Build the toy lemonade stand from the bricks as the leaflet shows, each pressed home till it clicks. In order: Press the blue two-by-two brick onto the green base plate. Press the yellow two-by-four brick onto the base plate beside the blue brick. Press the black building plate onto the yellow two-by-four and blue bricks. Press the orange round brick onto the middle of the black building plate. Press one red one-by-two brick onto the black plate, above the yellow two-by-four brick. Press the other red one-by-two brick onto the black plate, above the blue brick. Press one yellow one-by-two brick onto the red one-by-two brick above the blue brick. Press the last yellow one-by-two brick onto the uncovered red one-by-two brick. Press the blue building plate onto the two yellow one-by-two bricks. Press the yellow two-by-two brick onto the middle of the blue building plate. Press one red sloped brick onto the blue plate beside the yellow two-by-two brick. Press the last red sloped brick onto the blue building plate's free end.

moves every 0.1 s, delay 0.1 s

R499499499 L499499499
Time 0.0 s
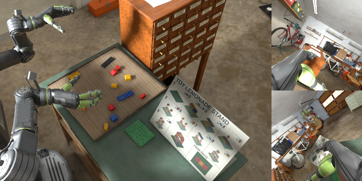C552 R459695413563520575576500436096t515488623i521606624m504606625r487607622l472604602e426674322 L426691502595524479472531409096t515512623i521394624m504394625r487393622l472396602e353757517

Lm500502500
Li498500500m500519499r500511501l500502501
Li496500500m500544485r500542494l502524507
Li495500500m501554462r502563467l506554496
Lm502539457r503549448l507560468
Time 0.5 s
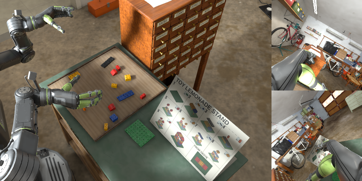C552 R459695413563520575577500436096t515488623i521606624m504606625r487607622l472604602e425674322 L426691502595524479472531409085t515512623i518395624m504430616r487425619l473413608e353757517

Li498500500m502516471r502521458l505536455
Ll501510466
Lm500501494l500499485
Lm500500495r500500498
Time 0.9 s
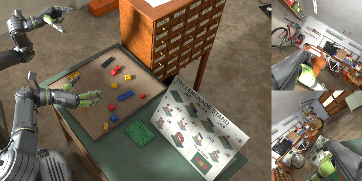C552 R459695413563520575577500436096t515488623i521606624m504606625r487607622l472604602e425674322 L426691502595524479472531409072t515512623i515395624m506457579r490461570l479462564e353757517

R496495497 Lr500500498l500499497
R490489494 Lr500500498
R484481490 Lr500500498
R479475487
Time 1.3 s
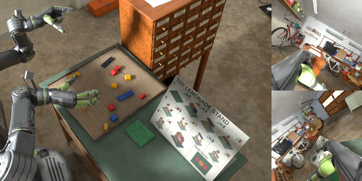C552 R457692411563521575577500436096t515488623i521606624m504606625r487607622l472604602e424673321 L426691502595524479472531409072t515512623i515394624m506456574r490461568l478461560e353757517

R475470484 Lr500499499l501500500
R471466481 Lr500499499
R469463480e485499483
R469462479e491502488
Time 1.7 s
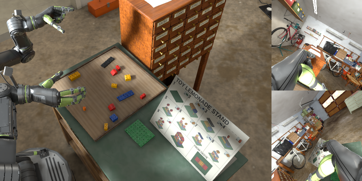C552 R445679403563520575576500436096t515488623i521606624m504606625r487607622l472604602e417671313 L426691502595524479472531409072t515512623i515394624m506456574r490460567l479461559e353757517

R471465481e492501491
R473467483
R476470485
R479474486
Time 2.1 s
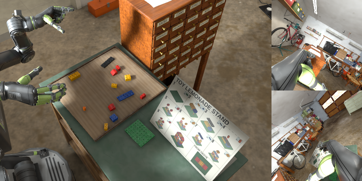C552 R433664395563521575577500436096t515488623i521606624m504606625r487607622l472604602e412671309 L426691502595524479472531409072t515512623i515394624m506456574r490460566l479461559e353757517

R483479489
R486483491e499498501
R491489494e503499503
hold
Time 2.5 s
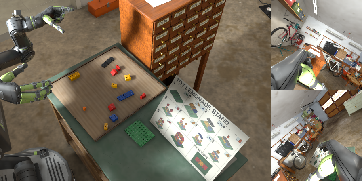C552 R426656390563521575577500436096t515488623i521606624m504606625r487607622l472604602e409669307 L425691502595524479472531409072t515512623i515394624m506456574r490460566l479461559e353757517

hold
hold
hold
R500497500 L500497500
R500491500e501492500 L500490500e500491500
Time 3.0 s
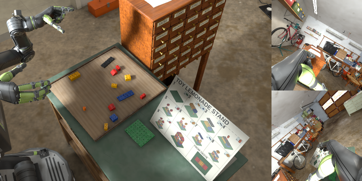C552 R426655390563521575577500436096t515488623i521606624m504606625r487607622l472604602e409669308 L426691502595524479472531409072t515512623i515394624m506456574r490460566l479461559e353757517

R500483500e501483500 L500483500e499483500
R499476500e500478500 L499476500e500477500
R499474499e499478501 L499474500e503475501
R499475499e500479500 L500475500e503476500
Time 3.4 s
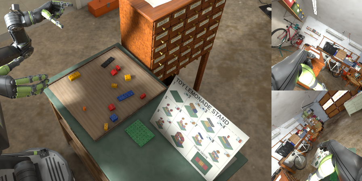C552 R426647390563520575577500436096t515488623i521606624m504606625r487607622l472604602e409663308 L426683502595524479473531409072t515512623i515394624m506456574r490460566l479461559e353750517

R500477500e500479500 L500478499e501479500
R500479500e500480500 L499479500e499480500
R500481500e500481500 L499481500e499481500
R499481499e500481499 L500481500e499482500
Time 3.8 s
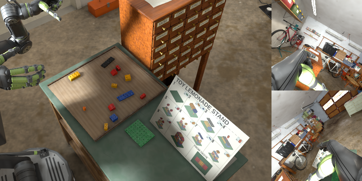C552 R426637390563521575577500436096t515488623i521606624m504606625r487607622l472604602e409654308 L426673502595524479472531409072t515512623i515394624m506456574r490460566l479461559e354740517

R499485499e501482498 L500485499e496486499
R499492499e501488499 L499492499e496493499
L499498500
hold
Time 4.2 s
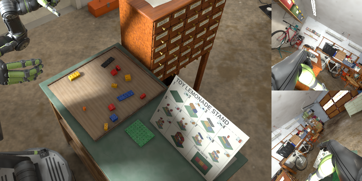C552 R426633390563520575577500436096t515488623i521606624m504606625r487607622l472604602e409647308 L426669502595524479472531409072t515512623i515394624m506456574r490460566l479461559e353734517

hold
hold
hold
B503494493
B509484480
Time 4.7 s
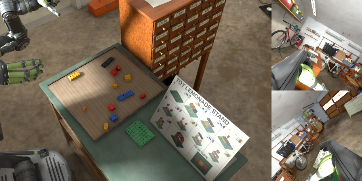C552 R426633390563521575577500436096t515488623i521606624m504606625r487607622l472604602e409647308 L426669502595524479472531409072t515512623i515394624m506456574r490460566l479461559e353734517

B515471465
B520460453
B524453443
B526447436
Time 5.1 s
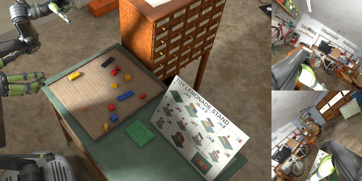C552 R434632375570520568570500429096t515488623i521606624m504606625r487607622l472604602e411648293 L444669487593523470464530412072t515512623i515394624m506456574r490460566l479461559e374734507

B526446435
B526447437
B523453443
B520460451
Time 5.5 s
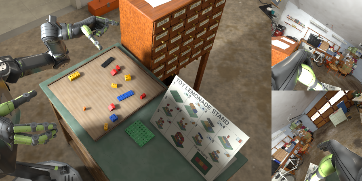C552 R449633339582521554555500416096t515488623i521606624m504606625r487607622l472604602e409647265 L481669446585524453447531421072t515512623i515394624m506456574r490460566l479461559e414734481

B515470464
B509482478
R497498507
hold
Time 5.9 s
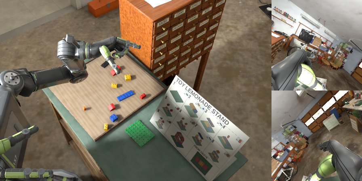C552 R453633315587520544545500411096t515488623i521606624m504606625r487607622l472604602e405646248 L497669419579524444439531427072t515512623i515394624m506456574r490460566l479461559e435734463

hold
hold
hold
hold
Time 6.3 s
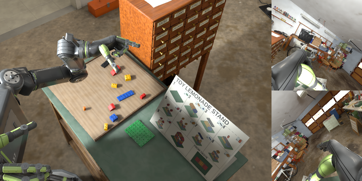C552 R452632319587521544545499411096t515488623i521606624m504606625r487607622l472604602e405647248 L496669422579523443439530427072t515512623i515394624m506456574r490460566l479461559e435734463

hold
hold
hold
L499507505500500501500t500492502i500507502
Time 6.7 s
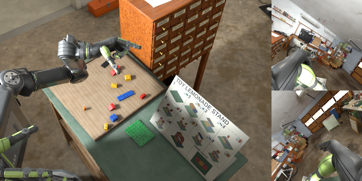C552 R453633317587521544545500411096t515488623i521606624m504606625r487607622l472604602e405647248 L497669420579524443439531427072t515512623i515394624m506456574r490460566l479461559e435734462

L501517508501500502500t500488502i500511502
L502526511502500504500t500488501i500513501
L501532514502501506500t500490500i500511500
L500539517502501507500t500491499i500510499
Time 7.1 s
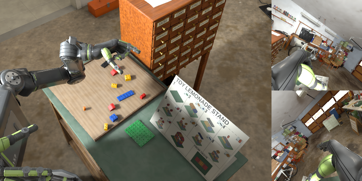C552 R452633317587521544545500411096t515488623i521606624m504606625r487607622l472604602e405647248 L497676423578527444438529428055t515501625i515406626m506456574r490460566l479461559e430739464

L500544519503501508500t500490500i500511500
L498548520504500510500t500489500i500511500
L496548519504500511500t500490500i500505500
L493549517505500512500t500498500i500504500e462510510
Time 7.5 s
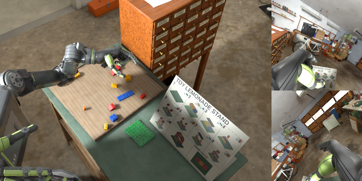C552 R452633317587521544545500411096t515488623i521606624m504606625r487607622l472604602e405647248 L497695431573539444433524430035t515489625i515420626m506456574r490460566l479461559e415748468

L492549516505500512500t500498500e463508509
L490548515505500512500i500503500
L488548513505499512500t501487498i501513498m500500498r500500498l500500499
L486548512505499512500t500496499i500505499m500500499r500500499l500501500
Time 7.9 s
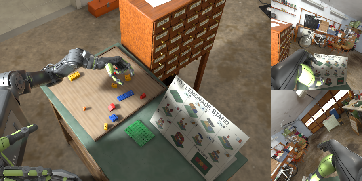C552 R452633317587520544545500411096t515488623i521606624m504606625r487607622l472604602e405647248 L493718439565555447429517431029t515484625i515424625m506456574r490460566l479461559e398752471

L485548511506499512500t499501500i499496500m500500501l500500501
L483548510506499512500t499505501i499492501r500500501l500500501
L482548509505499512500m500500501
L481548508505499512500
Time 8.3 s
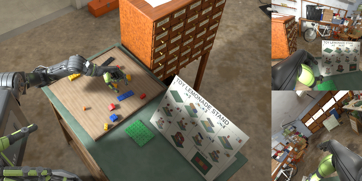C552 R452633317587520544545500411096t515488623i521606624m504606625r487607622l472604602e405647248 L486740444554570453428509431025t515481624i515425625m506457574r490460566l479461560e385755471

L481548507506499511500
L480547505506498510500e473503494
L480546503505498508500e473502493
L483542502504499507500e476503491
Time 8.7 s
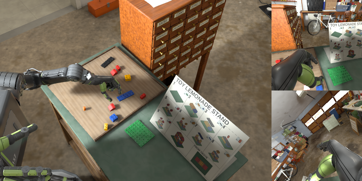C552 R452633317587520544545500411096t515488623i521606624m504606625r487607622l472604602e405647248 L478761447543581460429503430027t515482625i515424625m506456574r490460566l479461560e372757468

L485538501503499506500e481504490
L489532499502499504500
L492528498502500503500
L496522497501500501500
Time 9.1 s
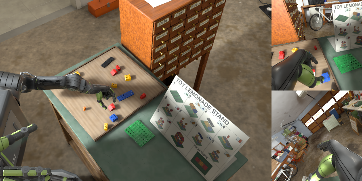C552 R452633317587520544545500411096t515488623i521606624m504606625r487607622l472604602e405647248 L471779448536586464430500429027t515482625i515424625m506456574r490460566l479461560e363759464

L499517497
L501509498
hold
hold
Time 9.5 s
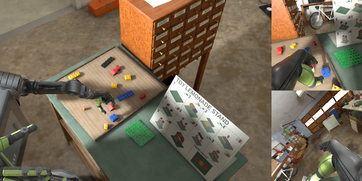C552 R452633317587520544545500411096t515488623i521606624m504606625r487607622l472604602e405647248 L470786447536586465430500429027t515482625i515424625m506456574r490460566l479461560e361760460

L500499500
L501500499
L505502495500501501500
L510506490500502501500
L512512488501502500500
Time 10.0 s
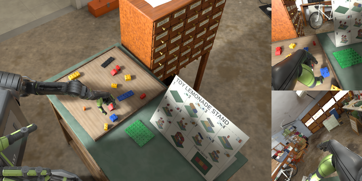C552 R452633317588520544545500411096t515488623i521606624m504606625r487607622l472604602e405647248 L471787446535587464429500430027t515482625i515424625m506457574r490460566l479461560e362761460

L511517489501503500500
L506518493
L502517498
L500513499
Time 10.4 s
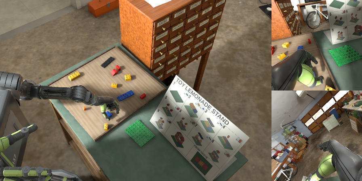C552 R452633317587520544545500411096t515488623i521606624m504606625r487607622l472604602e405647248 L475794442533587464427500432027t515482625i515424625m506456574r490460566l479461560e366764457

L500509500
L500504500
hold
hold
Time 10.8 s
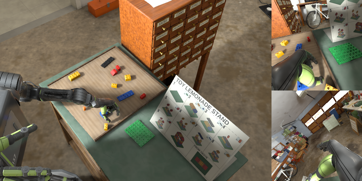C552 R452633317587520544545500411096t515488623i521606624m504606625r487607622l472604602e405647248 L475798442534587464427500432027t515482625i515424625m506456574r490460566l479461560e365765456

hold
L500494500
L499488501
L498485503
L496486505
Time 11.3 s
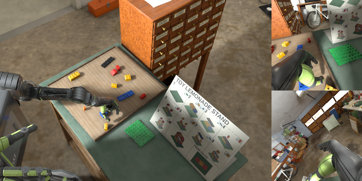C552 R452633317587520544545500411096t515488623i521606624m504606625r487607622l472604602e405647248 L475794442534587464427500432027t515482625i515424625m506457574r490460566l479461560e365765456

L495489506e496491510
L495492506
hold
hold
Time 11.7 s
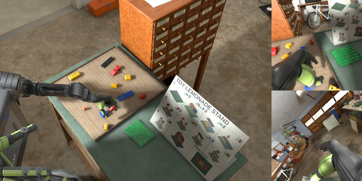C552 R452633317588520544545500411096t515488623i521606624m504606625r487607622l472604602e405646248 L472790444534587464427500432027t515482625i515424625m506457574r490460566l479461560e364761460

L500499500
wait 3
L500491500
L500482500
L500474501
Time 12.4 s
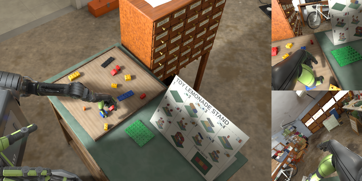C552 R452633317587520544545500411096t515488623i521606624m504606625r487607622l472604602e405647248 L472789445533587464427500432027t515482625i515424625m506456574r490460566l479461560e363761461

L498469503
L495464506
L493463508
L491467511
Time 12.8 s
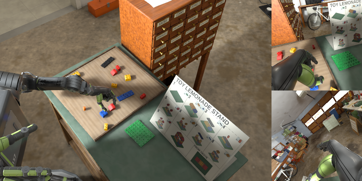C552 R452633317587520544545500411096t515488623i521606624m504606625r487607622l472604602e405647248 L471776446534587464427500432027t515482625i515424625m506457574r490460566l479461560e365758465

L488472514
L487479514e489486511
L488483513
L490488511
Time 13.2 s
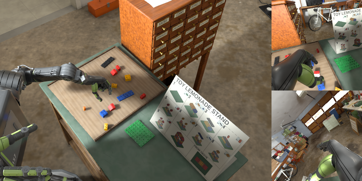C552 R452633317587520544545500411096t515488623i521606624m504606625r487607622l472604602e405647248 L466764452533587464427500432027t515482625i515424625m506456574r490460566l479461560e363752471

L492492509
L496497505
hold
hold
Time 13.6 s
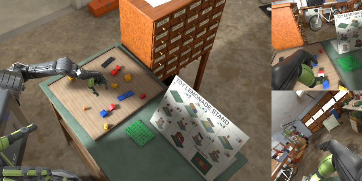C552 R452633317587520544545500411096t515488623i521606624m504606625r487607622l472604602e405647248 L462760455533587464426500432027t515482625i515424625m506456574r490460566l479461560e359750471

L501499500
L500500500
L498508499498500499500
L496518498496499497500
L493527498494499494500
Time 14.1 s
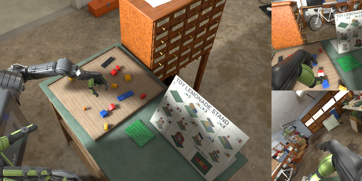C552 R452633317587520544545500411096t515488623i521606624m504606625r487607622l472604602e405647248 L462763455534586462427499432027t515482625i515424625m506456574r490460566l479461560e357750470

L491533498493499492500
L489536499492499492500
L489535499491499492500
L491532498493498493500
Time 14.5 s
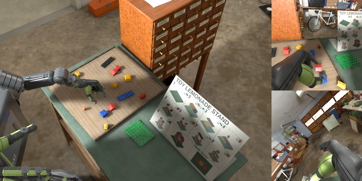C552 R452633317588520544545500411096t515488623i521606624m504606625r487607622l472604602e405647248 L458777454544577453427500431027t515482625i515424625m506456574r490460566l479461560e345756457

L494528498495499495500
L498522497497500497500
L501516497
L502508498
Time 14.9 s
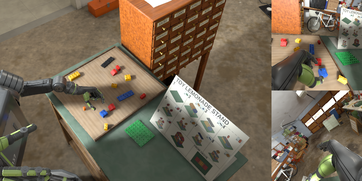C552 R452633317588520544545500411096t515488623i521606624m504606625r487607622l472604602e405647248 L456788453550570449428500430027t515482625i515424625m506456574r490460566l479461560e339756449

hold
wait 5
L501499499
hold
L501500500
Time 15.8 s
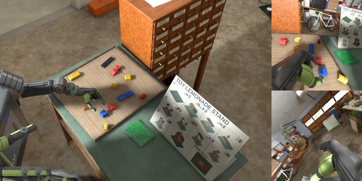C552 R452633317588520544545500411096t515488623i521606624m504606625r487607622l472604602e405647248 L456789453550570449428500430027t515482625i515424625m506456574r490460566l479461560e339757448

L501500500
L502500499
L506502495
L509505492499500499500
L511508491499501499500
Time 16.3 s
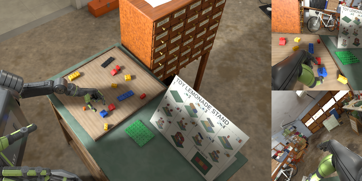C552 R452633317588520544545500411096t515488623i521606624m504606625r487607622l472604602e405647248 L457789452550570449428500430027t515482625i515424625m506456574r490460566l479461560e340758448

L511512491499502499500
L508513494
L503513497
L501511498
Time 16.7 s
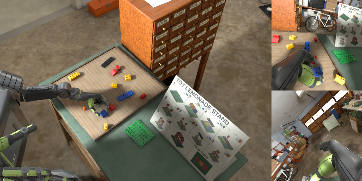C552 R452633317587520544545500411096t515488623i521606624m504606625r487607622l472604602e405647248 L462794449550568447427500432027t515482625i515424625m506456574r490460566l479461560e344761447

L501507499
L500503500
hold
hold
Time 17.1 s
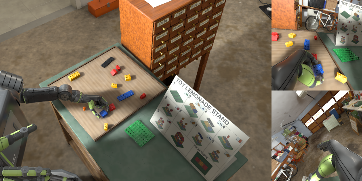C552 R452633317588520544545500411096t515488623i521606624m504606625r487607622l472604602e405647248 L462798448550568447427500431027t515482625i515424625m506456574r490460566l479461560e344762446

hold
Lt500493500i500505500
hold
Lt500494500i500505500
Lt500495500i500505500
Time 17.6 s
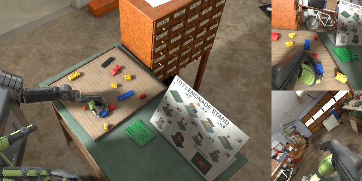C552 R452633317588520544545500411096t515488623i521606624m504606625r487607622l472604602e405647248 L462798448550568447427500431019t515476625i515428625m506457574r490460566l479461560e344761446

L501500500t500495500i500505500
Lt500499500i500501500
Lt501488497i501511497m500500498r500500498l500500499
Lt502477492i503523493m500500497r500500497l501500497
Lt503469488i505530489m500500497r500500497
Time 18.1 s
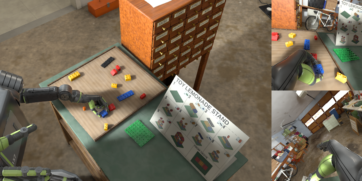C552 R452633317588520544545500411096t515488623i521606624m504606625r487607622l472604602e405647248 L462798448550568447427500431015t515474625i515431625m506457574r490460566l478461560e344762446

Li505529489m500500497r500500497l501499497
Li501531488m500500497r500500497
L501499500t506472489i495531487m500500497r500500497l500500498
L501495500t508472489m500500497r500500497l500500498
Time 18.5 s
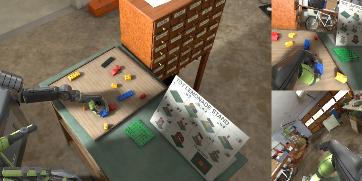C552 R452633317588520544545500411096t515488623i521606624m504606625r487607622l472604602e405647248 L462798448550568447427500431011t512470624i522432626m506456570r490460562l479460556e344762446

L503487499
L508481495t510471489i496531487m500500497r500499497l500499498
L517477490e515509498
L527478484499500499500t511471488m500500497l500499498e525515496
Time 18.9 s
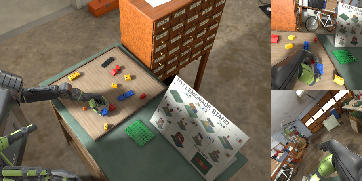C552 R452633317588520544545500411096t515488623i521606624m504606625r487607622l472604602e405647248 L463793447550568447427500431012t512471624i523432626m506456566r490460559l479460553e345762445

L536482478497500497500i502530488m500499498r500499499
L542487474497500497500
L545491472498501498500t500470488i506529489m500499499r499499499l500499499
L546494472t497471489r499499499
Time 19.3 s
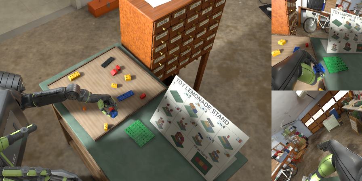C552 R452633317588520544545500411096t515488623i521606624m504606625r487607622l472604602e405647248 L477785439552565445427501431013t523471624i514432625m506456563r490459557l478459552e359770442

L546497472i500531488r500499499
L543500472501500501500t506471488i489531485
L541502473503500503500t513472489i489532485r500499500e545503488
L536505476504500504500t515471488i497532486e540499497
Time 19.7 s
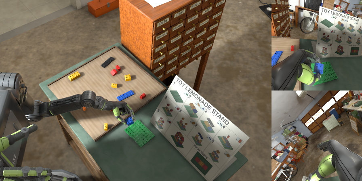C552 R452633317588520544545500411096t515488623i521606624m504606625r487607622l472604602e405647248 L497784427552565444427500432011t511470623i524432626m506455563r490458556l478458551e381776434

L531508481503500503500t508469488i503529489e532497497
L524512486t500468488i505527490e522497499
L516514490501500500500t496470488i505527489e513497501
L509515494e506499499
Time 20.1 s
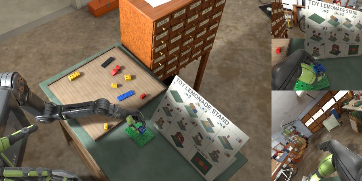C552 R452633317587520544545500411096t515488623i521606624m504606625r487607622l472604602e405647248 L511788418549569447426500432013t526471624i515433625m506455563r490457556l478458551e395775433

L503512497t495471489i505529489
L500508499
Lt495471489i506529488
hold
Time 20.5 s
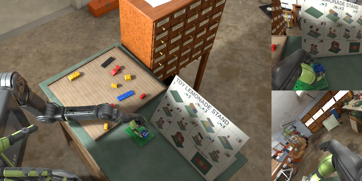C552 R452633317587520544545500411096t515488623i521606624m504606625r487607622l472604602e405647248 L514793416549570447426500432013t523471624i515432625m506455563r490457556l478458551e397775432

L500500501
hold
Lt498470488i506530488
L499499500
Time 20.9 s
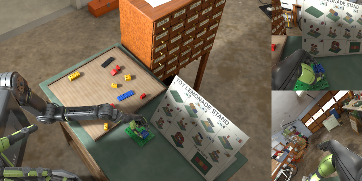C552 R452633317587520544545500411096t515488623i521606624m504606625r487607622l472604602e405647248 L514793417549570447427500432013t520472624i515432625m506455563r490457556l478458551e397775432

hold
L499501500502502499500t499470488
L499502500504505498500
L499502501505506498500
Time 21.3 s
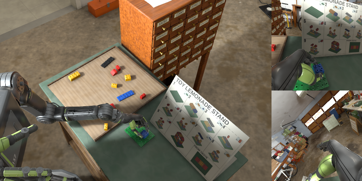C552 R452633317587520544545500411096t515488623i521606624m504606625r487607622l472604602e405647248 L514794416549570448426502433013t518472624i514432625m506455563r490457556l478458551e397775432

L499502501505505498500
L499502500505505498500
L499502500505505498500t500470489
L500501500503504498500
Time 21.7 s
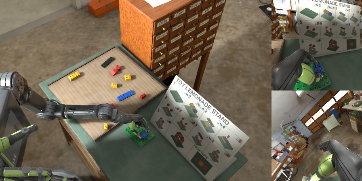C552 R452633317587520544545500411096t515488623i521606624m504606625r487607622l472604602e405647248 L514795417546573449421509440013t516472624i515432625m506455563r490457556l478458551e396774436

L500502500
L500502501
L499503500
L499502500
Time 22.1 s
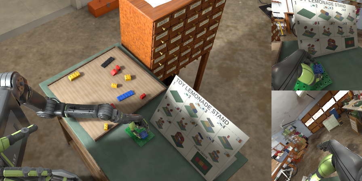C552 R452633317587520544545500411096t515488623i521606624m504606625r487607622l472604602e405647248 L514796417546573450419512443014t513472624i515432625m506455563r490457556l478458551e396774438

hold
L500501500
L500502500
hold
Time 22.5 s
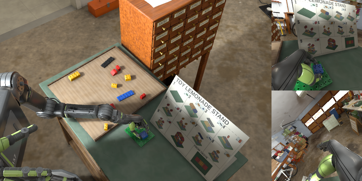C552 R452633317587520544545500411096t515488623i521606624m504606625r487607622l472604602e405647248 L514797417546573450419512443014t513472624i515432625m506455563r490457556l478458551e396774438

L500500500
hold
Lt504470488
hold
hold
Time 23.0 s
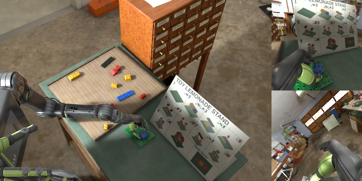C552 R452633317587520544545500411096t515488623i521606624m504606625r487607622l472604602e405647248 L514797417546573450419512443014t514472624i515432625m506455563r490457556l478458551e396774438

hold
L500499500
hold
L501498500
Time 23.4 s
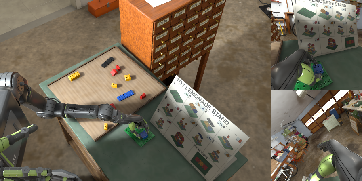C552 R452633317587520544545500411096t515488623i521606624m504606625r487607622l472604602e405647248 L514797417546573450419512443014t514472624i515432625m506455563r490457556l478458551e396774438

L501496500
L500494500
L500493500
L500494501
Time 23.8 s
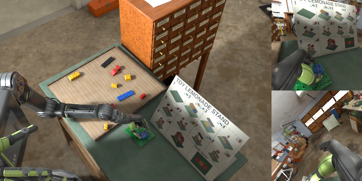C552 R452633317587520544545500411096t515488623i521606624m504606625r487607622l472604602e405647248 L514796416546573450419512443014t514472624i515432625m506455563r490457556l478458551e396774438

hold
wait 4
L499499500
L498499500t505470488
hold
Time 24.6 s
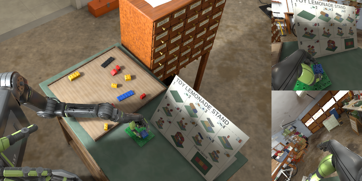C552 R452633317587520544545500411096t515488623i521606624m504606625r487607622l472604602e405647248 L514794417546573450419512443014t514472624i515432625m506455563r490457556l478458551e396774438

hold
hold
L500500500499498501500
L500501500496495502500
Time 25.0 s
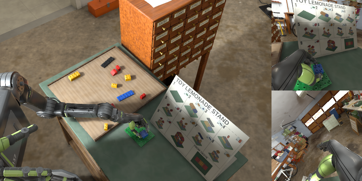C552 R452633317587520544545500411096t515488623i521606624m504606625r487607622l472604602e405647248 L514794417546573450419512443014t515472624i515432625m506455563r490457556l478458551e396774438

L500502500494493503500
L500503500494493504500
L500502500496494503500
L500501499497496502500
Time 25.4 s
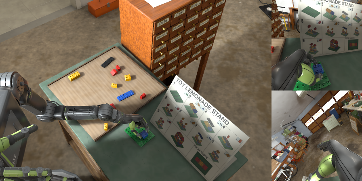C552 R452633317587520544545500411096t515488623i521606624m504606625r487607622l472604602e405647248 L514795417547572449424504435014t515472624i515432625m506455563r490457556l478458551e396775433

L500502500
L500503501
L500502500
L500501500500499500500
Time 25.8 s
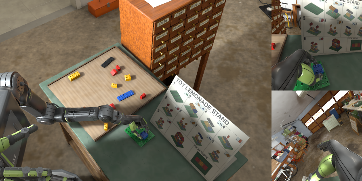C552 R452633317587520544545500411096t515488623i521606624m504606625r487607622l472604602e405647248 L514796416548571448426501432014t515472624i515432625m506455563r490457556l478458551e397775431

hold
L499500501500500500500
L499501500
L499502500
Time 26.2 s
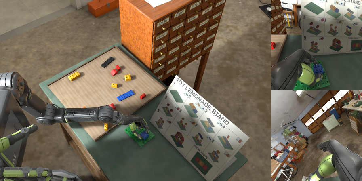C552 R452633317587520544545500411096t515488623i521606624m504606625r487607622l472604602e405647248 L514797416548571449427501432014t515472624i515432625m506455563r490457556l478458551e397776430

L500502500
L500502501
L499503501
hold
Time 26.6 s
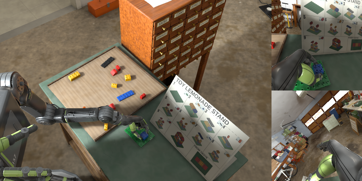C552 R452633317587520544545500411096t515488623i521606624m504606625r487607622l472604602e405647248 L514797416548571448427501432014t515472624i515432625m506455563r490457556l478458551e397776430

L500499500
hold
hold
hold
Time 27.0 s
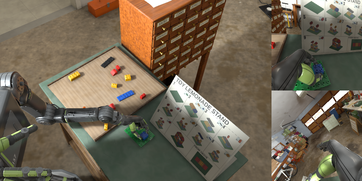C552 R452633317587520544545500411096t515488623i521606624m504606625r487607622l472604602e405647248 L514797416548571449427501432014t516472624i515432625m506455563r490457556l478458551e397776430

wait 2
L500500501
L500502500
L499504500e500499506
L499506500500500501500
L499509501
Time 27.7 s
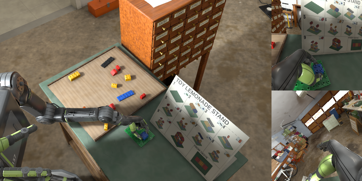C552 R452633317587520544545500411096t515488623i521606624m504606625r487607622l472604602e405647248 L514798416549571449427501432014t516472624i515432625m506455563r490457556l478458551e397775431

L498510500t501470489
L498511500500500502500
L498512500
L497514500
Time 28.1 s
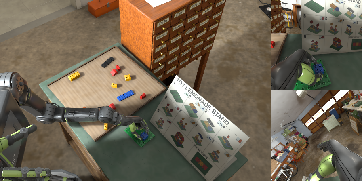C552 R452633317588520544545500411096t515488623i521606624m504606625r487607622l472604602e405647248 L514799416549570448427501432014t517472624i516432625m506455563r490457556l478458551e397775432

L497516500e498500501
L501501501500500500500t501470488
L501500500500500502500
hold
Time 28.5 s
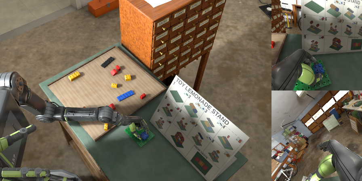C552 R452633317588520544545500411096t515488623i521606624m504606625r487607622l472604602e405647248 L514798417549570448426501432014t516472624i516432625m506455563r490457556l478458551e396775433

hold
hold
hold
L499500500501500502500t503472490i504527490
L500499500t501487497i502512497
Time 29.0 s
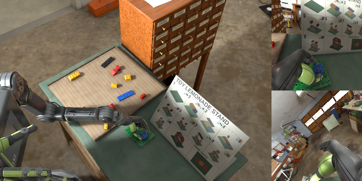C552 R452633317587520544545500411096t515488623i521606624m504606625r487607622l472604602e405647248 L514798417548571448427500432014t516472624i515433625m506455563r490457556l478458551e397775433

L500500500500500501500t500501500i500499500
L500500500t500502500i500497500
L500499500t500504500i500496500
L500497500t500509500i500492500m500501504r500501502l500501501
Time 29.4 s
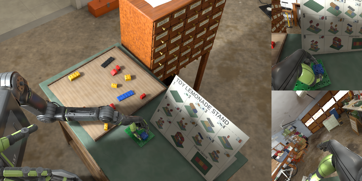C552 R452633317587520544545500411096t515488623i521606624m504606625r487607622l472604602e405647248 L514798416547572449427499432017t516475624i515430625m506455563r490457556l478458551e397775433

L497492502i500491500m500502507r500501504l501502505
L493486506t500505500i500497500m500502507r500503505l500501503
L485482514500497500500t499501500i500501500m500500506r500501506l501501505
L476480520500494500500m500499505l501501504
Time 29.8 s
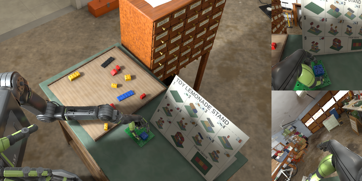C552 R452633317587520544545500411096t515488623i521606624m504606625r487607622l472604602e405647248 L513795417547572449427499432028t516483624i515422625m506457569r490459560l478460554e396775434

L468482526500491500500r500499503
L463485531499488499500r500500502l500500502
L459488534498485498500
L457490534498484497500r500501501l500500501
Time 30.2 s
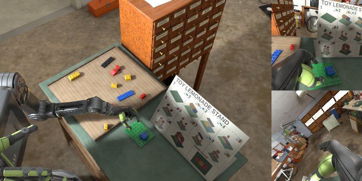C552 R452633317587520544545500411096t515488623i521606624m504606625r487607622l472604602e405647248 L500788428554571455436499423028t515483624i515424625m506456574r490459565l479461558e384776435

L458493532497483495500e455498491
L460494532497482495500e456494495
L461495531498482496500e460491498
L462495530499481497500e463489498
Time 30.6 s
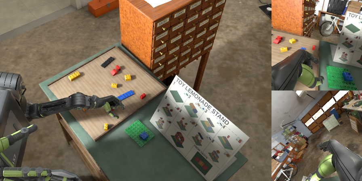C552 R452633317587520544545500411096t515488623i521606624m504606625r487607622l472604602e405647248 L482784443568566467457499410028t515483624i515424625m506456574r490460566l479461559e365775432

L463496529500481498500e468490497
L463497528500481500500e472490498
L464497528500481501500e475489500
L465497528501482500500e477488500
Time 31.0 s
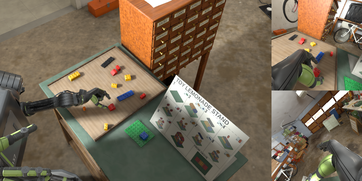C552 R452633317587520544545500411096t515488623i521606624m504606625r487607622l472604602e405647248 L465782456576564487484499401028t515483624i515424625m506456574r490460566l479461559e350770431

L464498529501481500500e478488502
L464498529500481500500e482490499
L465498529500482502500e485489503
L466498528500482503500e489491503
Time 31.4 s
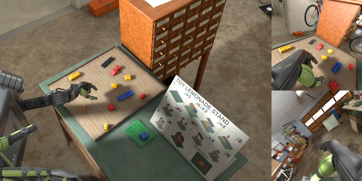C552 R452633317587520544545500411096t515488623i521606624m504606625r487607622l472604602e405647248 L449781469577564509512499401028t515483624i515424625m506456574r490460566l479461559e340765431

L468498528499483506500e495496502
L469498527497484510500e501500503
L471498526495485512500e507504503
L473499526495486512500e510506504
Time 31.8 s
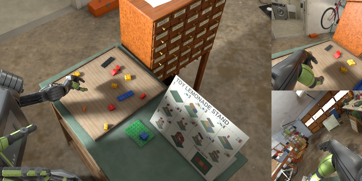C552 R452632317588520544545500411096t515488623i521606624m504606625r487607622l472604602e405647248 L433781482566570526537499407028t515483624i515424625m506456574r490460566l479461559e337762433

L472501527494487512500e508504509
L470502529494487511500e506500513
L471503529495488508500e502498511
L473505527496490506500e499497507
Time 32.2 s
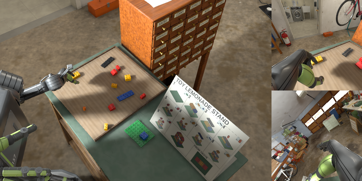C552 R452633317587520544545500411096t515488623i521606624m504606625r487607622l472604602e405647248 L419782494547583531555499417028t515483624i515424625m506456574r490460566l479461559e340763436

L477507524498493504500e496496503
L483510520499495502500e495496501
L491512515
L497511510
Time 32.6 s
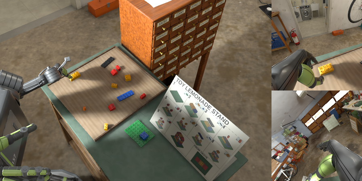C552 R452632317587520544545500411096t515488623i521606624m504606625r487607622l472604602e405647248 L409785505539586532564499424028t515483624i515424625m506456574r490460566l479461559e339761438

L500507504
hold
hold
hold
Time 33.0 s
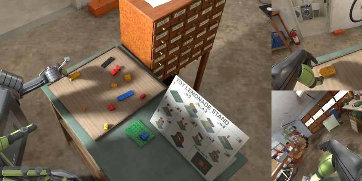C552 R452633317588520544545500411096t515488623i521606624m504606625r487607622l472604602e405647248 L408789508539586532565499424028t515483624i515424625m506456574r490460566l479461559e339761438

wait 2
L502499500
hold
L502499499
hold
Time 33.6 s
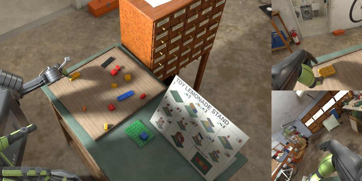C552 R452633317588520544545500411096t515488623i521606624m504606625r487607622l472604602e405647248 L408788508539586532565499424028t515483624i515424625m506456574r490460566l479461559e339761438

hold
L506502505
L512505509
L515509510
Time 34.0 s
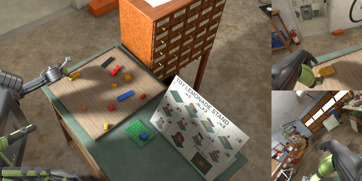C552 R452632317588520544545500411096t515488623i521606624m504606625r487607622l472604602e405647248 L410789509539586532565499424028t515483624i515424625m506456574r490460566l479461559e340762439

L514513510500501499500
L509515506
L504515502e502502500
L501512500
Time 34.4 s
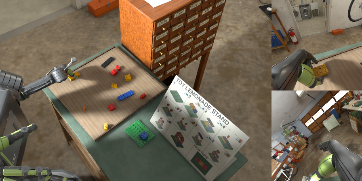C552 R452633317587520544545500411096t515488623i521606624m504606625r487607622l472604602e405647248 L415795513540586532564498423028t515483624i515424625m506456574r490460566l479461559e345764441

L500508500
hold
hold
hold
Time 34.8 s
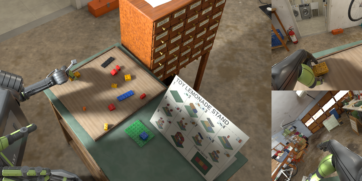C552 R452632317588520544545500411096t515488623i521606624m504606625r487607622l472604602e405647248 L415798513540586532564499423028t515483624i515424625m506456574r490460566l479461559e345765440

Lt500495500i500505500
hold
Lt500495500i500505500
Lt500496500i500505500
Lt500496500i500505500
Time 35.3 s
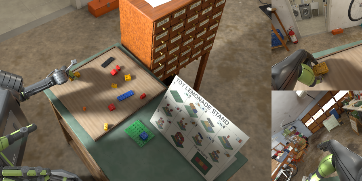C552 R452633317588520544545500411096t515488623i521606624m504606625r487607622l472604602e405647248 L414798513540586532564498423020t515478624i515429625m506456574r490460566l479461559e345765440

Lt500496500i500505500
Lt500499500i500501500
Lt501483495i502517495m500500499r500500499l500500499
Lt503468488i505532487m500500497r500500497l500500497
Lt505458480i507541478l501500497
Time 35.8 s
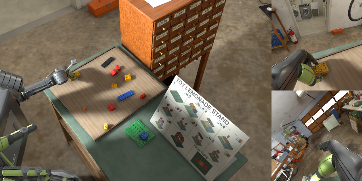C552 R452633317588520544545500411096t515488623i521606624m504606625r487607622l472604602e405647248 L414798513540586532564498423015t515475624i515433625m506456574r490460566l479461559e345765440

Lt505460481m500500497r500500497
L501499500t505459481i508542478m500500497r500500497l501499498
L502494499m500500497l500500498
L505487496m500500497r500500497l500500498
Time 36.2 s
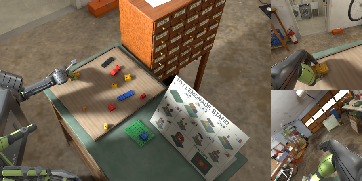C552 R452633317588520544545500411096t515488623i521606624m504606625r487607622l472604602e405647248 L415798513540586532564498423013t515472624i516433625m507456570r490460562l479460556e345765440

L511483491501501500500m500500497l500500498
L518481484501503500500m500500497r500499497l500499498e506501504
L525482476501507498500e504500502
L530486471503512495500m500500497l500499498e500501496
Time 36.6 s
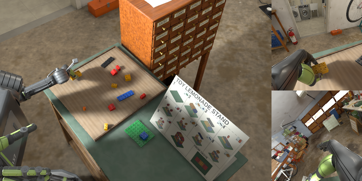C552 R452632317588520544545500411096t515488623i521606624m504606625r487607622l472604602e405647248 L419792509541586532563499422013t515472624i515433625m507456566r490460559l479460553e347765441

L531490470505514492500m500499498r500499499e496502491
L528493471506513490500e492501488
L525496474506513489500e490499487
L524497475505514488500r499499499l500499500e488498487
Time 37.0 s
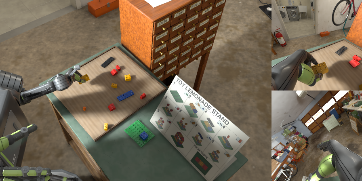C552 R452633317588520544545500411096t515488623i521606624m504606625r487607622l472604602e405647248 L432787496555579529547499412014t515472624i515433625m507455563r490459557l478459551e346766438

L524498475504514489500e489497490
L526498476503515490500
L528499475502516492500
L529499473501517496500
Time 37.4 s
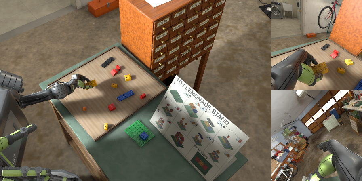C552 R452632317588520544545500411096t515488623i521606624m504606625r487607622l472604602e405647248 L443785485572567520528499404014t515472624i515433625m507455563r490458556l478458551e342765434

L530498473500519499500e504496519
L531498473500519499500e507495525
L531499474500519500500
L530500474500518500500
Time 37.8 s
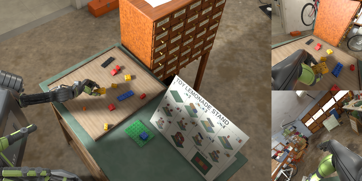C552 R452633317588520544545500411096t515488623i521606624m504606625r487607622l472604602e405647248 L456784472577563500501500400014t515472624i515433625m507455563r490458556l478458551e344764440

L530500473500518500500
L531499473500519500500e520495527
L532499473500518502500e526494531
L532500473501517504500e532494530
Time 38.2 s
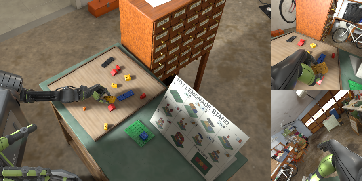C552 R452633317588520544545500411096t515488623i521606624m504606625r487607622l472604602e405647248 L470785460574564480473500404014t515472624i515433625m507455563r490458556l478458551e351763451

L530500474503516507500
L528499476505515510500
L528500476506514511500
L527501475507513511500
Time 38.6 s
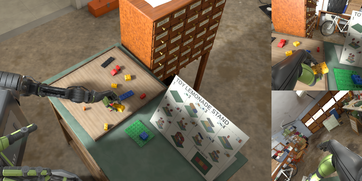C552 R452633317588520544545500411096t515488623i521606624m504606625r487607622l472604602e405647248 L482785448561572466451500413014t515472624i515433625m507455563r490458556l478458551e367760463

L529501473507513510500
L530502472507513509500
L529505473506512506500
L526507475503511504500
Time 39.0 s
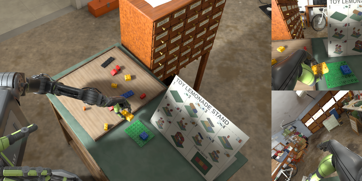C552 R452633317588520544545500411096t515488623i521606624m504606625r487607622l472604602e405647248 L494787437542583464435500424014t515472624i515433625m507455563r490458556l478458551e387761464

L521510478501508502500
L516512483501504500500
L510512489
L505510494e505502495
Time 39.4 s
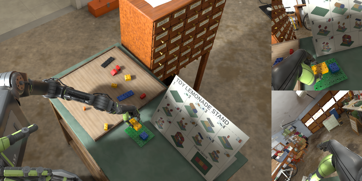C552 R452633317587521544545500411096t515488623i521606624m504606625r487607622l472604602e405647248 L504792428534586463426500432014t515472624i515433625m507455563r490458556l478458551e399763459

L502507497e502500499
L500503500500500500500t504460480i508542477r500499499
hold
hold
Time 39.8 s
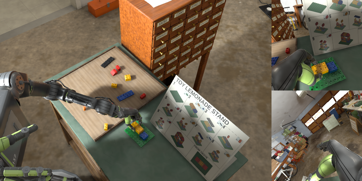C552 R452633317587521544545500411096t515488623i521606624m504606625r487607622l472604602e405647248 L505795426534586463426500432014t515472624i515433625m507455563r490458556l478458551e400763458

hold
hold
L499499501
hold
hold
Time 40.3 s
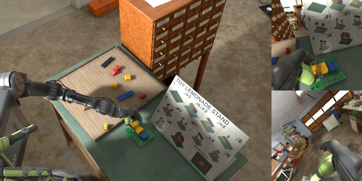C552 R452633317587520544545500411096t515488623i521606624m504606625r487607622l472604602e405647248 L505795426534586463426500432013t515472624i515432625m507455563r490457556l478458551e400763458

L499499500
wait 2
L500499499
L501501497500499500500
L501502496500498500500
L501503497500498499500
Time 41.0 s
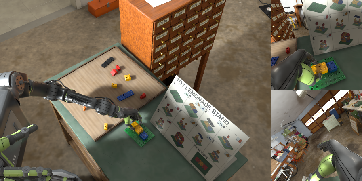C552 R452633317587520544545500411096t515488623i521606624m504606625r487607622l472604602e405647248 L505795426535586463427500432013t515471624i515432625m507455563r490457556l478458551e400764457

L500503498
L500504499
L500503500t505461482
L499502500
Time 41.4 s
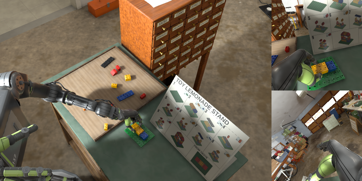C552 R452633317587520544545500411096t515488623i521606624m504606625r487607622l472604602e405647248 L506797425536586464428501431013t515471624i515432625m507455563r490457556l478458551e400765456

L499503500
L499504500
L499506500500500501500
L498507500
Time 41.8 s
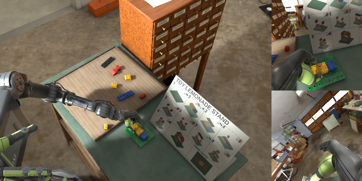C552 R452633317587520544545500411096t515488623i521606624m504606625r487607622l472604602e405647248 L506798425536586464428501431013t515472624i516432625m507455563r490457556l478458551e399765455

L498509500
L498511500501500502500
L497513500
L497515500
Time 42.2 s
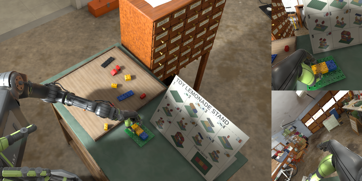C552 R452633317588520544545500411096t515488623i521606624m504606625r487607622l472604602e405646248 L505798425537586464428502431013t516472624i516432625m507455563r490457556l478458551e399765455

L497517500500499503500t505460480i507542478
L497519500
L496520500
L496522500
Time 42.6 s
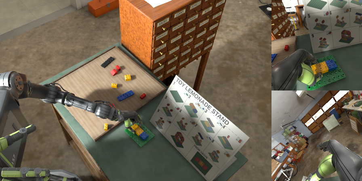C552 R451632317588520544545500411096t515488623i521606624m504606625r487607622l472604602e405647248 L505799425537586464428502431013t516471623i516431625m507455563r490457556l478458551e399765455

L496524500501500504500
L502501501500500500500
hold
hold
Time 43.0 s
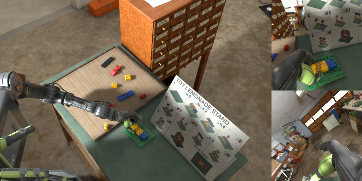C552 R451633317588520544545500411096t515488623i521606624m504606625r487607622l472604602e405647248 L505799425537585463427502431012t517469623i516429625m507455563r490457556l478458551e399765455

hold
hold
hold
L500501500t503470487i506538485
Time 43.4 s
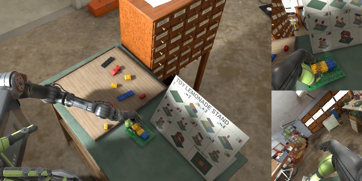C552 R452633317587520544545500411096t515488623i521606624m504606625r487607622l472604602e405647248 L506799425538585464428502431012t516469623i515429625m507455563r490457556l478458551e398766455

L500499500500500500500t501488497i502515497
Lt500501500i500499500
Lt500502500i500496500
L500499501t500502500i500496500
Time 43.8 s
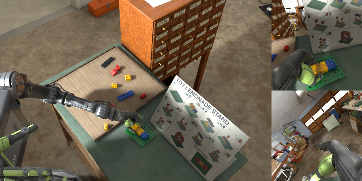C552 R452633317587520544545500411096t515488623i521606624m504606625r487607622l472604602e405647248 L506799425538585464428503431015t516471623i515428625m507455563r490457556l478458551e398766455

L501498502
L502496502i500500499
L501496502i500503500
Lt500500499
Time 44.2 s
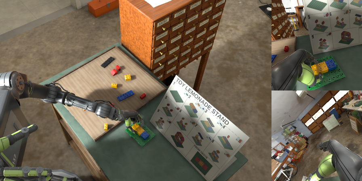C552 R452633317587520544545500411096t515488623i521606624m504606625r487607622l472604602e405647248 L506798425538585464428502431018t516473623i515426625m507455563r490457556l478458551e399765455

hold
L500499500
Li500502500
Lt499500502i500505500m499501511r500503510l501503509
Li500499500
Lt500497500i501506499l501502506
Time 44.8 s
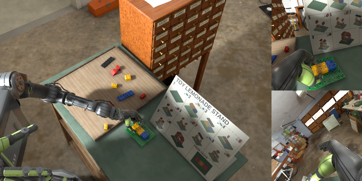C552 R452633317587520544545500411096t515488623i521606624m504606625r487607622l472604602e405647248 L506798426538585464428503431017t516474623i515429625m506456566r490458558l478459553e399765455

Lt501480494i503523493m501500500r500499500l500500499
Lt503466485i505537484m501500497r500500497l501500497
Lt504461482i506539481m500500497r500500497
Lt505460481i506540480m500500497r500500497l501499497
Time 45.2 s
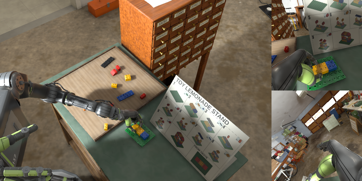C552 R452633317587520544545500411096t515488623i521606624m504606625r487607622l472604602e405647248 L506798425538585464428502431013t515472624i516432625m507457572r490460564l479461557e399765455

Lm500500497r500500497
Lm500500497l500500498
Lm500500497r500499497l500500498
hold
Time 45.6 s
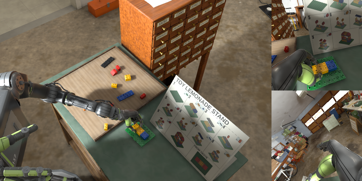C552 R452633317587520544545500411096t515488623i521606624m504606625r487607622l472604602e405647248 L506798425538585464428502431012t515471624i516432625m506456567r490460560l479460554e399765455

Lm500500497r500499498l500499498
hold
Lm500499498r500499498
L500501500
L499504500m500499499r500499499l500499499
L498506500500500501500
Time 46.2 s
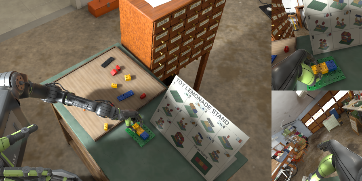C552 R452633317587520544545500411096t515488623i521606624m504606625r487607622l472604602e405647248 L506798425538585464428503431013t515471624i516432625m507456564r490458557l478459552e399765455

L498508500
L498510500
L497512500
L497514500
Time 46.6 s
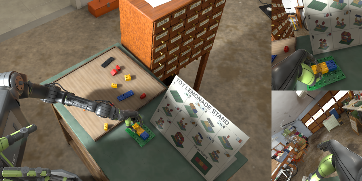C552 R452633317588520544545500411096t515488623i521606624m504606625r487607622l472604602e405646248 L506798426538585463428503431013t516471623i516431625m506455563r490458556l478458551e399765455

L497516500500500503500
L497518499
L496520499
L496522500
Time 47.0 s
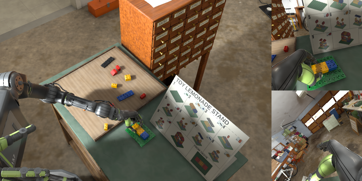C552 R451632317588520544545500411096t515488623i521606624m504606625r487607622l472604602e405646248 L506799425539585463427503431012t517470623i517431625m507455563r490458556l478458551e398766455

L496523500500499504500
L496524500501499505500
L496526499
L496528500
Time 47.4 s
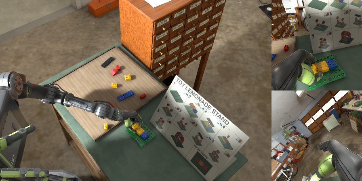C552 R451632317588520544545500411096t515488623i521606624m504606625r487607622l472604602e405647248 L506800425539585463427503431011t519468623i517429625m506455563r490458556l478458551e398766454

L496530500500499505500
L503502501500500501500
L503501501
hold
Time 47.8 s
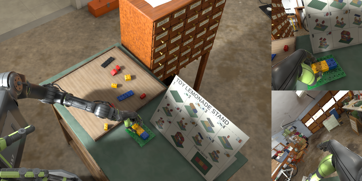C552 R451633317588520544545500411096t515488623i521606624m504606625r487607622l472604602e405647248 L506799425539585463427504432011t519468622i516428625m506455563r490458556l478458551e398766455

L498503500
hold
hold
hold
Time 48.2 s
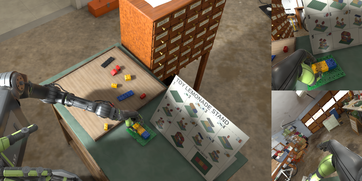C552 R452633317587520544545500411096t515488623i521606624m504606625r487607622l472604602e405647248 L507799426539585463427504432011t518468622i515428625m507455563r490458556l478458551e398766454

Lt502466484i507542481r499499499
L500501500t501483494i503522494r500499500
L501499500t500501500i501500500r500501500
Lt500502500i500497500r500501500
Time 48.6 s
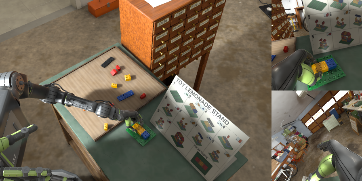C552 R452633317587520544545500411096t515488623i521606624m504606625r487607622l472604602e405647248 L507799426539585463427504432013t518469623i516429625m506455563r490457556l478458551e398766454

Lt500503500i500495500
L500499499t499510500i500494500m500501503r500501502l500501502
L500497499t498512501i500495500m500501507r500501506l500501503
L500493500500500499500t497508501i499500500m500502507l501503504
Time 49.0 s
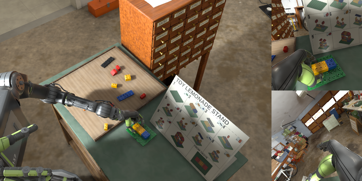C552 R452633317587520544545500411096t515488623i521606624m504606625r487607622l472604602e405647248 L507799426538585463427503432023t518476623i516422625m507456565r490459557l478459552e398766454

L500489501i500503500m500500506l501501505
L499486501i500503500m500500504r500500502
L500484500m500499503r500500502l500500503
L500486500r500500502
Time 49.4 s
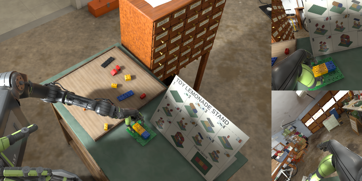C552 R452633317587520544545500411096t515488623i521606624m504606625r487607622l472604602e405647248 L507794426539584463427504432027t515482624i515424625m506457573r490459563l479461557e399765455

L500489500r500500502l500500502
L500493500r500500502
L500497500
hold
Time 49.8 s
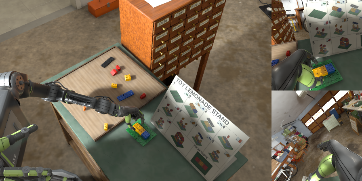C552 R452633317587520544545500411096t515488623i521606624m504606625r487607622l472604602e405647248 L507791426539585463427504432027t515482624i515424625m506456574r490459565l478461560e400764456

hold
Lt500501501i500498501
Lt499507502i499491502
Lt499518501i499481501
Lt500524499i500476498
Lt501522497i501481496
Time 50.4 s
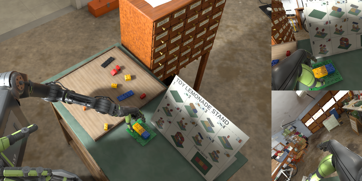C552 R452633317587520544545500411096t515488623i521606624m504606625r487607622l472604602e405647248 L507791426539585463427504432048t514495626i514409627m506456574r490459566l478461560e400764456

Li501490497
hold
Li500499500
hold
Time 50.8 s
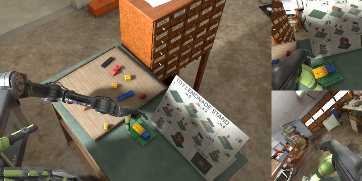C552 R452633317587520544545500411096t515488623i521606624m504606625r487607622l472604602e405647248 L507791426539585463427504432072t515512623i515394623m506456574r490459566l478461560e400764456

hold
hold
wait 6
L498491503t500487502i500512502e500495507
L496483508t500484500i500517499
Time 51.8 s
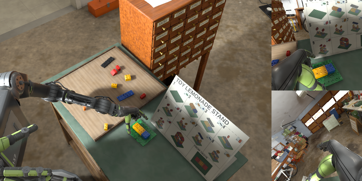C552 R452633317587520544545500411096t515488623i521606624m504606625r487607622l472604602e405647248 L507790426539585463427504432071t515512623i515395624m506456574r490459566l478461560e400764456

L492480519500497500500t500485497i500515496
L487482529500493501500t499489490i500513486
L483486538500488500500t500488484i501511485
L480490544499484499500t501489487i501508489
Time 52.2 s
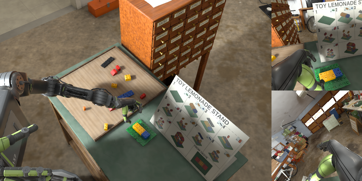C552 R452633317587520544545500411096t515488623i521606624m504606625r487607622l472604602e405646248 L503783436541585466432504426039t515491617i515419615m506456574r490459566l478461560e397761462

L480494544498483498500t500491497i501505499r500500499l501500499e477496511
L481496541497482497500t500498497i500501499r500501500l501500500e477497508
L482498537497482496500t500493497i501507497m500500499r500500499l500500499
L483499536498482496500t501485493i502515492m500500497r500500497l500500497
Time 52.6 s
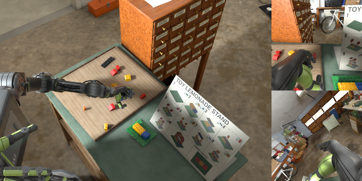C552 R452633317587520544545500411096t515488623i521606624m504606625r487607622l472604602e405647248 L494780454552582475454503411026t516481608i516425609m506456574r490460565l479461559e387759466

L483500535499481498500t500502500i500498500m500500501r500500501l500500501
L484500533500481500500t500507501l500500501
L485501532500481501500e496502497
L486501532500482502500
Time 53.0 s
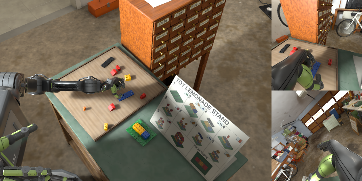C552 R452633317587520544545500411096t515488623i521606624m504606625r487607622l472604602e405647248 L487780470559580490480502402024t516480606i517426607m506456574r490460566l479461559e380761464

L486501533500482503500
L486501532500481503500
L486501531500481502500
L487501531500481502500e508501499
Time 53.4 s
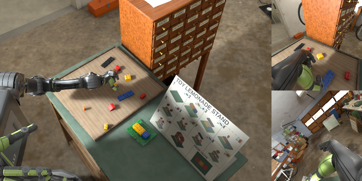C552 R452633317587520544545500411096t515488623i521606624m504606625r487607622l472604602e405646248 L481781485557582506508501400027t516482606i517424608m506456574r490460566l478461559e381762463

L487502532499481503500e509499501
L486502533499482503500e511499501
L487502531498483505500e514498502
L488502531497483508500e519496504
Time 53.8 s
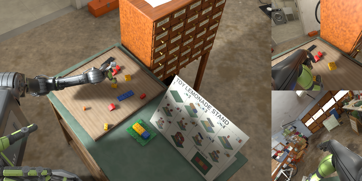C552 R452633317587520544545500411096t515488623i521606624m504606625r487607622l472604602e405646248 L474782500550584519535500407027t516482606i517424608m506456574r490460566l478461559e384762463

L489501530495484509500e522492506
L490502528494486510500
L490502528493487511500
L490503528492487512500
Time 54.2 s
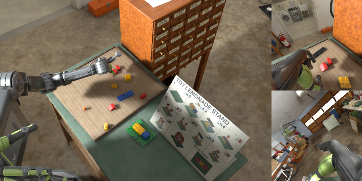C552 R452633317587520544545500411096t515488623i521606624m504606625r487607622l472604602e405646248 L469784514533592521556499417027t516482606i517424608m506456574r490460566l478461559e393759465

L490503530492487511500
L490505531492488510500
L489506531493488507500
L489508531495489505500
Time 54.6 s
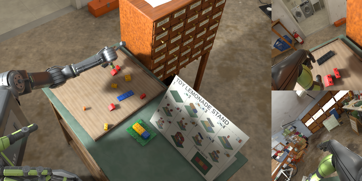C552 R452633318587521544545500411096t515488623i521606624m504606625r487607622l472604602e405646248 L464787527515598514571499429027t516482606i517424608m506456574r490460566l478461559e405753469

L490511528497491504500
L492513523498494502500
L495513516
L498511509
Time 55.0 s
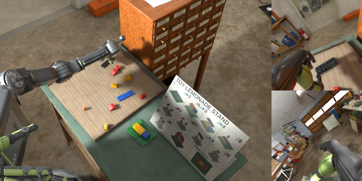C552 R452633318587521544545500411096t515488623i521606624m504606625r487607622l472604602e405646248 L459792539509599509579498439027t516482606i517424608m506456574r490460566l478461559e413745471

L500506503
L500501500
hold
hold
hold
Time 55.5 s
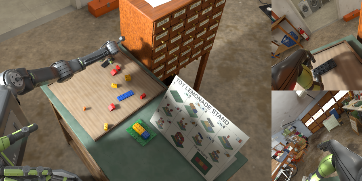C552 R452633318587521544545500411096t515488623i521606624m504606625r487607622l472604602e405646248 L459795540510599510579499439027t516482606i517424608m506456574r490460566l478461559e415744471

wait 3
L502503504500499499500
L505508509
L505512507500499499500
L503514503
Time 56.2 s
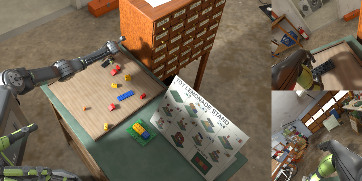C552 R452633318587521544545500411096t515488623i521606624m504606625r487607622l472604602e405646248 L460797543510599510579498439027t516482606i517424608m506456574r490460566l478461559e418741471

L501512500
L500508499
L499504499500500500500
hold
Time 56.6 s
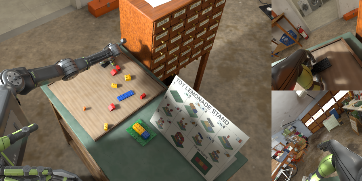C552 R452633318587521544545500411096t515488623i521606624m504606625r487607622l472604602e405646248 L461803544511599510580497440027t516482606i517424608m506456574r490460566l478461559e423739470

hold
Lt501495500i500505500
hold
Li500505500
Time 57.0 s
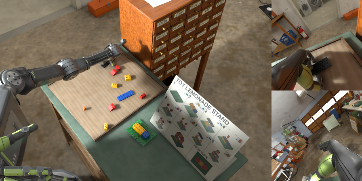C552 R452633318587521544545500411096t515488623i521606624m504606625r487607622l472604602e405646248 L461803544511599510580497440023t517479607i517427607m506456574r490460566l478461559e423738470

Li501505500
Lt500499500i501505500
Lt500497500i501505500
Lt500499499i500502499
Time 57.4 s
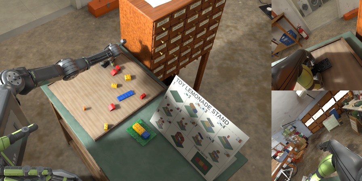C552 R452633318587521544545500411096t515488623i521606624m504606625r487607622l472604602e405646248 L461803544511599510580497440017t517477607i518433608m506456574r490460566l478461559e423738470

Lt500493498i501507497m500500497r500500498l501500498
Lt501487495i502512494r500500497
Lt501485495i502513494m500500497r500500497l501500497
Lt502485494i503516493m500500497r500500497
L499498500t501484494m500500497r500500497l500500498
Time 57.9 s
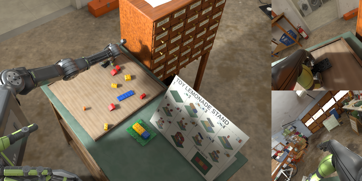C552 R452633318587521544545500411096t515488623i521606624m504606625r487607622l472604602e405646248 L461803544511599510580497440016t517475607i517433608m507456571r490460563l479461557e423738470

L500496500m500500497r500500497l500500498
L501490497i502516492m500500497r500500497l500500498
L503484492
L506480482501503499500t501484493m500500497r500499497l500499498
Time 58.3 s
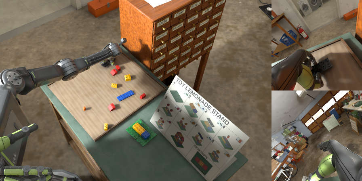C552 R452633318587521544545500411096t515488623i521606624m504606625r487607622l472604602e405646248 L462801543511599510580497440016t517475607i517434608m507456567r490460559l479461554e422739470

L511480471501507499500
L513483463503511497500m500500497l500499498e473526495
L515486459505513494500m500499498r499499499e470526494
L513490459507514492500
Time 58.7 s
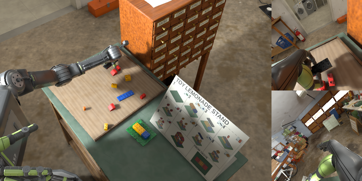C552 R452633317587521544545500411096t515488623i521606624m504606625r487607622l472604602e405647248 L467793530515598513572498430016t517475608i517434608m507456564r490459557l478459552e413748469

L512493462507514491500
L511495465507514490500r500498499l500499499
L511495467507514489500
L510496468506514490500
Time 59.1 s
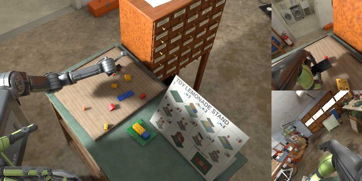C552 R452633317587521544545500411096t515488623i521606624m504606625r487607622l472604602e405647248 L473790514532593518555498416016t517475608i517434608m507455563r490457556l478459551e400758465

L511496467505515491500e478508495
L513497465503517493500e482505497
L514497465501518496500e487503498
L514497464500519499500e492502499
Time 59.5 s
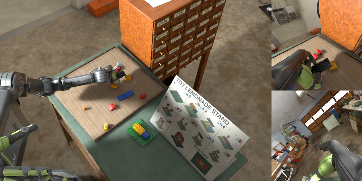C552 R452633317587520544545500411096t515488623i521606624m504606625r487607622l472604602e405646248 L479788500547587515533498406016t518475608i517434608m507455563r490457556l478458551e391762462

L514497465500519500500e495500500
L514497465500519500500e496500501
L515497465500519499500e498499501
L515498465500519500500e500499501
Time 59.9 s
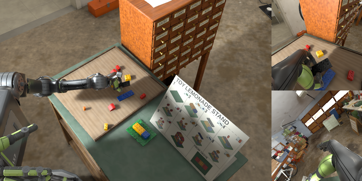C552 R452633317587520544545500411096t515488623i521606624m504606625r487607622l472604602e405646248 L486787483549587501505499400016t518475608i517434608m507455563r490457556l478458551e388763462

L514498465500519500500e502499502
L515498465500518500500e503499502
L515498465500518501500
L516498465501518504500
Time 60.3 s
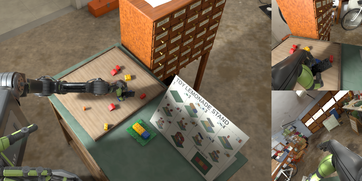C552 R452633317587520544545500411096t515488623i521606624m504606625r487607622l472604602e405647248 L492787467547587488477499403016t518475608i517434608m507455563r490457556l478458551e389762462

L515498466502517507500
L515498468504515509500
L515499468505514510500
L515500467506514510500
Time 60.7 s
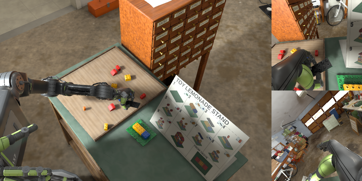C552 R452633317588520544545500411096t515488623i521606624m504606625r487607622l472604602e405646248 L499787453533593483454500411016t518475608i517434608m507455563r490457556l478458551e398761461

L515501466507514510500
L515501464507514509500e531496487
L515502462506513508500e529496485
L514505464504512505500
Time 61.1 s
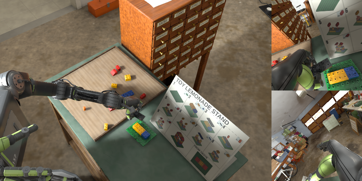C552 R452633317587521544545500411096t515488623i521606624m504606625r487607622l472604602e405647248 L505788438516598487437500423016t518475608i517434608m507455563r490457556l478458551e411760456

L513507467502511502500
L510510474501507501500
L507512481
L504511489500501500500
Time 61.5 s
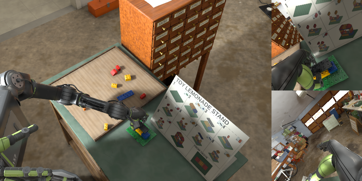C552 R452633317587521544545500411096t515488623i521606624m504606625r487607622l472604602e405646248 L510792425510599489427500431016t518475608i517434608m507455563r490457556l478458551e419760449

L501510494
hold
L499501500500500499500
hold
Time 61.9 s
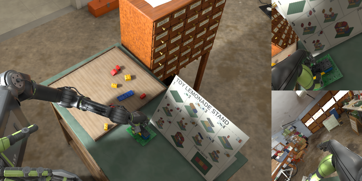C552 R452633317587521544545500411096t515488623i521606624m504606625r487607622l472604602e405647248 L511796422510599489427500432016t518475608i517434608m507455563r490457556l478458551e420761446

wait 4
L499499501
hold
L500499501
hold
hold
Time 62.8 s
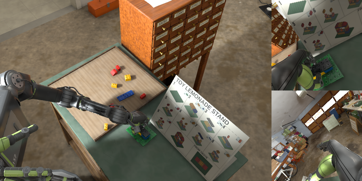C552 R452633317587521544545500411096t515488623i521606624m504606625r487607622l472604602e405647248 L511796423511599489427500432016t518475608i517434608m507455563r490457556l478458551e420762446

L499500501499500500500
L499501502497500500500
L499501503497501500500
L499501503497501500500
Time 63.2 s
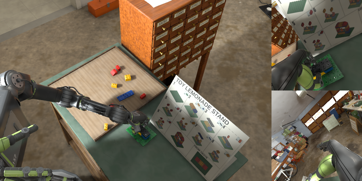C552 R452633317587521544545500411096t515488623i521606624m504606625r487607622l472604602e405647248 L511796423511599487427499432016t518475608i517434608m507455563r490457556l478458551e419762446

L499501502
L499502501t500483492
L500502500
L500501500
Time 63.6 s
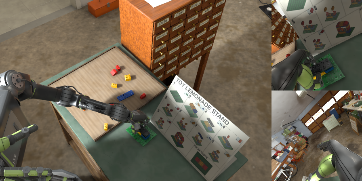C552 R452633317587521544545500411096t515488623i521606624m504606625r487607622l472604602e405647248 L511797424510598484426497433016t518475608i517434608m507455563r490457556l478458551e419762447

L499501500
L499501500
L499502500
L499503500
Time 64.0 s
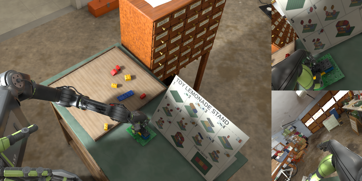C552 R452633317587520544545500411096t515488623i521606624m504606625r487607622l472604602e405647248 L511798424510598484426497433016t517475607i517433608m507455563r490457556l478458551e418762447

L499504500
L500499501
hold
hold
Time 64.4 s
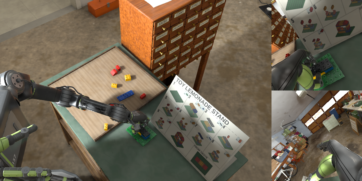C552 R452633317587520544545500411096t515488623i521606624m504606625r487607622l472604602e405647248 L511798424510598484426497433016t517475607i517433608m507455563r490457556l478458551e418762447

hold
L499499500
hold
Lt500491496i502509496
Lt500499500i500501500
L500498501t500502500i500498500
Lt499504500i499496500
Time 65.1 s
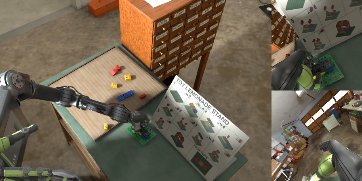C552 R452633317587521544545500411096t515488623i521606624m504606625r487607622l472604602e405647248 L511798424510598484426497433016t517475607i517433609m507455563r490457556l478458551e419762447

Lt499508500i499490499m500501502r500501502l500501501
Li499492499m500501506r500502504l500501503
L499494500499500499500t500503499r500503505l501502506
L498485499497500496500i500499500m500500506r500501506l500500504
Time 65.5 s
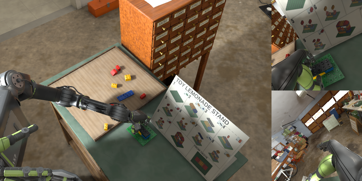C552 R452633317587521544545500411096t515488623i521606624m504606625r487607622l472604602e405647248 L512798424510598484426497433028t516483607i516424608m507456567r490459559l478459553e419762447

L497480497496500494500m500500505l500500502
L495479494495500493500i500501500m500500504r500500504l500500502
L494482493494500493500m500500503r500500502
L494490492495500494500r500500502
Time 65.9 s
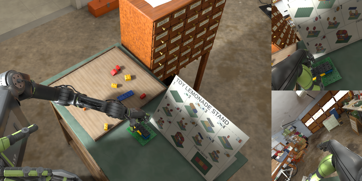C552 R452633317587520544545500411096t515488623i521606624m504606625r487607622l472604602e405647248 L511789422519596478426499433028t516483606i516424608m507456573r490460565l478460557e416762449

L496495493497500496500r500500501l501500501
L498498496l501500501
hold
Ll500501501
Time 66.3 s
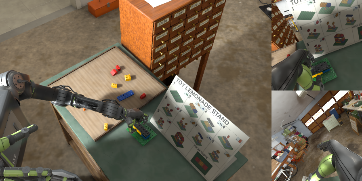C552 R452633317587521544545500411096t515488623i521606624m504606625r487607622l472604602e405647248 L509788420524594474426500433028t516483606i516424608m507456574r490460566l479460558e413764449

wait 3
Lt511494503i500492504m499500505r500500501
Lt535477502i501472508m498492528r500501513l500500504
Lt548457492i502448498m497452550r497478546l498495526
Lt539442477i507447487m498407532r493427548l488462544
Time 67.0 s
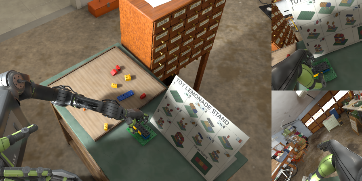C552 R452633317587520544545500411096t515488623i521606624m504606625r487607622l472604602e405647248 L509788420524594474426500433026t532475610i516412613m506456585r490461570l478461560e413764449

Lt510440468i508468485m500408499r493398512l485425526
Lt490455472i508486489m502445480r496422483l483425497
L499499500t487477485m501482487l489457481
Lt493494497i502512509m500503502r500494494
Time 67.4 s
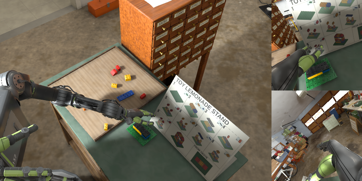C552 R452633317587521544545500411096t515488623i521606624m504606625r487607622l472604602e405647248 L509788420524594474426500433033t567405579i524360600m504356611r483364606l463392598e413764449

Lt498510511i497565519m500548519r501522515l500504503
Lt493522521i494595489m501595499r504575517l504536518
Lt481530523i495576455m501593457r507600479l513575502
Lt478525516i497531449m500552442r506573444l516573465
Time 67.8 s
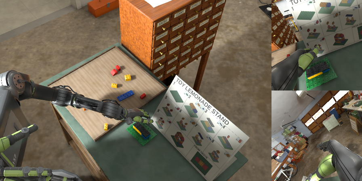C552 R452633317587521544545500411096t515488623i521606624m504606625r487607622l472604602e405647248 L509788419524594474426500433000t558409587i524427615m505408626r484390618l462391597e413764449

Ll506541452
Lt493505502i500500492
Lt498503500i500500498m500500493r500500494l503499492
Lt499502500m500499495r500499496l501500497
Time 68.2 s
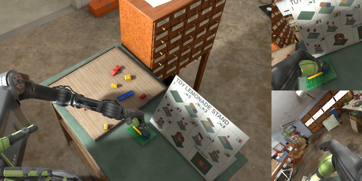C552 R452633317587520544545500411096t515488623i521606624m504606625r487607622l472604602e405647248 L509788419524594474426500433000t536433602i521458564m505460569r490463563l477463558e413764449

L500501500t499502500
L500504500t501501499
L499505500t499500500r500500499
L499505500t499500500
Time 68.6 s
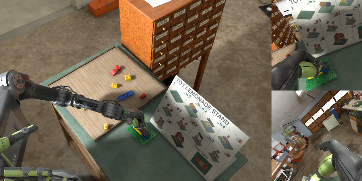C552 R452633317587521544545500411096t515488623i521606624m504606625r487607622l472604602e405647248 L510789419524594474426500433000t535435602i521458564m505459564r490462559l478463555e413764449

L499505500
L499505500
L500504500
L500504500
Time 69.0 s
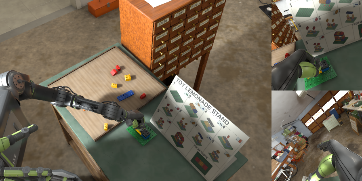C552 R452633317587521544545500411096t515488623i521606624m504606625r487607622l472604602e405647248 L509791419524594474426500433000t535435602i521458564m505459564r490462559l478463555e412764448

L499505500
L499505500
L499504500
L499504500
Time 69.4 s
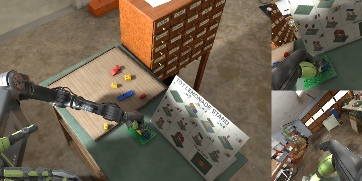C552 R452633317587521544545500411096t515488623i521606624m504606625r487607622l472604602e405647248 L509794419524594474426500433000t535435602i521458564m505459564r490462559l478463555e411765448

L500505500
L500505500
L499504500
L499504500
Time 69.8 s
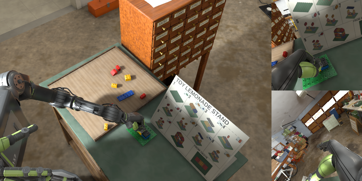C552 R452633317587520544545500411096t515488623i521606624m504606625r487607622l472604602e405647248 L510796419524594474426500433000t535435602i521458564m505459564r490463559l478463555e411765448

L499505500
L499505500
L499505501
L499505501
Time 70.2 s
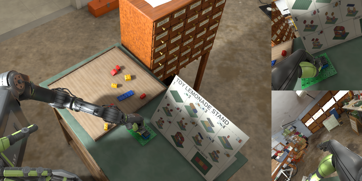C552 R452633317587520544545500411096t515488623i521606624m504606625r487607622l472604602e405647248 L509798419524594474426500433000t535435602i521458564m505459564r490463559l478463555e410766447

L498506500
L498508500500500501500
L498510500500500502500
L497512500e500499502
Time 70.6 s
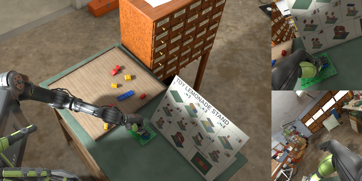C552 R452633317587520544545500411096t515488623i521606624m504606625r487607622l472604602e405646248 L509799419525594475426502433000t535435601i521458564m505460564r490463559l478463555e410766447

L497514500499500503500e499500502
L497516500
L496518500m501500501
L496521500t499501502
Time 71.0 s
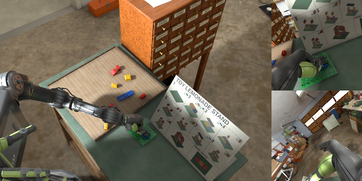C552 R451633317588520544545500411096t515488623i521606624m504606625r487607622l472604602e405647248 L509799420525594475426502433000t535434601i521458564m505460563r490463559l478463555e410766448

L495522500m501500501
L495524500499500505500t498502503
L495526500t498502504
L495527500
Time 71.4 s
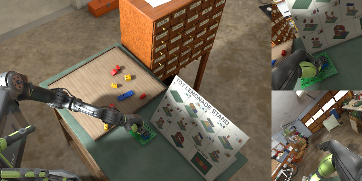C552 R451632317588520544545500411096t515488623i521606624m504606625r487607622l472604602e405647248 L509800420525594476426503433000t535434600i521458564m506461563r490462559l478463555e410766447

L494529500t498503504
L502502501500500501500
Lm500498502
L503502501498500500500t498503504
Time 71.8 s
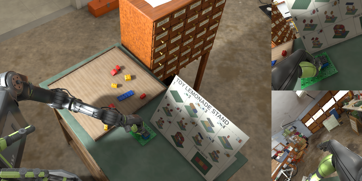C552 R451633317588520544545500411096t515488623i521606624m504606625r487607622l472604602e405647248 L509800420525594479426504433000t535433601i521458564m506460563r490462559l478463555e410766447

hold
hold
Lt498503503m499501500
L499499501
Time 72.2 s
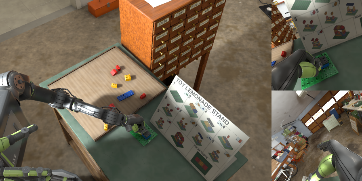C552 R452633317587520544545500411096t515488623i521606624m504606625r487607622l472604602e405647248 L510800420526594477426504433000t534434602i521458564m506459565r490462559l478463555e410766447

L499489501500500500500
L500479501t499502502
L501473500t501499499
L500475500t501498497
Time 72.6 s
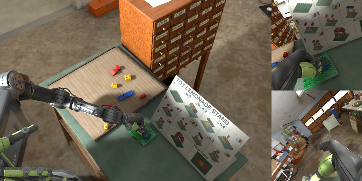C552 R452633317587521544545500411096t515488623i521606624m504606625r487607622l472604602e405647248 L510796420526594477426504433000t533437605i521458564m505460564r490462559l478463555e411765448

L499480501t501498497
L499486501
L500492500
L500497500
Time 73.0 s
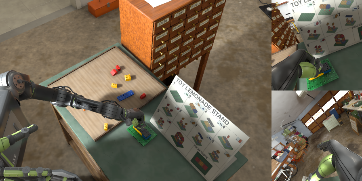C552 R452633317587520544545500411096t515488623i521606624m504606625r487607622l472604602e405647248 L510787420525594477426504433000t534436602i521458564m505460564r490462559l478463555e413764448

Lt500499500
hold
Li500502502
Lt499509509i500506520m501500501
Lt497530520i500493548m501499504r500500501
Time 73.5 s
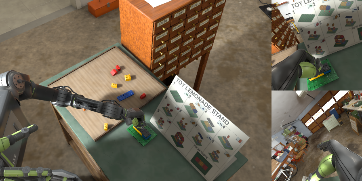C552 R452633317587521544545500411096t515488623i521606624m504606625r487607622l472604602e405647248 L510787420525594477426504433000t534436603i520460565m505460564r490462559l478463555e413764448

Lt488554522i498457558m501499505r500498505l501499501
Lt482562510i498436540m500497508r500499505l501499503
Lt487545500i496445509
Lt491524496i496473496m500498504r500500502
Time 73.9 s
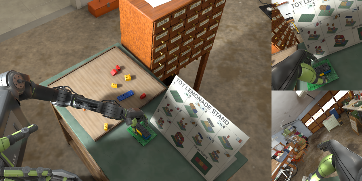C552 R452633317587521544545500411096t515488623i521606624m504606625r487607622l472604602e405647248 L510787420525594477426504433049t521498626i519410628m506458572r490461563l479462557e413764448

Lr500499501l500500501
Lr500499501l501499501
Lr500499501
Lr500499501l500499501
L499496501t500491501i500509501r500499501e501497504
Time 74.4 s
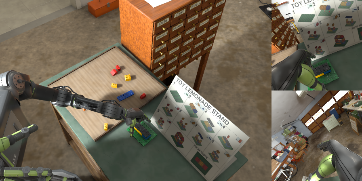C552 R452633317587521544545500411096t515488623i521606624m504606625r487607622l472604602e405647248 L510787420525594477426504433071t515512623i515396624m506457574r490460565l479461559e413764448

L497489502t500489501i500512501
L492482505t500486501i500513501
L483480509498500498500t500488500i500512500
L476482514495501496500t500487500i500511500
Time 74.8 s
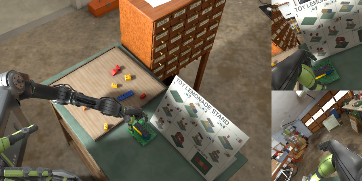C552 R452633317587521544545500411096t515488623i521606624m504606625r487607622l472604602e405647248 L508781421526594477426504433051t515499624i515410626m506457574r490460566l478461559e413763451

L472488517491501493500t500487500i500510500
L472493517488501490500t500497500i500501500
L475496515487501489500t500490499i500510499m500500498r500500499l501500499
L477497514486501489500t500498500i500504500m501500500r500501500l501500500
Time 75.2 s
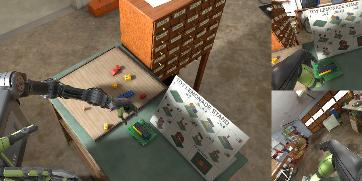C552 R452633317587520544545500411096t515488623i521606624m504606625r487607622l472604602e405647248 L496777428536586464425504434034t515487624i515419626m506457574r490460566l478461559e398763460

L478499513486501489500t500497500i500503500m500500501r500500501e451491516
L476499515487501489500t500494499i500507499m500500501r499500500
L471500518488501490500t500499500i499500500r500499500
L464500521490502492500i500498500
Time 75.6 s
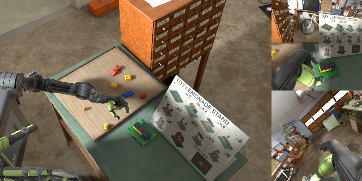C552 R452633317587520544545500411096t515488623i521606624m504606625r487607622l472604602e405647248 L486775433549570447425503434023t515480624i515428625m506457574r490460566l479461559e376759466

L459500524494502496500
L457500525498502499500
L456502525500503501500
L456503525501503501500r500501500
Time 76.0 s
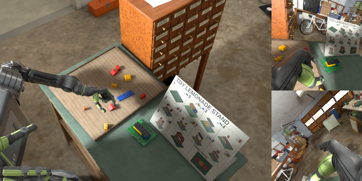C552 R452633317587520544545500411096t515488623i521606624m504606625r487607622l472604602e405647248 L468775443550563441423502437027t515482624i515424625m506457574r490459566l479461559e353745472

L457504525502503502500
L460505522502503503500e474452506
L470505516502502503500e477478493
L479505513e477502482
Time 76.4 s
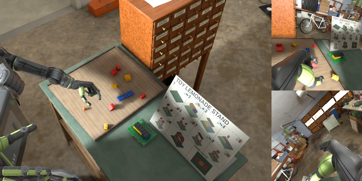C552 R452632317588520544545500411096t515488623i521606624m504606625r487607622l472604602e405647248 L450777453546566440420501440027t515482624i515424625m506457574r490460566l479461559e338723476

L482504510e479509479
L481504509500501501500e480508479
L476507512499502500500e479511473
L473510514497502499500e479523462
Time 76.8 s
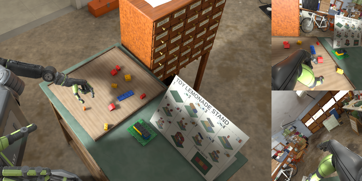C552 R452633317588520544545500411096t515488623i521606624m504606625r487607622l472604602e405647248 L441779458545567440420501441027t515482624i515424625m506457574r490460566l479461559e329725467

L476512511497501498500e484530459
L482514506498501499500e492529465
L489515502e499525473
L497514498e503521480
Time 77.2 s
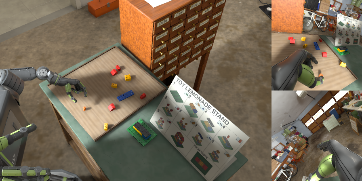C552 R451632317588520544545500411096t515488623i521606624m504606625r487607622l472604602e405647248 L431785462546563437419501442027t515482624i515424625m506457574r490460566l479461559e322736451

L500509498
hold
hold
hold
hold
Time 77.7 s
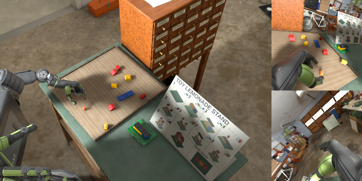C552 R452633317588520544545500411096t515488623i521606624m504606625r487607622l472604602e405646248 L431788462545563437419501442027t515482624i515424625m506457574r490460566l479461559e323742446

L502500499
L503500499
hold
hold
hold
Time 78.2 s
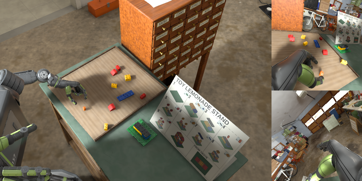C552 R452633317588520544545500411096t515488623i521606624m504606625r487607622l472604602e405646248 L431788462545563437419500442027t515482624i515424625m506457574r490460566l479461559e323742446

L505502494t500495500i500505500e503509493
L508505489e505516488
L509510488t500495500e506515490
L508514489499500500500t500496500i500504500e506511494
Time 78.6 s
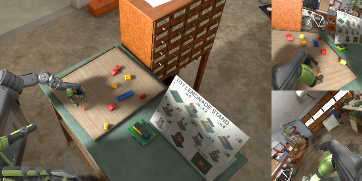C552 R452633317587520544545500411096t515488623i521606624m504606625r487607622l472604602e405647248 L433790459545563437419501442021t515478624i515428625m506457574r490460566l479461559e325746444

L506515493t500498500
L503514497t501489498i501512498m500500498r500499498l500500499
L501511499t500496499i500505499m500499500r500499500l499500500
L500507500t500487497i501512497m500500498r500499498l500500498
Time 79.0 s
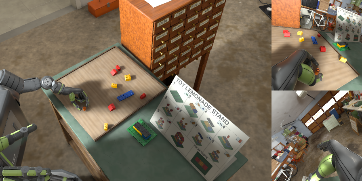C552 R452633317587520544545500411096t515488623i521606624m504606625r487607622l472604602e405647248 L435796456545563437419500442009t516471623i516437624m506457573r490460565l479461559e327750442

L501503500t499505501i499495501m500500501r500500501l500500501
L501501499
Lt499508502i499492502
Lt500503501i500497501
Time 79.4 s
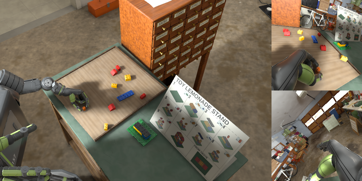C552 R452633317588520544545500411096t515488623i521606624m504606625r487607622l472604602e405647248 L435798456545563437419500442013t515473624i515434625m506457574r490460566l478461560e328751441

Lt500494500i500504500
Lt500492500i500506500
Lt500493500i500506500
Lt500495500i500506500
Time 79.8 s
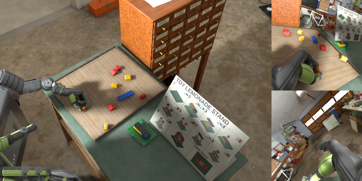C552 R452633317588520544545500411096t515488623i521606624m504606625r487607622l472604602e405647248 L435798456545563437419500442007t515469625i515436626m506457574r490459566l478461560e328751441

Lt500495500i500506500
Lt500499499i500503499
Lt501493498i501507498m500500499r500500499l500500499
Lt501488496i502512496m500500497r500500497l501500497
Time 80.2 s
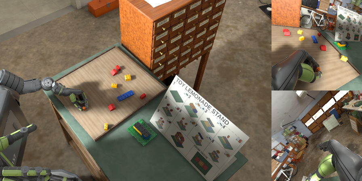C552 R452633317588520544545500411096t515488623i521606624m504606625r487607622l472604602e405647248 L435798456545563437419500442004t515467625i515440626m506456574r490459566l478461560e328751441

Lt502484495i503514495
L501499500m500500497r500500497l501499497
L501497500i502515495m500500497r500500497
L503491500m500500497l500500498
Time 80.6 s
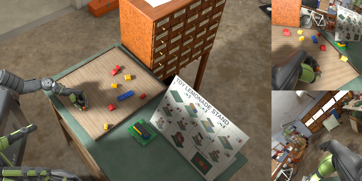C552 R452633317588520544545500411096t515488623i521606624m504606625r487607622l472604602e405647248 L435797456545563437419500442002t515466624i517441626m506456570r491459562l479460556e328751441

L506485498t502485495m500500497r499500497l500500498
L513480494500501500500
L522478491500503500500m500500497r500499497l500499498
L533479487500506500500
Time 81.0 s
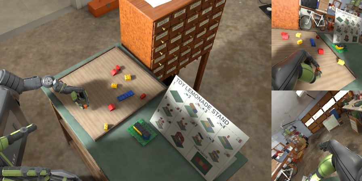C552 R452632317588520544545500411096t515488623i521606624m504606625r487607622l472604602e405647248 L439791455545563436418500443002t515466624i516441626m507456567r490460559l479460554e328749444

L542482483500508500500m500500497r500499498l500499498
L547485481501510500500
L547488480501511500500
L548490480500512500500m500499498r500499499l500499499
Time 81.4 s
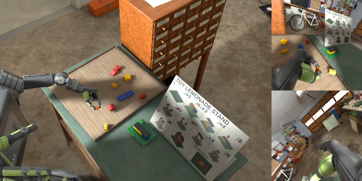C552 R452633317587520544545500411096t515488623i521606624m504606625r487607622l472604602e405647248 L457783447536563431411501454002t515465624i516441626m507456564r490459557l478459552e340752456

L549492480500513500500
L549494479500513500500
L548495479500512499500
L548497479500512499500
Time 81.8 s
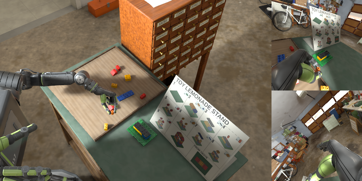C552 R452633317588520544545500411096t515488623i521606624m504606625r487607622l472604602e405647248 L477781438521563426404500473003t515465624i516441626m507455562r490458556l478458551e364756467

L547498478500512500500
L545500479500511500500
L541503481500509499500
L534506483500507499500
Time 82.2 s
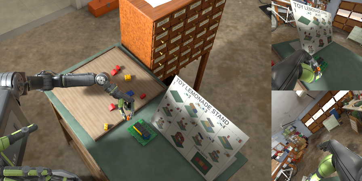C552 R452633317587521544545500411096t515488623i521606624m504606625r487607622l472604602e405647248 L497780430508563423401501489003t515465624i516441626m507455562r490458556l478458551e390758467

L529508485500505500500
L521511489
L514513492
L507512496501500499500
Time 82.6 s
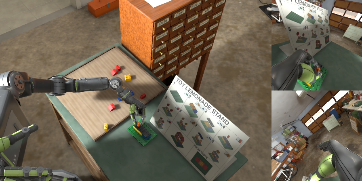C552 R452633317587521544545500411096t515488623i521606624m504606625r487607622l472604602e405647248 L508785425503563422400500496003t515465624i516441626m507455562r490458556l478458551e406759461

L503509498
L500505499
L499501500
hold
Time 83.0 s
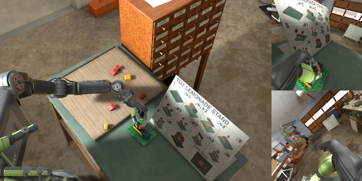C552 R452633317587521544545500411096t515488623i521606624m504606625r487607622l472604602e405647248 L510788424504564423400501496003t515465624i516441626m507455562r490458556l478458551e408760458

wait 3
L498499500
hold
hold
L499498500
hold
hold
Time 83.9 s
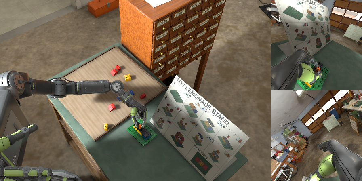C552 R452633317587521544545500411096t515488623i521606624m504606625r487607622l472604602e405647248 L509788424504564423400501496003t515465624i516441626m507455562r490458556l478458551e408760458

L500500499
L499501499499500500500
L499502499499501500500
L499503499499501500500
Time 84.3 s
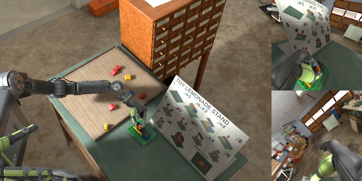C552 R452633317587521544545500411096t515488623i521606624m504606625r487607622l472604602e405647248 L509789424504563422400501496003t515465624i516441626m507455562r490458556l478458551e408761458

L500502499
L499502500
L499501500
L499502499
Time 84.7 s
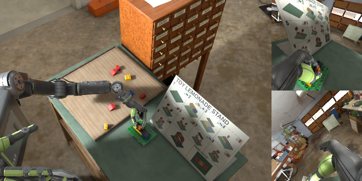C552 R452633317587521544545500411096t515488623i521606624m504606625r487607622l472604602e405647248 L509790424503563422400501497003t515465624i516441626m507455562r490458556l478458551e408761457

L500502499
L499502500
L499503500
L499504500
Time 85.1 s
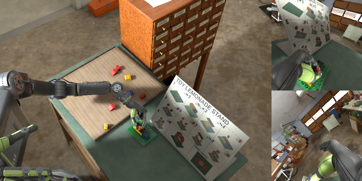C552 R452633317587520544545500411096t515488623i521606624m504606625r487607622l472604602e405647248 L509791424504562422400501497003t515465624i516441626m507455562r490458556l478458551e408761457

L498505500
L498505500500500501500
L498506500
L498507499
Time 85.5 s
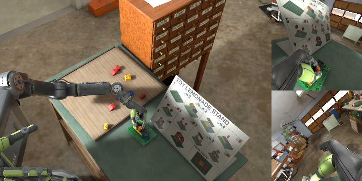C552 R452633317587520544545500411096t515488623i521606624m504606625r487607622l472604602e405647248 L509792424504562422400501496002t516465624i516441626m507455562r490458556l478458551e408761457

L498508499
L500499500
Lt499486495r499499500
hold
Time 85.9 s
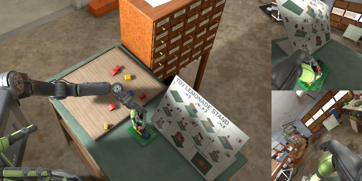C552 R452633317587520544545500411096t515488623i521606624m504606625r487607622l472604602e405647248 L509792424503562422400501497002t516465624i516441626m507455562r490458556l478458551e408762456

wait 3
L499499500t500493498i501509497
Lt500499500i500501500
Lt500502500i500498500
Lt500504500i499496500
Lt500506500i499494500m500500502r500501502l500501501
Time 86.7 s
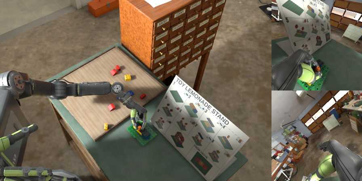C552 R452633317587521544545500411096t515488623i521606624m504606625r487607622l472604602e405647248 L509792424503562422400501497005t516467624i516439626m507455562r489457556l478458551e408761457

Li500495499m500500504r500502503l501502503
Lt500502500i500498499m500501508r501503504l501502506
Lm500501504r500501506l500501504
L500497500t500506500i500494500m500502505l500500502
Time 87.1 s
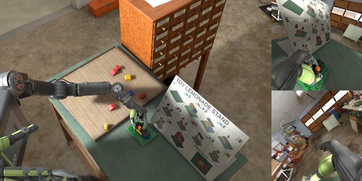C552 R452633317587521544545500411096t515488623i521606624m504606625r487607622l472604602e405647248 L509792424503562422400501497012t515472624i515434625m507456568r490460560l478460555e408761457

L500490502t500511500i500490500m500501504r500500504l500500502
L500482506
L499477515500497500500m499499503r500500502
L498475525501493500500l501500501
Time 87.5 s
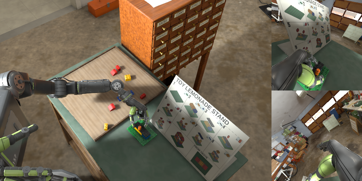C552 R452633317587521544545500411096t515488623i521606624m504606625r487607622l472604602e405647248 L509787426503562422400501496025t515481624i515425625m507457573r490460565l478460558e408760458

L497479537501488500500
L497485544501485500500l500500501
L496491545500483500500l500501501
L496495543500482500500
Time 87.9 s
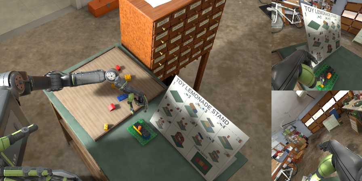C552 R452633317587520544545500411096t515488623i521606624m504606625r487607622l472604602e405647248 L508780443518564425403501477027t515483624i515424625m506456574r490460566l478460559e402757465

L495498541500481500500
L496499541500481500500
L496501541501482501500
L497503541503482502500
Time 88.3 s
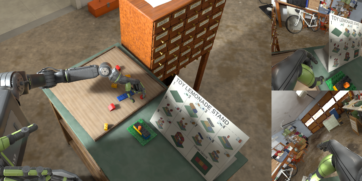C552 R452633317587520544545500411096t515488623i521606624m504606625r487607622l472604602e405647248 L507779461538563433413500451027t515483624i515424625m506456574r490460566l478461559e393756469

L498505539504484503500
L499507534504487503500
L500512528503491502500
L502516520502495501500
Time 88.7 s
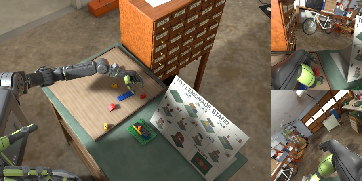C552 R452633317587520544545500411096t515488623i521606624m504606625r487607622l472604602e405647248 L507782478549568445426500433027t515483624i515424625m506456574r490460566l478461559e390754471

L504517510
L504514502500499500500
L502508499
hold
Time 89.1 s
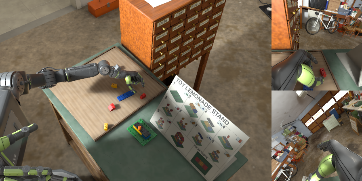C552 R452633318587521544545500411096t515488623i521606624m504606625r487607622l472604602e405647248 L509789483550568447428500431027t515483624i515424625m506456574r490460566l478461559e393755470

hold
hold
L506502493
L512506487500501500500
L512511487
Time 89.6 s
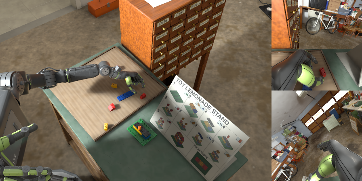C552 R452633318587520544545500411096t515488623i521606624m504606625r487607622l472604602e405647248 L509790482551568448428500431027t515483624i515424625m506456574r490460566l478461559e394756469

L509514491
L504514495
L501510498
hold
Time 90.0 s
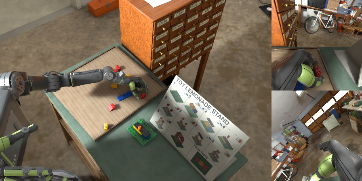C552 R452633317587521544545500411096t515488623i521606624m504606625r487607622l472604602e405647248 L514796478550568447427500431027t515483624i515424625m506456574r490460566l478461559e398758465

L499500500
L499499500
hold
Lt500495500i500504500
hold
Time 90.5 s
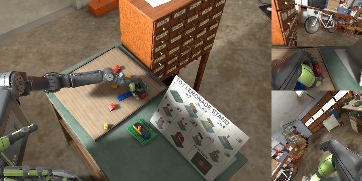C552 R452633317587521544545500411096t515488623i521606624m504606625r487607622l472604602e405647248 L514797478550568447428500431027t515482624i515424625m506456574r490460566l478461559e399759465

Lt500495500i500504500
Lt500496500i500504500
Lt499496500
Lt499496500i499504500
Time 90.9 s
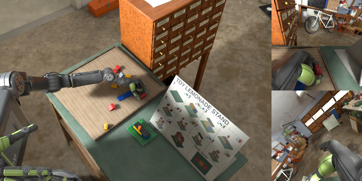C552 R452633317587521544545500411096t515488623i521606624m504606625r487607622l472604602e405647248 L514797478550568447428500431019t516476624i516429625m506456574r490460566l478461559e399759465

Lt500496500i500504500
Lt500499500i500501500
Lt501491498i501508498m500500499r500500499l501500499
Lt501483495i502517495m500500497r500500497l501500497
Lt502478493i503522493
Lm500500497r500500497l501500497
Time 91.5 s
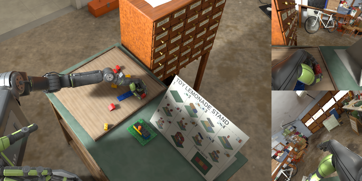C552 R452633317587521544545500411096t515488623i521606624m504606625r487607622l472604602e405647248 L514797478550568447428500431014t515473624i515432625m506456572r490460564l479461557e399759465

L500496499t502478493i503522493m500500497r500500497
L500490498t502479493m500500497l501499498
L499483496m500500497r500500497l500500498
L497477489
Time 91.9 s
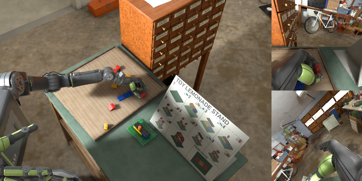C552 R452633317587521544545500411096t515488623i521606624m504606625r487607622l472604602e405647248 L514795477550568447428500431013t515472624i515432625m506456568r490460561l479460555e398758465

L496473480m500500497r500499497l500500498
L494475468500501500500
L492479458500502500500m500500497r500499498l500499499
L490484452500502500500
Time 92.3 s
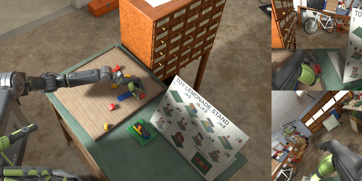C552 R452633318587521544545500411096t515488623i521606624m504606625r487607622l472604602e405647248 L511785467550569447427500432013t515472624i515432625m506456565r490459558l479460552e394759465

L490488450
L491494452500502500500m500499499r499499499l500499499
L491498456
L492503461499502500500
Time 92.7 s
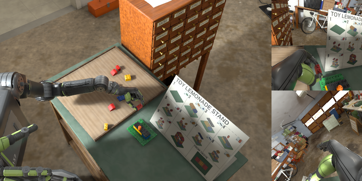C552 R452633317587520544545500411096t515488623i521606624m504606625r487607622l472604602e405647248 L507781446548569446425500433014t515472624i515432625m506456563r490458557l478459551e391765458

L493508467r500499499l500499500
L495512477500501500500
L497514485
L498515492
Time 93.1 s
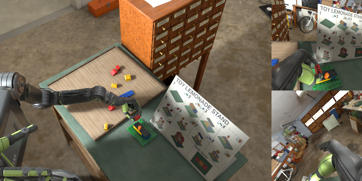C552 R452633317587520544545500411096t515488623i521606624m504606625r487607622l472604602e405647248 L505785433548569445425500434014t515472624i515432625m506455563r490457556l478458551e389770449

L499512497
L499506499
hold
L500499500
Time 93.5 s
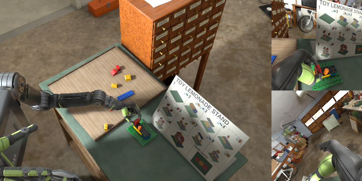C552 R452633317587520544545500411096t515488623i521606624m504606625r487607622l472604602e405647248 L504789432548569445424500435014t515472624i515432625m506455563r490457556l478458551e387772447

hold
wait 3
L501499501
hold
hold
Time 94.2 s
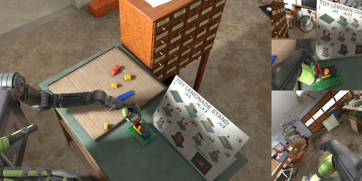C552 R452633317587520544545500411096t515488623i521606624m504606625r487607622l472604602e405647248 L505789432548569445424500434014t515472624i515432625m506455563r490457556l478458551e388772447

hold
L499500499
L499501499501500500500
L499502498502500500500
L500502498
L500502499
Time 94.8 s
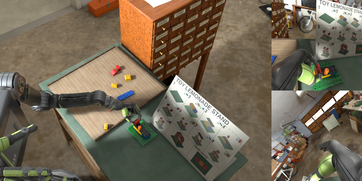C552 R452633317587520544545500411096t515488623i521606624m504606625r487607622l472604602e405647248 L505790432548569446424501434014t515472624i515432625m506455563r490457556l478458551e388772447

L500502500
hold
L500502500
L499503500
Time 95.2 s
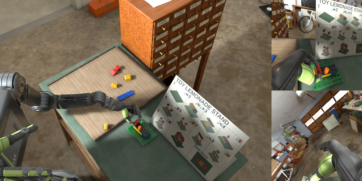C552 R452633317587520544545500411096t515488623i521606624m504606625r487607622l472604602e405647248 L505791431548570446424501434014t515472624i515432625m506455563r490457556l478458551e387772446

L499504499
L499506499
L499507500
L498508500
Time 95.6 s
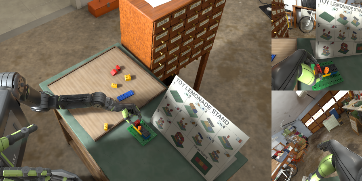C552 R452633317587520544545500411096t515488623i521606624m504606625r487607622l472604602e405647248 L505792431548569446425501434014t516472624i515431625m506455563r490457556l478458551e387772446

L498509500501500502500
L498511499t499480494
L498513499
L500500500500500501500
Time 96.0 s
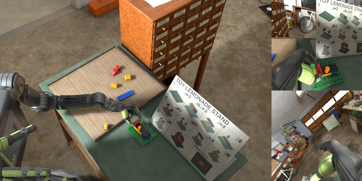C552 R452633317588520544545500411096t515488623i521606624m504606625r487607622l472604602e405647248 L505792431548569447425502434014t517472624i516431625m506455563r490457556l478458551e387772446

L500499500500500502500
hold
hold
L500501500
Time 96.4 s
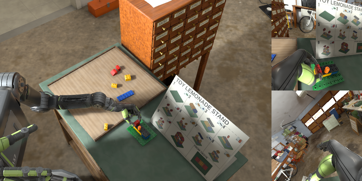C552 R452633317587520544545500411096t515488623i521606624m504606625r487607622l472604602e405647248 L505792431548570447425501434014t516473624i515432625m506455563r490457556l478458551e387772446

hold
L500501500500500501500t500488497i502513497
L500500500t500499500i500501500
L500499500500500501500t500502500i500498500
Lt500504500i500496500
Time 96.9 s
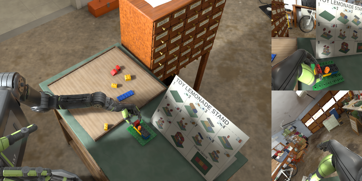C552 R452633317587520544545500411096t515488623i521606624m504606625r487607622l472604602e405647248 L504792431547570447425501434016t516474624i515431625m506455563r490457556l478458551e387772446

Lt500508500i500494500m500501502r500501502l500501501
L500498501t500508500i500494500m500501506r500501504l501502503
L500495501t500505500i500497500m500502507l501502506
L499489503m500500506r500501506l500500504
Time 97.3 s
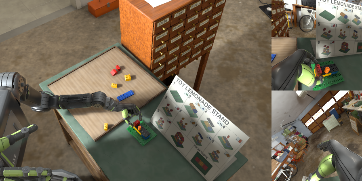C552 R452633317587520544545500411096t515488623i521606624m504606625r487607622l472604602e405647248 L504792432547570447425500434026t515482624i515424625m506457567r490459559l478460553e388772446

L496484509500499500500m500500505l500500502
L493481518500496500500m500499504r500501505l500500502
L489481528500492501500r500500502
L486484536500488500500r500500502
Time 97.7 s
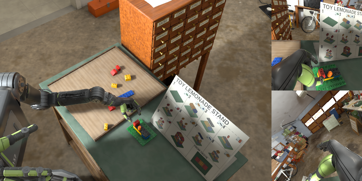C552 R452633317587520544545500411096t515488623i521606624m504606625r487607622l472604602e405647248 L502785437549570449427500431027t515483624i515424625m506457574r490460565l478460557e387771448

L484488539499485499500l501500501
L484492538498483497500
L485495534497483496500
L486497532497483495500l500501501
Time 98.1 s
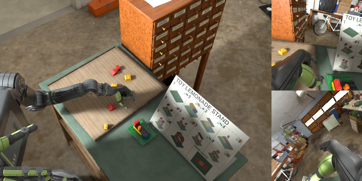C552 R452633317587520544545500411096t515488623i521606624m504606625r487607622l472604602e405647248 L496780454561568460445500416028t515483624i515424625m506456574r490460566l479460559e380772447

L486497531498483496500e490505485
L486497531499483498500
L487498530500483499500
L488499530500482500500
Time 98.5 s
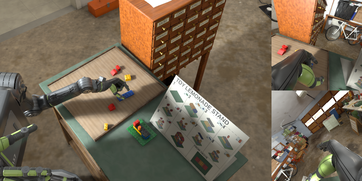C552 R452633317587520544545500411096t515488623i521606624m504606625r487607622l472604602e405647248 L490779468573564475468500405028t515483624i515424625m506456574r490460566l478461560e376774441

L488499530500482500500
L489499529500482500500e509504487
L489500529500482501500e506501498
L488499530500482501500e507500501
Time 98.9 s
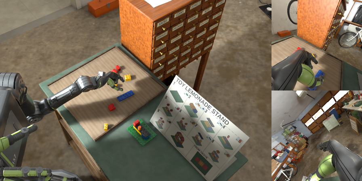C552 R452633317587520544545500411096t515488623i521606624m504606625r487607622l472604602e405647248 L485779482577563495495499400028t515483624i515424625m506456574r490460566l478461560e379776434

L489500530500483502500e512501498
L490500529500483505500e518501499
L491500527499485508500
L492500525498487511500
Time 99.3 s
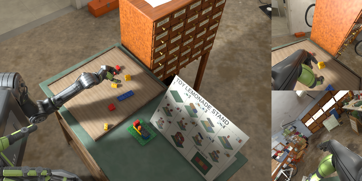C552 R452633317587520544545500411096t515488623i521606624m504606625r487607622l472604602e405647248 L480779496573567514520499402028t515483624i515424625m506456574r490460566l478461560e384776434

L494500524497488513500
L494499524496489513500
L494500524495489513500
L494501524495490513500
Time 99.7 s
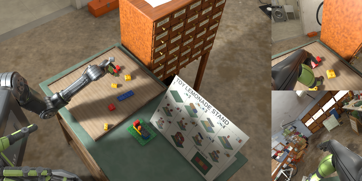C552 R452633317587520544545500411096t515488623i521606624m504606625r487607622l472604602e405647248 L476780507556580521537499407028t515483624i515424625m506456574r490460566l478461560e395774439

L493503525495490512500
L493505526495490509500
L494507525497491506500e514488517
L496509523498494504500
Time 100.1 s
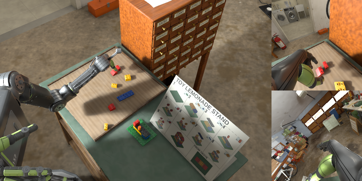C552 R452633317587520544545500411096t515488623i521606624m504606625r487607622l472604602e405647248 L472782519539589522551498414028t515483624i515424625m506456574r490460566l478461560e405769446

L498511519499497502500
L501512513
L501510506
hold
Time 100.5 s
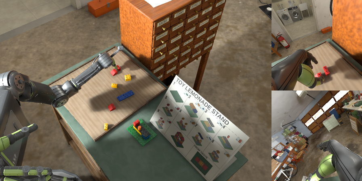C552 R452633318587521544545500411096t515488623i521606624m504606625r487607622l472604602e405647248 L472788526536591522555499416028t515483624i515424625m506456574r490460566l478461560e408765450

L500499500
hold
L500499499
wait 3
L499499498
hold
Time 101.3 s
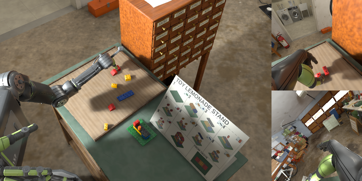C552 R452633317587521544545500411096t515488623i521606624m504606625r487607622l472604602e405647248 L472788527536590522555499416028t515483624i515424625m506456574r490460566l478461560e408765450

hold
L500499500
hold
L504500503
L509503506
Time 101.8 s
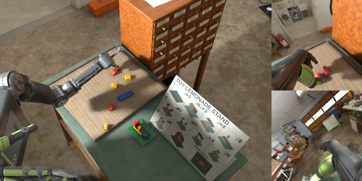C552 R452633317587521544545500411096t515488623i521606624m504606625r487607622l472604602e405647248 L472789526536591522555499416028t515483624i515424625m506456574r490460566l478461560e408766450

L512507508501500499500
L511512507
L507513504500501499500
L502512501
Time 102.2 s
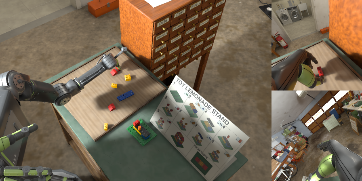C552 R452633317587521544545500411096t515488623i521606624m504606625r487607622l472604602e405647248 L477793530537590523555499416028t515483624i515424625m506456574r490460566l478461560e411763452

L500510500
L500507499
L500503499
hold
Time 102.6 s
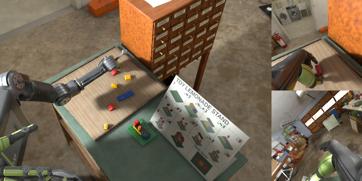C552 R452633317587521544545500411096t515488623i521606624m504606625r487607622l472604602e405647248 L477797530538590522554498416028t515483624i515424625m506456574r490460566l478461560e412763451

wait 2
Lt500495500i500504500
hold
Li500504500
Lt499496500i499504500
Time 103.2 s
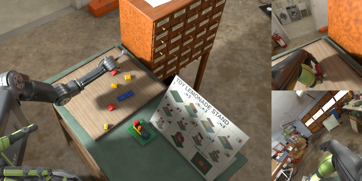C552 R452633317587521544545500411096t515488623i521606624m504606625r487607622l472604602e405647248 L477797530538590522554498416023t516479624i516427625m506456574r490460566l478461560e412763451

Li499504500
Lt500496500i500505500
Lt500496500i500505500
Lt500499500i500501500
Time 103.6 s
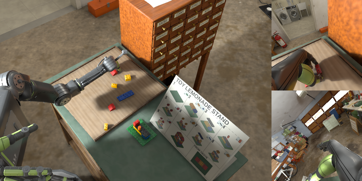C552 R452633317587521544545500411096t515488623i521606624m504606625r487607622l472604602e405647248 L477797530538590522554498416017t515475624i515431626m506456574r490460566l478461560e412763451

Lt501492498i501508498m500500499r500500499l501500499
Lt501484495i502517495m500500497r500500497l501500497
Lt502478493i503522493
Lm500500497r500500497l501500497
Lt502478494i504523493m500500497r500500497l501499497
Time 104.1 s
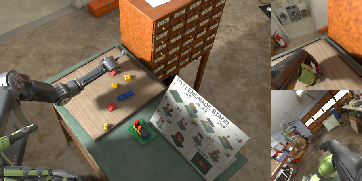C552 R452633317587521544545500411096t515488623i521606624m504606625r487607622l472604602e405647248 L477797530538590522554498416014t515473624i515432625m506456572r490460564l479461557e412763451

L499498500m500500497r500500497
L500494498t502478493m500500497r500500497l500500498
L501487496m500500497r500500497l500500498
L504482489500501500500
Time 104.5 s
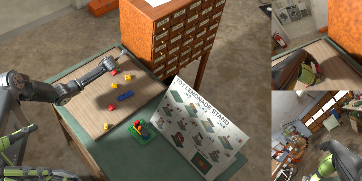C552 R452633317587521544545500411096t515488623i521606624m504606625r487607622l472604602e405647248 L477797530538590522554498416014t515473624i516433625m506456568r490460560l479460554e412763451

L507479478501503499500m500500497r500499498l500499498
L509480469502506497500
L511483462503510494500e484514484
L512487461505513490500m500499498r499499499l500499499
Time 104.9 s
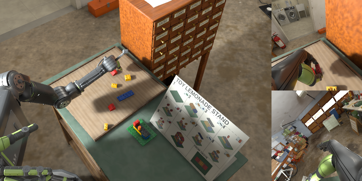C552 R452633318587521544545500411096t515488623i521606624m504606625r487607622l472604602e405647248 L480789522540589522550499413014t515473624i516433626m506456564r490459558l479460552e411766447

L510491464505512487500
L508494468505511486500
L508496471505511486500r500499499
L508497471504512486500
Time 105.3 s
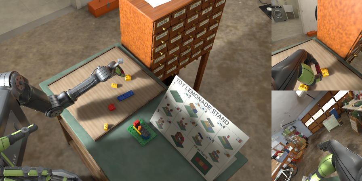C552 R452633317587520544545500411096t515488623i521606624m504606625r487607622l472604602e405647248 L486784506559579520533499406014t515473624i516433626m506455562r490459557l478459551e401772439

L509497469503513487500
L510496468502515489500e476504495
L512496464500517493500e480502501
L513496462500518497500e486500505
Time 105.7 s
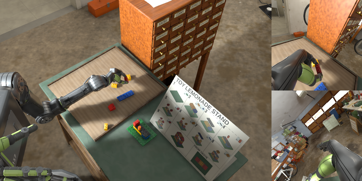C552 R452633317587520544545500411096t515488623i521606624m504606625r487607622l472604602e405647248 L491782492575565510514499401014t515473624i516433626m506455562r490458556l478459551e391776434

L514496461500518499500e490499508
L515496462500519500500
L515497462500519500500
L514497462500519500500
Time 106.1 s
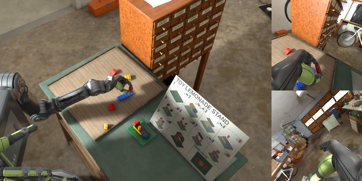C552 R452633317587520544545500411096t515488623i521606624m504606625r487607622l472604602e405647248 L497781474577563489486499401014t515473624i516433626m506455562r490458556l478459551e386776437

L515497461500519500500
L515497462501518502500
L514498465503516506500e513493516
L514498467505515509500
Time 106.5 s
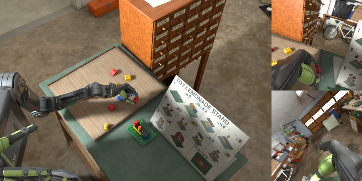C552 R452633317587520544545500411096t515488623i521606624m504606625r487607622l472604602e405647248 L504780456570565469460500408014t515473624i516433626m506455562r490458556l478459551e387774441

L513497469506513511500
L512498470507512512500
L512498470508511512500t503478493r500499499
L513499469509511511500
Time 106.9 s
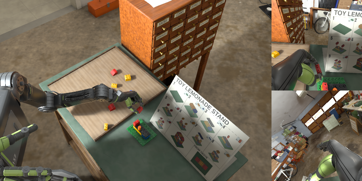C552 R452633317587520544545500411096t515488623i521606624m504606625r487607622l472604602e405647248 L509780442551578463442500419014t515473624i516433626m506455562r490458556l478459551e397771445

L514500466509512510500
L513502465507511508500
L512505465505510505500
L510508470503508502500
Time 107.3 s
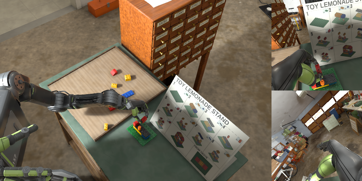C552 R452633317587521544545500411096t515488623i521606624m504606625r487607622l472604602e405647248 L514781428533588467429500429014t516473624i516433626m506455562r490457556l478459551e411768443

L508510476501505501500e508499491
L505512484e504500493
L502511491
L500508497
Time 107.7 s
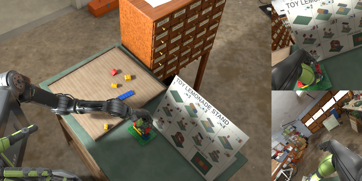C552 R452633317587520544545500411096t515488623i521606624m504606625r487607622l472604602e405647248 L518786417528590467424500435014t516473624i516433626m506455562r490457556l478459551e415767438

hold
hold
L499499500
hold
hold
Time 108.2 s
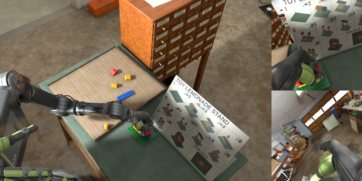C552 R452633317587521544545500411096t515488623i521606624m504606625r487607622l472604602e405647248 L518788416528590467424500435014t516473624i516433626m506455562r490457556l478459551e415768437

hold
L499499502
hold
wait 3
L499501500502500500500
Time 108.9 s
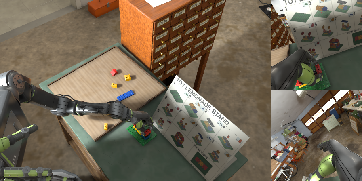C552 R452633317587521544545500411096t515488623i521606624m504606625r487607622l472604602e405647248 L518788416528590467424500435014t516473624i516433626m506455562r490457556l478459551e415768438

L499502500
L499502500502501500500
L499503501
L499504501
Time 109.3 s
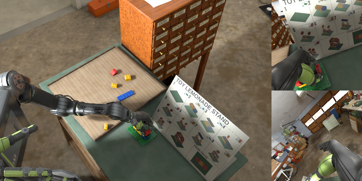C552 R452633317587520544545500411096t515488623i521606624m504606625r487607622l472604602e405647248 L518789416528591469424501435014t516473624i516433626m506455562r490457556l478459551e414768437

L499503500
L499502500
L499503500
L499504500
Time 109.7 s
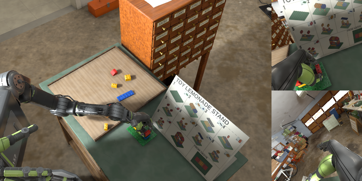C552 R452633317587521544545500411096t515488623i521606624m504606625r487607622l472604602e405647248 L518791416528591469423502436014t516473624i516433626m506455562r490457556l478459551e414768437

L499505500
L498507501500500501500
L498508500
L498509500
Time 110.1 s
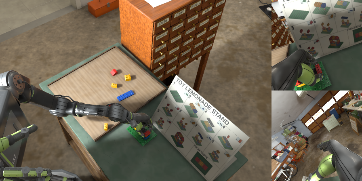C552 R452633317587520544545500411096t515488623i521606624m504606625r487607622l472604602e405647248 L518792416528591469423502436014t516473624i516433626m506455562r490457556l478459551e413769437

L498511500
L500500500500500500500
L500499500500500502500t501480494
hold
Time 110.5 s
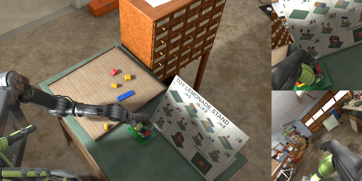C552 R452633317588520544545500411096t515488623i521606624m504606625r487607622l472604602e405647248 L517792416529591469423502436014t517473624i516432626m506455562r490457556l478459551e413769437

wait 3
L499500500t501482495i502520494
L500499500t501492498i501508498
Lt500501500i500499500
Lt500502500i500497500
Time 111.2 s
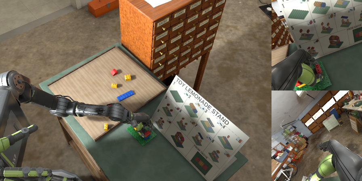C552 R452633317587520544545500411096t515488623i521606624m504606625r487607622l472604602e405647248 L518792416527591469423501436016t516474624i516432626m506455562r490457556l478459551e414768437

L499498500t500504500i500496500
L499497500t500508500i500492500m500501504r500501504l500501501
L498491501t499507500i500494500m500501506l500502505
L495484502500499500500t499504500i500497500m500500507r500502507l500501504
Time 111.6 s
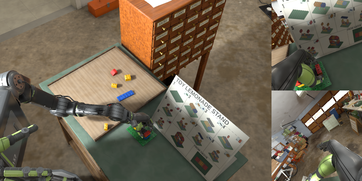C552 R452633317587521544545500411096t515488623i521606624m504606625r487607622l472604602e405647248 L518792416527591469423501436025t516480624i515425626m506456565r490458558l478459551e414768437

L487480504498497499500m500500506l501501506
L480479505496495497500m500500505r500499503
L478484505493494493500r500500502l501500504
L478490505490493490500m500500502r500500502l500500502
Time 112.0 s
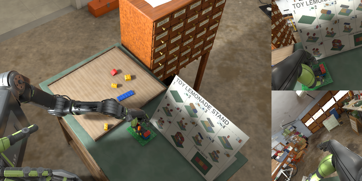C552 R452633317587521544545500411096t515488623i521606624m504606625r487607622l472604602e405647248 L512783418532589467427501432028t515483624i515424626m506456573r490459564l479461558e411769438

L479494505488492489500
L480496505488492488500r500501501
L481498504489493488500r500501501
L479498504490492488500e460507491
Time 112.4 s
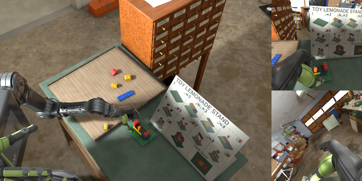C552 R452633317587520544545500411096t515488623i521606624m504606625r487607622l472604602e405647248 L503780419551575458435500424028t515483624i515424626m506456574r490460566l478461560e395774437

L474498504493488490500e460507482
L469498505496485494500e462505481
L466497505498483497500e467501486
L465498505499482499500e471498492
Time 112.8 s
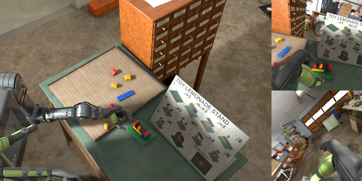C552 R452633317587520544545500411096t515488623i521606624m504606625r487607622l472604602e405647248 L492779421567564462451500413028t515483624i515424626m506456574r490460566l479461560e378777431

L465499505500482500500e475497495
L465500505501482502500e479497498
L466501505501483505500e487498501
L467502505501484507500e493498503
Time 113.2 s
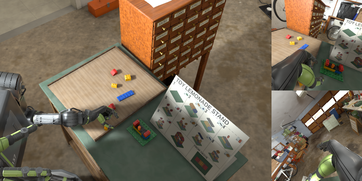C552 R452633317587520544545500411096t515488623i521606624m504606625r487607622l472604602e405646248 L477779424574565481476500403028t515483624i515424626m506456574r490460566l479461560e367776428

L467504505501485506500e490497503
L468507505501487503500e483495500
L473512505500491501500e477494499
L480516504500494500500e477493500
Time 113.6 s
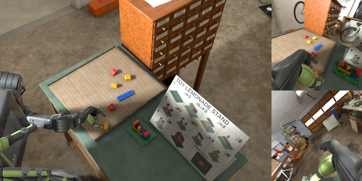C552 R452633317587520544545500411096t515488623i521606624m504606625r487607622l472604602e405646248 L462781426572569497496499400028t515483624i515424626m506456574r490460566l479461560e361774429

L490517503e486495501
L498516502
L502510502500500500500
L502503501
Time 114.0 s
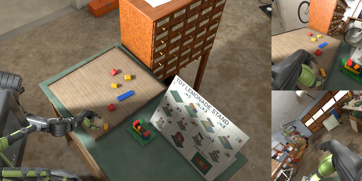C552 R452633317588520544545500411096t515488623i521606624m504606625r487607622l472604602e405647248 L458788428573569500500500400028t515483624i515424626m506456574r490460566l479461560e354772429

hold
hold
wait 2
L502500500
hold
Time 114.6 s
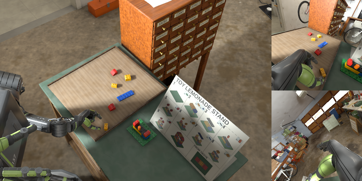C552 R452633317588520544545500411096t515488623i521606624m504606625r487607622l472604602e405647248 L459788428573569500500499400028t515483624i515424626m506456574r490460566l479461560e354772429

hold
hold
L506502501
L513505502
L515510502
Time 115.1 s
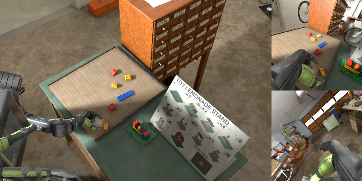C552 R452633317588520544545500411096t515488623i521606624m504606625r487607622l472604602e405646248 L460789428573569500500500400028t515483624i515424626m506456574r490460566l479461560e355772429

L513514501499500499500
L508515501
L504513501e503501502
L501510500e502500502
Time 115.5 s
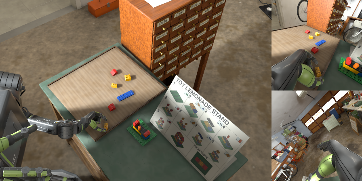C552 R452633317587520544545500411096t515488623i521606624m504606625r487607622l472604602e405646248 L465794428573568499500499400028t515483624i515424626m506456574r490460566l479461560e359774428

L500507500e501500501
L500504500
hold
hold
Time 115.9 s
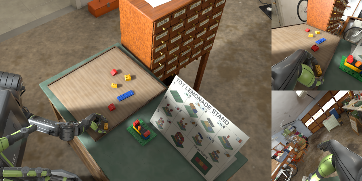C552 R452633317587520544545500411096t515488623i521606624m504606625r487607622l472604602e405647248 L465798428573568499500499400028t515483624i515424626m506456574r490460566l479461560e359774429

hold
Lt500495500i500506500
hold
Lt499500500i500506500
Lt500501500i500506500
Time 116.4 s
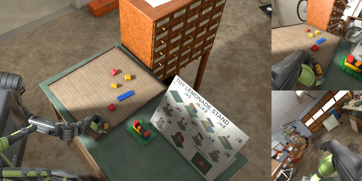C552 R452633317588520544545500411096t515488623i521606624m504606625r487607622l472604602e405647248 L465798428573568499500499400024t515481624i516429626m506456574r490460566l479461560e359774429

Li500506500
Li500506500
Li500506500
Li500507500
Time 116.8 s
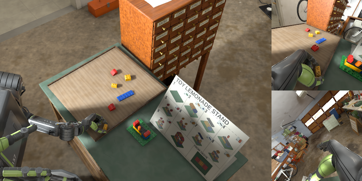C552 R452633317587520544545500411096t515488623i521606624m504606625r487607622l472604602e405647248 L465798428573568499500499400021t515482624i516436626m506456574r490460566l479461560e359774429

Lt500495499i500505498
Lt501486498i502513496m500500498r500499498l500500498
Lt501477495i503519492m500500497r500500497l501500497
Lt502474494i504521491m500500497r500500497
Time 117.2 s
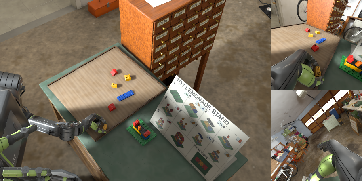C552 R452633317587520544545500411096t515488623i521606624m504606625r487607622l472604602e405647248 L465798428573568499500499400019t515482624i516439625m506456573r490460565l478461558e359774429

L501499501t502474493i504522491m500500497r500500497l501499497
Lm500500497r500500497
L501494501t502474494i503521492m500500497r500500497l500500498
L503486500m500500497r500500497l500500498
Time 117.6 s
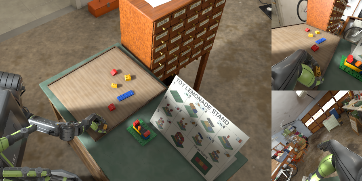C552 R452633317587520544545500411096t515488623i521606624m504606625r487607622l472604602e405647248 L466798428573568499500499400018t515481624i516440625m506456569r490460561l479460555e359774429

L508479499500502500500
L517474497500505500500m500500497r500499497l500499498
L525474496500509500500t502479495i504520492m500500497l500499498e526503511
L531477495500514500500t501486498i502513496m500500497
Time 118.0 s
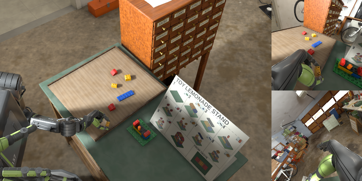C552 R452633317588520544545500411096t515488623i521606624m504606625r487607622l472604602e405647248 L471788427573568495495499400018t515480624i515439626m507456565r490459558l479460552e363775428

L534482495500518501500t501489498i502511497m500499498r499499499l500499499
L534486495500519500500t501487497i501512496
L533488495500519500500t501484497i502514495r500499499e527494527
L532490495500519500500t501482496i502517494r500498499e527491528
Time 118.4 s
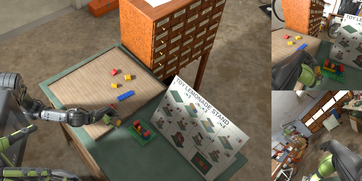C552 R452633317587520544545500411096t515488623i521606624m504606625r487607622l472604602e405647248 L485781424569568477469499405019t515480624i516439626m507455563r490458556l478458551e376775437

L532491495500518500500t502480495i503519493e527489527
L533493495500518500500t502477495i504521492
L534495494500519500500t502475494i504523491
L534496494500518499500
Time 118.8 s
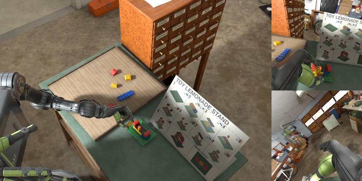C552 R452633317587520544545500411096t515488623i521606624m504606625r487607622l472604602e405646248 L499777421560569460444500417018t515480624i517439626m507455563r490457556l478458551e388771449

L533498494499516499500
L532502493499514500500
L527507494500510500500
L520512495500505500500
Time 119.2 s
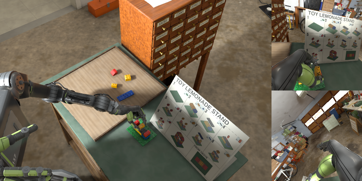C552 R452633317587520544545500411096t515488623i521606624m504606625r487607622l472604602e405646248 L513777418550568447427500432018t515480624i515439625m507455563r490457556l478458551e401765455

L512515497500502500500
L505513498e503500498
L501509499t501479495i503519493
Lt501486497i502513496m500500499
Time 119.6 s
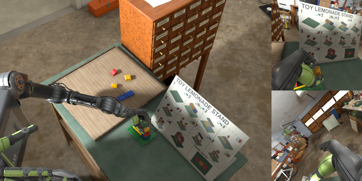C552 R452633317587521544545500411096t515488623i521606624m504606625r487607622l472604602e405646248 L518783417548569445425500434018t515480624i515439625m507455563r490457556l478458551e405764454

Lt501489498i502511497
hold
hold
hold
hold
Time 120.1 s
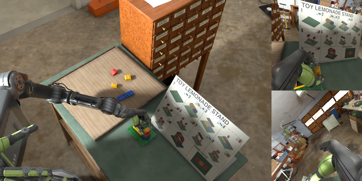C552 R452633317587521544545500411096t515488623i521606624m504606625r487607622l472604602e405646248 L518783416548569445425500434019t515480624i516438626m507455562r490457556l478458551e405764453

L499499500
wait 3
L499500500498497499500
L499501501497494497500
L500501500496492496500
L500501500496492496500
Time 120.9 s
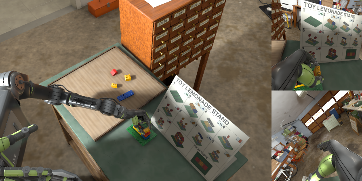C552 R452633317587521544545500411096t515488623i521606624m504606625r487607622l472604602e405646248 L518784417552566446428500431019t515480624i516438626m507455562r490457556l478458551e403766451

L500502500496492497500
L500502500496493497500
L500501500498495498500
L500501501
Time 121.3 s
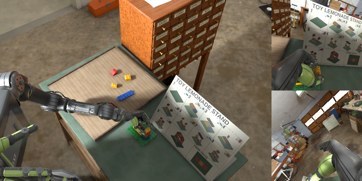C552 R452633317587520544545500411096t515488623i521606624m504606625r487607622l472604602e405646248 L518784417561560448436499423019t515480624i516438626m507455562r490457556l478458551e401770444

L499501500
L499502500
hold
hold
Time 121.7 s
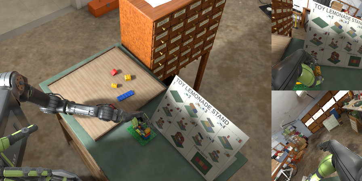C552 R452633317587520544545500411096t515488623i521606624m504606625r487607622l472604602e405646248 L518785417562560450438499422019t515480624i516438626m507455562r490457556l478458551e400771442

L500500500
hold
L499501500
L499502500
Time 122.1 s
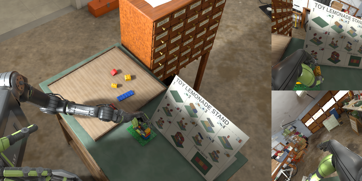C552 R452633317587520544545500411096t515488623i521606624m504606625r487607622l472604602e405646248 L519786417562560450438499422019t515480624i516438626m507455562r490457556l478458551e400771442

L499502501
L500502501
L500503501t500487498m500500501
L499504500t500484497i502514495
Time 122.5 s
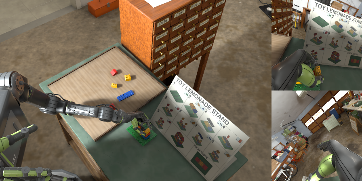C552 R452633317587520544545500411096t515488623i521606624m504606625r487607622l472604602e405646248 L518786417563559449438499422019t516481624i516439626m507455562r490457556l478458551e400771442

L500500500500500500500t499482496i502516494
Lt500480495i503518493
hold
hold
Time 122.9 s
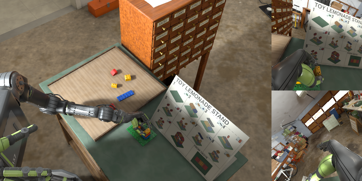C552 R452633317587520544545500411096t515488623i521606624m504606625r487607622l472604602e405646248 L519786417563559449438499422019t516480624i517439625m507455563r490457556l478458551e400771442

hold
hold
L500499501t500481496i501517494
L500498500t500486497i500512496m500500499
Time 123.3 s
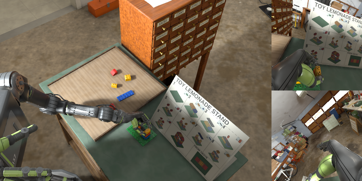C552 R452633317587520544545500411096t515488623i521606624m504606625r487607622l472604602e405646248 L518786417563559449438499422018t516480624i517439626m507455563r490457556l478458551e400771442

Lt500488498i500510497
L500496500
L499494500
L499493500
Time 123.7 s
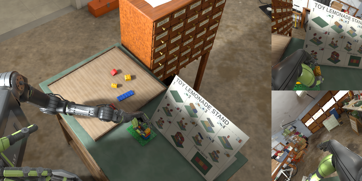C552 R452633317587520544545500411096t515488623i521606624m504606625r487607622l472604602e405646248 L519785417563559449438499422019t516480624i515438626m507455562r490457556l478458551e400771442

L500495500
L500496500
hold
hold
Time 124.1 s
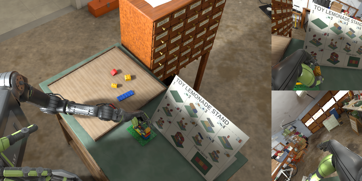C552 R452633317587520544545500411096t515488623i521606624m504606625r487607622l472604602e405646248 L518784417563559449438499422019t516480624i515438626m507455562r490457556l478458551e400771442

hold
L500500501
L500502501499501499500
L501503501
L500503501
L500502501
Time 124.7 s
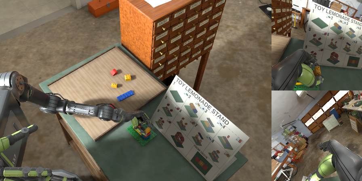C552 R452633317587520544545500411096t515488623i521606624m504606625r487607622l472604602e405646248 L519785417563558448437499422019t516480624i515438626m507455562r490457556l478458551e400771443

L500503501500501500500
L500502500
L499502500
L499502500
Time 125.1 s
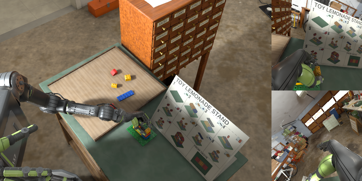C552 R452633317587520544545500411096t515488623i521606624m504606625r487607622l472604602e405646248 L519786417562558448436499423019t516480624i515438626m507455562r490457556l478458551e400771443

L499502500
L499503500t499487498i502512497m500500501
L499503500t499485497i502514495
L500499500500500500500t499481496i503518494
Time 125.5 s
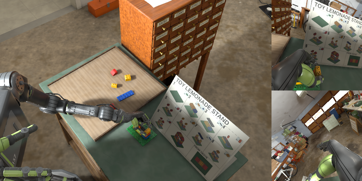C552 R452633317587520544545500411096t515488623i521606624m504606625r487607622l472604602e405646248 L519787417562558448436499423019t516480624i515438626m507455562r490457556l478458551e400771443

Lt499480495i503519493
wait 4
Lt500484497i503516495m500500499
L499502501t499489498i502511497
L499504501
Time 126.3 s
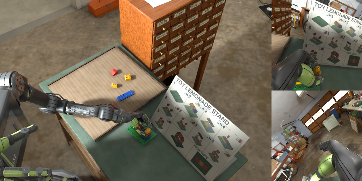C552 R452633317587520544545500411096t515488623i521606624m504606625r487607622l472604602e405646248 L519786417562558448436499423018t515480624i515438626m507455563r490457556l478458551e400771443

L499506500500500501500t499487497i502512496
L499507500t499485497i502515495m500500501
L499508500t499483496i502517494
L498510500t499481495i503519493
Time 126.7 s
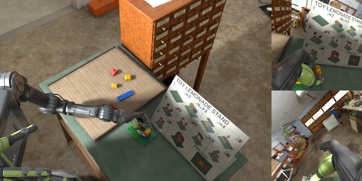C552 R452633317587520544545500411096t515488623i521606624m504606625r487607622l472604602e405646248 L519787417562558448436499423018t516480624i516438626m507455562r490457556l478458551e399771442

L498511500501499502500t499478494i503521492
L501500500500500501500t499476494i503523491
L500499500t498477494
hold
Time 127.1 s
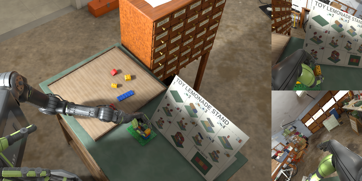C552 R452633317588520544545500411096t515488623i521606624m504606625r487607622l472604602e405646248 L519787417563558448436499423018t516479624i515438626m507455563r490457556l478458551e399771442

L500501501
hold
hold
L500500500501499501500t500483496i503516494
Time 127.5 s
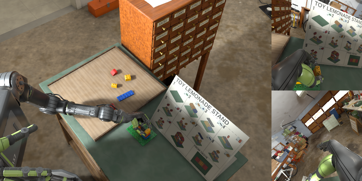C552 R452633317587520544545500411096t515488623i521606624m504606625r487607622l472604602e405646248 L519787417562558447436499423018t515479624i515438626m507455563r490457556l478458551e399771442

L500499500t500495499i501505499
L500499500500500501500t500501500i500499500
Lt500503500i499497500
Lt500505500i499494500
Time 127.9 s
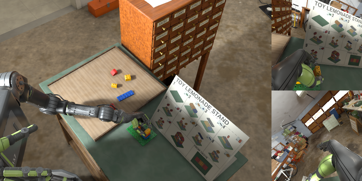C552 R452633317587520544545500411096t515488623i521606624m504606625r487607622l472604602e405646248 L519787417562559448437499423020t516481624i515437626m507455563r490457556l478458551e400771442

L499498501t500508500i500486499m500499503r500501502l500501501
L498492503t500504500i500489499m500501506r500502506l501502505
L497485506t499498500i500494500m499500506r500502504l500501504
L494481514501502501500t500495500m499500506r500502506l500501503
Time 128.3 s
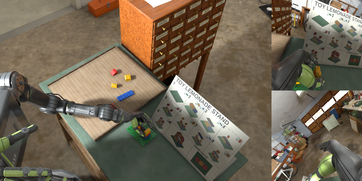C552 R452633317587520544545500411096t515488623i521606624m504606625r487607622l472604602e405646248 L518786417562559448436499423033t515487624i515425625m507455566r490458558l478460553e400771443

L489480524502505502500m500501505r500501505l501502503
L485483535503509503500m500501504l501501503e490474551
L482487542504512504500r500500502e487462560
L480491546503515502500r500500501l500500501e482452562
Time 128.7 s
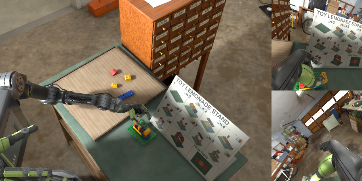C552 R452633317587520544545500411096t515488623i521606624m504606625r487607622l472604602e405647248 L514779427556562446431499428028t515483624i515424626m506456573r490460565l479462558e397765457

L480494545501517500500l500500501
L485497535499514499500
L490497524499510499500e496456530
L491499519499508500500e500459523
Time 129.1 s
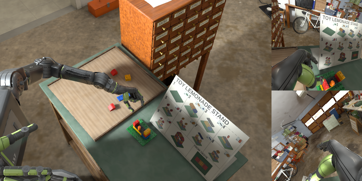C552 R452633318587520544545500411096t515488623i521606624m504606625r487607622l472604602e405646248 L505776445542564436417500444028t515483624i515424626m506456574r490460566l479461559e390743480

L492498519499508500500e500465518
L492499520500508500500e498479510
L491500521500508500500e495495503
L491499520500508500500e492508497
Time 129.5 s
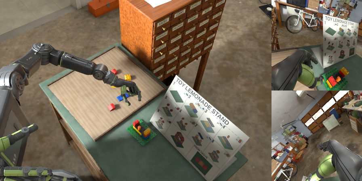C552 R452633317587521544545500411096t515488623i521606624m504606625r487607622l472604602e405647248 L501776453534564431411500455028t515483624i515424626m506456574r490460566l479461559e390729488

L491500518500509500500e493517493
L489500523500511500500e496519491
L486501531500514500500e503516492
L484501536501517500500e511509494
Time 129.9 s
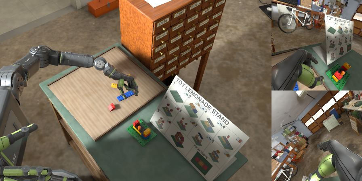C552 R452633318587520544545500411096t515488623i521606624m504606625r487607622l472604602e405646248 L497776463525564427405500467028t515483624i515424626m506456574r490460566l479461559e387735485

L484501536504517500500e517502497
L486501531508515500500e516495500
L488500524512512501500
L490499519515509501500
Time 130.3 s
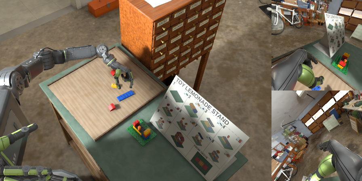C552 R452633318587521544545500411096t515488623i521606624m504606625r487607622l472604602e405646248 L489777478508568427400501490028t515483624i515424626m506456574r490460566l479461559e393736484

L491499516516507500500
L491500515517507500500
L491501515517507500500
L491501516517506499500
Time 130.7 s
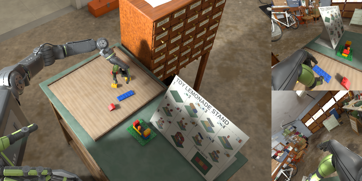C552 R452633317587520544545500411096t515488623i521606624m504606625r487607622l472604602e405647248 L485778487499583445400501503028t515483624i515424626m506456574r490460566l479461559e393731486

L491502516516506498500
L490503517514506498500
L489504518512506498500
L488508517509506499500
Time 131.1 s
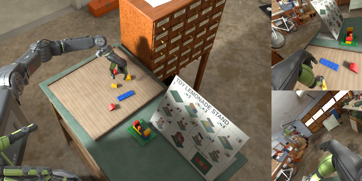C552 R452633318587521544545500411096t515488623i521606624m504606625r487607622l472604602e405647248 L481780495497594466401501512028t515483624i515424626m506456574r490460566l479461559e390727488

L488511517506504499500
L490513511503502500500
L493514504501501500500
L496511499
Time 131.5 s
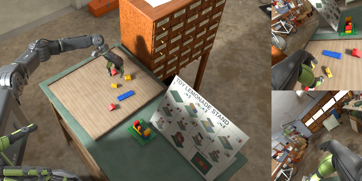C552 R452633318587521544545500411096t515488623i521606624m504606625r487607622l472604602e405647248 L476785503497597475402501519028t515483624i515424626m506456574r490460566l479461559e389727489

hold
hold
hold
hold
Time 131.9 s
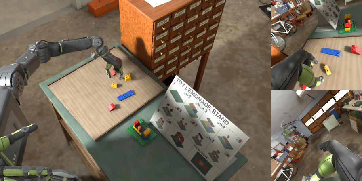C552 R452633318587520544545500411096t515488623i521606624m504606625r487607622l472604602e405647248 L475788503497597475402501519028t515483624i515424626m506456574r490460566l479461559e388728488

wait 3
L499500493
L498503487
L496508485501500500500
L497512486
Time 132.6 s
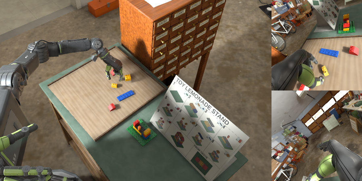C552 R452633318587521544545500411096t515488623i521606624m504606625r487607622l472604602e405647248 L474790499496597476402501519028t515483624i515424626m506456574r490460566l479461559e387728488

L498514490
L499513495500501501500e503504498
L500510499e503504497
L500506500500500500500e502504498
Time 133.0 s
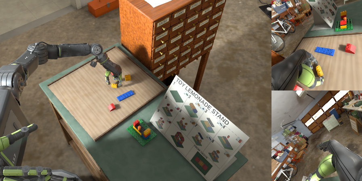C552 R452633318587520544545500411096t515488623i521606624m504606625r487607622l472604602e405647248 L474796496496597476402500520028t515483624i515424626m506456574r490460566l479461559e386730488

hold
L500500499
hold
hold
Lt500496500i500506500
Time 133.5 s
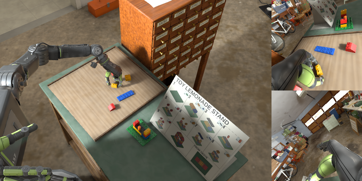C552 R452633318587520544545500411096t515488623i521606624m504606625r487607622l472604602e405647248 L474797496496597476402501520028t515483624i515424626m506456574r490460566l479461559e386731487

hold
Lt500496500i500506500
Lt500496500i500506500
Li500506500
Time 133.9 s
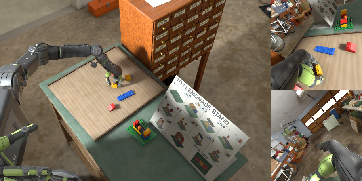C552 R452633318587520544545500411096t515488623i521606624m504606625r487607622l472604602e405647248 L474797496496597476402501520021t515478624i515430626m506456574r490460566l479461559e386731487

Lt499497500i500506499
Lt500498500
Lt501488498i502512497m500500498r500500498l500499499
Lt502480495i503519494m500500497r500500497l501500497
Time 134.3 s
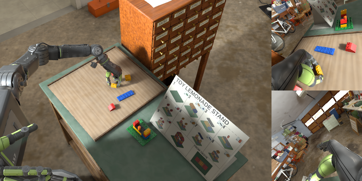C552 R452633318587520544545500411096t515488623i521606624m504606625r487607622l472604602e405647248 L474797496496597476402501520018t515477624i515434625m506456574r490460566l479461559e386731487

Lt502477493i503522492m500500497r500500497l501499497
Lt502476493i503523492m500500497r500500497
Lt502477493i504523492m500500497r500500497l501499498
L500497499m500500497r500500497l500500498
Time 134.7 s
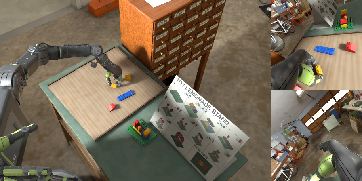C552 R452633318587520544545500411096t515488623i521606624m504606625r487607622l472604602e405647248 L474797496496597476402501520015t515475624i515435625m506456570r490460562l479460556e386731487

L501490498m500500497r500500497l500500498
L504483497
L510478492499498500500m500500497r500499497l500499498
L516475488496495500500
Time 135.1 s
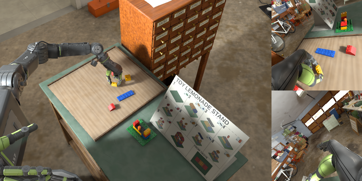C552 R452633318587520544545500411096t515488623i521606624m504606625r487607622l472604602e405647248 L475792495496597476402501519015t515475624i515435625m506456566r490460559l479460553e386729488

L517479485491494501500
L516486486487494502500m500499498r499499499l500499499
L513491488484494502500
L511493489483494502500
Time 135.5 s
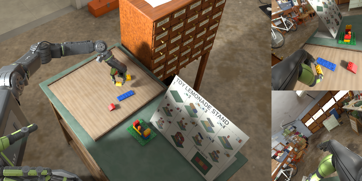C552 R452633317587520544545500411096t515488623i521606624m504606625r487607622l472604602e405647248 L482785489497592461401501510015t515475624i515435625m506455563r490459557l478459551e390729488

L509495490483494501500r500498499
L508496490483494501500
L508495489483494500500
L508496488484494500500
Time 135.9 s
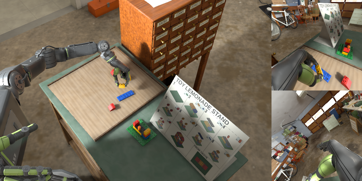C552 R452633318587521544545500411096t515488623i521606624m504606625r487607622l472604602e405646248 L486782484500579438400501501016t515475624i515435625m506455563r490457556l478458551e395734484

L510496485485492500500
L512495481487490499500
L514493474493486499500
L515491467498483500500e476496506
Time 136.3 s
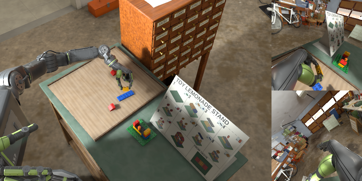C552 R452633318587521544545500411096t515488623i521606624m504606625r487607622l472604602e405647248 L492780477510564424401501488016t515475624i515435625m506455563r490457556l478458551e396739482

L515491462500482500500e479488510
L513492462501483500500
L509494470502487500500
L507495478504490501500
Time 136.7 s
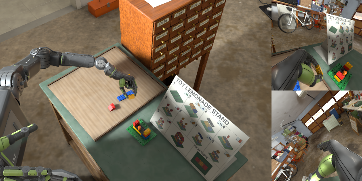C552 R452633317587520544545500411096t515488623i521606624m504606625r487607622l472604602e405647248 L499777461528565429407500464016t516475624i515435625m506455563r490457556l478458551e388735485

L506496481505492502500
L504496480506493503500
L503497481509494505500
L504496484513494507500e508521490
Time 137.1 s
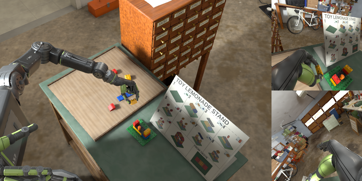C552 R452633318588521544545500411096t515488623i521606624m504606625r487607622l472604602e405646248 L501777453532572438411500454016t516475624i515435625m506455563r490457556l478458551e390728488

L505496485515493508500e513524487
L505497484515493508500
L505498483514494509500
L504498481514494509500
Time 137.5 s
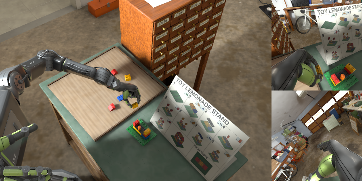C552 R452633317587521544545500411096t515488623i521606624m504606625r487607622l472604602e405647248 L503776447528586458416500445016t516475624i515435625m506455563r490457556l478458551e396737483

L504499480513494509500
L503501478511494508500
L503503476509494507500
L502506476506495505500
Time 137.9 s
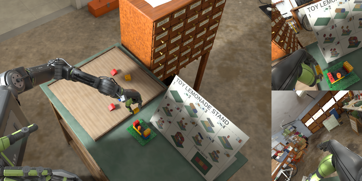C552 R452633317587521544545500411096t515488623i521606624m504606625r487607622l472604602e405647248 L504777439519595476422500437016t516475624i515435625m506455563r490457556l478458551e408743475

L501510479503497502500
L499512484
L499511492
L499509497
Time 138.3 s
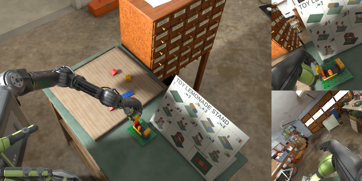C552 R452633317587521544545500411096t515488623i521606624m504606625r487607622l472604602e405647248 L505782431517597481424501435016t516475624i515435625m506455563r490457556l478458551e415748467

L499504499
hold
hold
L499500500501500500500
L500501501502501500500
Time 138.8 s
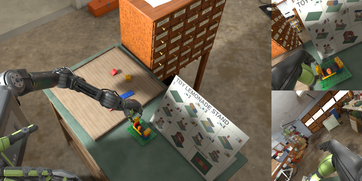C552 R452633317587521544545500411096t515488623i521606624m504606625r487607622l472604602e405647248 L505784431517597481424500435016t516475624i515435625m506455563r490457556l478458551e415750467

L500502501502502500500
L500502501
L499502501501501499500
L499502501
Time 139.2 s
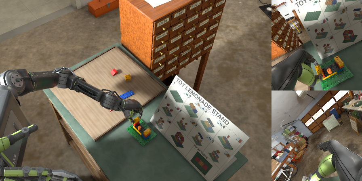C552 R452633317587521544545500411096t515488623i521606624m504606625r487607622l472604602e405647248 L505785431517597483423502436016t516475624i515435625m506455563r490457556l478458551e415750467

L499501500501500500500
L499501500
hold
L500501500
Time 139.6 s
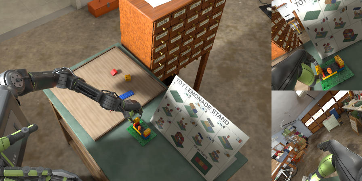C552 R452633317587521544545500411096t515488623i521606624m504606625r487607622l472604602e405647248 L505786431517597484423503436016t516475624i515435625m506455563r490457556l478458551e414750467

L500502500
L499504500
L499506500
L498508500500500501500
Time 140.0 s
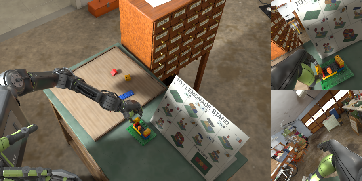C552 R452633317587520544545500411096t515488623i521606624m504606625r487607622l472604602e405647248 L505786431517597484423503436015t516475624i515435625m506455563r490457556l478458551e414750466

L498510499
L498512499
L500499500500500501500
Lt500478493
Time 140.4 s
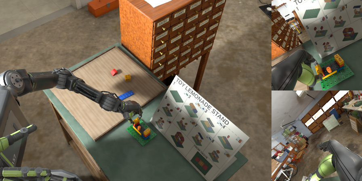C552 R452633317587520544545500411096t515488623i521606624m504606625r487607622l472604602e405647248 L505788431517597484423503436015t516475624i515435625m506455563r490457556l478458551e414751466

hold
hold
hold
hold
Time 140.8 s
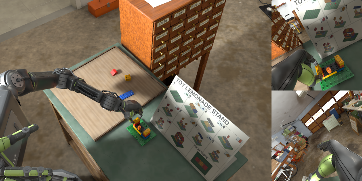C552 R453633317587521544545500411096t515488623i521606624m504606625r487607622l472604602e405647248 L505787432517597484423503436016t515475624i515435625m506455563r490457556l478458551e414750466

hold
L500499500t501482495i503519494
L501499500t500493499i501507499
Lt500501500i500499500
Lt500503500i500497500
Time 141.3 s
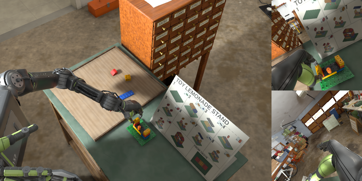C552 R452633317587521544545500411096t515488623i521606624m504606625r487607622l472604602e405647248 L505787432517597484423503436016t515476624i515434626m506455563r490457556l478458551e414750466

Lt500504500i500496500
L499497500t500508500i500491500m500501505r500501502l500500502
L499493500t500504500m500501506r500502506l500501504
L500489500i500496499m500500506r500501504l501503504
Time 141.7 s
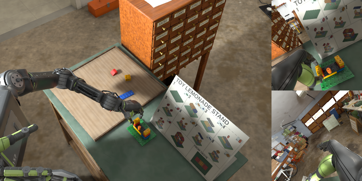C552 R452633317587521544545500411096t515488623i521606624m504606625r487607622l472604602e405647248 L505786431517597484423503436024t515481624i515428626m506455564r490457556l478458552e414750466

L500486500m500500506r500503504l501502505
L499485500m500501505r500502504l500500503
L499485500m500501504l500500503
L499488500r500500502
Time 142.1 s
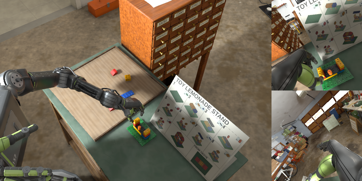C552 R452633317587521544545500411096t515488623i521606624m504606625r487607622l472604602e405647248 L505781431517597484423503436027t515483624i515424625m506456572r490461563l478461557e415749467

Lr500500502
L499498500l501500501
Lr500499501
hold
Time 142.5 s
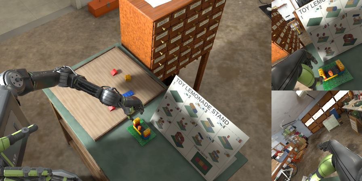C552 R452633317587521544545500411096t515488623i521606624m504606625r487607622l472604602e405647248 L505778431517597484423503436027t515483624i515424625m506457574r490460566l479461560e416748467

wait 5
Lt500501501i500498501
L499499501t500507502i500491502
Lt500517501i500481501
Lt500524499i500476498
Lt501522497i501481497
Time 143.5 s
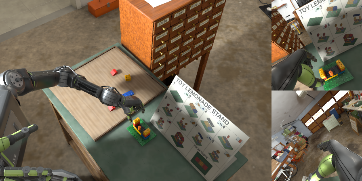C552 R452633317587521544545500411096t515488623i521606624m504606625r487607622l472604602e405647248 L505778432517597484423503436047t514495626i515409627m506457574r490460566l479461560e416748467

hold
hold
hold
hold
L499491501t500485501i500511501
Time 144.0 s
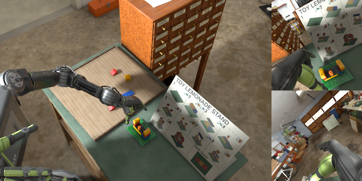C552 R452633317587521544545500411096t515488623i521606624m504606625r487607622l472604602e405647248 L505778432517597484423503436072t515512623i516394624m506457574r490460566l479461560e416748467

L498483504500499500500t500483500
L495480511500496500500t499485497i499513499
L492484518500493500500t499490490i499513488
L490490521500488501500t501489484i501515483
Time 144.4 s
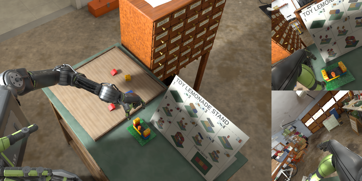C552 R452633317587521544545500411096t515488623i521606624m504606625r487607622l472604602e405647248 L504773434517597484425503434049t515496623i515407625m506457574r490460566l479461560e416746469

L489497522500484501500t501490487i501511486e497497504
L490501520501483501500t499496497i500502500e498499502
L491504519501482502500t500498497i500501498e499501500
L491504518500481502500t500496498i501505497m500500499l500500499
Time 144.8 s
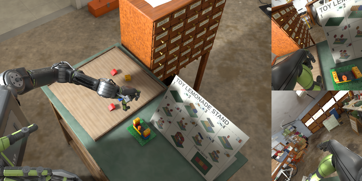C552 R452633317587521544545500411096t515488623i521606624m504606625r487607622l472604602e405647248 L500771444519597488440502420029t516484609i516423610m506457574r490460566l479461560e414745471

L491504517500482501500t501491496i502510494m500500497r500500497l500500497
L492505515501482501500t500500499i500499499m500500501r500500501l500501500
L493505515501482501500i499496501m500500501r500500501l500500501
L493505515500482501500
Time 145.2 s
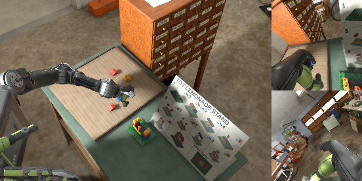C552 R452633317587521544545500411096t515488623i521606624m504606625r487607622l472604602e405647248 L496773451520598494465501406020t516478606i517429606m506457573r490460564l479461558e414747469

L492506515500482502500
L492506514500482502500
L493506515500482501500e505502495
L494507514500482501500e506493503
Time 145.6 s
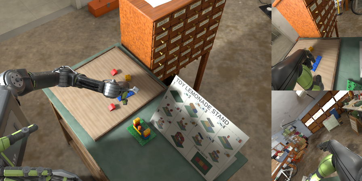C552 R452633317587521544545500411096t515488623i521606624m504606625r487607622l472604602e405647248 L493776458519598499492500400027t516482606i516424608m506457574r490460566l479461559e416749467

L494507514500482501500e509478514
L493507516500482501500e509472517
L493508517499482501500e507477512
L493510517499482501500e506485506
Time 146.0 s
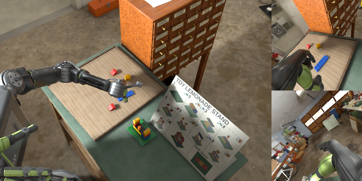C552 R452633317587521544545500411096t515488623i521606624m504606625r487607622l472604602e405647248 L490780465517598504519500402027t516482606i516424608m506457574r490460566l479461559e419742471

L493511516499483502500e505491503
L493512515499485501500
L494512514499487501500
L496515512500490501500
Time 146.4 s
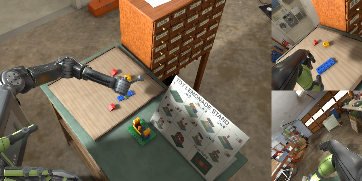C552 R452633317587521544545500411096t515488623i521606624m504606625r487607622l472604602e405647248 L487785472514599506544499410027t516482606i516424608m506457574r490460566l479461559e421738472

L498516510500493500500
L499516507
L500514505
L500507502
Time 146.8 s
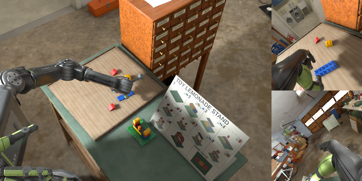C552 R452633317587521544545500411096t515488623i521606624m504606625r487607622l472604602e405647248 L487792477513599507553499415027t516482606i516424608m506457574r490460566l479461559e421740471

L500501500
hold
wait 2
L504505503
L508512505500500499500
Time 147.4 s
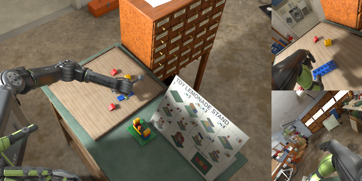C552 R452633317587521544545500411096t515488623i521606624m504606625r487607622l472604602e405647248 L487794478513599507553499415027t516482606i516424608m506457574r490460566l479461559e421741470

L507516503
L503516501
L500514500
L499509500
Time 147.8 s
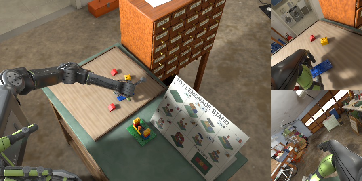C552 R452633317587521544545500411096t515488623i521606624m504606625r487607622l472604602e405647248 L490801479513599507553498415027t516482606i516424608m506457574r490460566l479461559e423742467

hold
L499500500
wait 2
Lt501496500i501505500
hold
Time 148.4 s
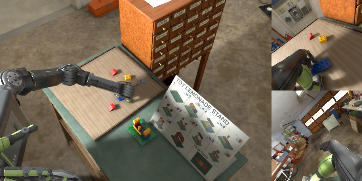C552 R452633317587521544545500411096t515488623i521606624m504606625r487607622l472604602e405647248 L490804479514599507553498415027t516482606i516425607m506457574r490460566l479461559e423743466

Lt501496500i501505500
Li500505500
Lt500498500
Lt499501500i500504500
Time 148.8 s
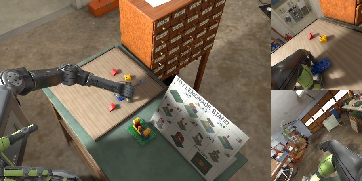C552 R452633317587521544545500411096t515488623i521606624m504606625r487607622l472604602e405647248 L490804479514599507553498415019t517478606i517431607m506457574r490460566l479461559e423743466

Lt499504500i500505500
Lt500495499i501504499m500500499r500500499l500500499
Lt501487497i501508496m500500497r500500497l500500497
Lt502482495i502511494m500500497l501500497
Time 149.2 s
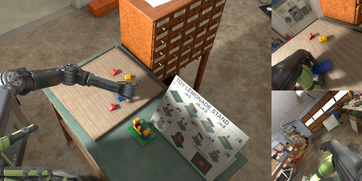C552 R452633317587521544545500411096t515488623i521606624m504606625r487607622l472604602e405647248 L490804480514599507553498415018t516479606i518436607m506457574r490460566l479461559e423743466

Lm500500497r500500497
L500498500t502483494i503515493m500500497r500500497l501499498
L500494499m500500497l501499498
L501486497i503516492m500500497r500500497l500500498
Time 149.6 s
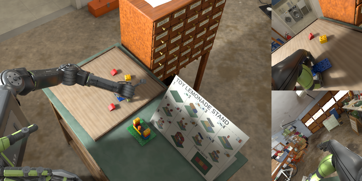C552 R452633317587521544545500411096t515488623i521606624m504606625r487607622l472604602e405647248 L490804479514599507553498415016t517476607i517434608m506457570r490460562l479460556e423743466

L502479493500501499500m500500497l500500498
L504476488501505499500m500500497r500499497l500500498e501491506
L505477484502509496500
L505481482504512492500m500499498l500499498
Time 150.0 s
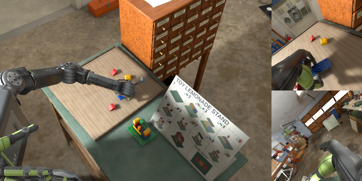C552 R452633317587521544545500411096t515488623i521606624m504606625r487607622l472604602e405647248 L491796477515599507550499414015t518475608i518434608m506457566r490460559l479460553e423741468

L503486482505513490500m500499498r499499498
L503489483504513488500
L503491485504513487500
L504491484504513486500m500499499r500498499l500499500
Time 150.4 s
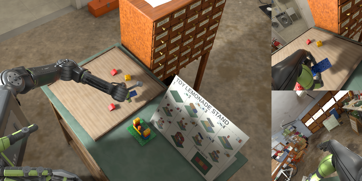C552 R452633317587521544545500411096t515488623i521606624m504606625r487607622l472604602e405647248 L493790469530595509533499406016t518475608i518434608m506456563r490459556l478459551e419740472

L504492484502514488500
L505492484501516491500
L506492483501517495500
L506492482501518498500
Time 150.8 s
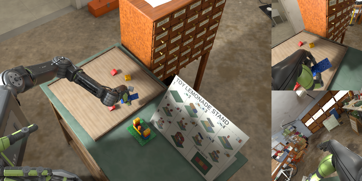C552 R452633317587521544545500411096t515488623i521606624m504606625r487607622l472604602e405647248 L496786462548588504511499401016t518475608i518434608m506455562r490457556l478458551e413739475

L507492481500519499500
L507492481500519500500e498491507
L507492481500518500500e499490506
L508492481500518500500
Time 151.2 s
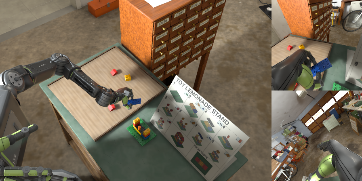C552 R452633317587521544545500411096t515488623i521606624m504606625r487607622l472604602e405647248 L500783453549587491483500401016t518475608i518434608m506455562r490457556l478458551e411737478

L508493481500519500500
L508494481501519502500
L508494481503517505500
L508494482505515508500
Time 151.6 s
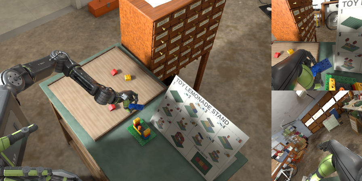C552 R452633317587520544545500411096t515488623i521606624m504606625r487607622l472604602e405646248 L503780445543588479457500410016t518475608i518434608m506455562r490457556l478458551e412734479

L508495482506513510500
L508495482508513511500
L508496482508512510500
L508497481508512509500
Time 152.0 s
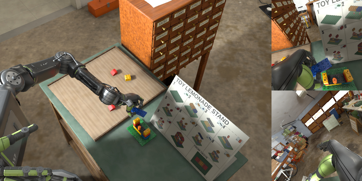C552 R452633317587521544545500411096t515488623i521606624m504606625r487607622l472604602e405646248 L506779437525595480438500421016t518475608i518434608m506455562r490457556l478458551e419733476

L507498480507512507500
L507501480506511505500
L507505482504508503500
L506509483502505501500e511502490
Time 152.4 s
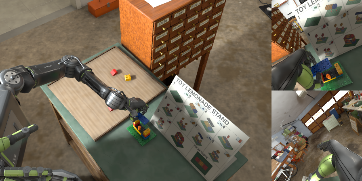C552 R452633317587521544545500411096t515488623i521606624m504606625r487607622l472604602e405646248 L509779429512599487425500434016t518475608i518434608m506455562r490457556l478458551e428733470

L503512488500503500500
L501511494
L500508498
Lt500484492i503515493
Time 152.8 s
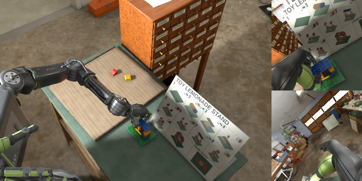C552 R453633317587521544545500411096t515488623i521606624m504606625r487607622l472604602e405647248 L512784424509599488422500438016t518475608i518434608m506455562r490457556l478458551e431735466

hold
hold
L498499501
L498501502498501500500
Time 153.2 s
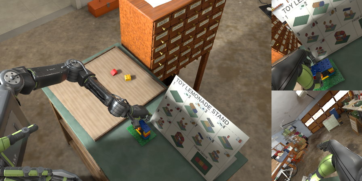C552 R452633317587521544545500411096t515488623i521606624m504606625r487607622l472604602e405647248 L512785423510599488422500438016t517475607i519433608m506455562r490457556l478458551e431735466

L498502503
L498502503498501501500
L499501502
L499501501
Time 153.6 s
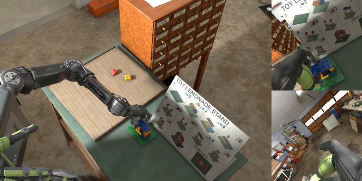C552 R452633317587521544545500411096t515488623i521606624m504606625r487607622l472604602e405647248 L511786424509599486421498439016t517475607i519433609m506455562r490457556l478458551e429735467

L499501499
L499501499
hold
L499501500
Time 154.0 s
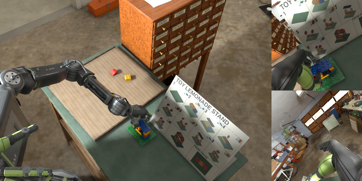C552 R452633317587521544545500411096t515488623i521606624m504606625r487607622l472604602e405647248 L511787424508599485421498439016t517475607i519433609m506455562r490457556l478458551e429736467

L499502500
L499502500
L499503500
L499504500
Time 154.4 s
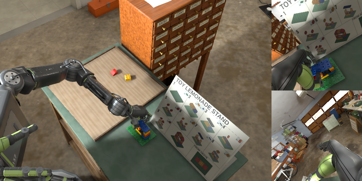C552 R452633317587520544545500411096t515488623i521606624m504606625r487607622l472604602e405647248 L511787424509598485421498439016t517475607i519433608m506455562r490457556l478458551e429736467

L500499500
hold
hold
hold
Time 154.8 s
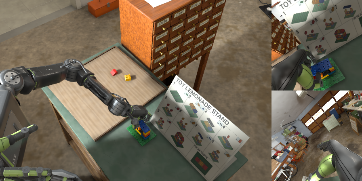C552 R452633317587521544545500411096t515488623i521606624m504606625r487607622l472604602e405647248 L511787424509599485421498439016t517475607i519433609m506455562r490457556l478458551e429736467

hold
Lt502485493i501516492
hold
L499498500
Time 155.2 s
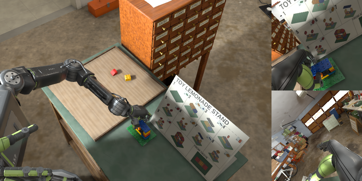C552 R452633317587521544545500411096t515488623i521606624m504606625r487607622l472604602e405647248 L511787424509599485421498439016t518475607i517433608m506455562r490457556l478458551e429736467

L499497500
L500495500
L500493500
L499493500
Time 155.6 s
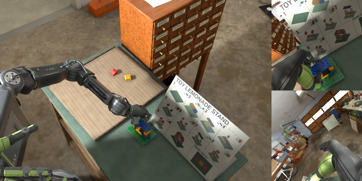C552 R452633317587521544545500411096t515488623i521606624m504606625r487607622l472604602e405647248 L511786424508599485421498439016t519475607i517433608m506455562r490457556l478458551e429736467

L499495500
hold
hold
hold
L499500500500500499500
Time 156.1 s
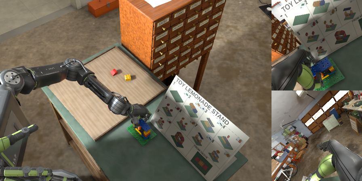C552 R452633317587521544545500411096t515488623i521606624m504606625r487607622l472604602e405647248 L511785424509599485421498439016t519475607i517433608m506455562r490457556l478458551e430735467

L499501500501501498500
L498502500501501497500
L498502500501501497500
L499502500
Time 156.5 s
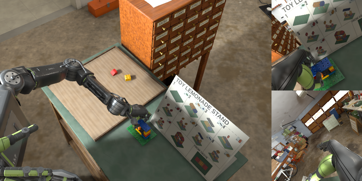C552 R452633317587521544545500411096t515488623i521606624m504606625r487607622l472604602e405647248 L511786424511598486420501440016t519475607i517433608m506455562r490457556l478458551e429736468

L499501500
L499501500
L499501500
L499501500
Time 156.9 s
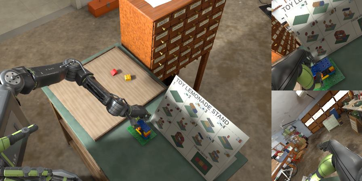C552 R452633317587521544545500411096t515488623i521606624m504606625r487607622l472604602e405647248 L511787424512598487420502440016t519475607i517433608m506455562r490457556l478458551e428736468

L499501500
L500502500
hold
L499502500t499485493
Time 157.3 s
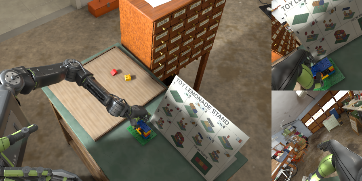C552 R452633317587520544545500411096t515488623i521606624m504606625r487607622l472604602e405647248 L511787424512598487420502440016t519475607i517433608m506455562r490457556l478458551e428737468

L499503500
L498504500
L500499500
hold
L500499500
Li503517491
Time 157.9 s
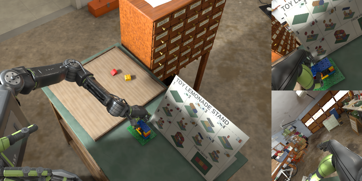C552 R452633317587521544545500411096t515488623i521606624m504606625r487607622l472604602e405647248 L511788424512598487420502440016t518475607i517433608m506455562r490457556l478458551e428737467

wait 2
Lt500492497i502509496
Lt500499500i500501500
Lt500502500i500498500
Lt499505500i499496500
Lt499509501i499490499m500501503r500501502l500501501
Lt498506499i499492499m500502507r500504503l501502505
Lt499502499i500496499m500502507r500501505l500501503
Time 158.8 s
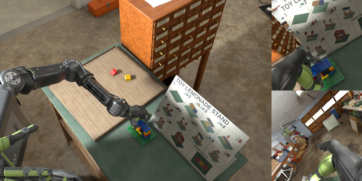C552 R452633317587521544545500411096t515488623i521606624m504606625r487607622l472604602e405647248 L511788424512598487420502440024t517480607i516428608m506455563r490457556l478458551e428737467

Lm500501507r500501503l501502503
Lm500500505r500499505l501502503
hold
Lm500499502r500499503
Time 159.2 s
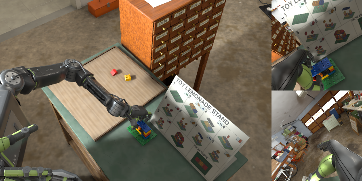C552 R452633317587521544545500411096t515488623i521606624m504606625r487607622l472604602e405647248 L511788424512598487420502440027t517482606i516424607m506457572r490459562l479461556e428737467

Lr500500502l500500502
L499495500499500499500
L499488500498499498500r500501501
L499483498496499498500r500501501l500499501
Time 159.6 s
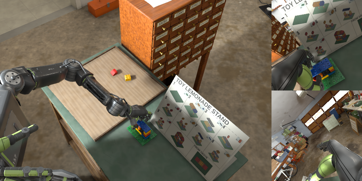C552 R452633317587521544545500411096t515488623i521606624m504606625r487607622l472604602e405647248 L511786424513598486420502440028t517482606i516424607m506456574r490459565l479462559e428736468

L498480496494499497500
L496481495494498496500
L496486493494498496500
L497491491495499497500
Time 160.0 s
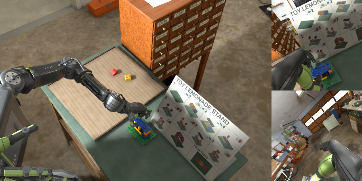C552 R452633317587521544545500411096t515488623i521606624m504606625r487607622l472604602e405647248 L511779422518596478422501438028t517482606i516424607m506456574r490460566l478461560e426735470

L497495491496499497500
L497498493497499498500
hold
hold
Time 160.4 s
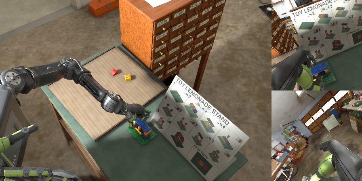C552 R452633317587521544545500411096t515488623i521606624m504606625r487607622l472604602e405647248 L510777419522594473423500437028t517482606i516424607m506456574r490460566l478461560e425736470

hold
Lt504498501i499497502m500500501
Lt526485504i499481507m499501515r500501505l500500501
Lt545465497i502461506m497471546r498491535l499500516
Lt546447483i508446492m497418543r494448553l493478540
Lt523439469i508458485m499399511r493404528l483434535
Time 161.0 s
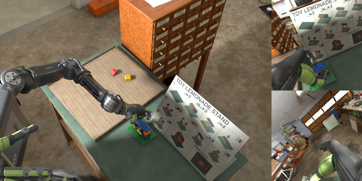C552 R452633317587521544545500411096t515488623i521606624m504606625r487607622l472604602e405647248 L510777419522594473423500437025t544468611i515402615m505454597r490461579l478462565e425736470

Lt498448468i508479487m501428484r495414498l482420506
Lt487468480i505492492r499454482l488444484
Lt492489492i502503503m501495496l497479485
Lt497504507i499544519m500524514r500507505l500497497
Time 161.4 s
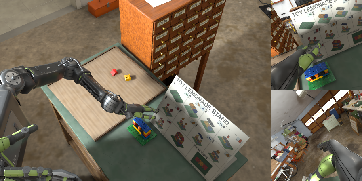C552 R452633317587521544545500411096t515488623i521606624m504606625r487607622l472604602e405647248 L510777419522594473423500437029t565401574i526360600m504353609r483364606l460383592e425736470

Lt496517518i495587502m500580512r503550517l503523514
Lt485526524i495585463m501602471r506592492l512566510
Lt475528519i497548449m501572443r506584451l517579476
Lt480518510r505542440l511552454
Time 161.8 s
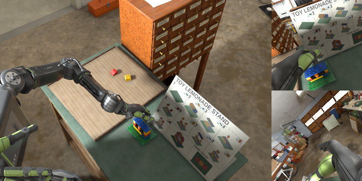C552 R452633317587521544545500411096t515488623i521606624m504606625r487607622l472604602e405647248 L510777419522594473423500437000t556415592i522447600m505436617r485420619l466411604e425736470

Lt488509504r501507464l507515461
Lt496504502i500500494m500500493l503500484
Lt499503501i500499496m500499494r500500497l501499495
L499500500t499502500m500499496
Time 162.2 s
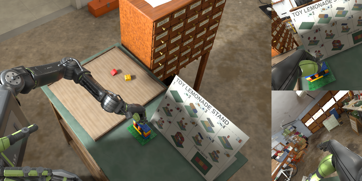C552 R452633317587521544545500411096t515488623i521606624m504606625r487607622l472604602e405647248 L510777419522594473423500437000t535433602i521459566m505461568r490462560l477463557e425736470

L499502500t501501499l500500499
L499504500t500500499
L500505500
L500504500t499500500
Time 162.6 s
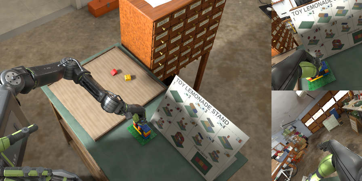C552 R452633317587521544545500411096t515488623i521606624m504606625r487607622l472604602e405647248 L510778419522594473423500437000t536434602i521458564m505460564r490462559l478463555e425737470

L499504499
L499505499
L499505500
L499505500
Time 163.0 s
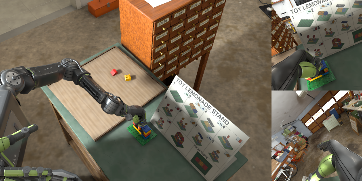C552 R452633317587521544545500411096t515488623i521606624m504606625r487607622l472604602e405647248 L510781419522594473423500437000t535434602i520458564m505460564r490462559l478463555e425738469

L499504500
L499504500
L499504500
L499505500
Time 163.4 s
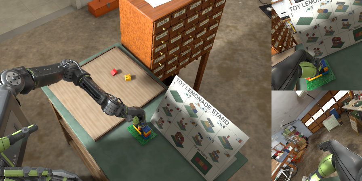C552 R452633317587521544545500411096t515488623i521606624m504606625r487607622l472604602e405647248 L510783419522594473423500437000t535435602i520458564m505460564r490462559l478463555e424739469

L500504500
L500504500e501499500
L499504500
L499504500
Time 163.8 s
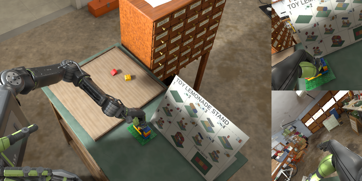C552 R452633317587521544545500411096t515488623i521606624m504606625r487607622l472604602e405647248 L510786419522594473423500437000t535435602i520458564m505460564r490462559l478463555e424739469

L499505500
L499505500
L498505500
L497506500500500501500
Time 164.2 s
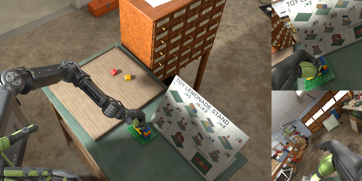C552 R452633317587521544545500411096t515488623i521606624m504606625r487607622l472604602e405647248 L510788419522594473423500437000t535434601i520458564m505460564r490462559l478463555e424740469

L497508500
L497510500t499501501
L497511500
L496512500t498501502
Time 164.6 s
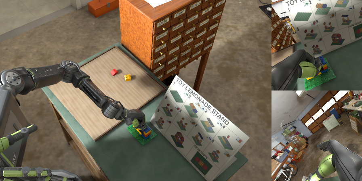C552 R452633317587520544545500411096t515488623i521606624m504606625r487607622l472604602e405647248 L510789419522594474422501437000t535434601i521458564m505460564r490462559l478463555e424740468

L496514500t498501502
L495516500499499503500
L495519500
L495521500t498502503
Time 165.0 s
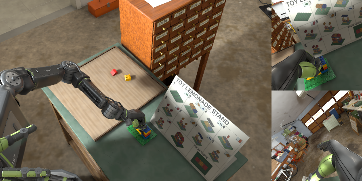C552 R452633317588520544545500411096t515488623i521606624m504606625r487607622l472604602e405647248 L510789419522594475422502437000t535434601i521458564m505460564r490462559l478463555e424740468

L501501501500500500500
Lt497502503
L502501501
hold
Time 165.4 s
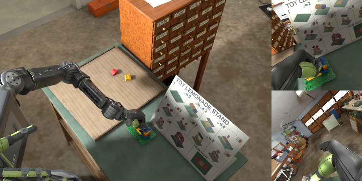C552 R452633317587520544545500411096t515488623i521606624m504606625r487607622l472604602e405647248 L511788419523594476422503437000t534435602i520458564m505460564r490462559l478463555e424741468

Lt499502503
hold
L499499501
L499490500
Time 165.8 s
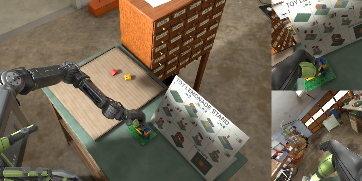C552 R452633317587520544545500411096t515488623i521606624m504606625r487607622l472604602e405647248 L511788419523594475422502437000t534434601i520458564m505460564r490462559l478463555e424741468

L499481500500500500500
L500475500t500499499
L499475500
L499478500t501498498
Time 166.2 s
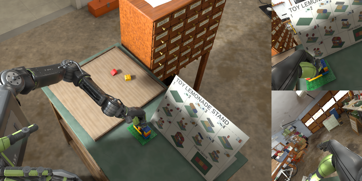C552 R452633317587521544545500411096t515488623i521606624m504606625r487607622l472604602e405647248 L510782419523594475422502437000t533436604i520458564m505460564r490462559l478463555e425739469

L499485500
L500491500
hold
hold
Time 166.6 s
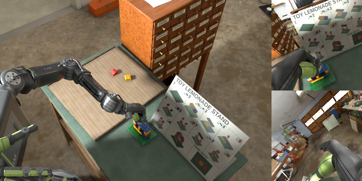C552 R452633317587521544545500411096t515488623i521606624m504606625r487607622l472604602e405647248 L510775419523594475422502437000t534435603i521458564m505460564r490462559l478463555e426736470

hold
Lt500502502i500504506
Lt499516513i500504531m500500502r500500501
Lt491547524i500481556m501499505r500499503l501499501
Lt485559519i498442553m501498507r500500503l501499503
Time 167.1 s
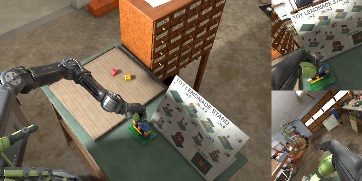C552 R452633317587521544545500411096t515488623i521606624m504606625r487607622l472604602e405647248 L511775419523594475422502437000t535441608i520463574m505460564r490462559l478463555e426736470

Lt485554506i496435527m501499506r500498505
Lt488535496i495457501m500498505l501500502
Lt493517496r500499503
Ll501499501
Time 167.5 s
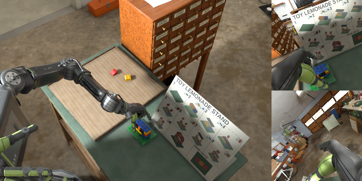C552 R452633317587521544545500411096t515488623i521606624m504606625r487607622l472604602e405647248 L511776419523594475422502437062t519506625i517399625m506458572r490461564l479462558e426736470

Lm500499501r500499501l500499501
Lt500497501i500502501r500499501l500499501
L499493502t500489501i500512500e501494503
L498485505t500485501
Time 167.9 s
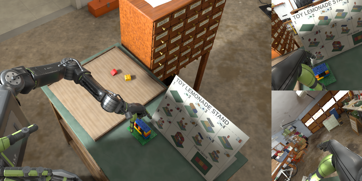C552 R452633317587521544545500411096t515488623i521606624m504606625r487607622l472604602e405647248 L510776419523594475422502437070t515512623i515398625m506456574r490460566l479461559e426736470

L495481514499498499500t500488500i500510499
L491483525497496497500t500489500i500512500
L489488532494494495500t500487500i500514500
L489493533491492492500t500492500i500502500
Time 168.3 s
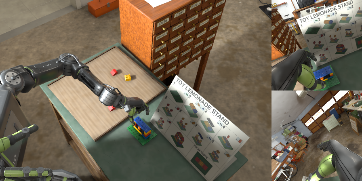C552 R453633317587521544545500411096t515488623i521606624m504606625r487607622l472604602e405647248 L509769425525593474424502435045t515495624i515414625m506456574r490460566l479461559e422732475

L489498529489492489500t500491500i500507500m500500499r500500499
L490500525488492488500t500498500i500503500m500501500r499500500
L490501524488492488500t500498500m500501500e469489516
L491502523489492488500t500496499i500505499m500500501e471488514
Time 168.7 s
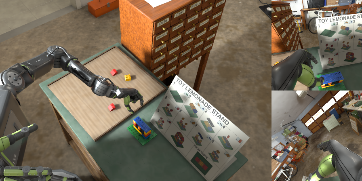C552 R452633317587520544545500411096t515488623i521606624m504606625r487607622l472604602e405647248 L505767438542583464433502426029t515484625i515424625m506457574r490460566l479461559e407729484

L490502524490491488500t501486498i501515498m500500498r500500498l500500498
L489503526491489488500t500499500i500501500m500499500r501500500l501500500
L488504530494487491500i499494501l500500501
L487505536497484495500r500500501
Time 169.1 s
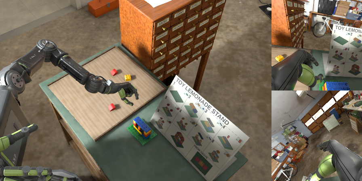C552 R452633317587520544545500411096t515488623i521606624m504606625r487607622l472604602e405647248 L501768448562568460445501417016t516476623i516433624m506457573r490460565l479461558e395725488

L486505539499482498500
L486506539499481500500
L487507539499481500500
L487508539500481500500
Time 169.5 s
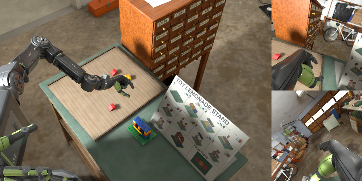C552 R452633317587520544545500411096t515488623i521606624m504606625r487607622l472604602e405647248 L495770465573564475468500405027t515482624i515425625m506456574r490460566l478461560e390721490

L487507538501482502500e499495502
L487508538501482505500e503495501
L488509539500482506500e503498500
L489511541500483506500e501500500
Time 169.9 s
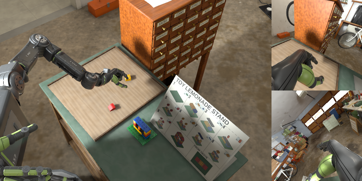C552 R452633318587521544545500411096t515488623i521606624m504606625r487607622l472604602e405647248 L490774483575566496495500400027t515482624i515424625m506456574r490460566l478461560e389719491

L490513539500485504500e500504499
L491514535500487501500
L493516529500491500500
L496517523500495499500
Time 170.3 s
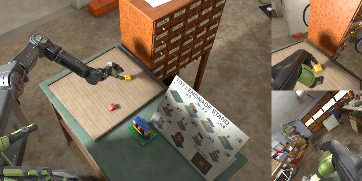C552 R452633318587520544545500411096t515488623i521606624m504606625r487607622l472604602e405647248 L485780501571570512518499402027t515482624i515424625m506456574r490460566l478461560e389720491

L500516516500497499500
L502514509
L503509503
hold
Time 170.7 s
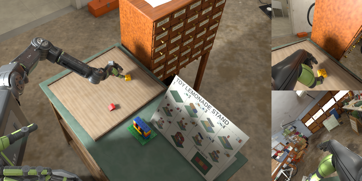C552 R452633318587521544545500411096t515488623i521606624m504606625r487607622l472604602e405647248 L485788509571569516523499403027t515482624i515424625m506456574r490460566l478461560e389724489

L500499499
hold
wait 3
L500498498
hold
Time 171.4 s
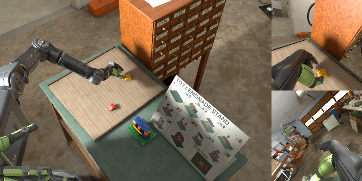C552 R452633318587521544545500411096t515488623i521606624m504606625r487607622l472604602e405647248 L485789510571569516523499403027t515482624i515424625m506456574r490460566l478461560e390725489

hold
hold
hold
Le495510497
Le491519494
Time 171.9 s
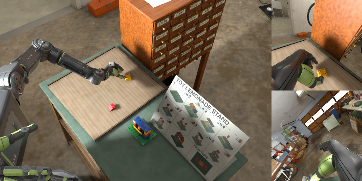C552 R452633318587521544545500411096t515488623i521606624m504606625r487607622l472604602e405647248 L485788509571569516523499403027t515482624i515424625m506456574r490460566l478461560e390725489

Le490522492
L500499500e491522491
Le491523489
Le491525487
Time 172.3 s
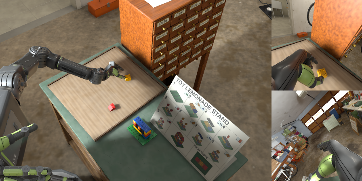C552 R452633318587521544545500411096t515488623i521606624m504606625r487607622l472604602e405647248 L485789509571569515522499403027t515482624i515424625m506456574r490460566l478461560e385734486

L499499499e492527484
Le493528482
Le495529479
L499500499500499500500e496529477
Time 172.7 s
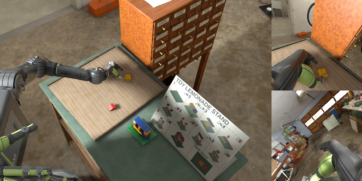C552 R452633318587520544545500411096t515488623i521606624m504606625r487607622l472604602e405647248 L485788509571569515522499402027t515482624i515424625m506456574r490460566l478461560e382745479

Le498522482
hold
L500499500501500500500
hold
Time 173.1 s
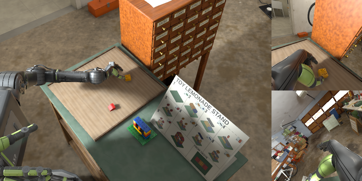C552 R452633317587521544545500411096t515488623i521606624m504606625r487607622l472604602e405647248 L485789509570569516523499403027t515482624i515424625m506456574r490460566l478461560e381754473

hold
L507501499
L513504500500501500500
L515509500500502500500
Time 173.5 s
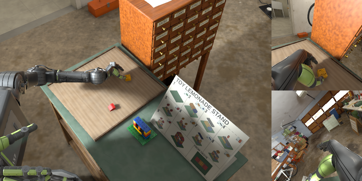C552 R452633318587520544545500411096t515488623i521606624m504606625r487607622l472604602e405647248 L487789510571569516523499403027t515482624i515424625m506456574r490460566l478461560e382754472

L514512501500502499500
L509513500
L504513499
L500510500
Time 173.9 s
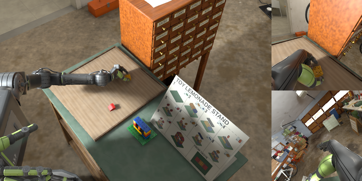C552 R452633318587521544545500411096t515488623i521606624m504606625r487607622l472604602e405647248 L492795510571569514521499402027t515482624i515424625m506456574r490460566l478461560e387756470

L499507499
L499504499
hold
hold
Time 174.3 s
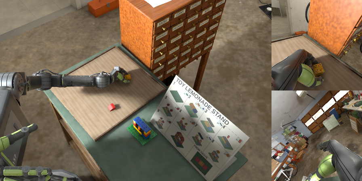C552 R452633317587520544545500411096t515488623i521606624m504606625r487607622l472604602e405647248 L492798510571569515521499402027t515482624i515424625m506456574r490460566l478461560e387758468

hold
Lt500494500i500505500
hold
Lt500495500i500505500
Lt500496500i500505500
Lt500496500i500505500
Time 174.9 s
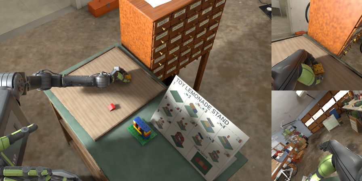C552 R452633317587520544545500411096t515488623i521606624m504606625r487607622l472604602e405647248 L492798510571568515521499402019t515476624i515429625m506456574r490460566l478461560e387758468

Lt500496500i500506500
Lt500490497i501511497m500500499r500500499l501500499
Lt501479494i503521493m500500497r500500497l501500497
Lt503470489i505529488
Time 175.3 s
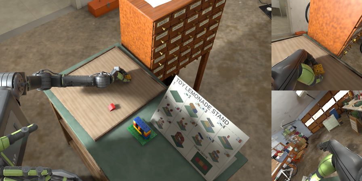C552 R452633317587520544545500411096t515488623i521606624m504606625r487607622l472604602e405647248 L492798510571568515521499402015t515474624i515433625m506456574r490460565l479461559e387758468

Lm500500497r500500497l501500497
Lt503469488i504529488m500500497r500500497
L500498500t504469489m500500497l501500498
L501493498m500500497r500500497l500500498
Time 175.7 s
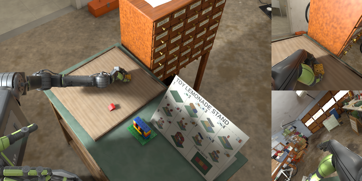C552 R452633317587520544545500411096t515488623i521606624m504606625r487607622l472604602e405647248 L492798510571568514521499402013t514473624i521433626m506456569r490460561l479461556e387758468

L501486496
L502480490500502500500t509471489i497530487m500500497r500499497l500500498
L504475481500504500500e497493507
L506474471500508499500t511470489m500500497r500499498l500499498e495493507
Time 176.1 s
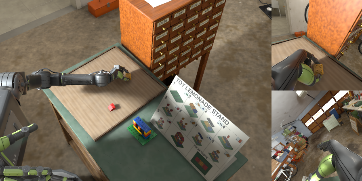C552 R452633318587521544545500411096t515488623i521606624m504606625r487607622l472604602e405647248 L493791507572568513519499402014t513473624i517433625m506456566r490460558l479461553e387757469

L508475462500513498500i506529489m500499497e493494506
L509479457500517496500t502469488r500499499l500499499e491495505
L509482457500518496500e492494505
L510485458500518497500e495493506
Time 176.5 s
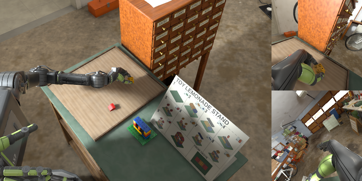C552 R452633317587520544545500411096t515488623i521606624m504606625r487607622l472604602e405647248 L496782490575566498498499400014t521473624i515433625m506455563r490459557l478460552e384754472

L510488460500519498500t499470488r499499499l500499499e498492508
L509489461500519499500e500491509
L509489461500519499500e503490509
L510489461500519499500t499471489i506530488r500499500
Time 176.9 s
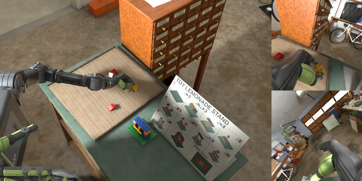C552 R452633317587521544545500411096t515488623i521606624m504606625r487607622l472604602e405647248 L500777472574564478471500404014t520472624i515433625m506455563r490458556l478459551e383751475

L510491460500519500500
L510491460500519501500
L511492458500519502500
L511493457502518502500t499471489e521492503
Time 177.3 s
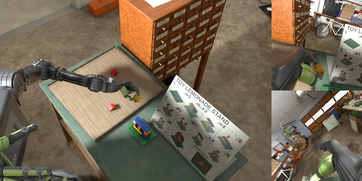C552 R452633317587520544545500411096t515488623i521606624m504606625r487607622l472604602e405647248 L505773453564565458445500416014t519473624i514433625m506455563r490457556l478458551e387748477

L511494457503517502500
L510496459502515502500
L509500462501512502500
L507505468501508501500t499471489
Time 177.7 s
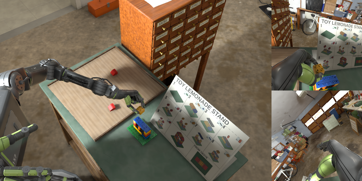C552 R452633317588521544545500411096t515488623i521606624m504606625r487607622l472604602e405647248 L509772435550568447427500431014t518472624i514433625m506455563r490457556l478458551e397746477

L505509475500505500500
L503511484
L501511492
L499508497
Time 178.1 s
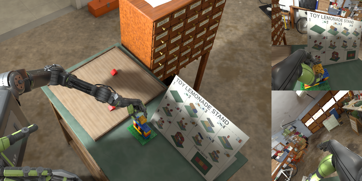C552 R452633317587521544545500411096t515488623i521606624m504606625r487607622l472604602e405647248 L511776425546568444423500436014t515473624i515433625m506455563r490457556l478458551e402751472

L499503499
hold
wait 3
L500500501
hold
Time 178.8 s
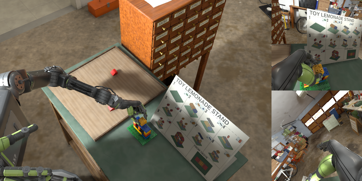C552 R452633317587521544545500411096t515488623i521606624m504606625r487607622l472604602e405647248 L511778425547568444423500436014t515473624i515433625m506455563r490457556l478458551e401752471

L499499501
hold
hold
L500499499
L500500498501500501500
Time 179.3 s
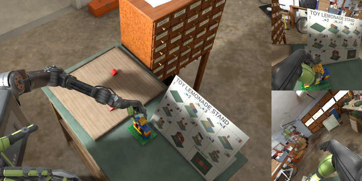C552 R452633317587521544545500411096t515488623i521606624m504606625r487607622l472604602e405647248 L511778425547568444423500436014t515473624i515433625m506455563r490457556l478458551e401752471

L500502498502500501500
L500502498
L500503498501500500500
L499502499
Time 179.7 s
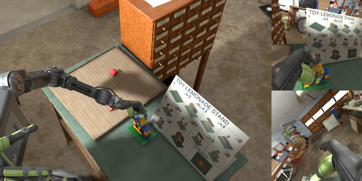C552 R452633317587521544545500411096t515488623i521606624m504606625r487607622l472604602e405647248 L511779425546570445423500436014t515473624i515433625m506455563r490457556l478458551e402752470

L499502499
L499501500
L500502500
L500503500
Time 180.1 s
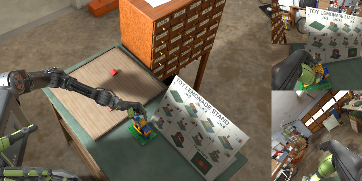C552 R452633317587520544545500411096t515488623i521606624m504606625r487607622l472604602e405647248 L511780424546570445423501436014t515473624i515433625m506455563r490457556l478458551e402753470

L499504499
L498506499501500501500
L498508499
L498510499
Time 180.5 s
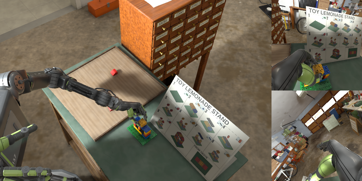C552 R452633317587520544545500411096t515488623i521606624m504606625r487607622l472604602e405647248 L511781425546570446423501436014t515473624i515433625m506455563r490457556l478458551e401753469

L498512500500500502500
L498512499
L497513499e500501499
L497515499e500501499
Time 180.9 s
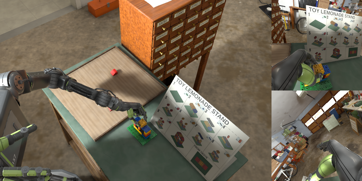C552 R452633317588520544545500411096t515488623i521606624m504606625r487607622l472604602e405647248 L511782425547570446423502436014t516472624i515433625m506455563r490457556l478458551e401754469

L497517499
L501500500500500500500t501471489
hold
hold
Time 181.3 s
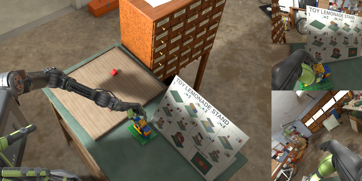C552 R452633317588520544545500411096t515488623i521606624m504606625r487607622l472604602e405647248 L511782425547569445423502436014t517472624i515432625m506455563r490457556l478458551e401753470

hold
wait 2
L500500500t502478493i504524492
L500499500t500492498i501508498
Lt500501500i500499500
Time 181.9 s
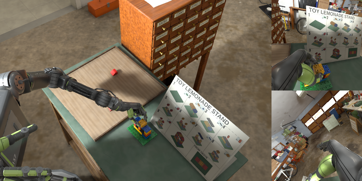C552 R452633317587520544545500411096t515488623i521606624m504606625r487607622l472604602e405647248 L511782425547569445423502436014t517473624i516432626m506455563r490457556l478458551e401753470

Lt500503500i500497500
L500498500t500504500i500495500
L500497500t499509500i500492500m500501505r500502503l500501504
L499492502i500495500m500502507r500503504l500501503
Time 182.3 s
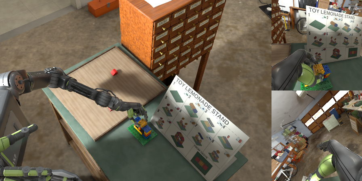C552 R452633317587520544545500411096t515488623i521606624m504606625r487607622l472604602e405647248 L511781425547570445423502436021t517477624i515427626m506455563r490457556l478459551e401753470

L497487506t499504500m500502507r500502507l501502505
L492483515500497500500i500501500m500500506l500500503
L486483525500494500500m500499504r500500504l500500503
L482486533499490499500m500499503l500500502
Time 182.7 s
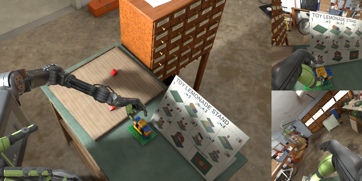C552 R452633317587521544545500411096t515488623i521606624m504606625r487607622l472604602e405647248 L509776429549569447425502434027t516483624i515424626m506457572r490460563l478460556e400751473

L479491538498486499500t499500500r500500502e473490513
L478495538497483498500l501500501e472493509
L480497535498483497500l501500501e473499504
L481500533498482497500e475503500
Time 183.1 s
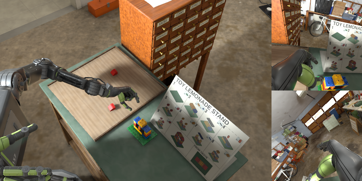C552 R452633317587520544545500411096t515488623i521606624m504606625r487607622l472604602e405647248 L500772446561567457441501419027t515482624i515424626m506456574r490460566l478460558e388746478

L481501532498482498500l500501501
L482501530499482499500
L483502529500482499500
L484503528500482500500
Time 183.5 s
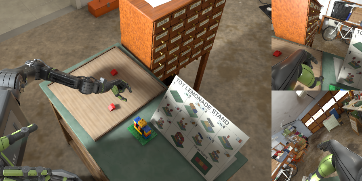C552 R452633317587520544545500411096t515488623i521606624m504606625r487607622l472604602e405647248 L493773460572564473464501407027t515482624i515424626m506456574r490460566l478461559e379748477

L484503528500482500500e491508493
L484502528500482500500e493507493
L484503527500482500500e495508492
L485503527500482500500e497508492
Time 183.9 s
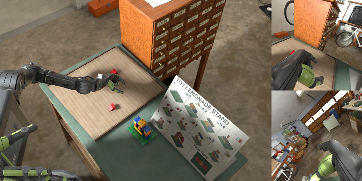C552 R452633317587520544545500411096t515488623i521606624m504606625r487607622l472604602e405647248 L486774474577564493490500400027t515482624i515424626m506456574r490460566l478461559e374751474

L484504528500482501500e498508492
L485504528500482501500e500507493
L485505529500482501500
L485504530499482502500
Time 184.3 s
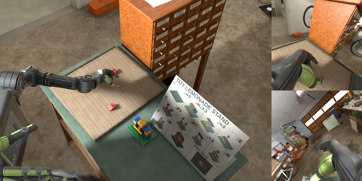C552 R452633317587520544545500411096t515488623i521606624m504606625r487607622l472604602e405647248 L479776487576564513517500402027t515482624i515424626m506456574r490460566l478461559e373754471

L484506531499482504500
L484507532499483504500e506502499
L485508533499484503500e505500501
L486509532499486502500e505501500
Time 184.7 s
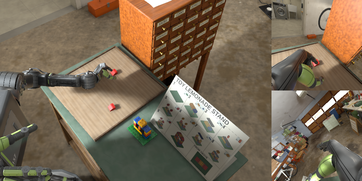C552 R452633317587520544545500411096t515488623i521606624m504606625r487607622l472604602e405647248 L471779502567568530542499409027t515482624i515424626m506456574r490460566l478461559e374756469

L487511530499488501500e504502499
L491513526500491501500e503501499
L495514520500494501500
L498513513
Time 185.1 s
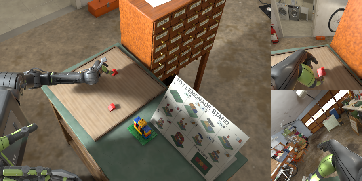C552 R452632317587520544545500411096t515488623i521606624m504606625r487607622l472604602e405647248 L466785515560569540556499417027t515482624i515424626m506456574r490460566l478461559e376757469

L500512508
L501507503
L501501500
hold
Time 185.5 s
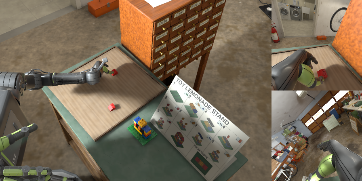C552 R452633318587520544545500411096t515488623i521606624m504606625r487607622l472604602e405647248 L466789518559570541557499418027t515482624i515424626m506456574r490460566l478461559e377757468

hold
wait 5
L506501502
L511504504501501499500
L513509505
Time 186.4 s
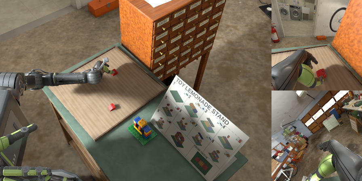C552 R452633317587520544545500411096t515488623i521606624m504606625r487607622l472604602e405647248 L468789519559569541557499418027t515482624i515424626m506456574r490460566l478461559e378757468

L512513505
L508513503
L503512500
L500510499e501500500
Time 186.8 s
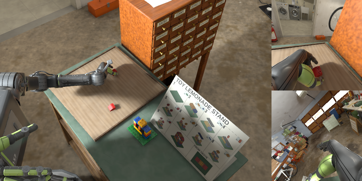C552 R452633318587521544545500411096t515488623i521606624m504606625r487607622l472604602e405647248 L472795521560569541557499418027t515482624i515424626m506456574r490460566l478461559e383759467

L499507500e500499501
L500502500
hold
hold
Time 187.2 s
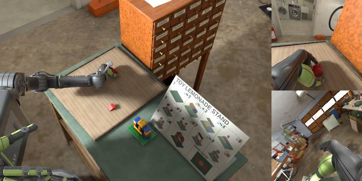C552 R452633318587520544545500411096t515488623i521606624m504606625r487607622l472604602e405647248 L472798521560569541557499418027t515482624i515424626m506456574r490460566l478461559e383759466

hold
Lt500495500i500506500
hold
Li500506500
Lt500496500i500506500
Li500506500
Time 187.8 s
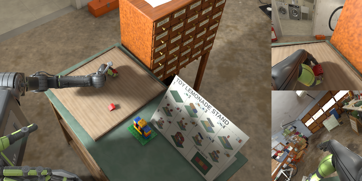C552 R452633317587520544545500411096t515488623i521606624m504606625r487607622l472604602e405647248 L472798521560569541557499418020t515478624i515430626m506456574r490460566l478461559e383759466

Lt500496500i500506500
Lt501494499i501507498
Lt502482496i503518494m500500498r500500498l501499498
Lt503471490i505528488m500500497r500500497
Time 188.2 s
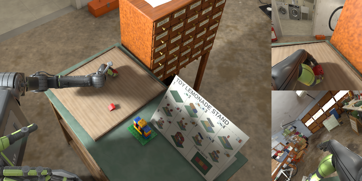C552 R452633317587520544545500411096t515488623i521606624m504606625r487607622l472604602e405647248 L472798521560569541557499418017t515477625i515434626m506456574r490460566l478461559e383759466

Lt503469489i505529488m500500497r500500497l501499497
Lt503468488i506530487m500500497r500500497
L500498500m500500497r500500497l500500498
L500494499m500500497r500500497l500500498
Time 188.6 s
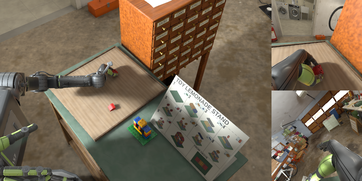C552 R452633317587520544545500411096t515488623i521606624m504606625r487607622l472604602e405647248 L472798521560569541557499418015t515475624i515435625m507456570r490460562l479460556e383759466

L501487496m500500497r500500497l500500498
L504480490500502500500
L507476483500505500500t502469489m500500497r500499497l500499498
L509476474500509499500
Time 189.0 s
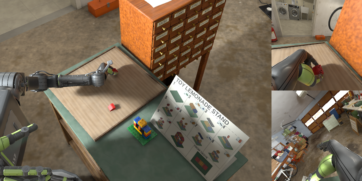C552 R452633318587520544545500411096t515488623i521606624m504606625r487607622l472604602e405647248 L473793519561569540556499417015t515475624i515435625m507456567r490460559l479460554e383759467

L511478467501513498500m500500497l500499498e491496505
L512481465501516498500e489494507
L513485466501517497500m500499498r500499499l500499499e489494506
L512488467501518497500
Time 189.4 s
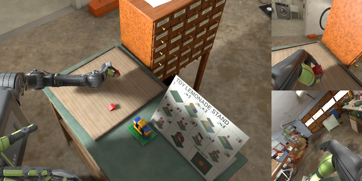C552 R452633317587520544545500411096t515488623i521606624m504606625r487607622l472604602e405647248 L478784505568567529540499408015t515475624i515435625m507456563r490459557l478459551e379757469

L511490468501518497500
L512490469500518498500r499498499
L512491471500518499500e494489510
L511491472500518499500
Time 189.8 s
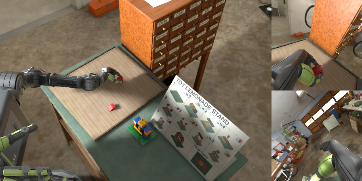C552 R452633317587520544545500411096t515488623i521606624m504606625r487607622l472604602e405647248 L483779491576564510514499401015t515475624i515435625m507455562r490458556l478458551e375755471

L511492472500518500500
L511493472500518500500
L512493471499519500500e502486512
L512493472499518500500e504485512
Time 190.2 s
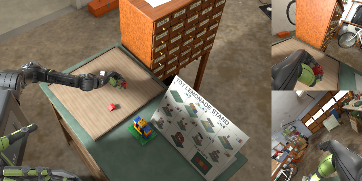C552 R452633317587520544545500411096t515488623i521606624m504606625r487607622l472604602e405647248 L488776478576564490487500401015t515475624i515435625m507455562r490457555l478458551e374750475

L512493471500518500500e506487511
L512494470500518500500e509488510
L513494469500518501500e512488509
L514493468501518501500e516488508
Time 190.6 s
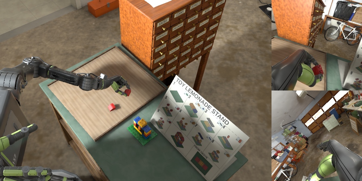C552 R452633317587521544545500411096t515488623i521606624m504606625r487607622l472604602e405647248 L493774464570564469461499408015t515475624i515435625m507455562r490457555l478458551e377745480

L514494467502518502500
L514496466502517503500
L515497466502516502500
L514499467501515502500
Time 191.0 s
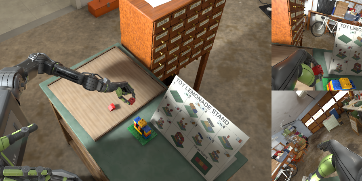C552 R452633317588520544545500411096t515488623i521606624m504606625r487607622l472604602e405647248 L499772449558567454438500422015t515475624i515435625m507455562r490457555l478458551e385741482

L512502468501513501500
L510505472501509500500
L508509478500504500500
L505511486
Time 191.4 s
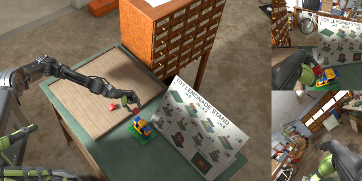C552 R452633317587521544545500411096t515488623i521606624m504606625r487607622l472604602e405647248 L504773435547569445424500435015t515475624i515435625m507455562r490457555l478458551e394744479

L502511492500501500500
L500508497
hold
hold
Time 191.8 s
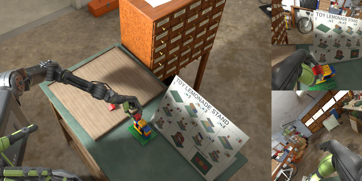C552 R452633317587521544545500411096t515488623i521606624m504606625r487607622l472604602e405647248 L506778431546569444423500436015t515475624i515435625m507455562r490457555l478458551e396748476

hold
L501499499500499500500
L502501498
L503502498499499500500
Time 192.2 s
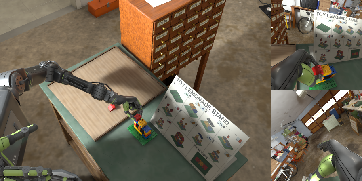C552 R452633317587520544545500411096t515488623i521606624m504606625r487607622l472604602e405647248 L506778431547569444424500436015t515475624i515435625m507455562r490457555l478458551e396748476

L502502498
L502502498
hold
L500501500
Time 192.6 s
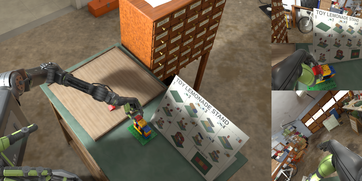C552 R452633317587520544545500411096t515488623i521606624m504606625r487607622l472604602e405647248 L507779430547568444424499435015t515475624i515435625m507455562r490457555l478458551e396750474

L499501500
L499503500
L499504500
L499505500
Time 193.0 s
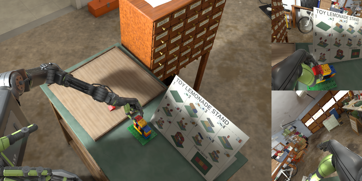C552 R452633317587520544545500411096t515488623i521606624m504606625r487607622l472604602e405647248 L507780430547568444424500435015t515475624i515435625m507455562r490457555l478458551e396750474

L499507500
L498509500e500500500
L498511500500500502500
L498512500
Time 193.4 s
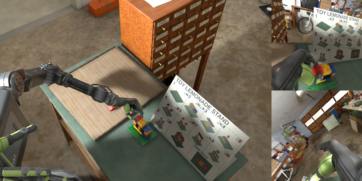C552 R452633317588520544545500411096t515488623i521606624m504606625r487607622l472604602e405647248 L507781431548568444424500435015t516475624i515435625m507455562r490457555l478458551e396750474

L498512499
L497514499501499503500
L497516499
L497519499
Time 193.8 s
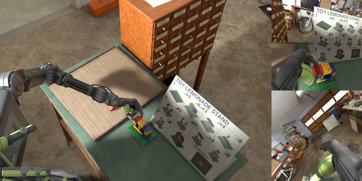C552 R451633317588520544545500411096t515488623i521606624m504606625r487607622l472604602e405647248 L507782431548568444424500435015t517475624i515435625m507455562r490457555l478458551e396750474

L501500500500500501500
L501498500500500502500
hold
Lt503469489
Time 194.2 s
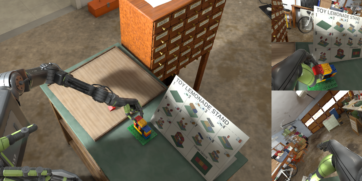C552 R452633317587521544545500411096t515488623i521606624m504606625r487607622l472604602e405647248 L507782431547568444424499435015t516475624i515435625m507455562r490457555l478458551e396750474

hold
hold
L500499499500500501500t501479494i503521493
L500498500t500495499i501505499
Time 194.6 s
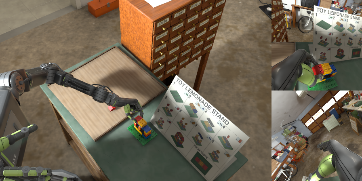C552 R452633317587520544545500411096t515488623i521606624m504606625r487607622l472604602e405647248 L507782431547568444424499435015t517475624i515435625m507455562r490457555l478458551e396750474

L500498500t500501500i500499500
Lt500503500i500497500
Lt500505500i500493500m500500501r500501501l500500501
L500497500t499508500i500490500m500501505r500502504l501502503
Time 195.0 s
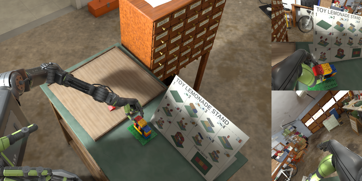C552 R452633317587521544545500411096t515488623i521606624m504606625r487607622l472604602e405647248 L507782431546569444424498435020t516478624i515432626m507455562r490457556l478458551e397750474

L499491501t499504500i500493500m500502507r500501503l501503504
L497485502t499501500m500502508r500501506l500501503
L494482506501503501500m499500506l500500502
L491483510503506502500m499500504l500500502
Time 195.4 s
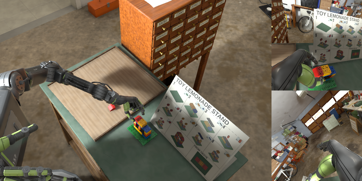C552 R452633317587521544545500411096t515488623i521606624m504606625r487607622l472604602e405647248 L506777431546569444424498435028t515483624i515424626m507457571r490459561l478460555e397748475

L491487512504511503500r500500502
L492493512505515504500m500500502r500500502l501500502
L493495512506516503500r500500502
L493497511507516503500l501500502
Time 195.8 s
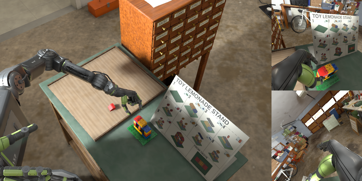C552 R452633317587520544545500411096t515488623i521606624m504606625r487607622l472604602e405647248 L502773437532575442414498450028t515483624i515424626m506457574r490459564l478460557e396736484

L493498511507516503500i500501500r500501501
L493498510507517502500
L494499509507517502500l500501501
L494499508507516502500
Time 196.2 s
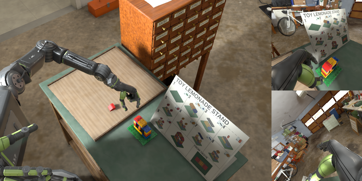C552 R452633317587520544545500411096t515488623i521606624m504606625r487607622l472604602e405647248 L498773441515582445404499472028t515483624i515424626m506457574r490460566l479460559e396726488

L494499508508517501500
L494500507508517500500
L494500507507517500500
L494500507507516500500
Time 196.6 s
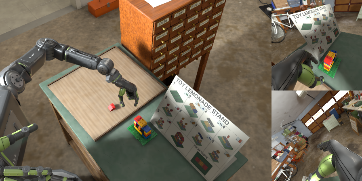C552 R452633317587521544545500411096t515488623i521606624m504606625r487607622l472604602e405647248 L495774445501588452400500497027t515483624i515424626m506457574r490460566l478461560e398723489

L494500507507516499500
L494501506507517499500
L494501506508517498500
L494501507508516498500
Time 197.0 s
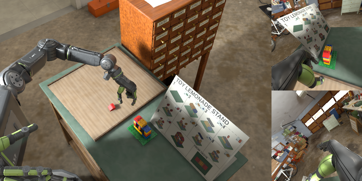C552 R452633318587521544545500411096t515488623i521606624m504606625r487607622l472604602e405647248 L493774449492592463402500522027t515483624i515424626m506457574r490460566l478461560e400724488

L494502507507516498500
L494502506507516497500
L493502506507516496500
L493502507506516496500
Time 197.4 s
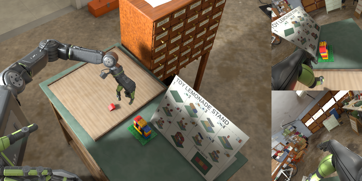C552 R452633318587521544545500411096t515488623i521606624m504606625r487607622l472604602e405647248 L490776453488596476410500544027t515483624i515424626m506457574r490460566l478461560e401724488

L492503507506517496500
L492503507506517496500
L492504507506516496500
L492505507505516495500
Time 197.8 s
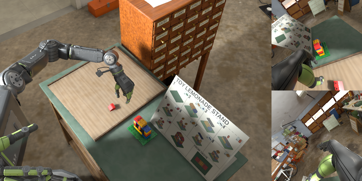C552 R452633318587521544545500411096t515488623i521606624m504606625r487607622l472604602e405647248 L487777456490599487425501566027t515483624i515424626m506457574r490460566l478461560e401725487

L491505507505516495500
L490506507504515495500
L491506507504513495500
L491507506503512495500e496497502
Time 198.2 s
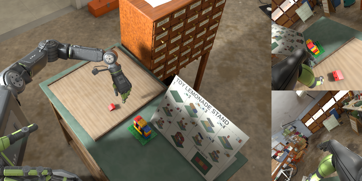C552 R452633318587521544545500411096t515488623i521606624m504606625r487607622l472604602e405647248 L483780460496600496442501581027t515483624i515424626m506457574r490460566l478461560e400725488

L491509504502510497500e496497502
L491511503502506498500
L492513501501503499500
L493512500
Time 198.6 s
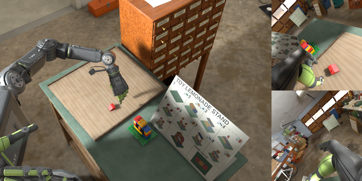C552 R452633318587521544545500411096t515488623i521606624m504606625r487607622l472604602e405647248 L480785462500600500452500588027t515483624i515424626m506457574r490460566l478461560e398724488

L496507499
hold
hold
L494501496
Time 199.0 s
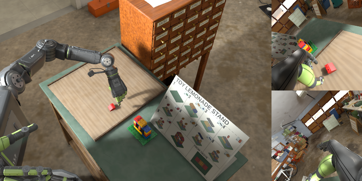C552 R452633318587521544545500411096t515488623i521606624m504606625r487607622l472604602e405647248 L478788462500600500453501588027t515483624i515424626m506457574r490460566l478461560e397725488

L488504493500500499500
L485508493
L486512493
L491514495
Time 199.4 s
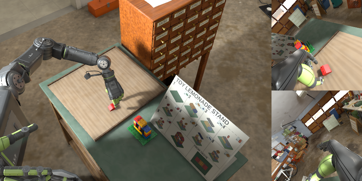C552 R452633318587520544545500411096t515488623i521606624m504606625r487607622l472604602e405647248 L474791460501600500452501588027t515483624i515424626m506457574r490460566l478461560e394723489

L496514497
L499511499
L500508499
hold
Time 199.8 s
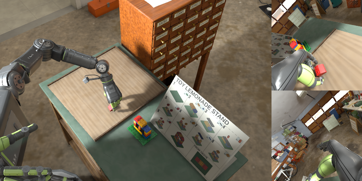C552 R452633318587521544545500411096t515488623i521606624m504606625r487607622l472604602e405647248 L472797459501600499453501588027t515483624i515424626m506457574r490460566l478461560e393725489

hold
hold
L500499499t500495500i500506500
hold
Lt500495500i500506500
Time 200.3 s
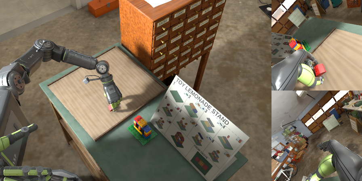C552 R452633318587521544545500411096t515488623i521606624m504606625r487607622l472604602e405647248 L472797459501600499452501588024t515480624i515427626m506457574r490460566l478461560e393725489

Lt500496500i500506500
Lt500496500i500506500
Lt499496500i500506500
Lt500494499i501507498m500500499
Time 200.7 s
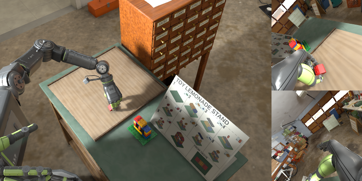C552 R452633318587521544545500411096t515488623i521606624m504606625r487607622l472604602e405647248 L472797459501600499452501588017t515477625i515432626m506457574r490460566l478461560e393725489

Lt501483495i502518494m500500497r500499498l501499498
Lt503471490i505528489r500500497
Lt503469489i505529488m500500497r500500497l501500497
Lt504469489i502531487m500500497r500500497l501500498
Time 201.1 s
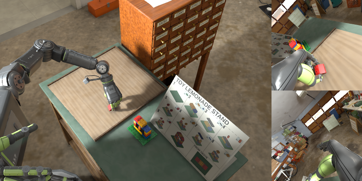C552 R452633318587521544545500411096t515488623i521606624m504606625r487607622l472604602e405647248 L472797459501600499452501588014t514474624i523435626m506457572r490460564l479460558e393725489

L500498499t507470489i497531486m500500497r500500497l500500498
L500493499t509470489i502531487m500500497r500500497l500500498
L500486497i505530487m500500497r500500497l500500498
L502480493500498500500
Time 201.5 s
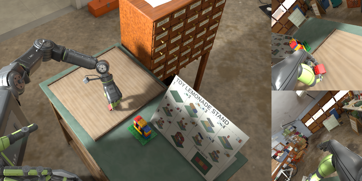C552 R452633318587521544545500411096t515488623i521606624m504606625r487607622l472604602e405647248 L472796459501600499453501588014t516475624i516435626m506457568r490460560l479460555e393725489

L503478488499495501500t503469489m500500497r500499497l500499498
L504479486497492505500
L506483487495491509500
L507488488492490511500t501469489m500499498r500499499l500499499
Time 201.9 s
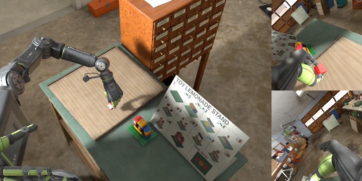C552 R452633317588520544545500411096t515488623i521606624m504606625r487607622l472604602e405647248 L473787454496600496445501583014t518474624i515435625m506457564r490459557l478460552e393722490

L506492490491491512500
L506493492490492512500
L506494493489492513500m500499500r500499499l500499499
L505495493489492513500
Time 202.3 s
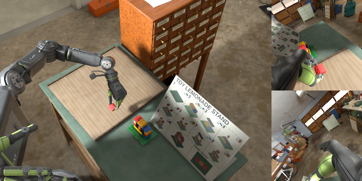C552 R452633318587521544545500411096t515488623i521606624m504606625r487607622l472604602e405647248 L476784450480596480434501575015t518474624i515435625m506456563r490458557l478459552e398726488

L505495493489493512500
L505496494489493511500
L505496494489493511500t500470489r499499500
L505497494488492511500
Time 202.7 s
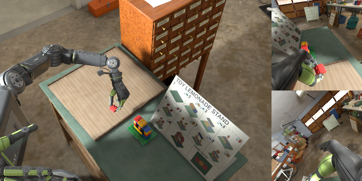C552 R452633317587521544545500411096t515488623i521606624m504606625r487607622l472604602e405647248 L478782446466586462426501567015t517474624i515435625m506455563r490458556l478458551e404730485

L505497494488492510500
L505497494488491509500
L506496493488490509500
L506495491490487507500
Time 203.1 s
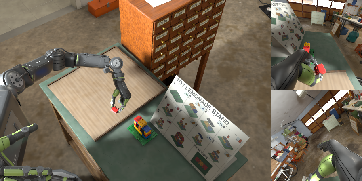C552 R452633318587521544545500411096t515488623i521606624m504606625r487607622l472604602e405647248 L480780443461571442418501557015t516474624i515434625m506455563r489457556l478458551e407734482

L508493488494484504500e488497505
L509493487498483501500e485493509
L509493487500482500500
L509493487500482500500
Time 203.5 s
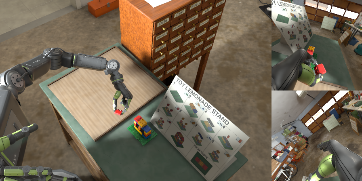C552 R452633317587521544545500411096t515488623i521606624m504606625r487607622l472604602e405647248 L484777438473564428407500536015t516474624i515434625m506455563r489457556l478458551e403733483

L510492488500482500500
L511494488500482500500
L512494488500482499500
L512494487500481499500
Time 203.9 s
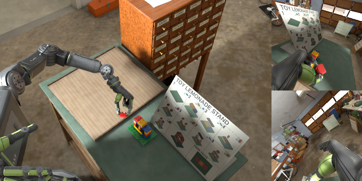C552 R452633317587520544545500411096t515488623i521606624m504606625r487607622l472604602e405647248 L490775432493564423400500509015t516474624i515434625m506455563r489457556l478458551e398730486

L512494488501482500500
L511494489503484501500
L509494490505488501500
L507495491507491501500
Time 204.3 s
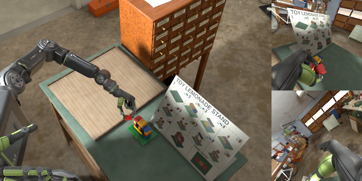C552 R452633317588520544545500411096t515488623i521606624m504606625r487607622l472604602e405647248 L496773428511567426401499485015t516474624i515434625m506455563r489457556l478458551e398725488

L507496492510492502500
L508496493513491503500
L510495494515490503500e515509492
L510495494516491504500
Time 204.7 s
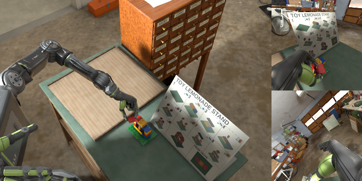C552 R452633317587521544545500411096t515488623i521606624m504606625r487607622l472604602e405647248 L499772425517578440404499472015t516474624i515434625m506455563r489457556l478458551e402725487

L509496493516492505500
L508497492516492506500
L509497492516492506500
L509497493515492507500
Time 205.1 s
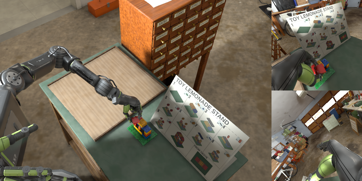C552 R452633317587521544545500411096t515488623i521606624m504606625r487607622l472604602e405647248 L503771423517591462408500460015t516474624i515434625m506455563r489457556l478458551e412729482

L509498493515492507500
L510498492515492508500
L511499492514492508500
L512499492512492507500
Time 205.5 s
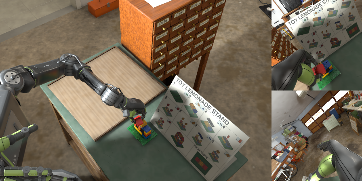C552 R452633317587521544545500411096t515488623i521606624m504606625r487607622l472604602e405647248 L508771421509598484414500449015t516474624i515434625m506455563r489457556l478458551e426732472

L513500493510491506500
L514501493508490505500
L515504493505492504500
L514509494502496502500
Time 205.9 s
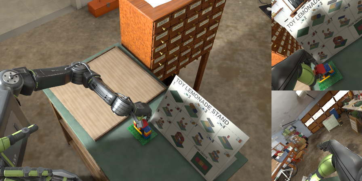C552 R452633317587521544545500411096t515488623i521606624m504606625r487607622l472604602e405647248 L514772418501600498422500438015t516474624i515434625m506455563r489457556l478458551e438732460

L511511497501498500500
L505511499
L501507500
L500502500
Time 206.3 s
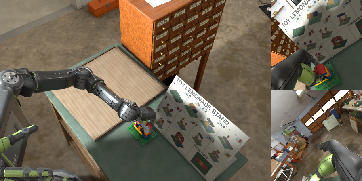C552 R452633317587521544545500411096t515488623i521606624m504606625r487607622l472604602e405647248 L518777417500600500423500436015t516474624i515434625m506455563r489457556l478458551e442734454

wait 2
L499499500
hold
L498499500
L498499501
hold
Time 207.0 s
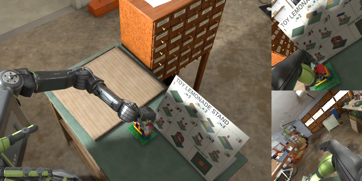C552 R452633317587521544545500411096t515488623i521606624m504606625r487607622l472604602e405647248 L518777417500600500423500436015t516474624i515434625m506455563r489457556l478458551e442734454

hold
hold
L498500501
L498501502t501470489i506531487
L498502503501501500500
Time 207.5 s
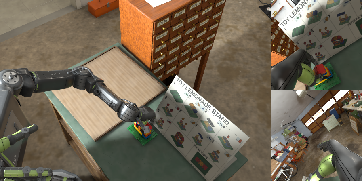C552 R452633317587521544545500411096t515488623i521606624m504606625r487607622l472604602e405647248 L518777418500600500423500436015t515474624i515434625m506455563r489457556l478458551e442734454

L498503504
L498503503501500500500
L498503501
L499503500
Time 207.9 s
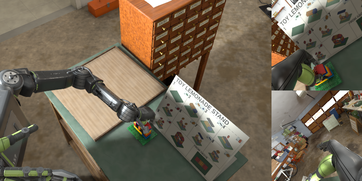C552 R452633317587521544545500411096t515488623i521606624m504606625r487607622l472604602e405647248 L517779419500600501423501436015t514474624i515434625m506455563r489457556l478458551e441735455

L499503500e501498501
L499503500
L499504500
L498506500
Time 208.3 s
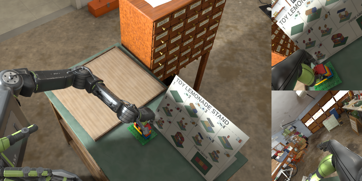C552 R452633317587520544545500411096t515488623i521606624m504606625r487607622l472604602e405647248 L517780419500600501423501436015t514474624i515434625m506455563r489457556l478458551e441734455

L498508500500500501500
L498510501
L497510500
L496511500
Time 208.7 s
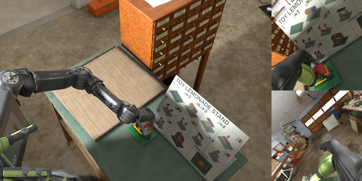C552 R452633317587520544545500411096t515488623i521606624m504606625r487607622l472604602e405647248 L517781419500600501423501436015t514474624i515434625m506455563r489457556l478458551e441735454

L496514501500501502500
L496516501t504470489
L500500501500500501500
hold
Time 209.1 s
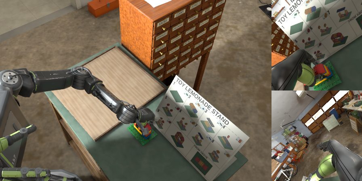C552 R452633317588520544545500411096t515488623i521606624m504606625r487607622l472604602e405647248 L517781419501600501423501436015t515474624i515434625m506455563r489457556l478458551e441735454

hold
hold
hold
L499501500
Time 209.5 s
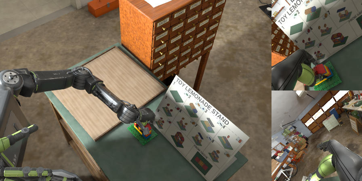C552 R452633317587520544545500411096t515488623i521606624m504606625r487607622l472604602e405647248 L517781419500600501423501436015t515474624i515435625m506455563r489457556l478458551e441735454

L499500500500500501500t502481495i503519494
L499500500500500502500t500497499i500503499
L499499500t500502500i500498500
Lt500504500i500497500
Lt500507500i500493500m500501502r500501501l500501501
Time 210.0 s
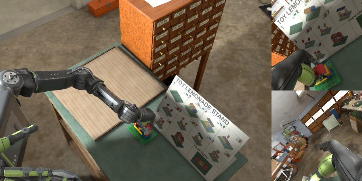C552 R452633317587521544545500411096t515488623i521606624m504606625r487607622l472604602e405647248 L517781419498600501423499436018t515476624i515433625m506455563r489457556l478458551e441735454

Lt500510500i500488500m500501505r500500503l501502505
L499495500500500499500t500506500i500492500m500502507r500502506l500501503
L499489501t500502500m500501507r500501503l501502505
L500481501500500498500m500500506r501503504l500500503
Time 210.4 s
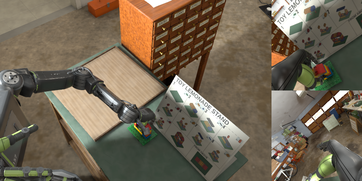C552 R452633317587521544545500411096t515488623i521606624m504606625r487607622l472604602e405647248 L517781419499600501423500436031t515485624i515422626m506456568r490458559l478459554e441735454

L500474500r501502504
L499468501r500501503l501500502
L499463501r500499503l501501502
L499461500l501501502e507482502
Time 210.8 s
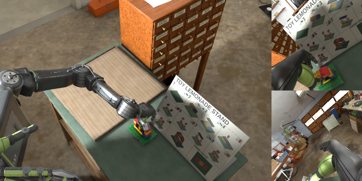C552 R452633317587521544545500411096t515488623i521606624m504606625r487607622l472604602e405647248 L517770419500600501423501436031t515485624i515422626m506456574r490461564l478460558e442731455

L499463500e507482501
L499467500e506485500
L499472500e506487499
L499476500
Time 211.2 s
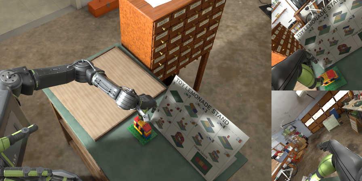C552 R452633317587520544545500411096t515488623i521606624m504606625r487607622l472604602e405647248 L517755419500600501423501436031t515485624i515422626m506456574r490460566l479461559e445724456

L499480500
L499485500
hold
hold
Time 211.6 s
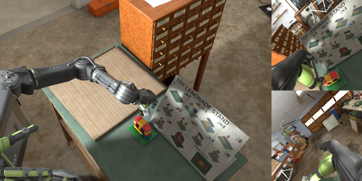C552 R452633317587521544545500411096t515488623i521606624m504606625r487607622l472604602e405647248 L517746419500600501423501436031t515485624i515422626m506456574r490460566l479461560e447720456

hold
hold
hold
hold
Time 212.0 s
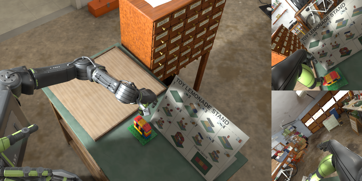C552 R452633317587521544545500411096t515488623i521606624m504606625r487607622l472604602e405647248 L517746419500600501423501436031t515485624i515422626m506456574r490460566l479461560e447720456

hold
hold
hold
hold
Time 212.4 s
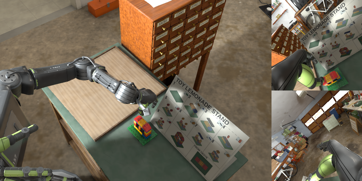C552 R452633317587521544545500411096t515488623i521606624m504606625r487607622l472604602e405647248 L517746419500600501423501436031t515485624i515422626m506456574r490460566l479461560e447720456

done
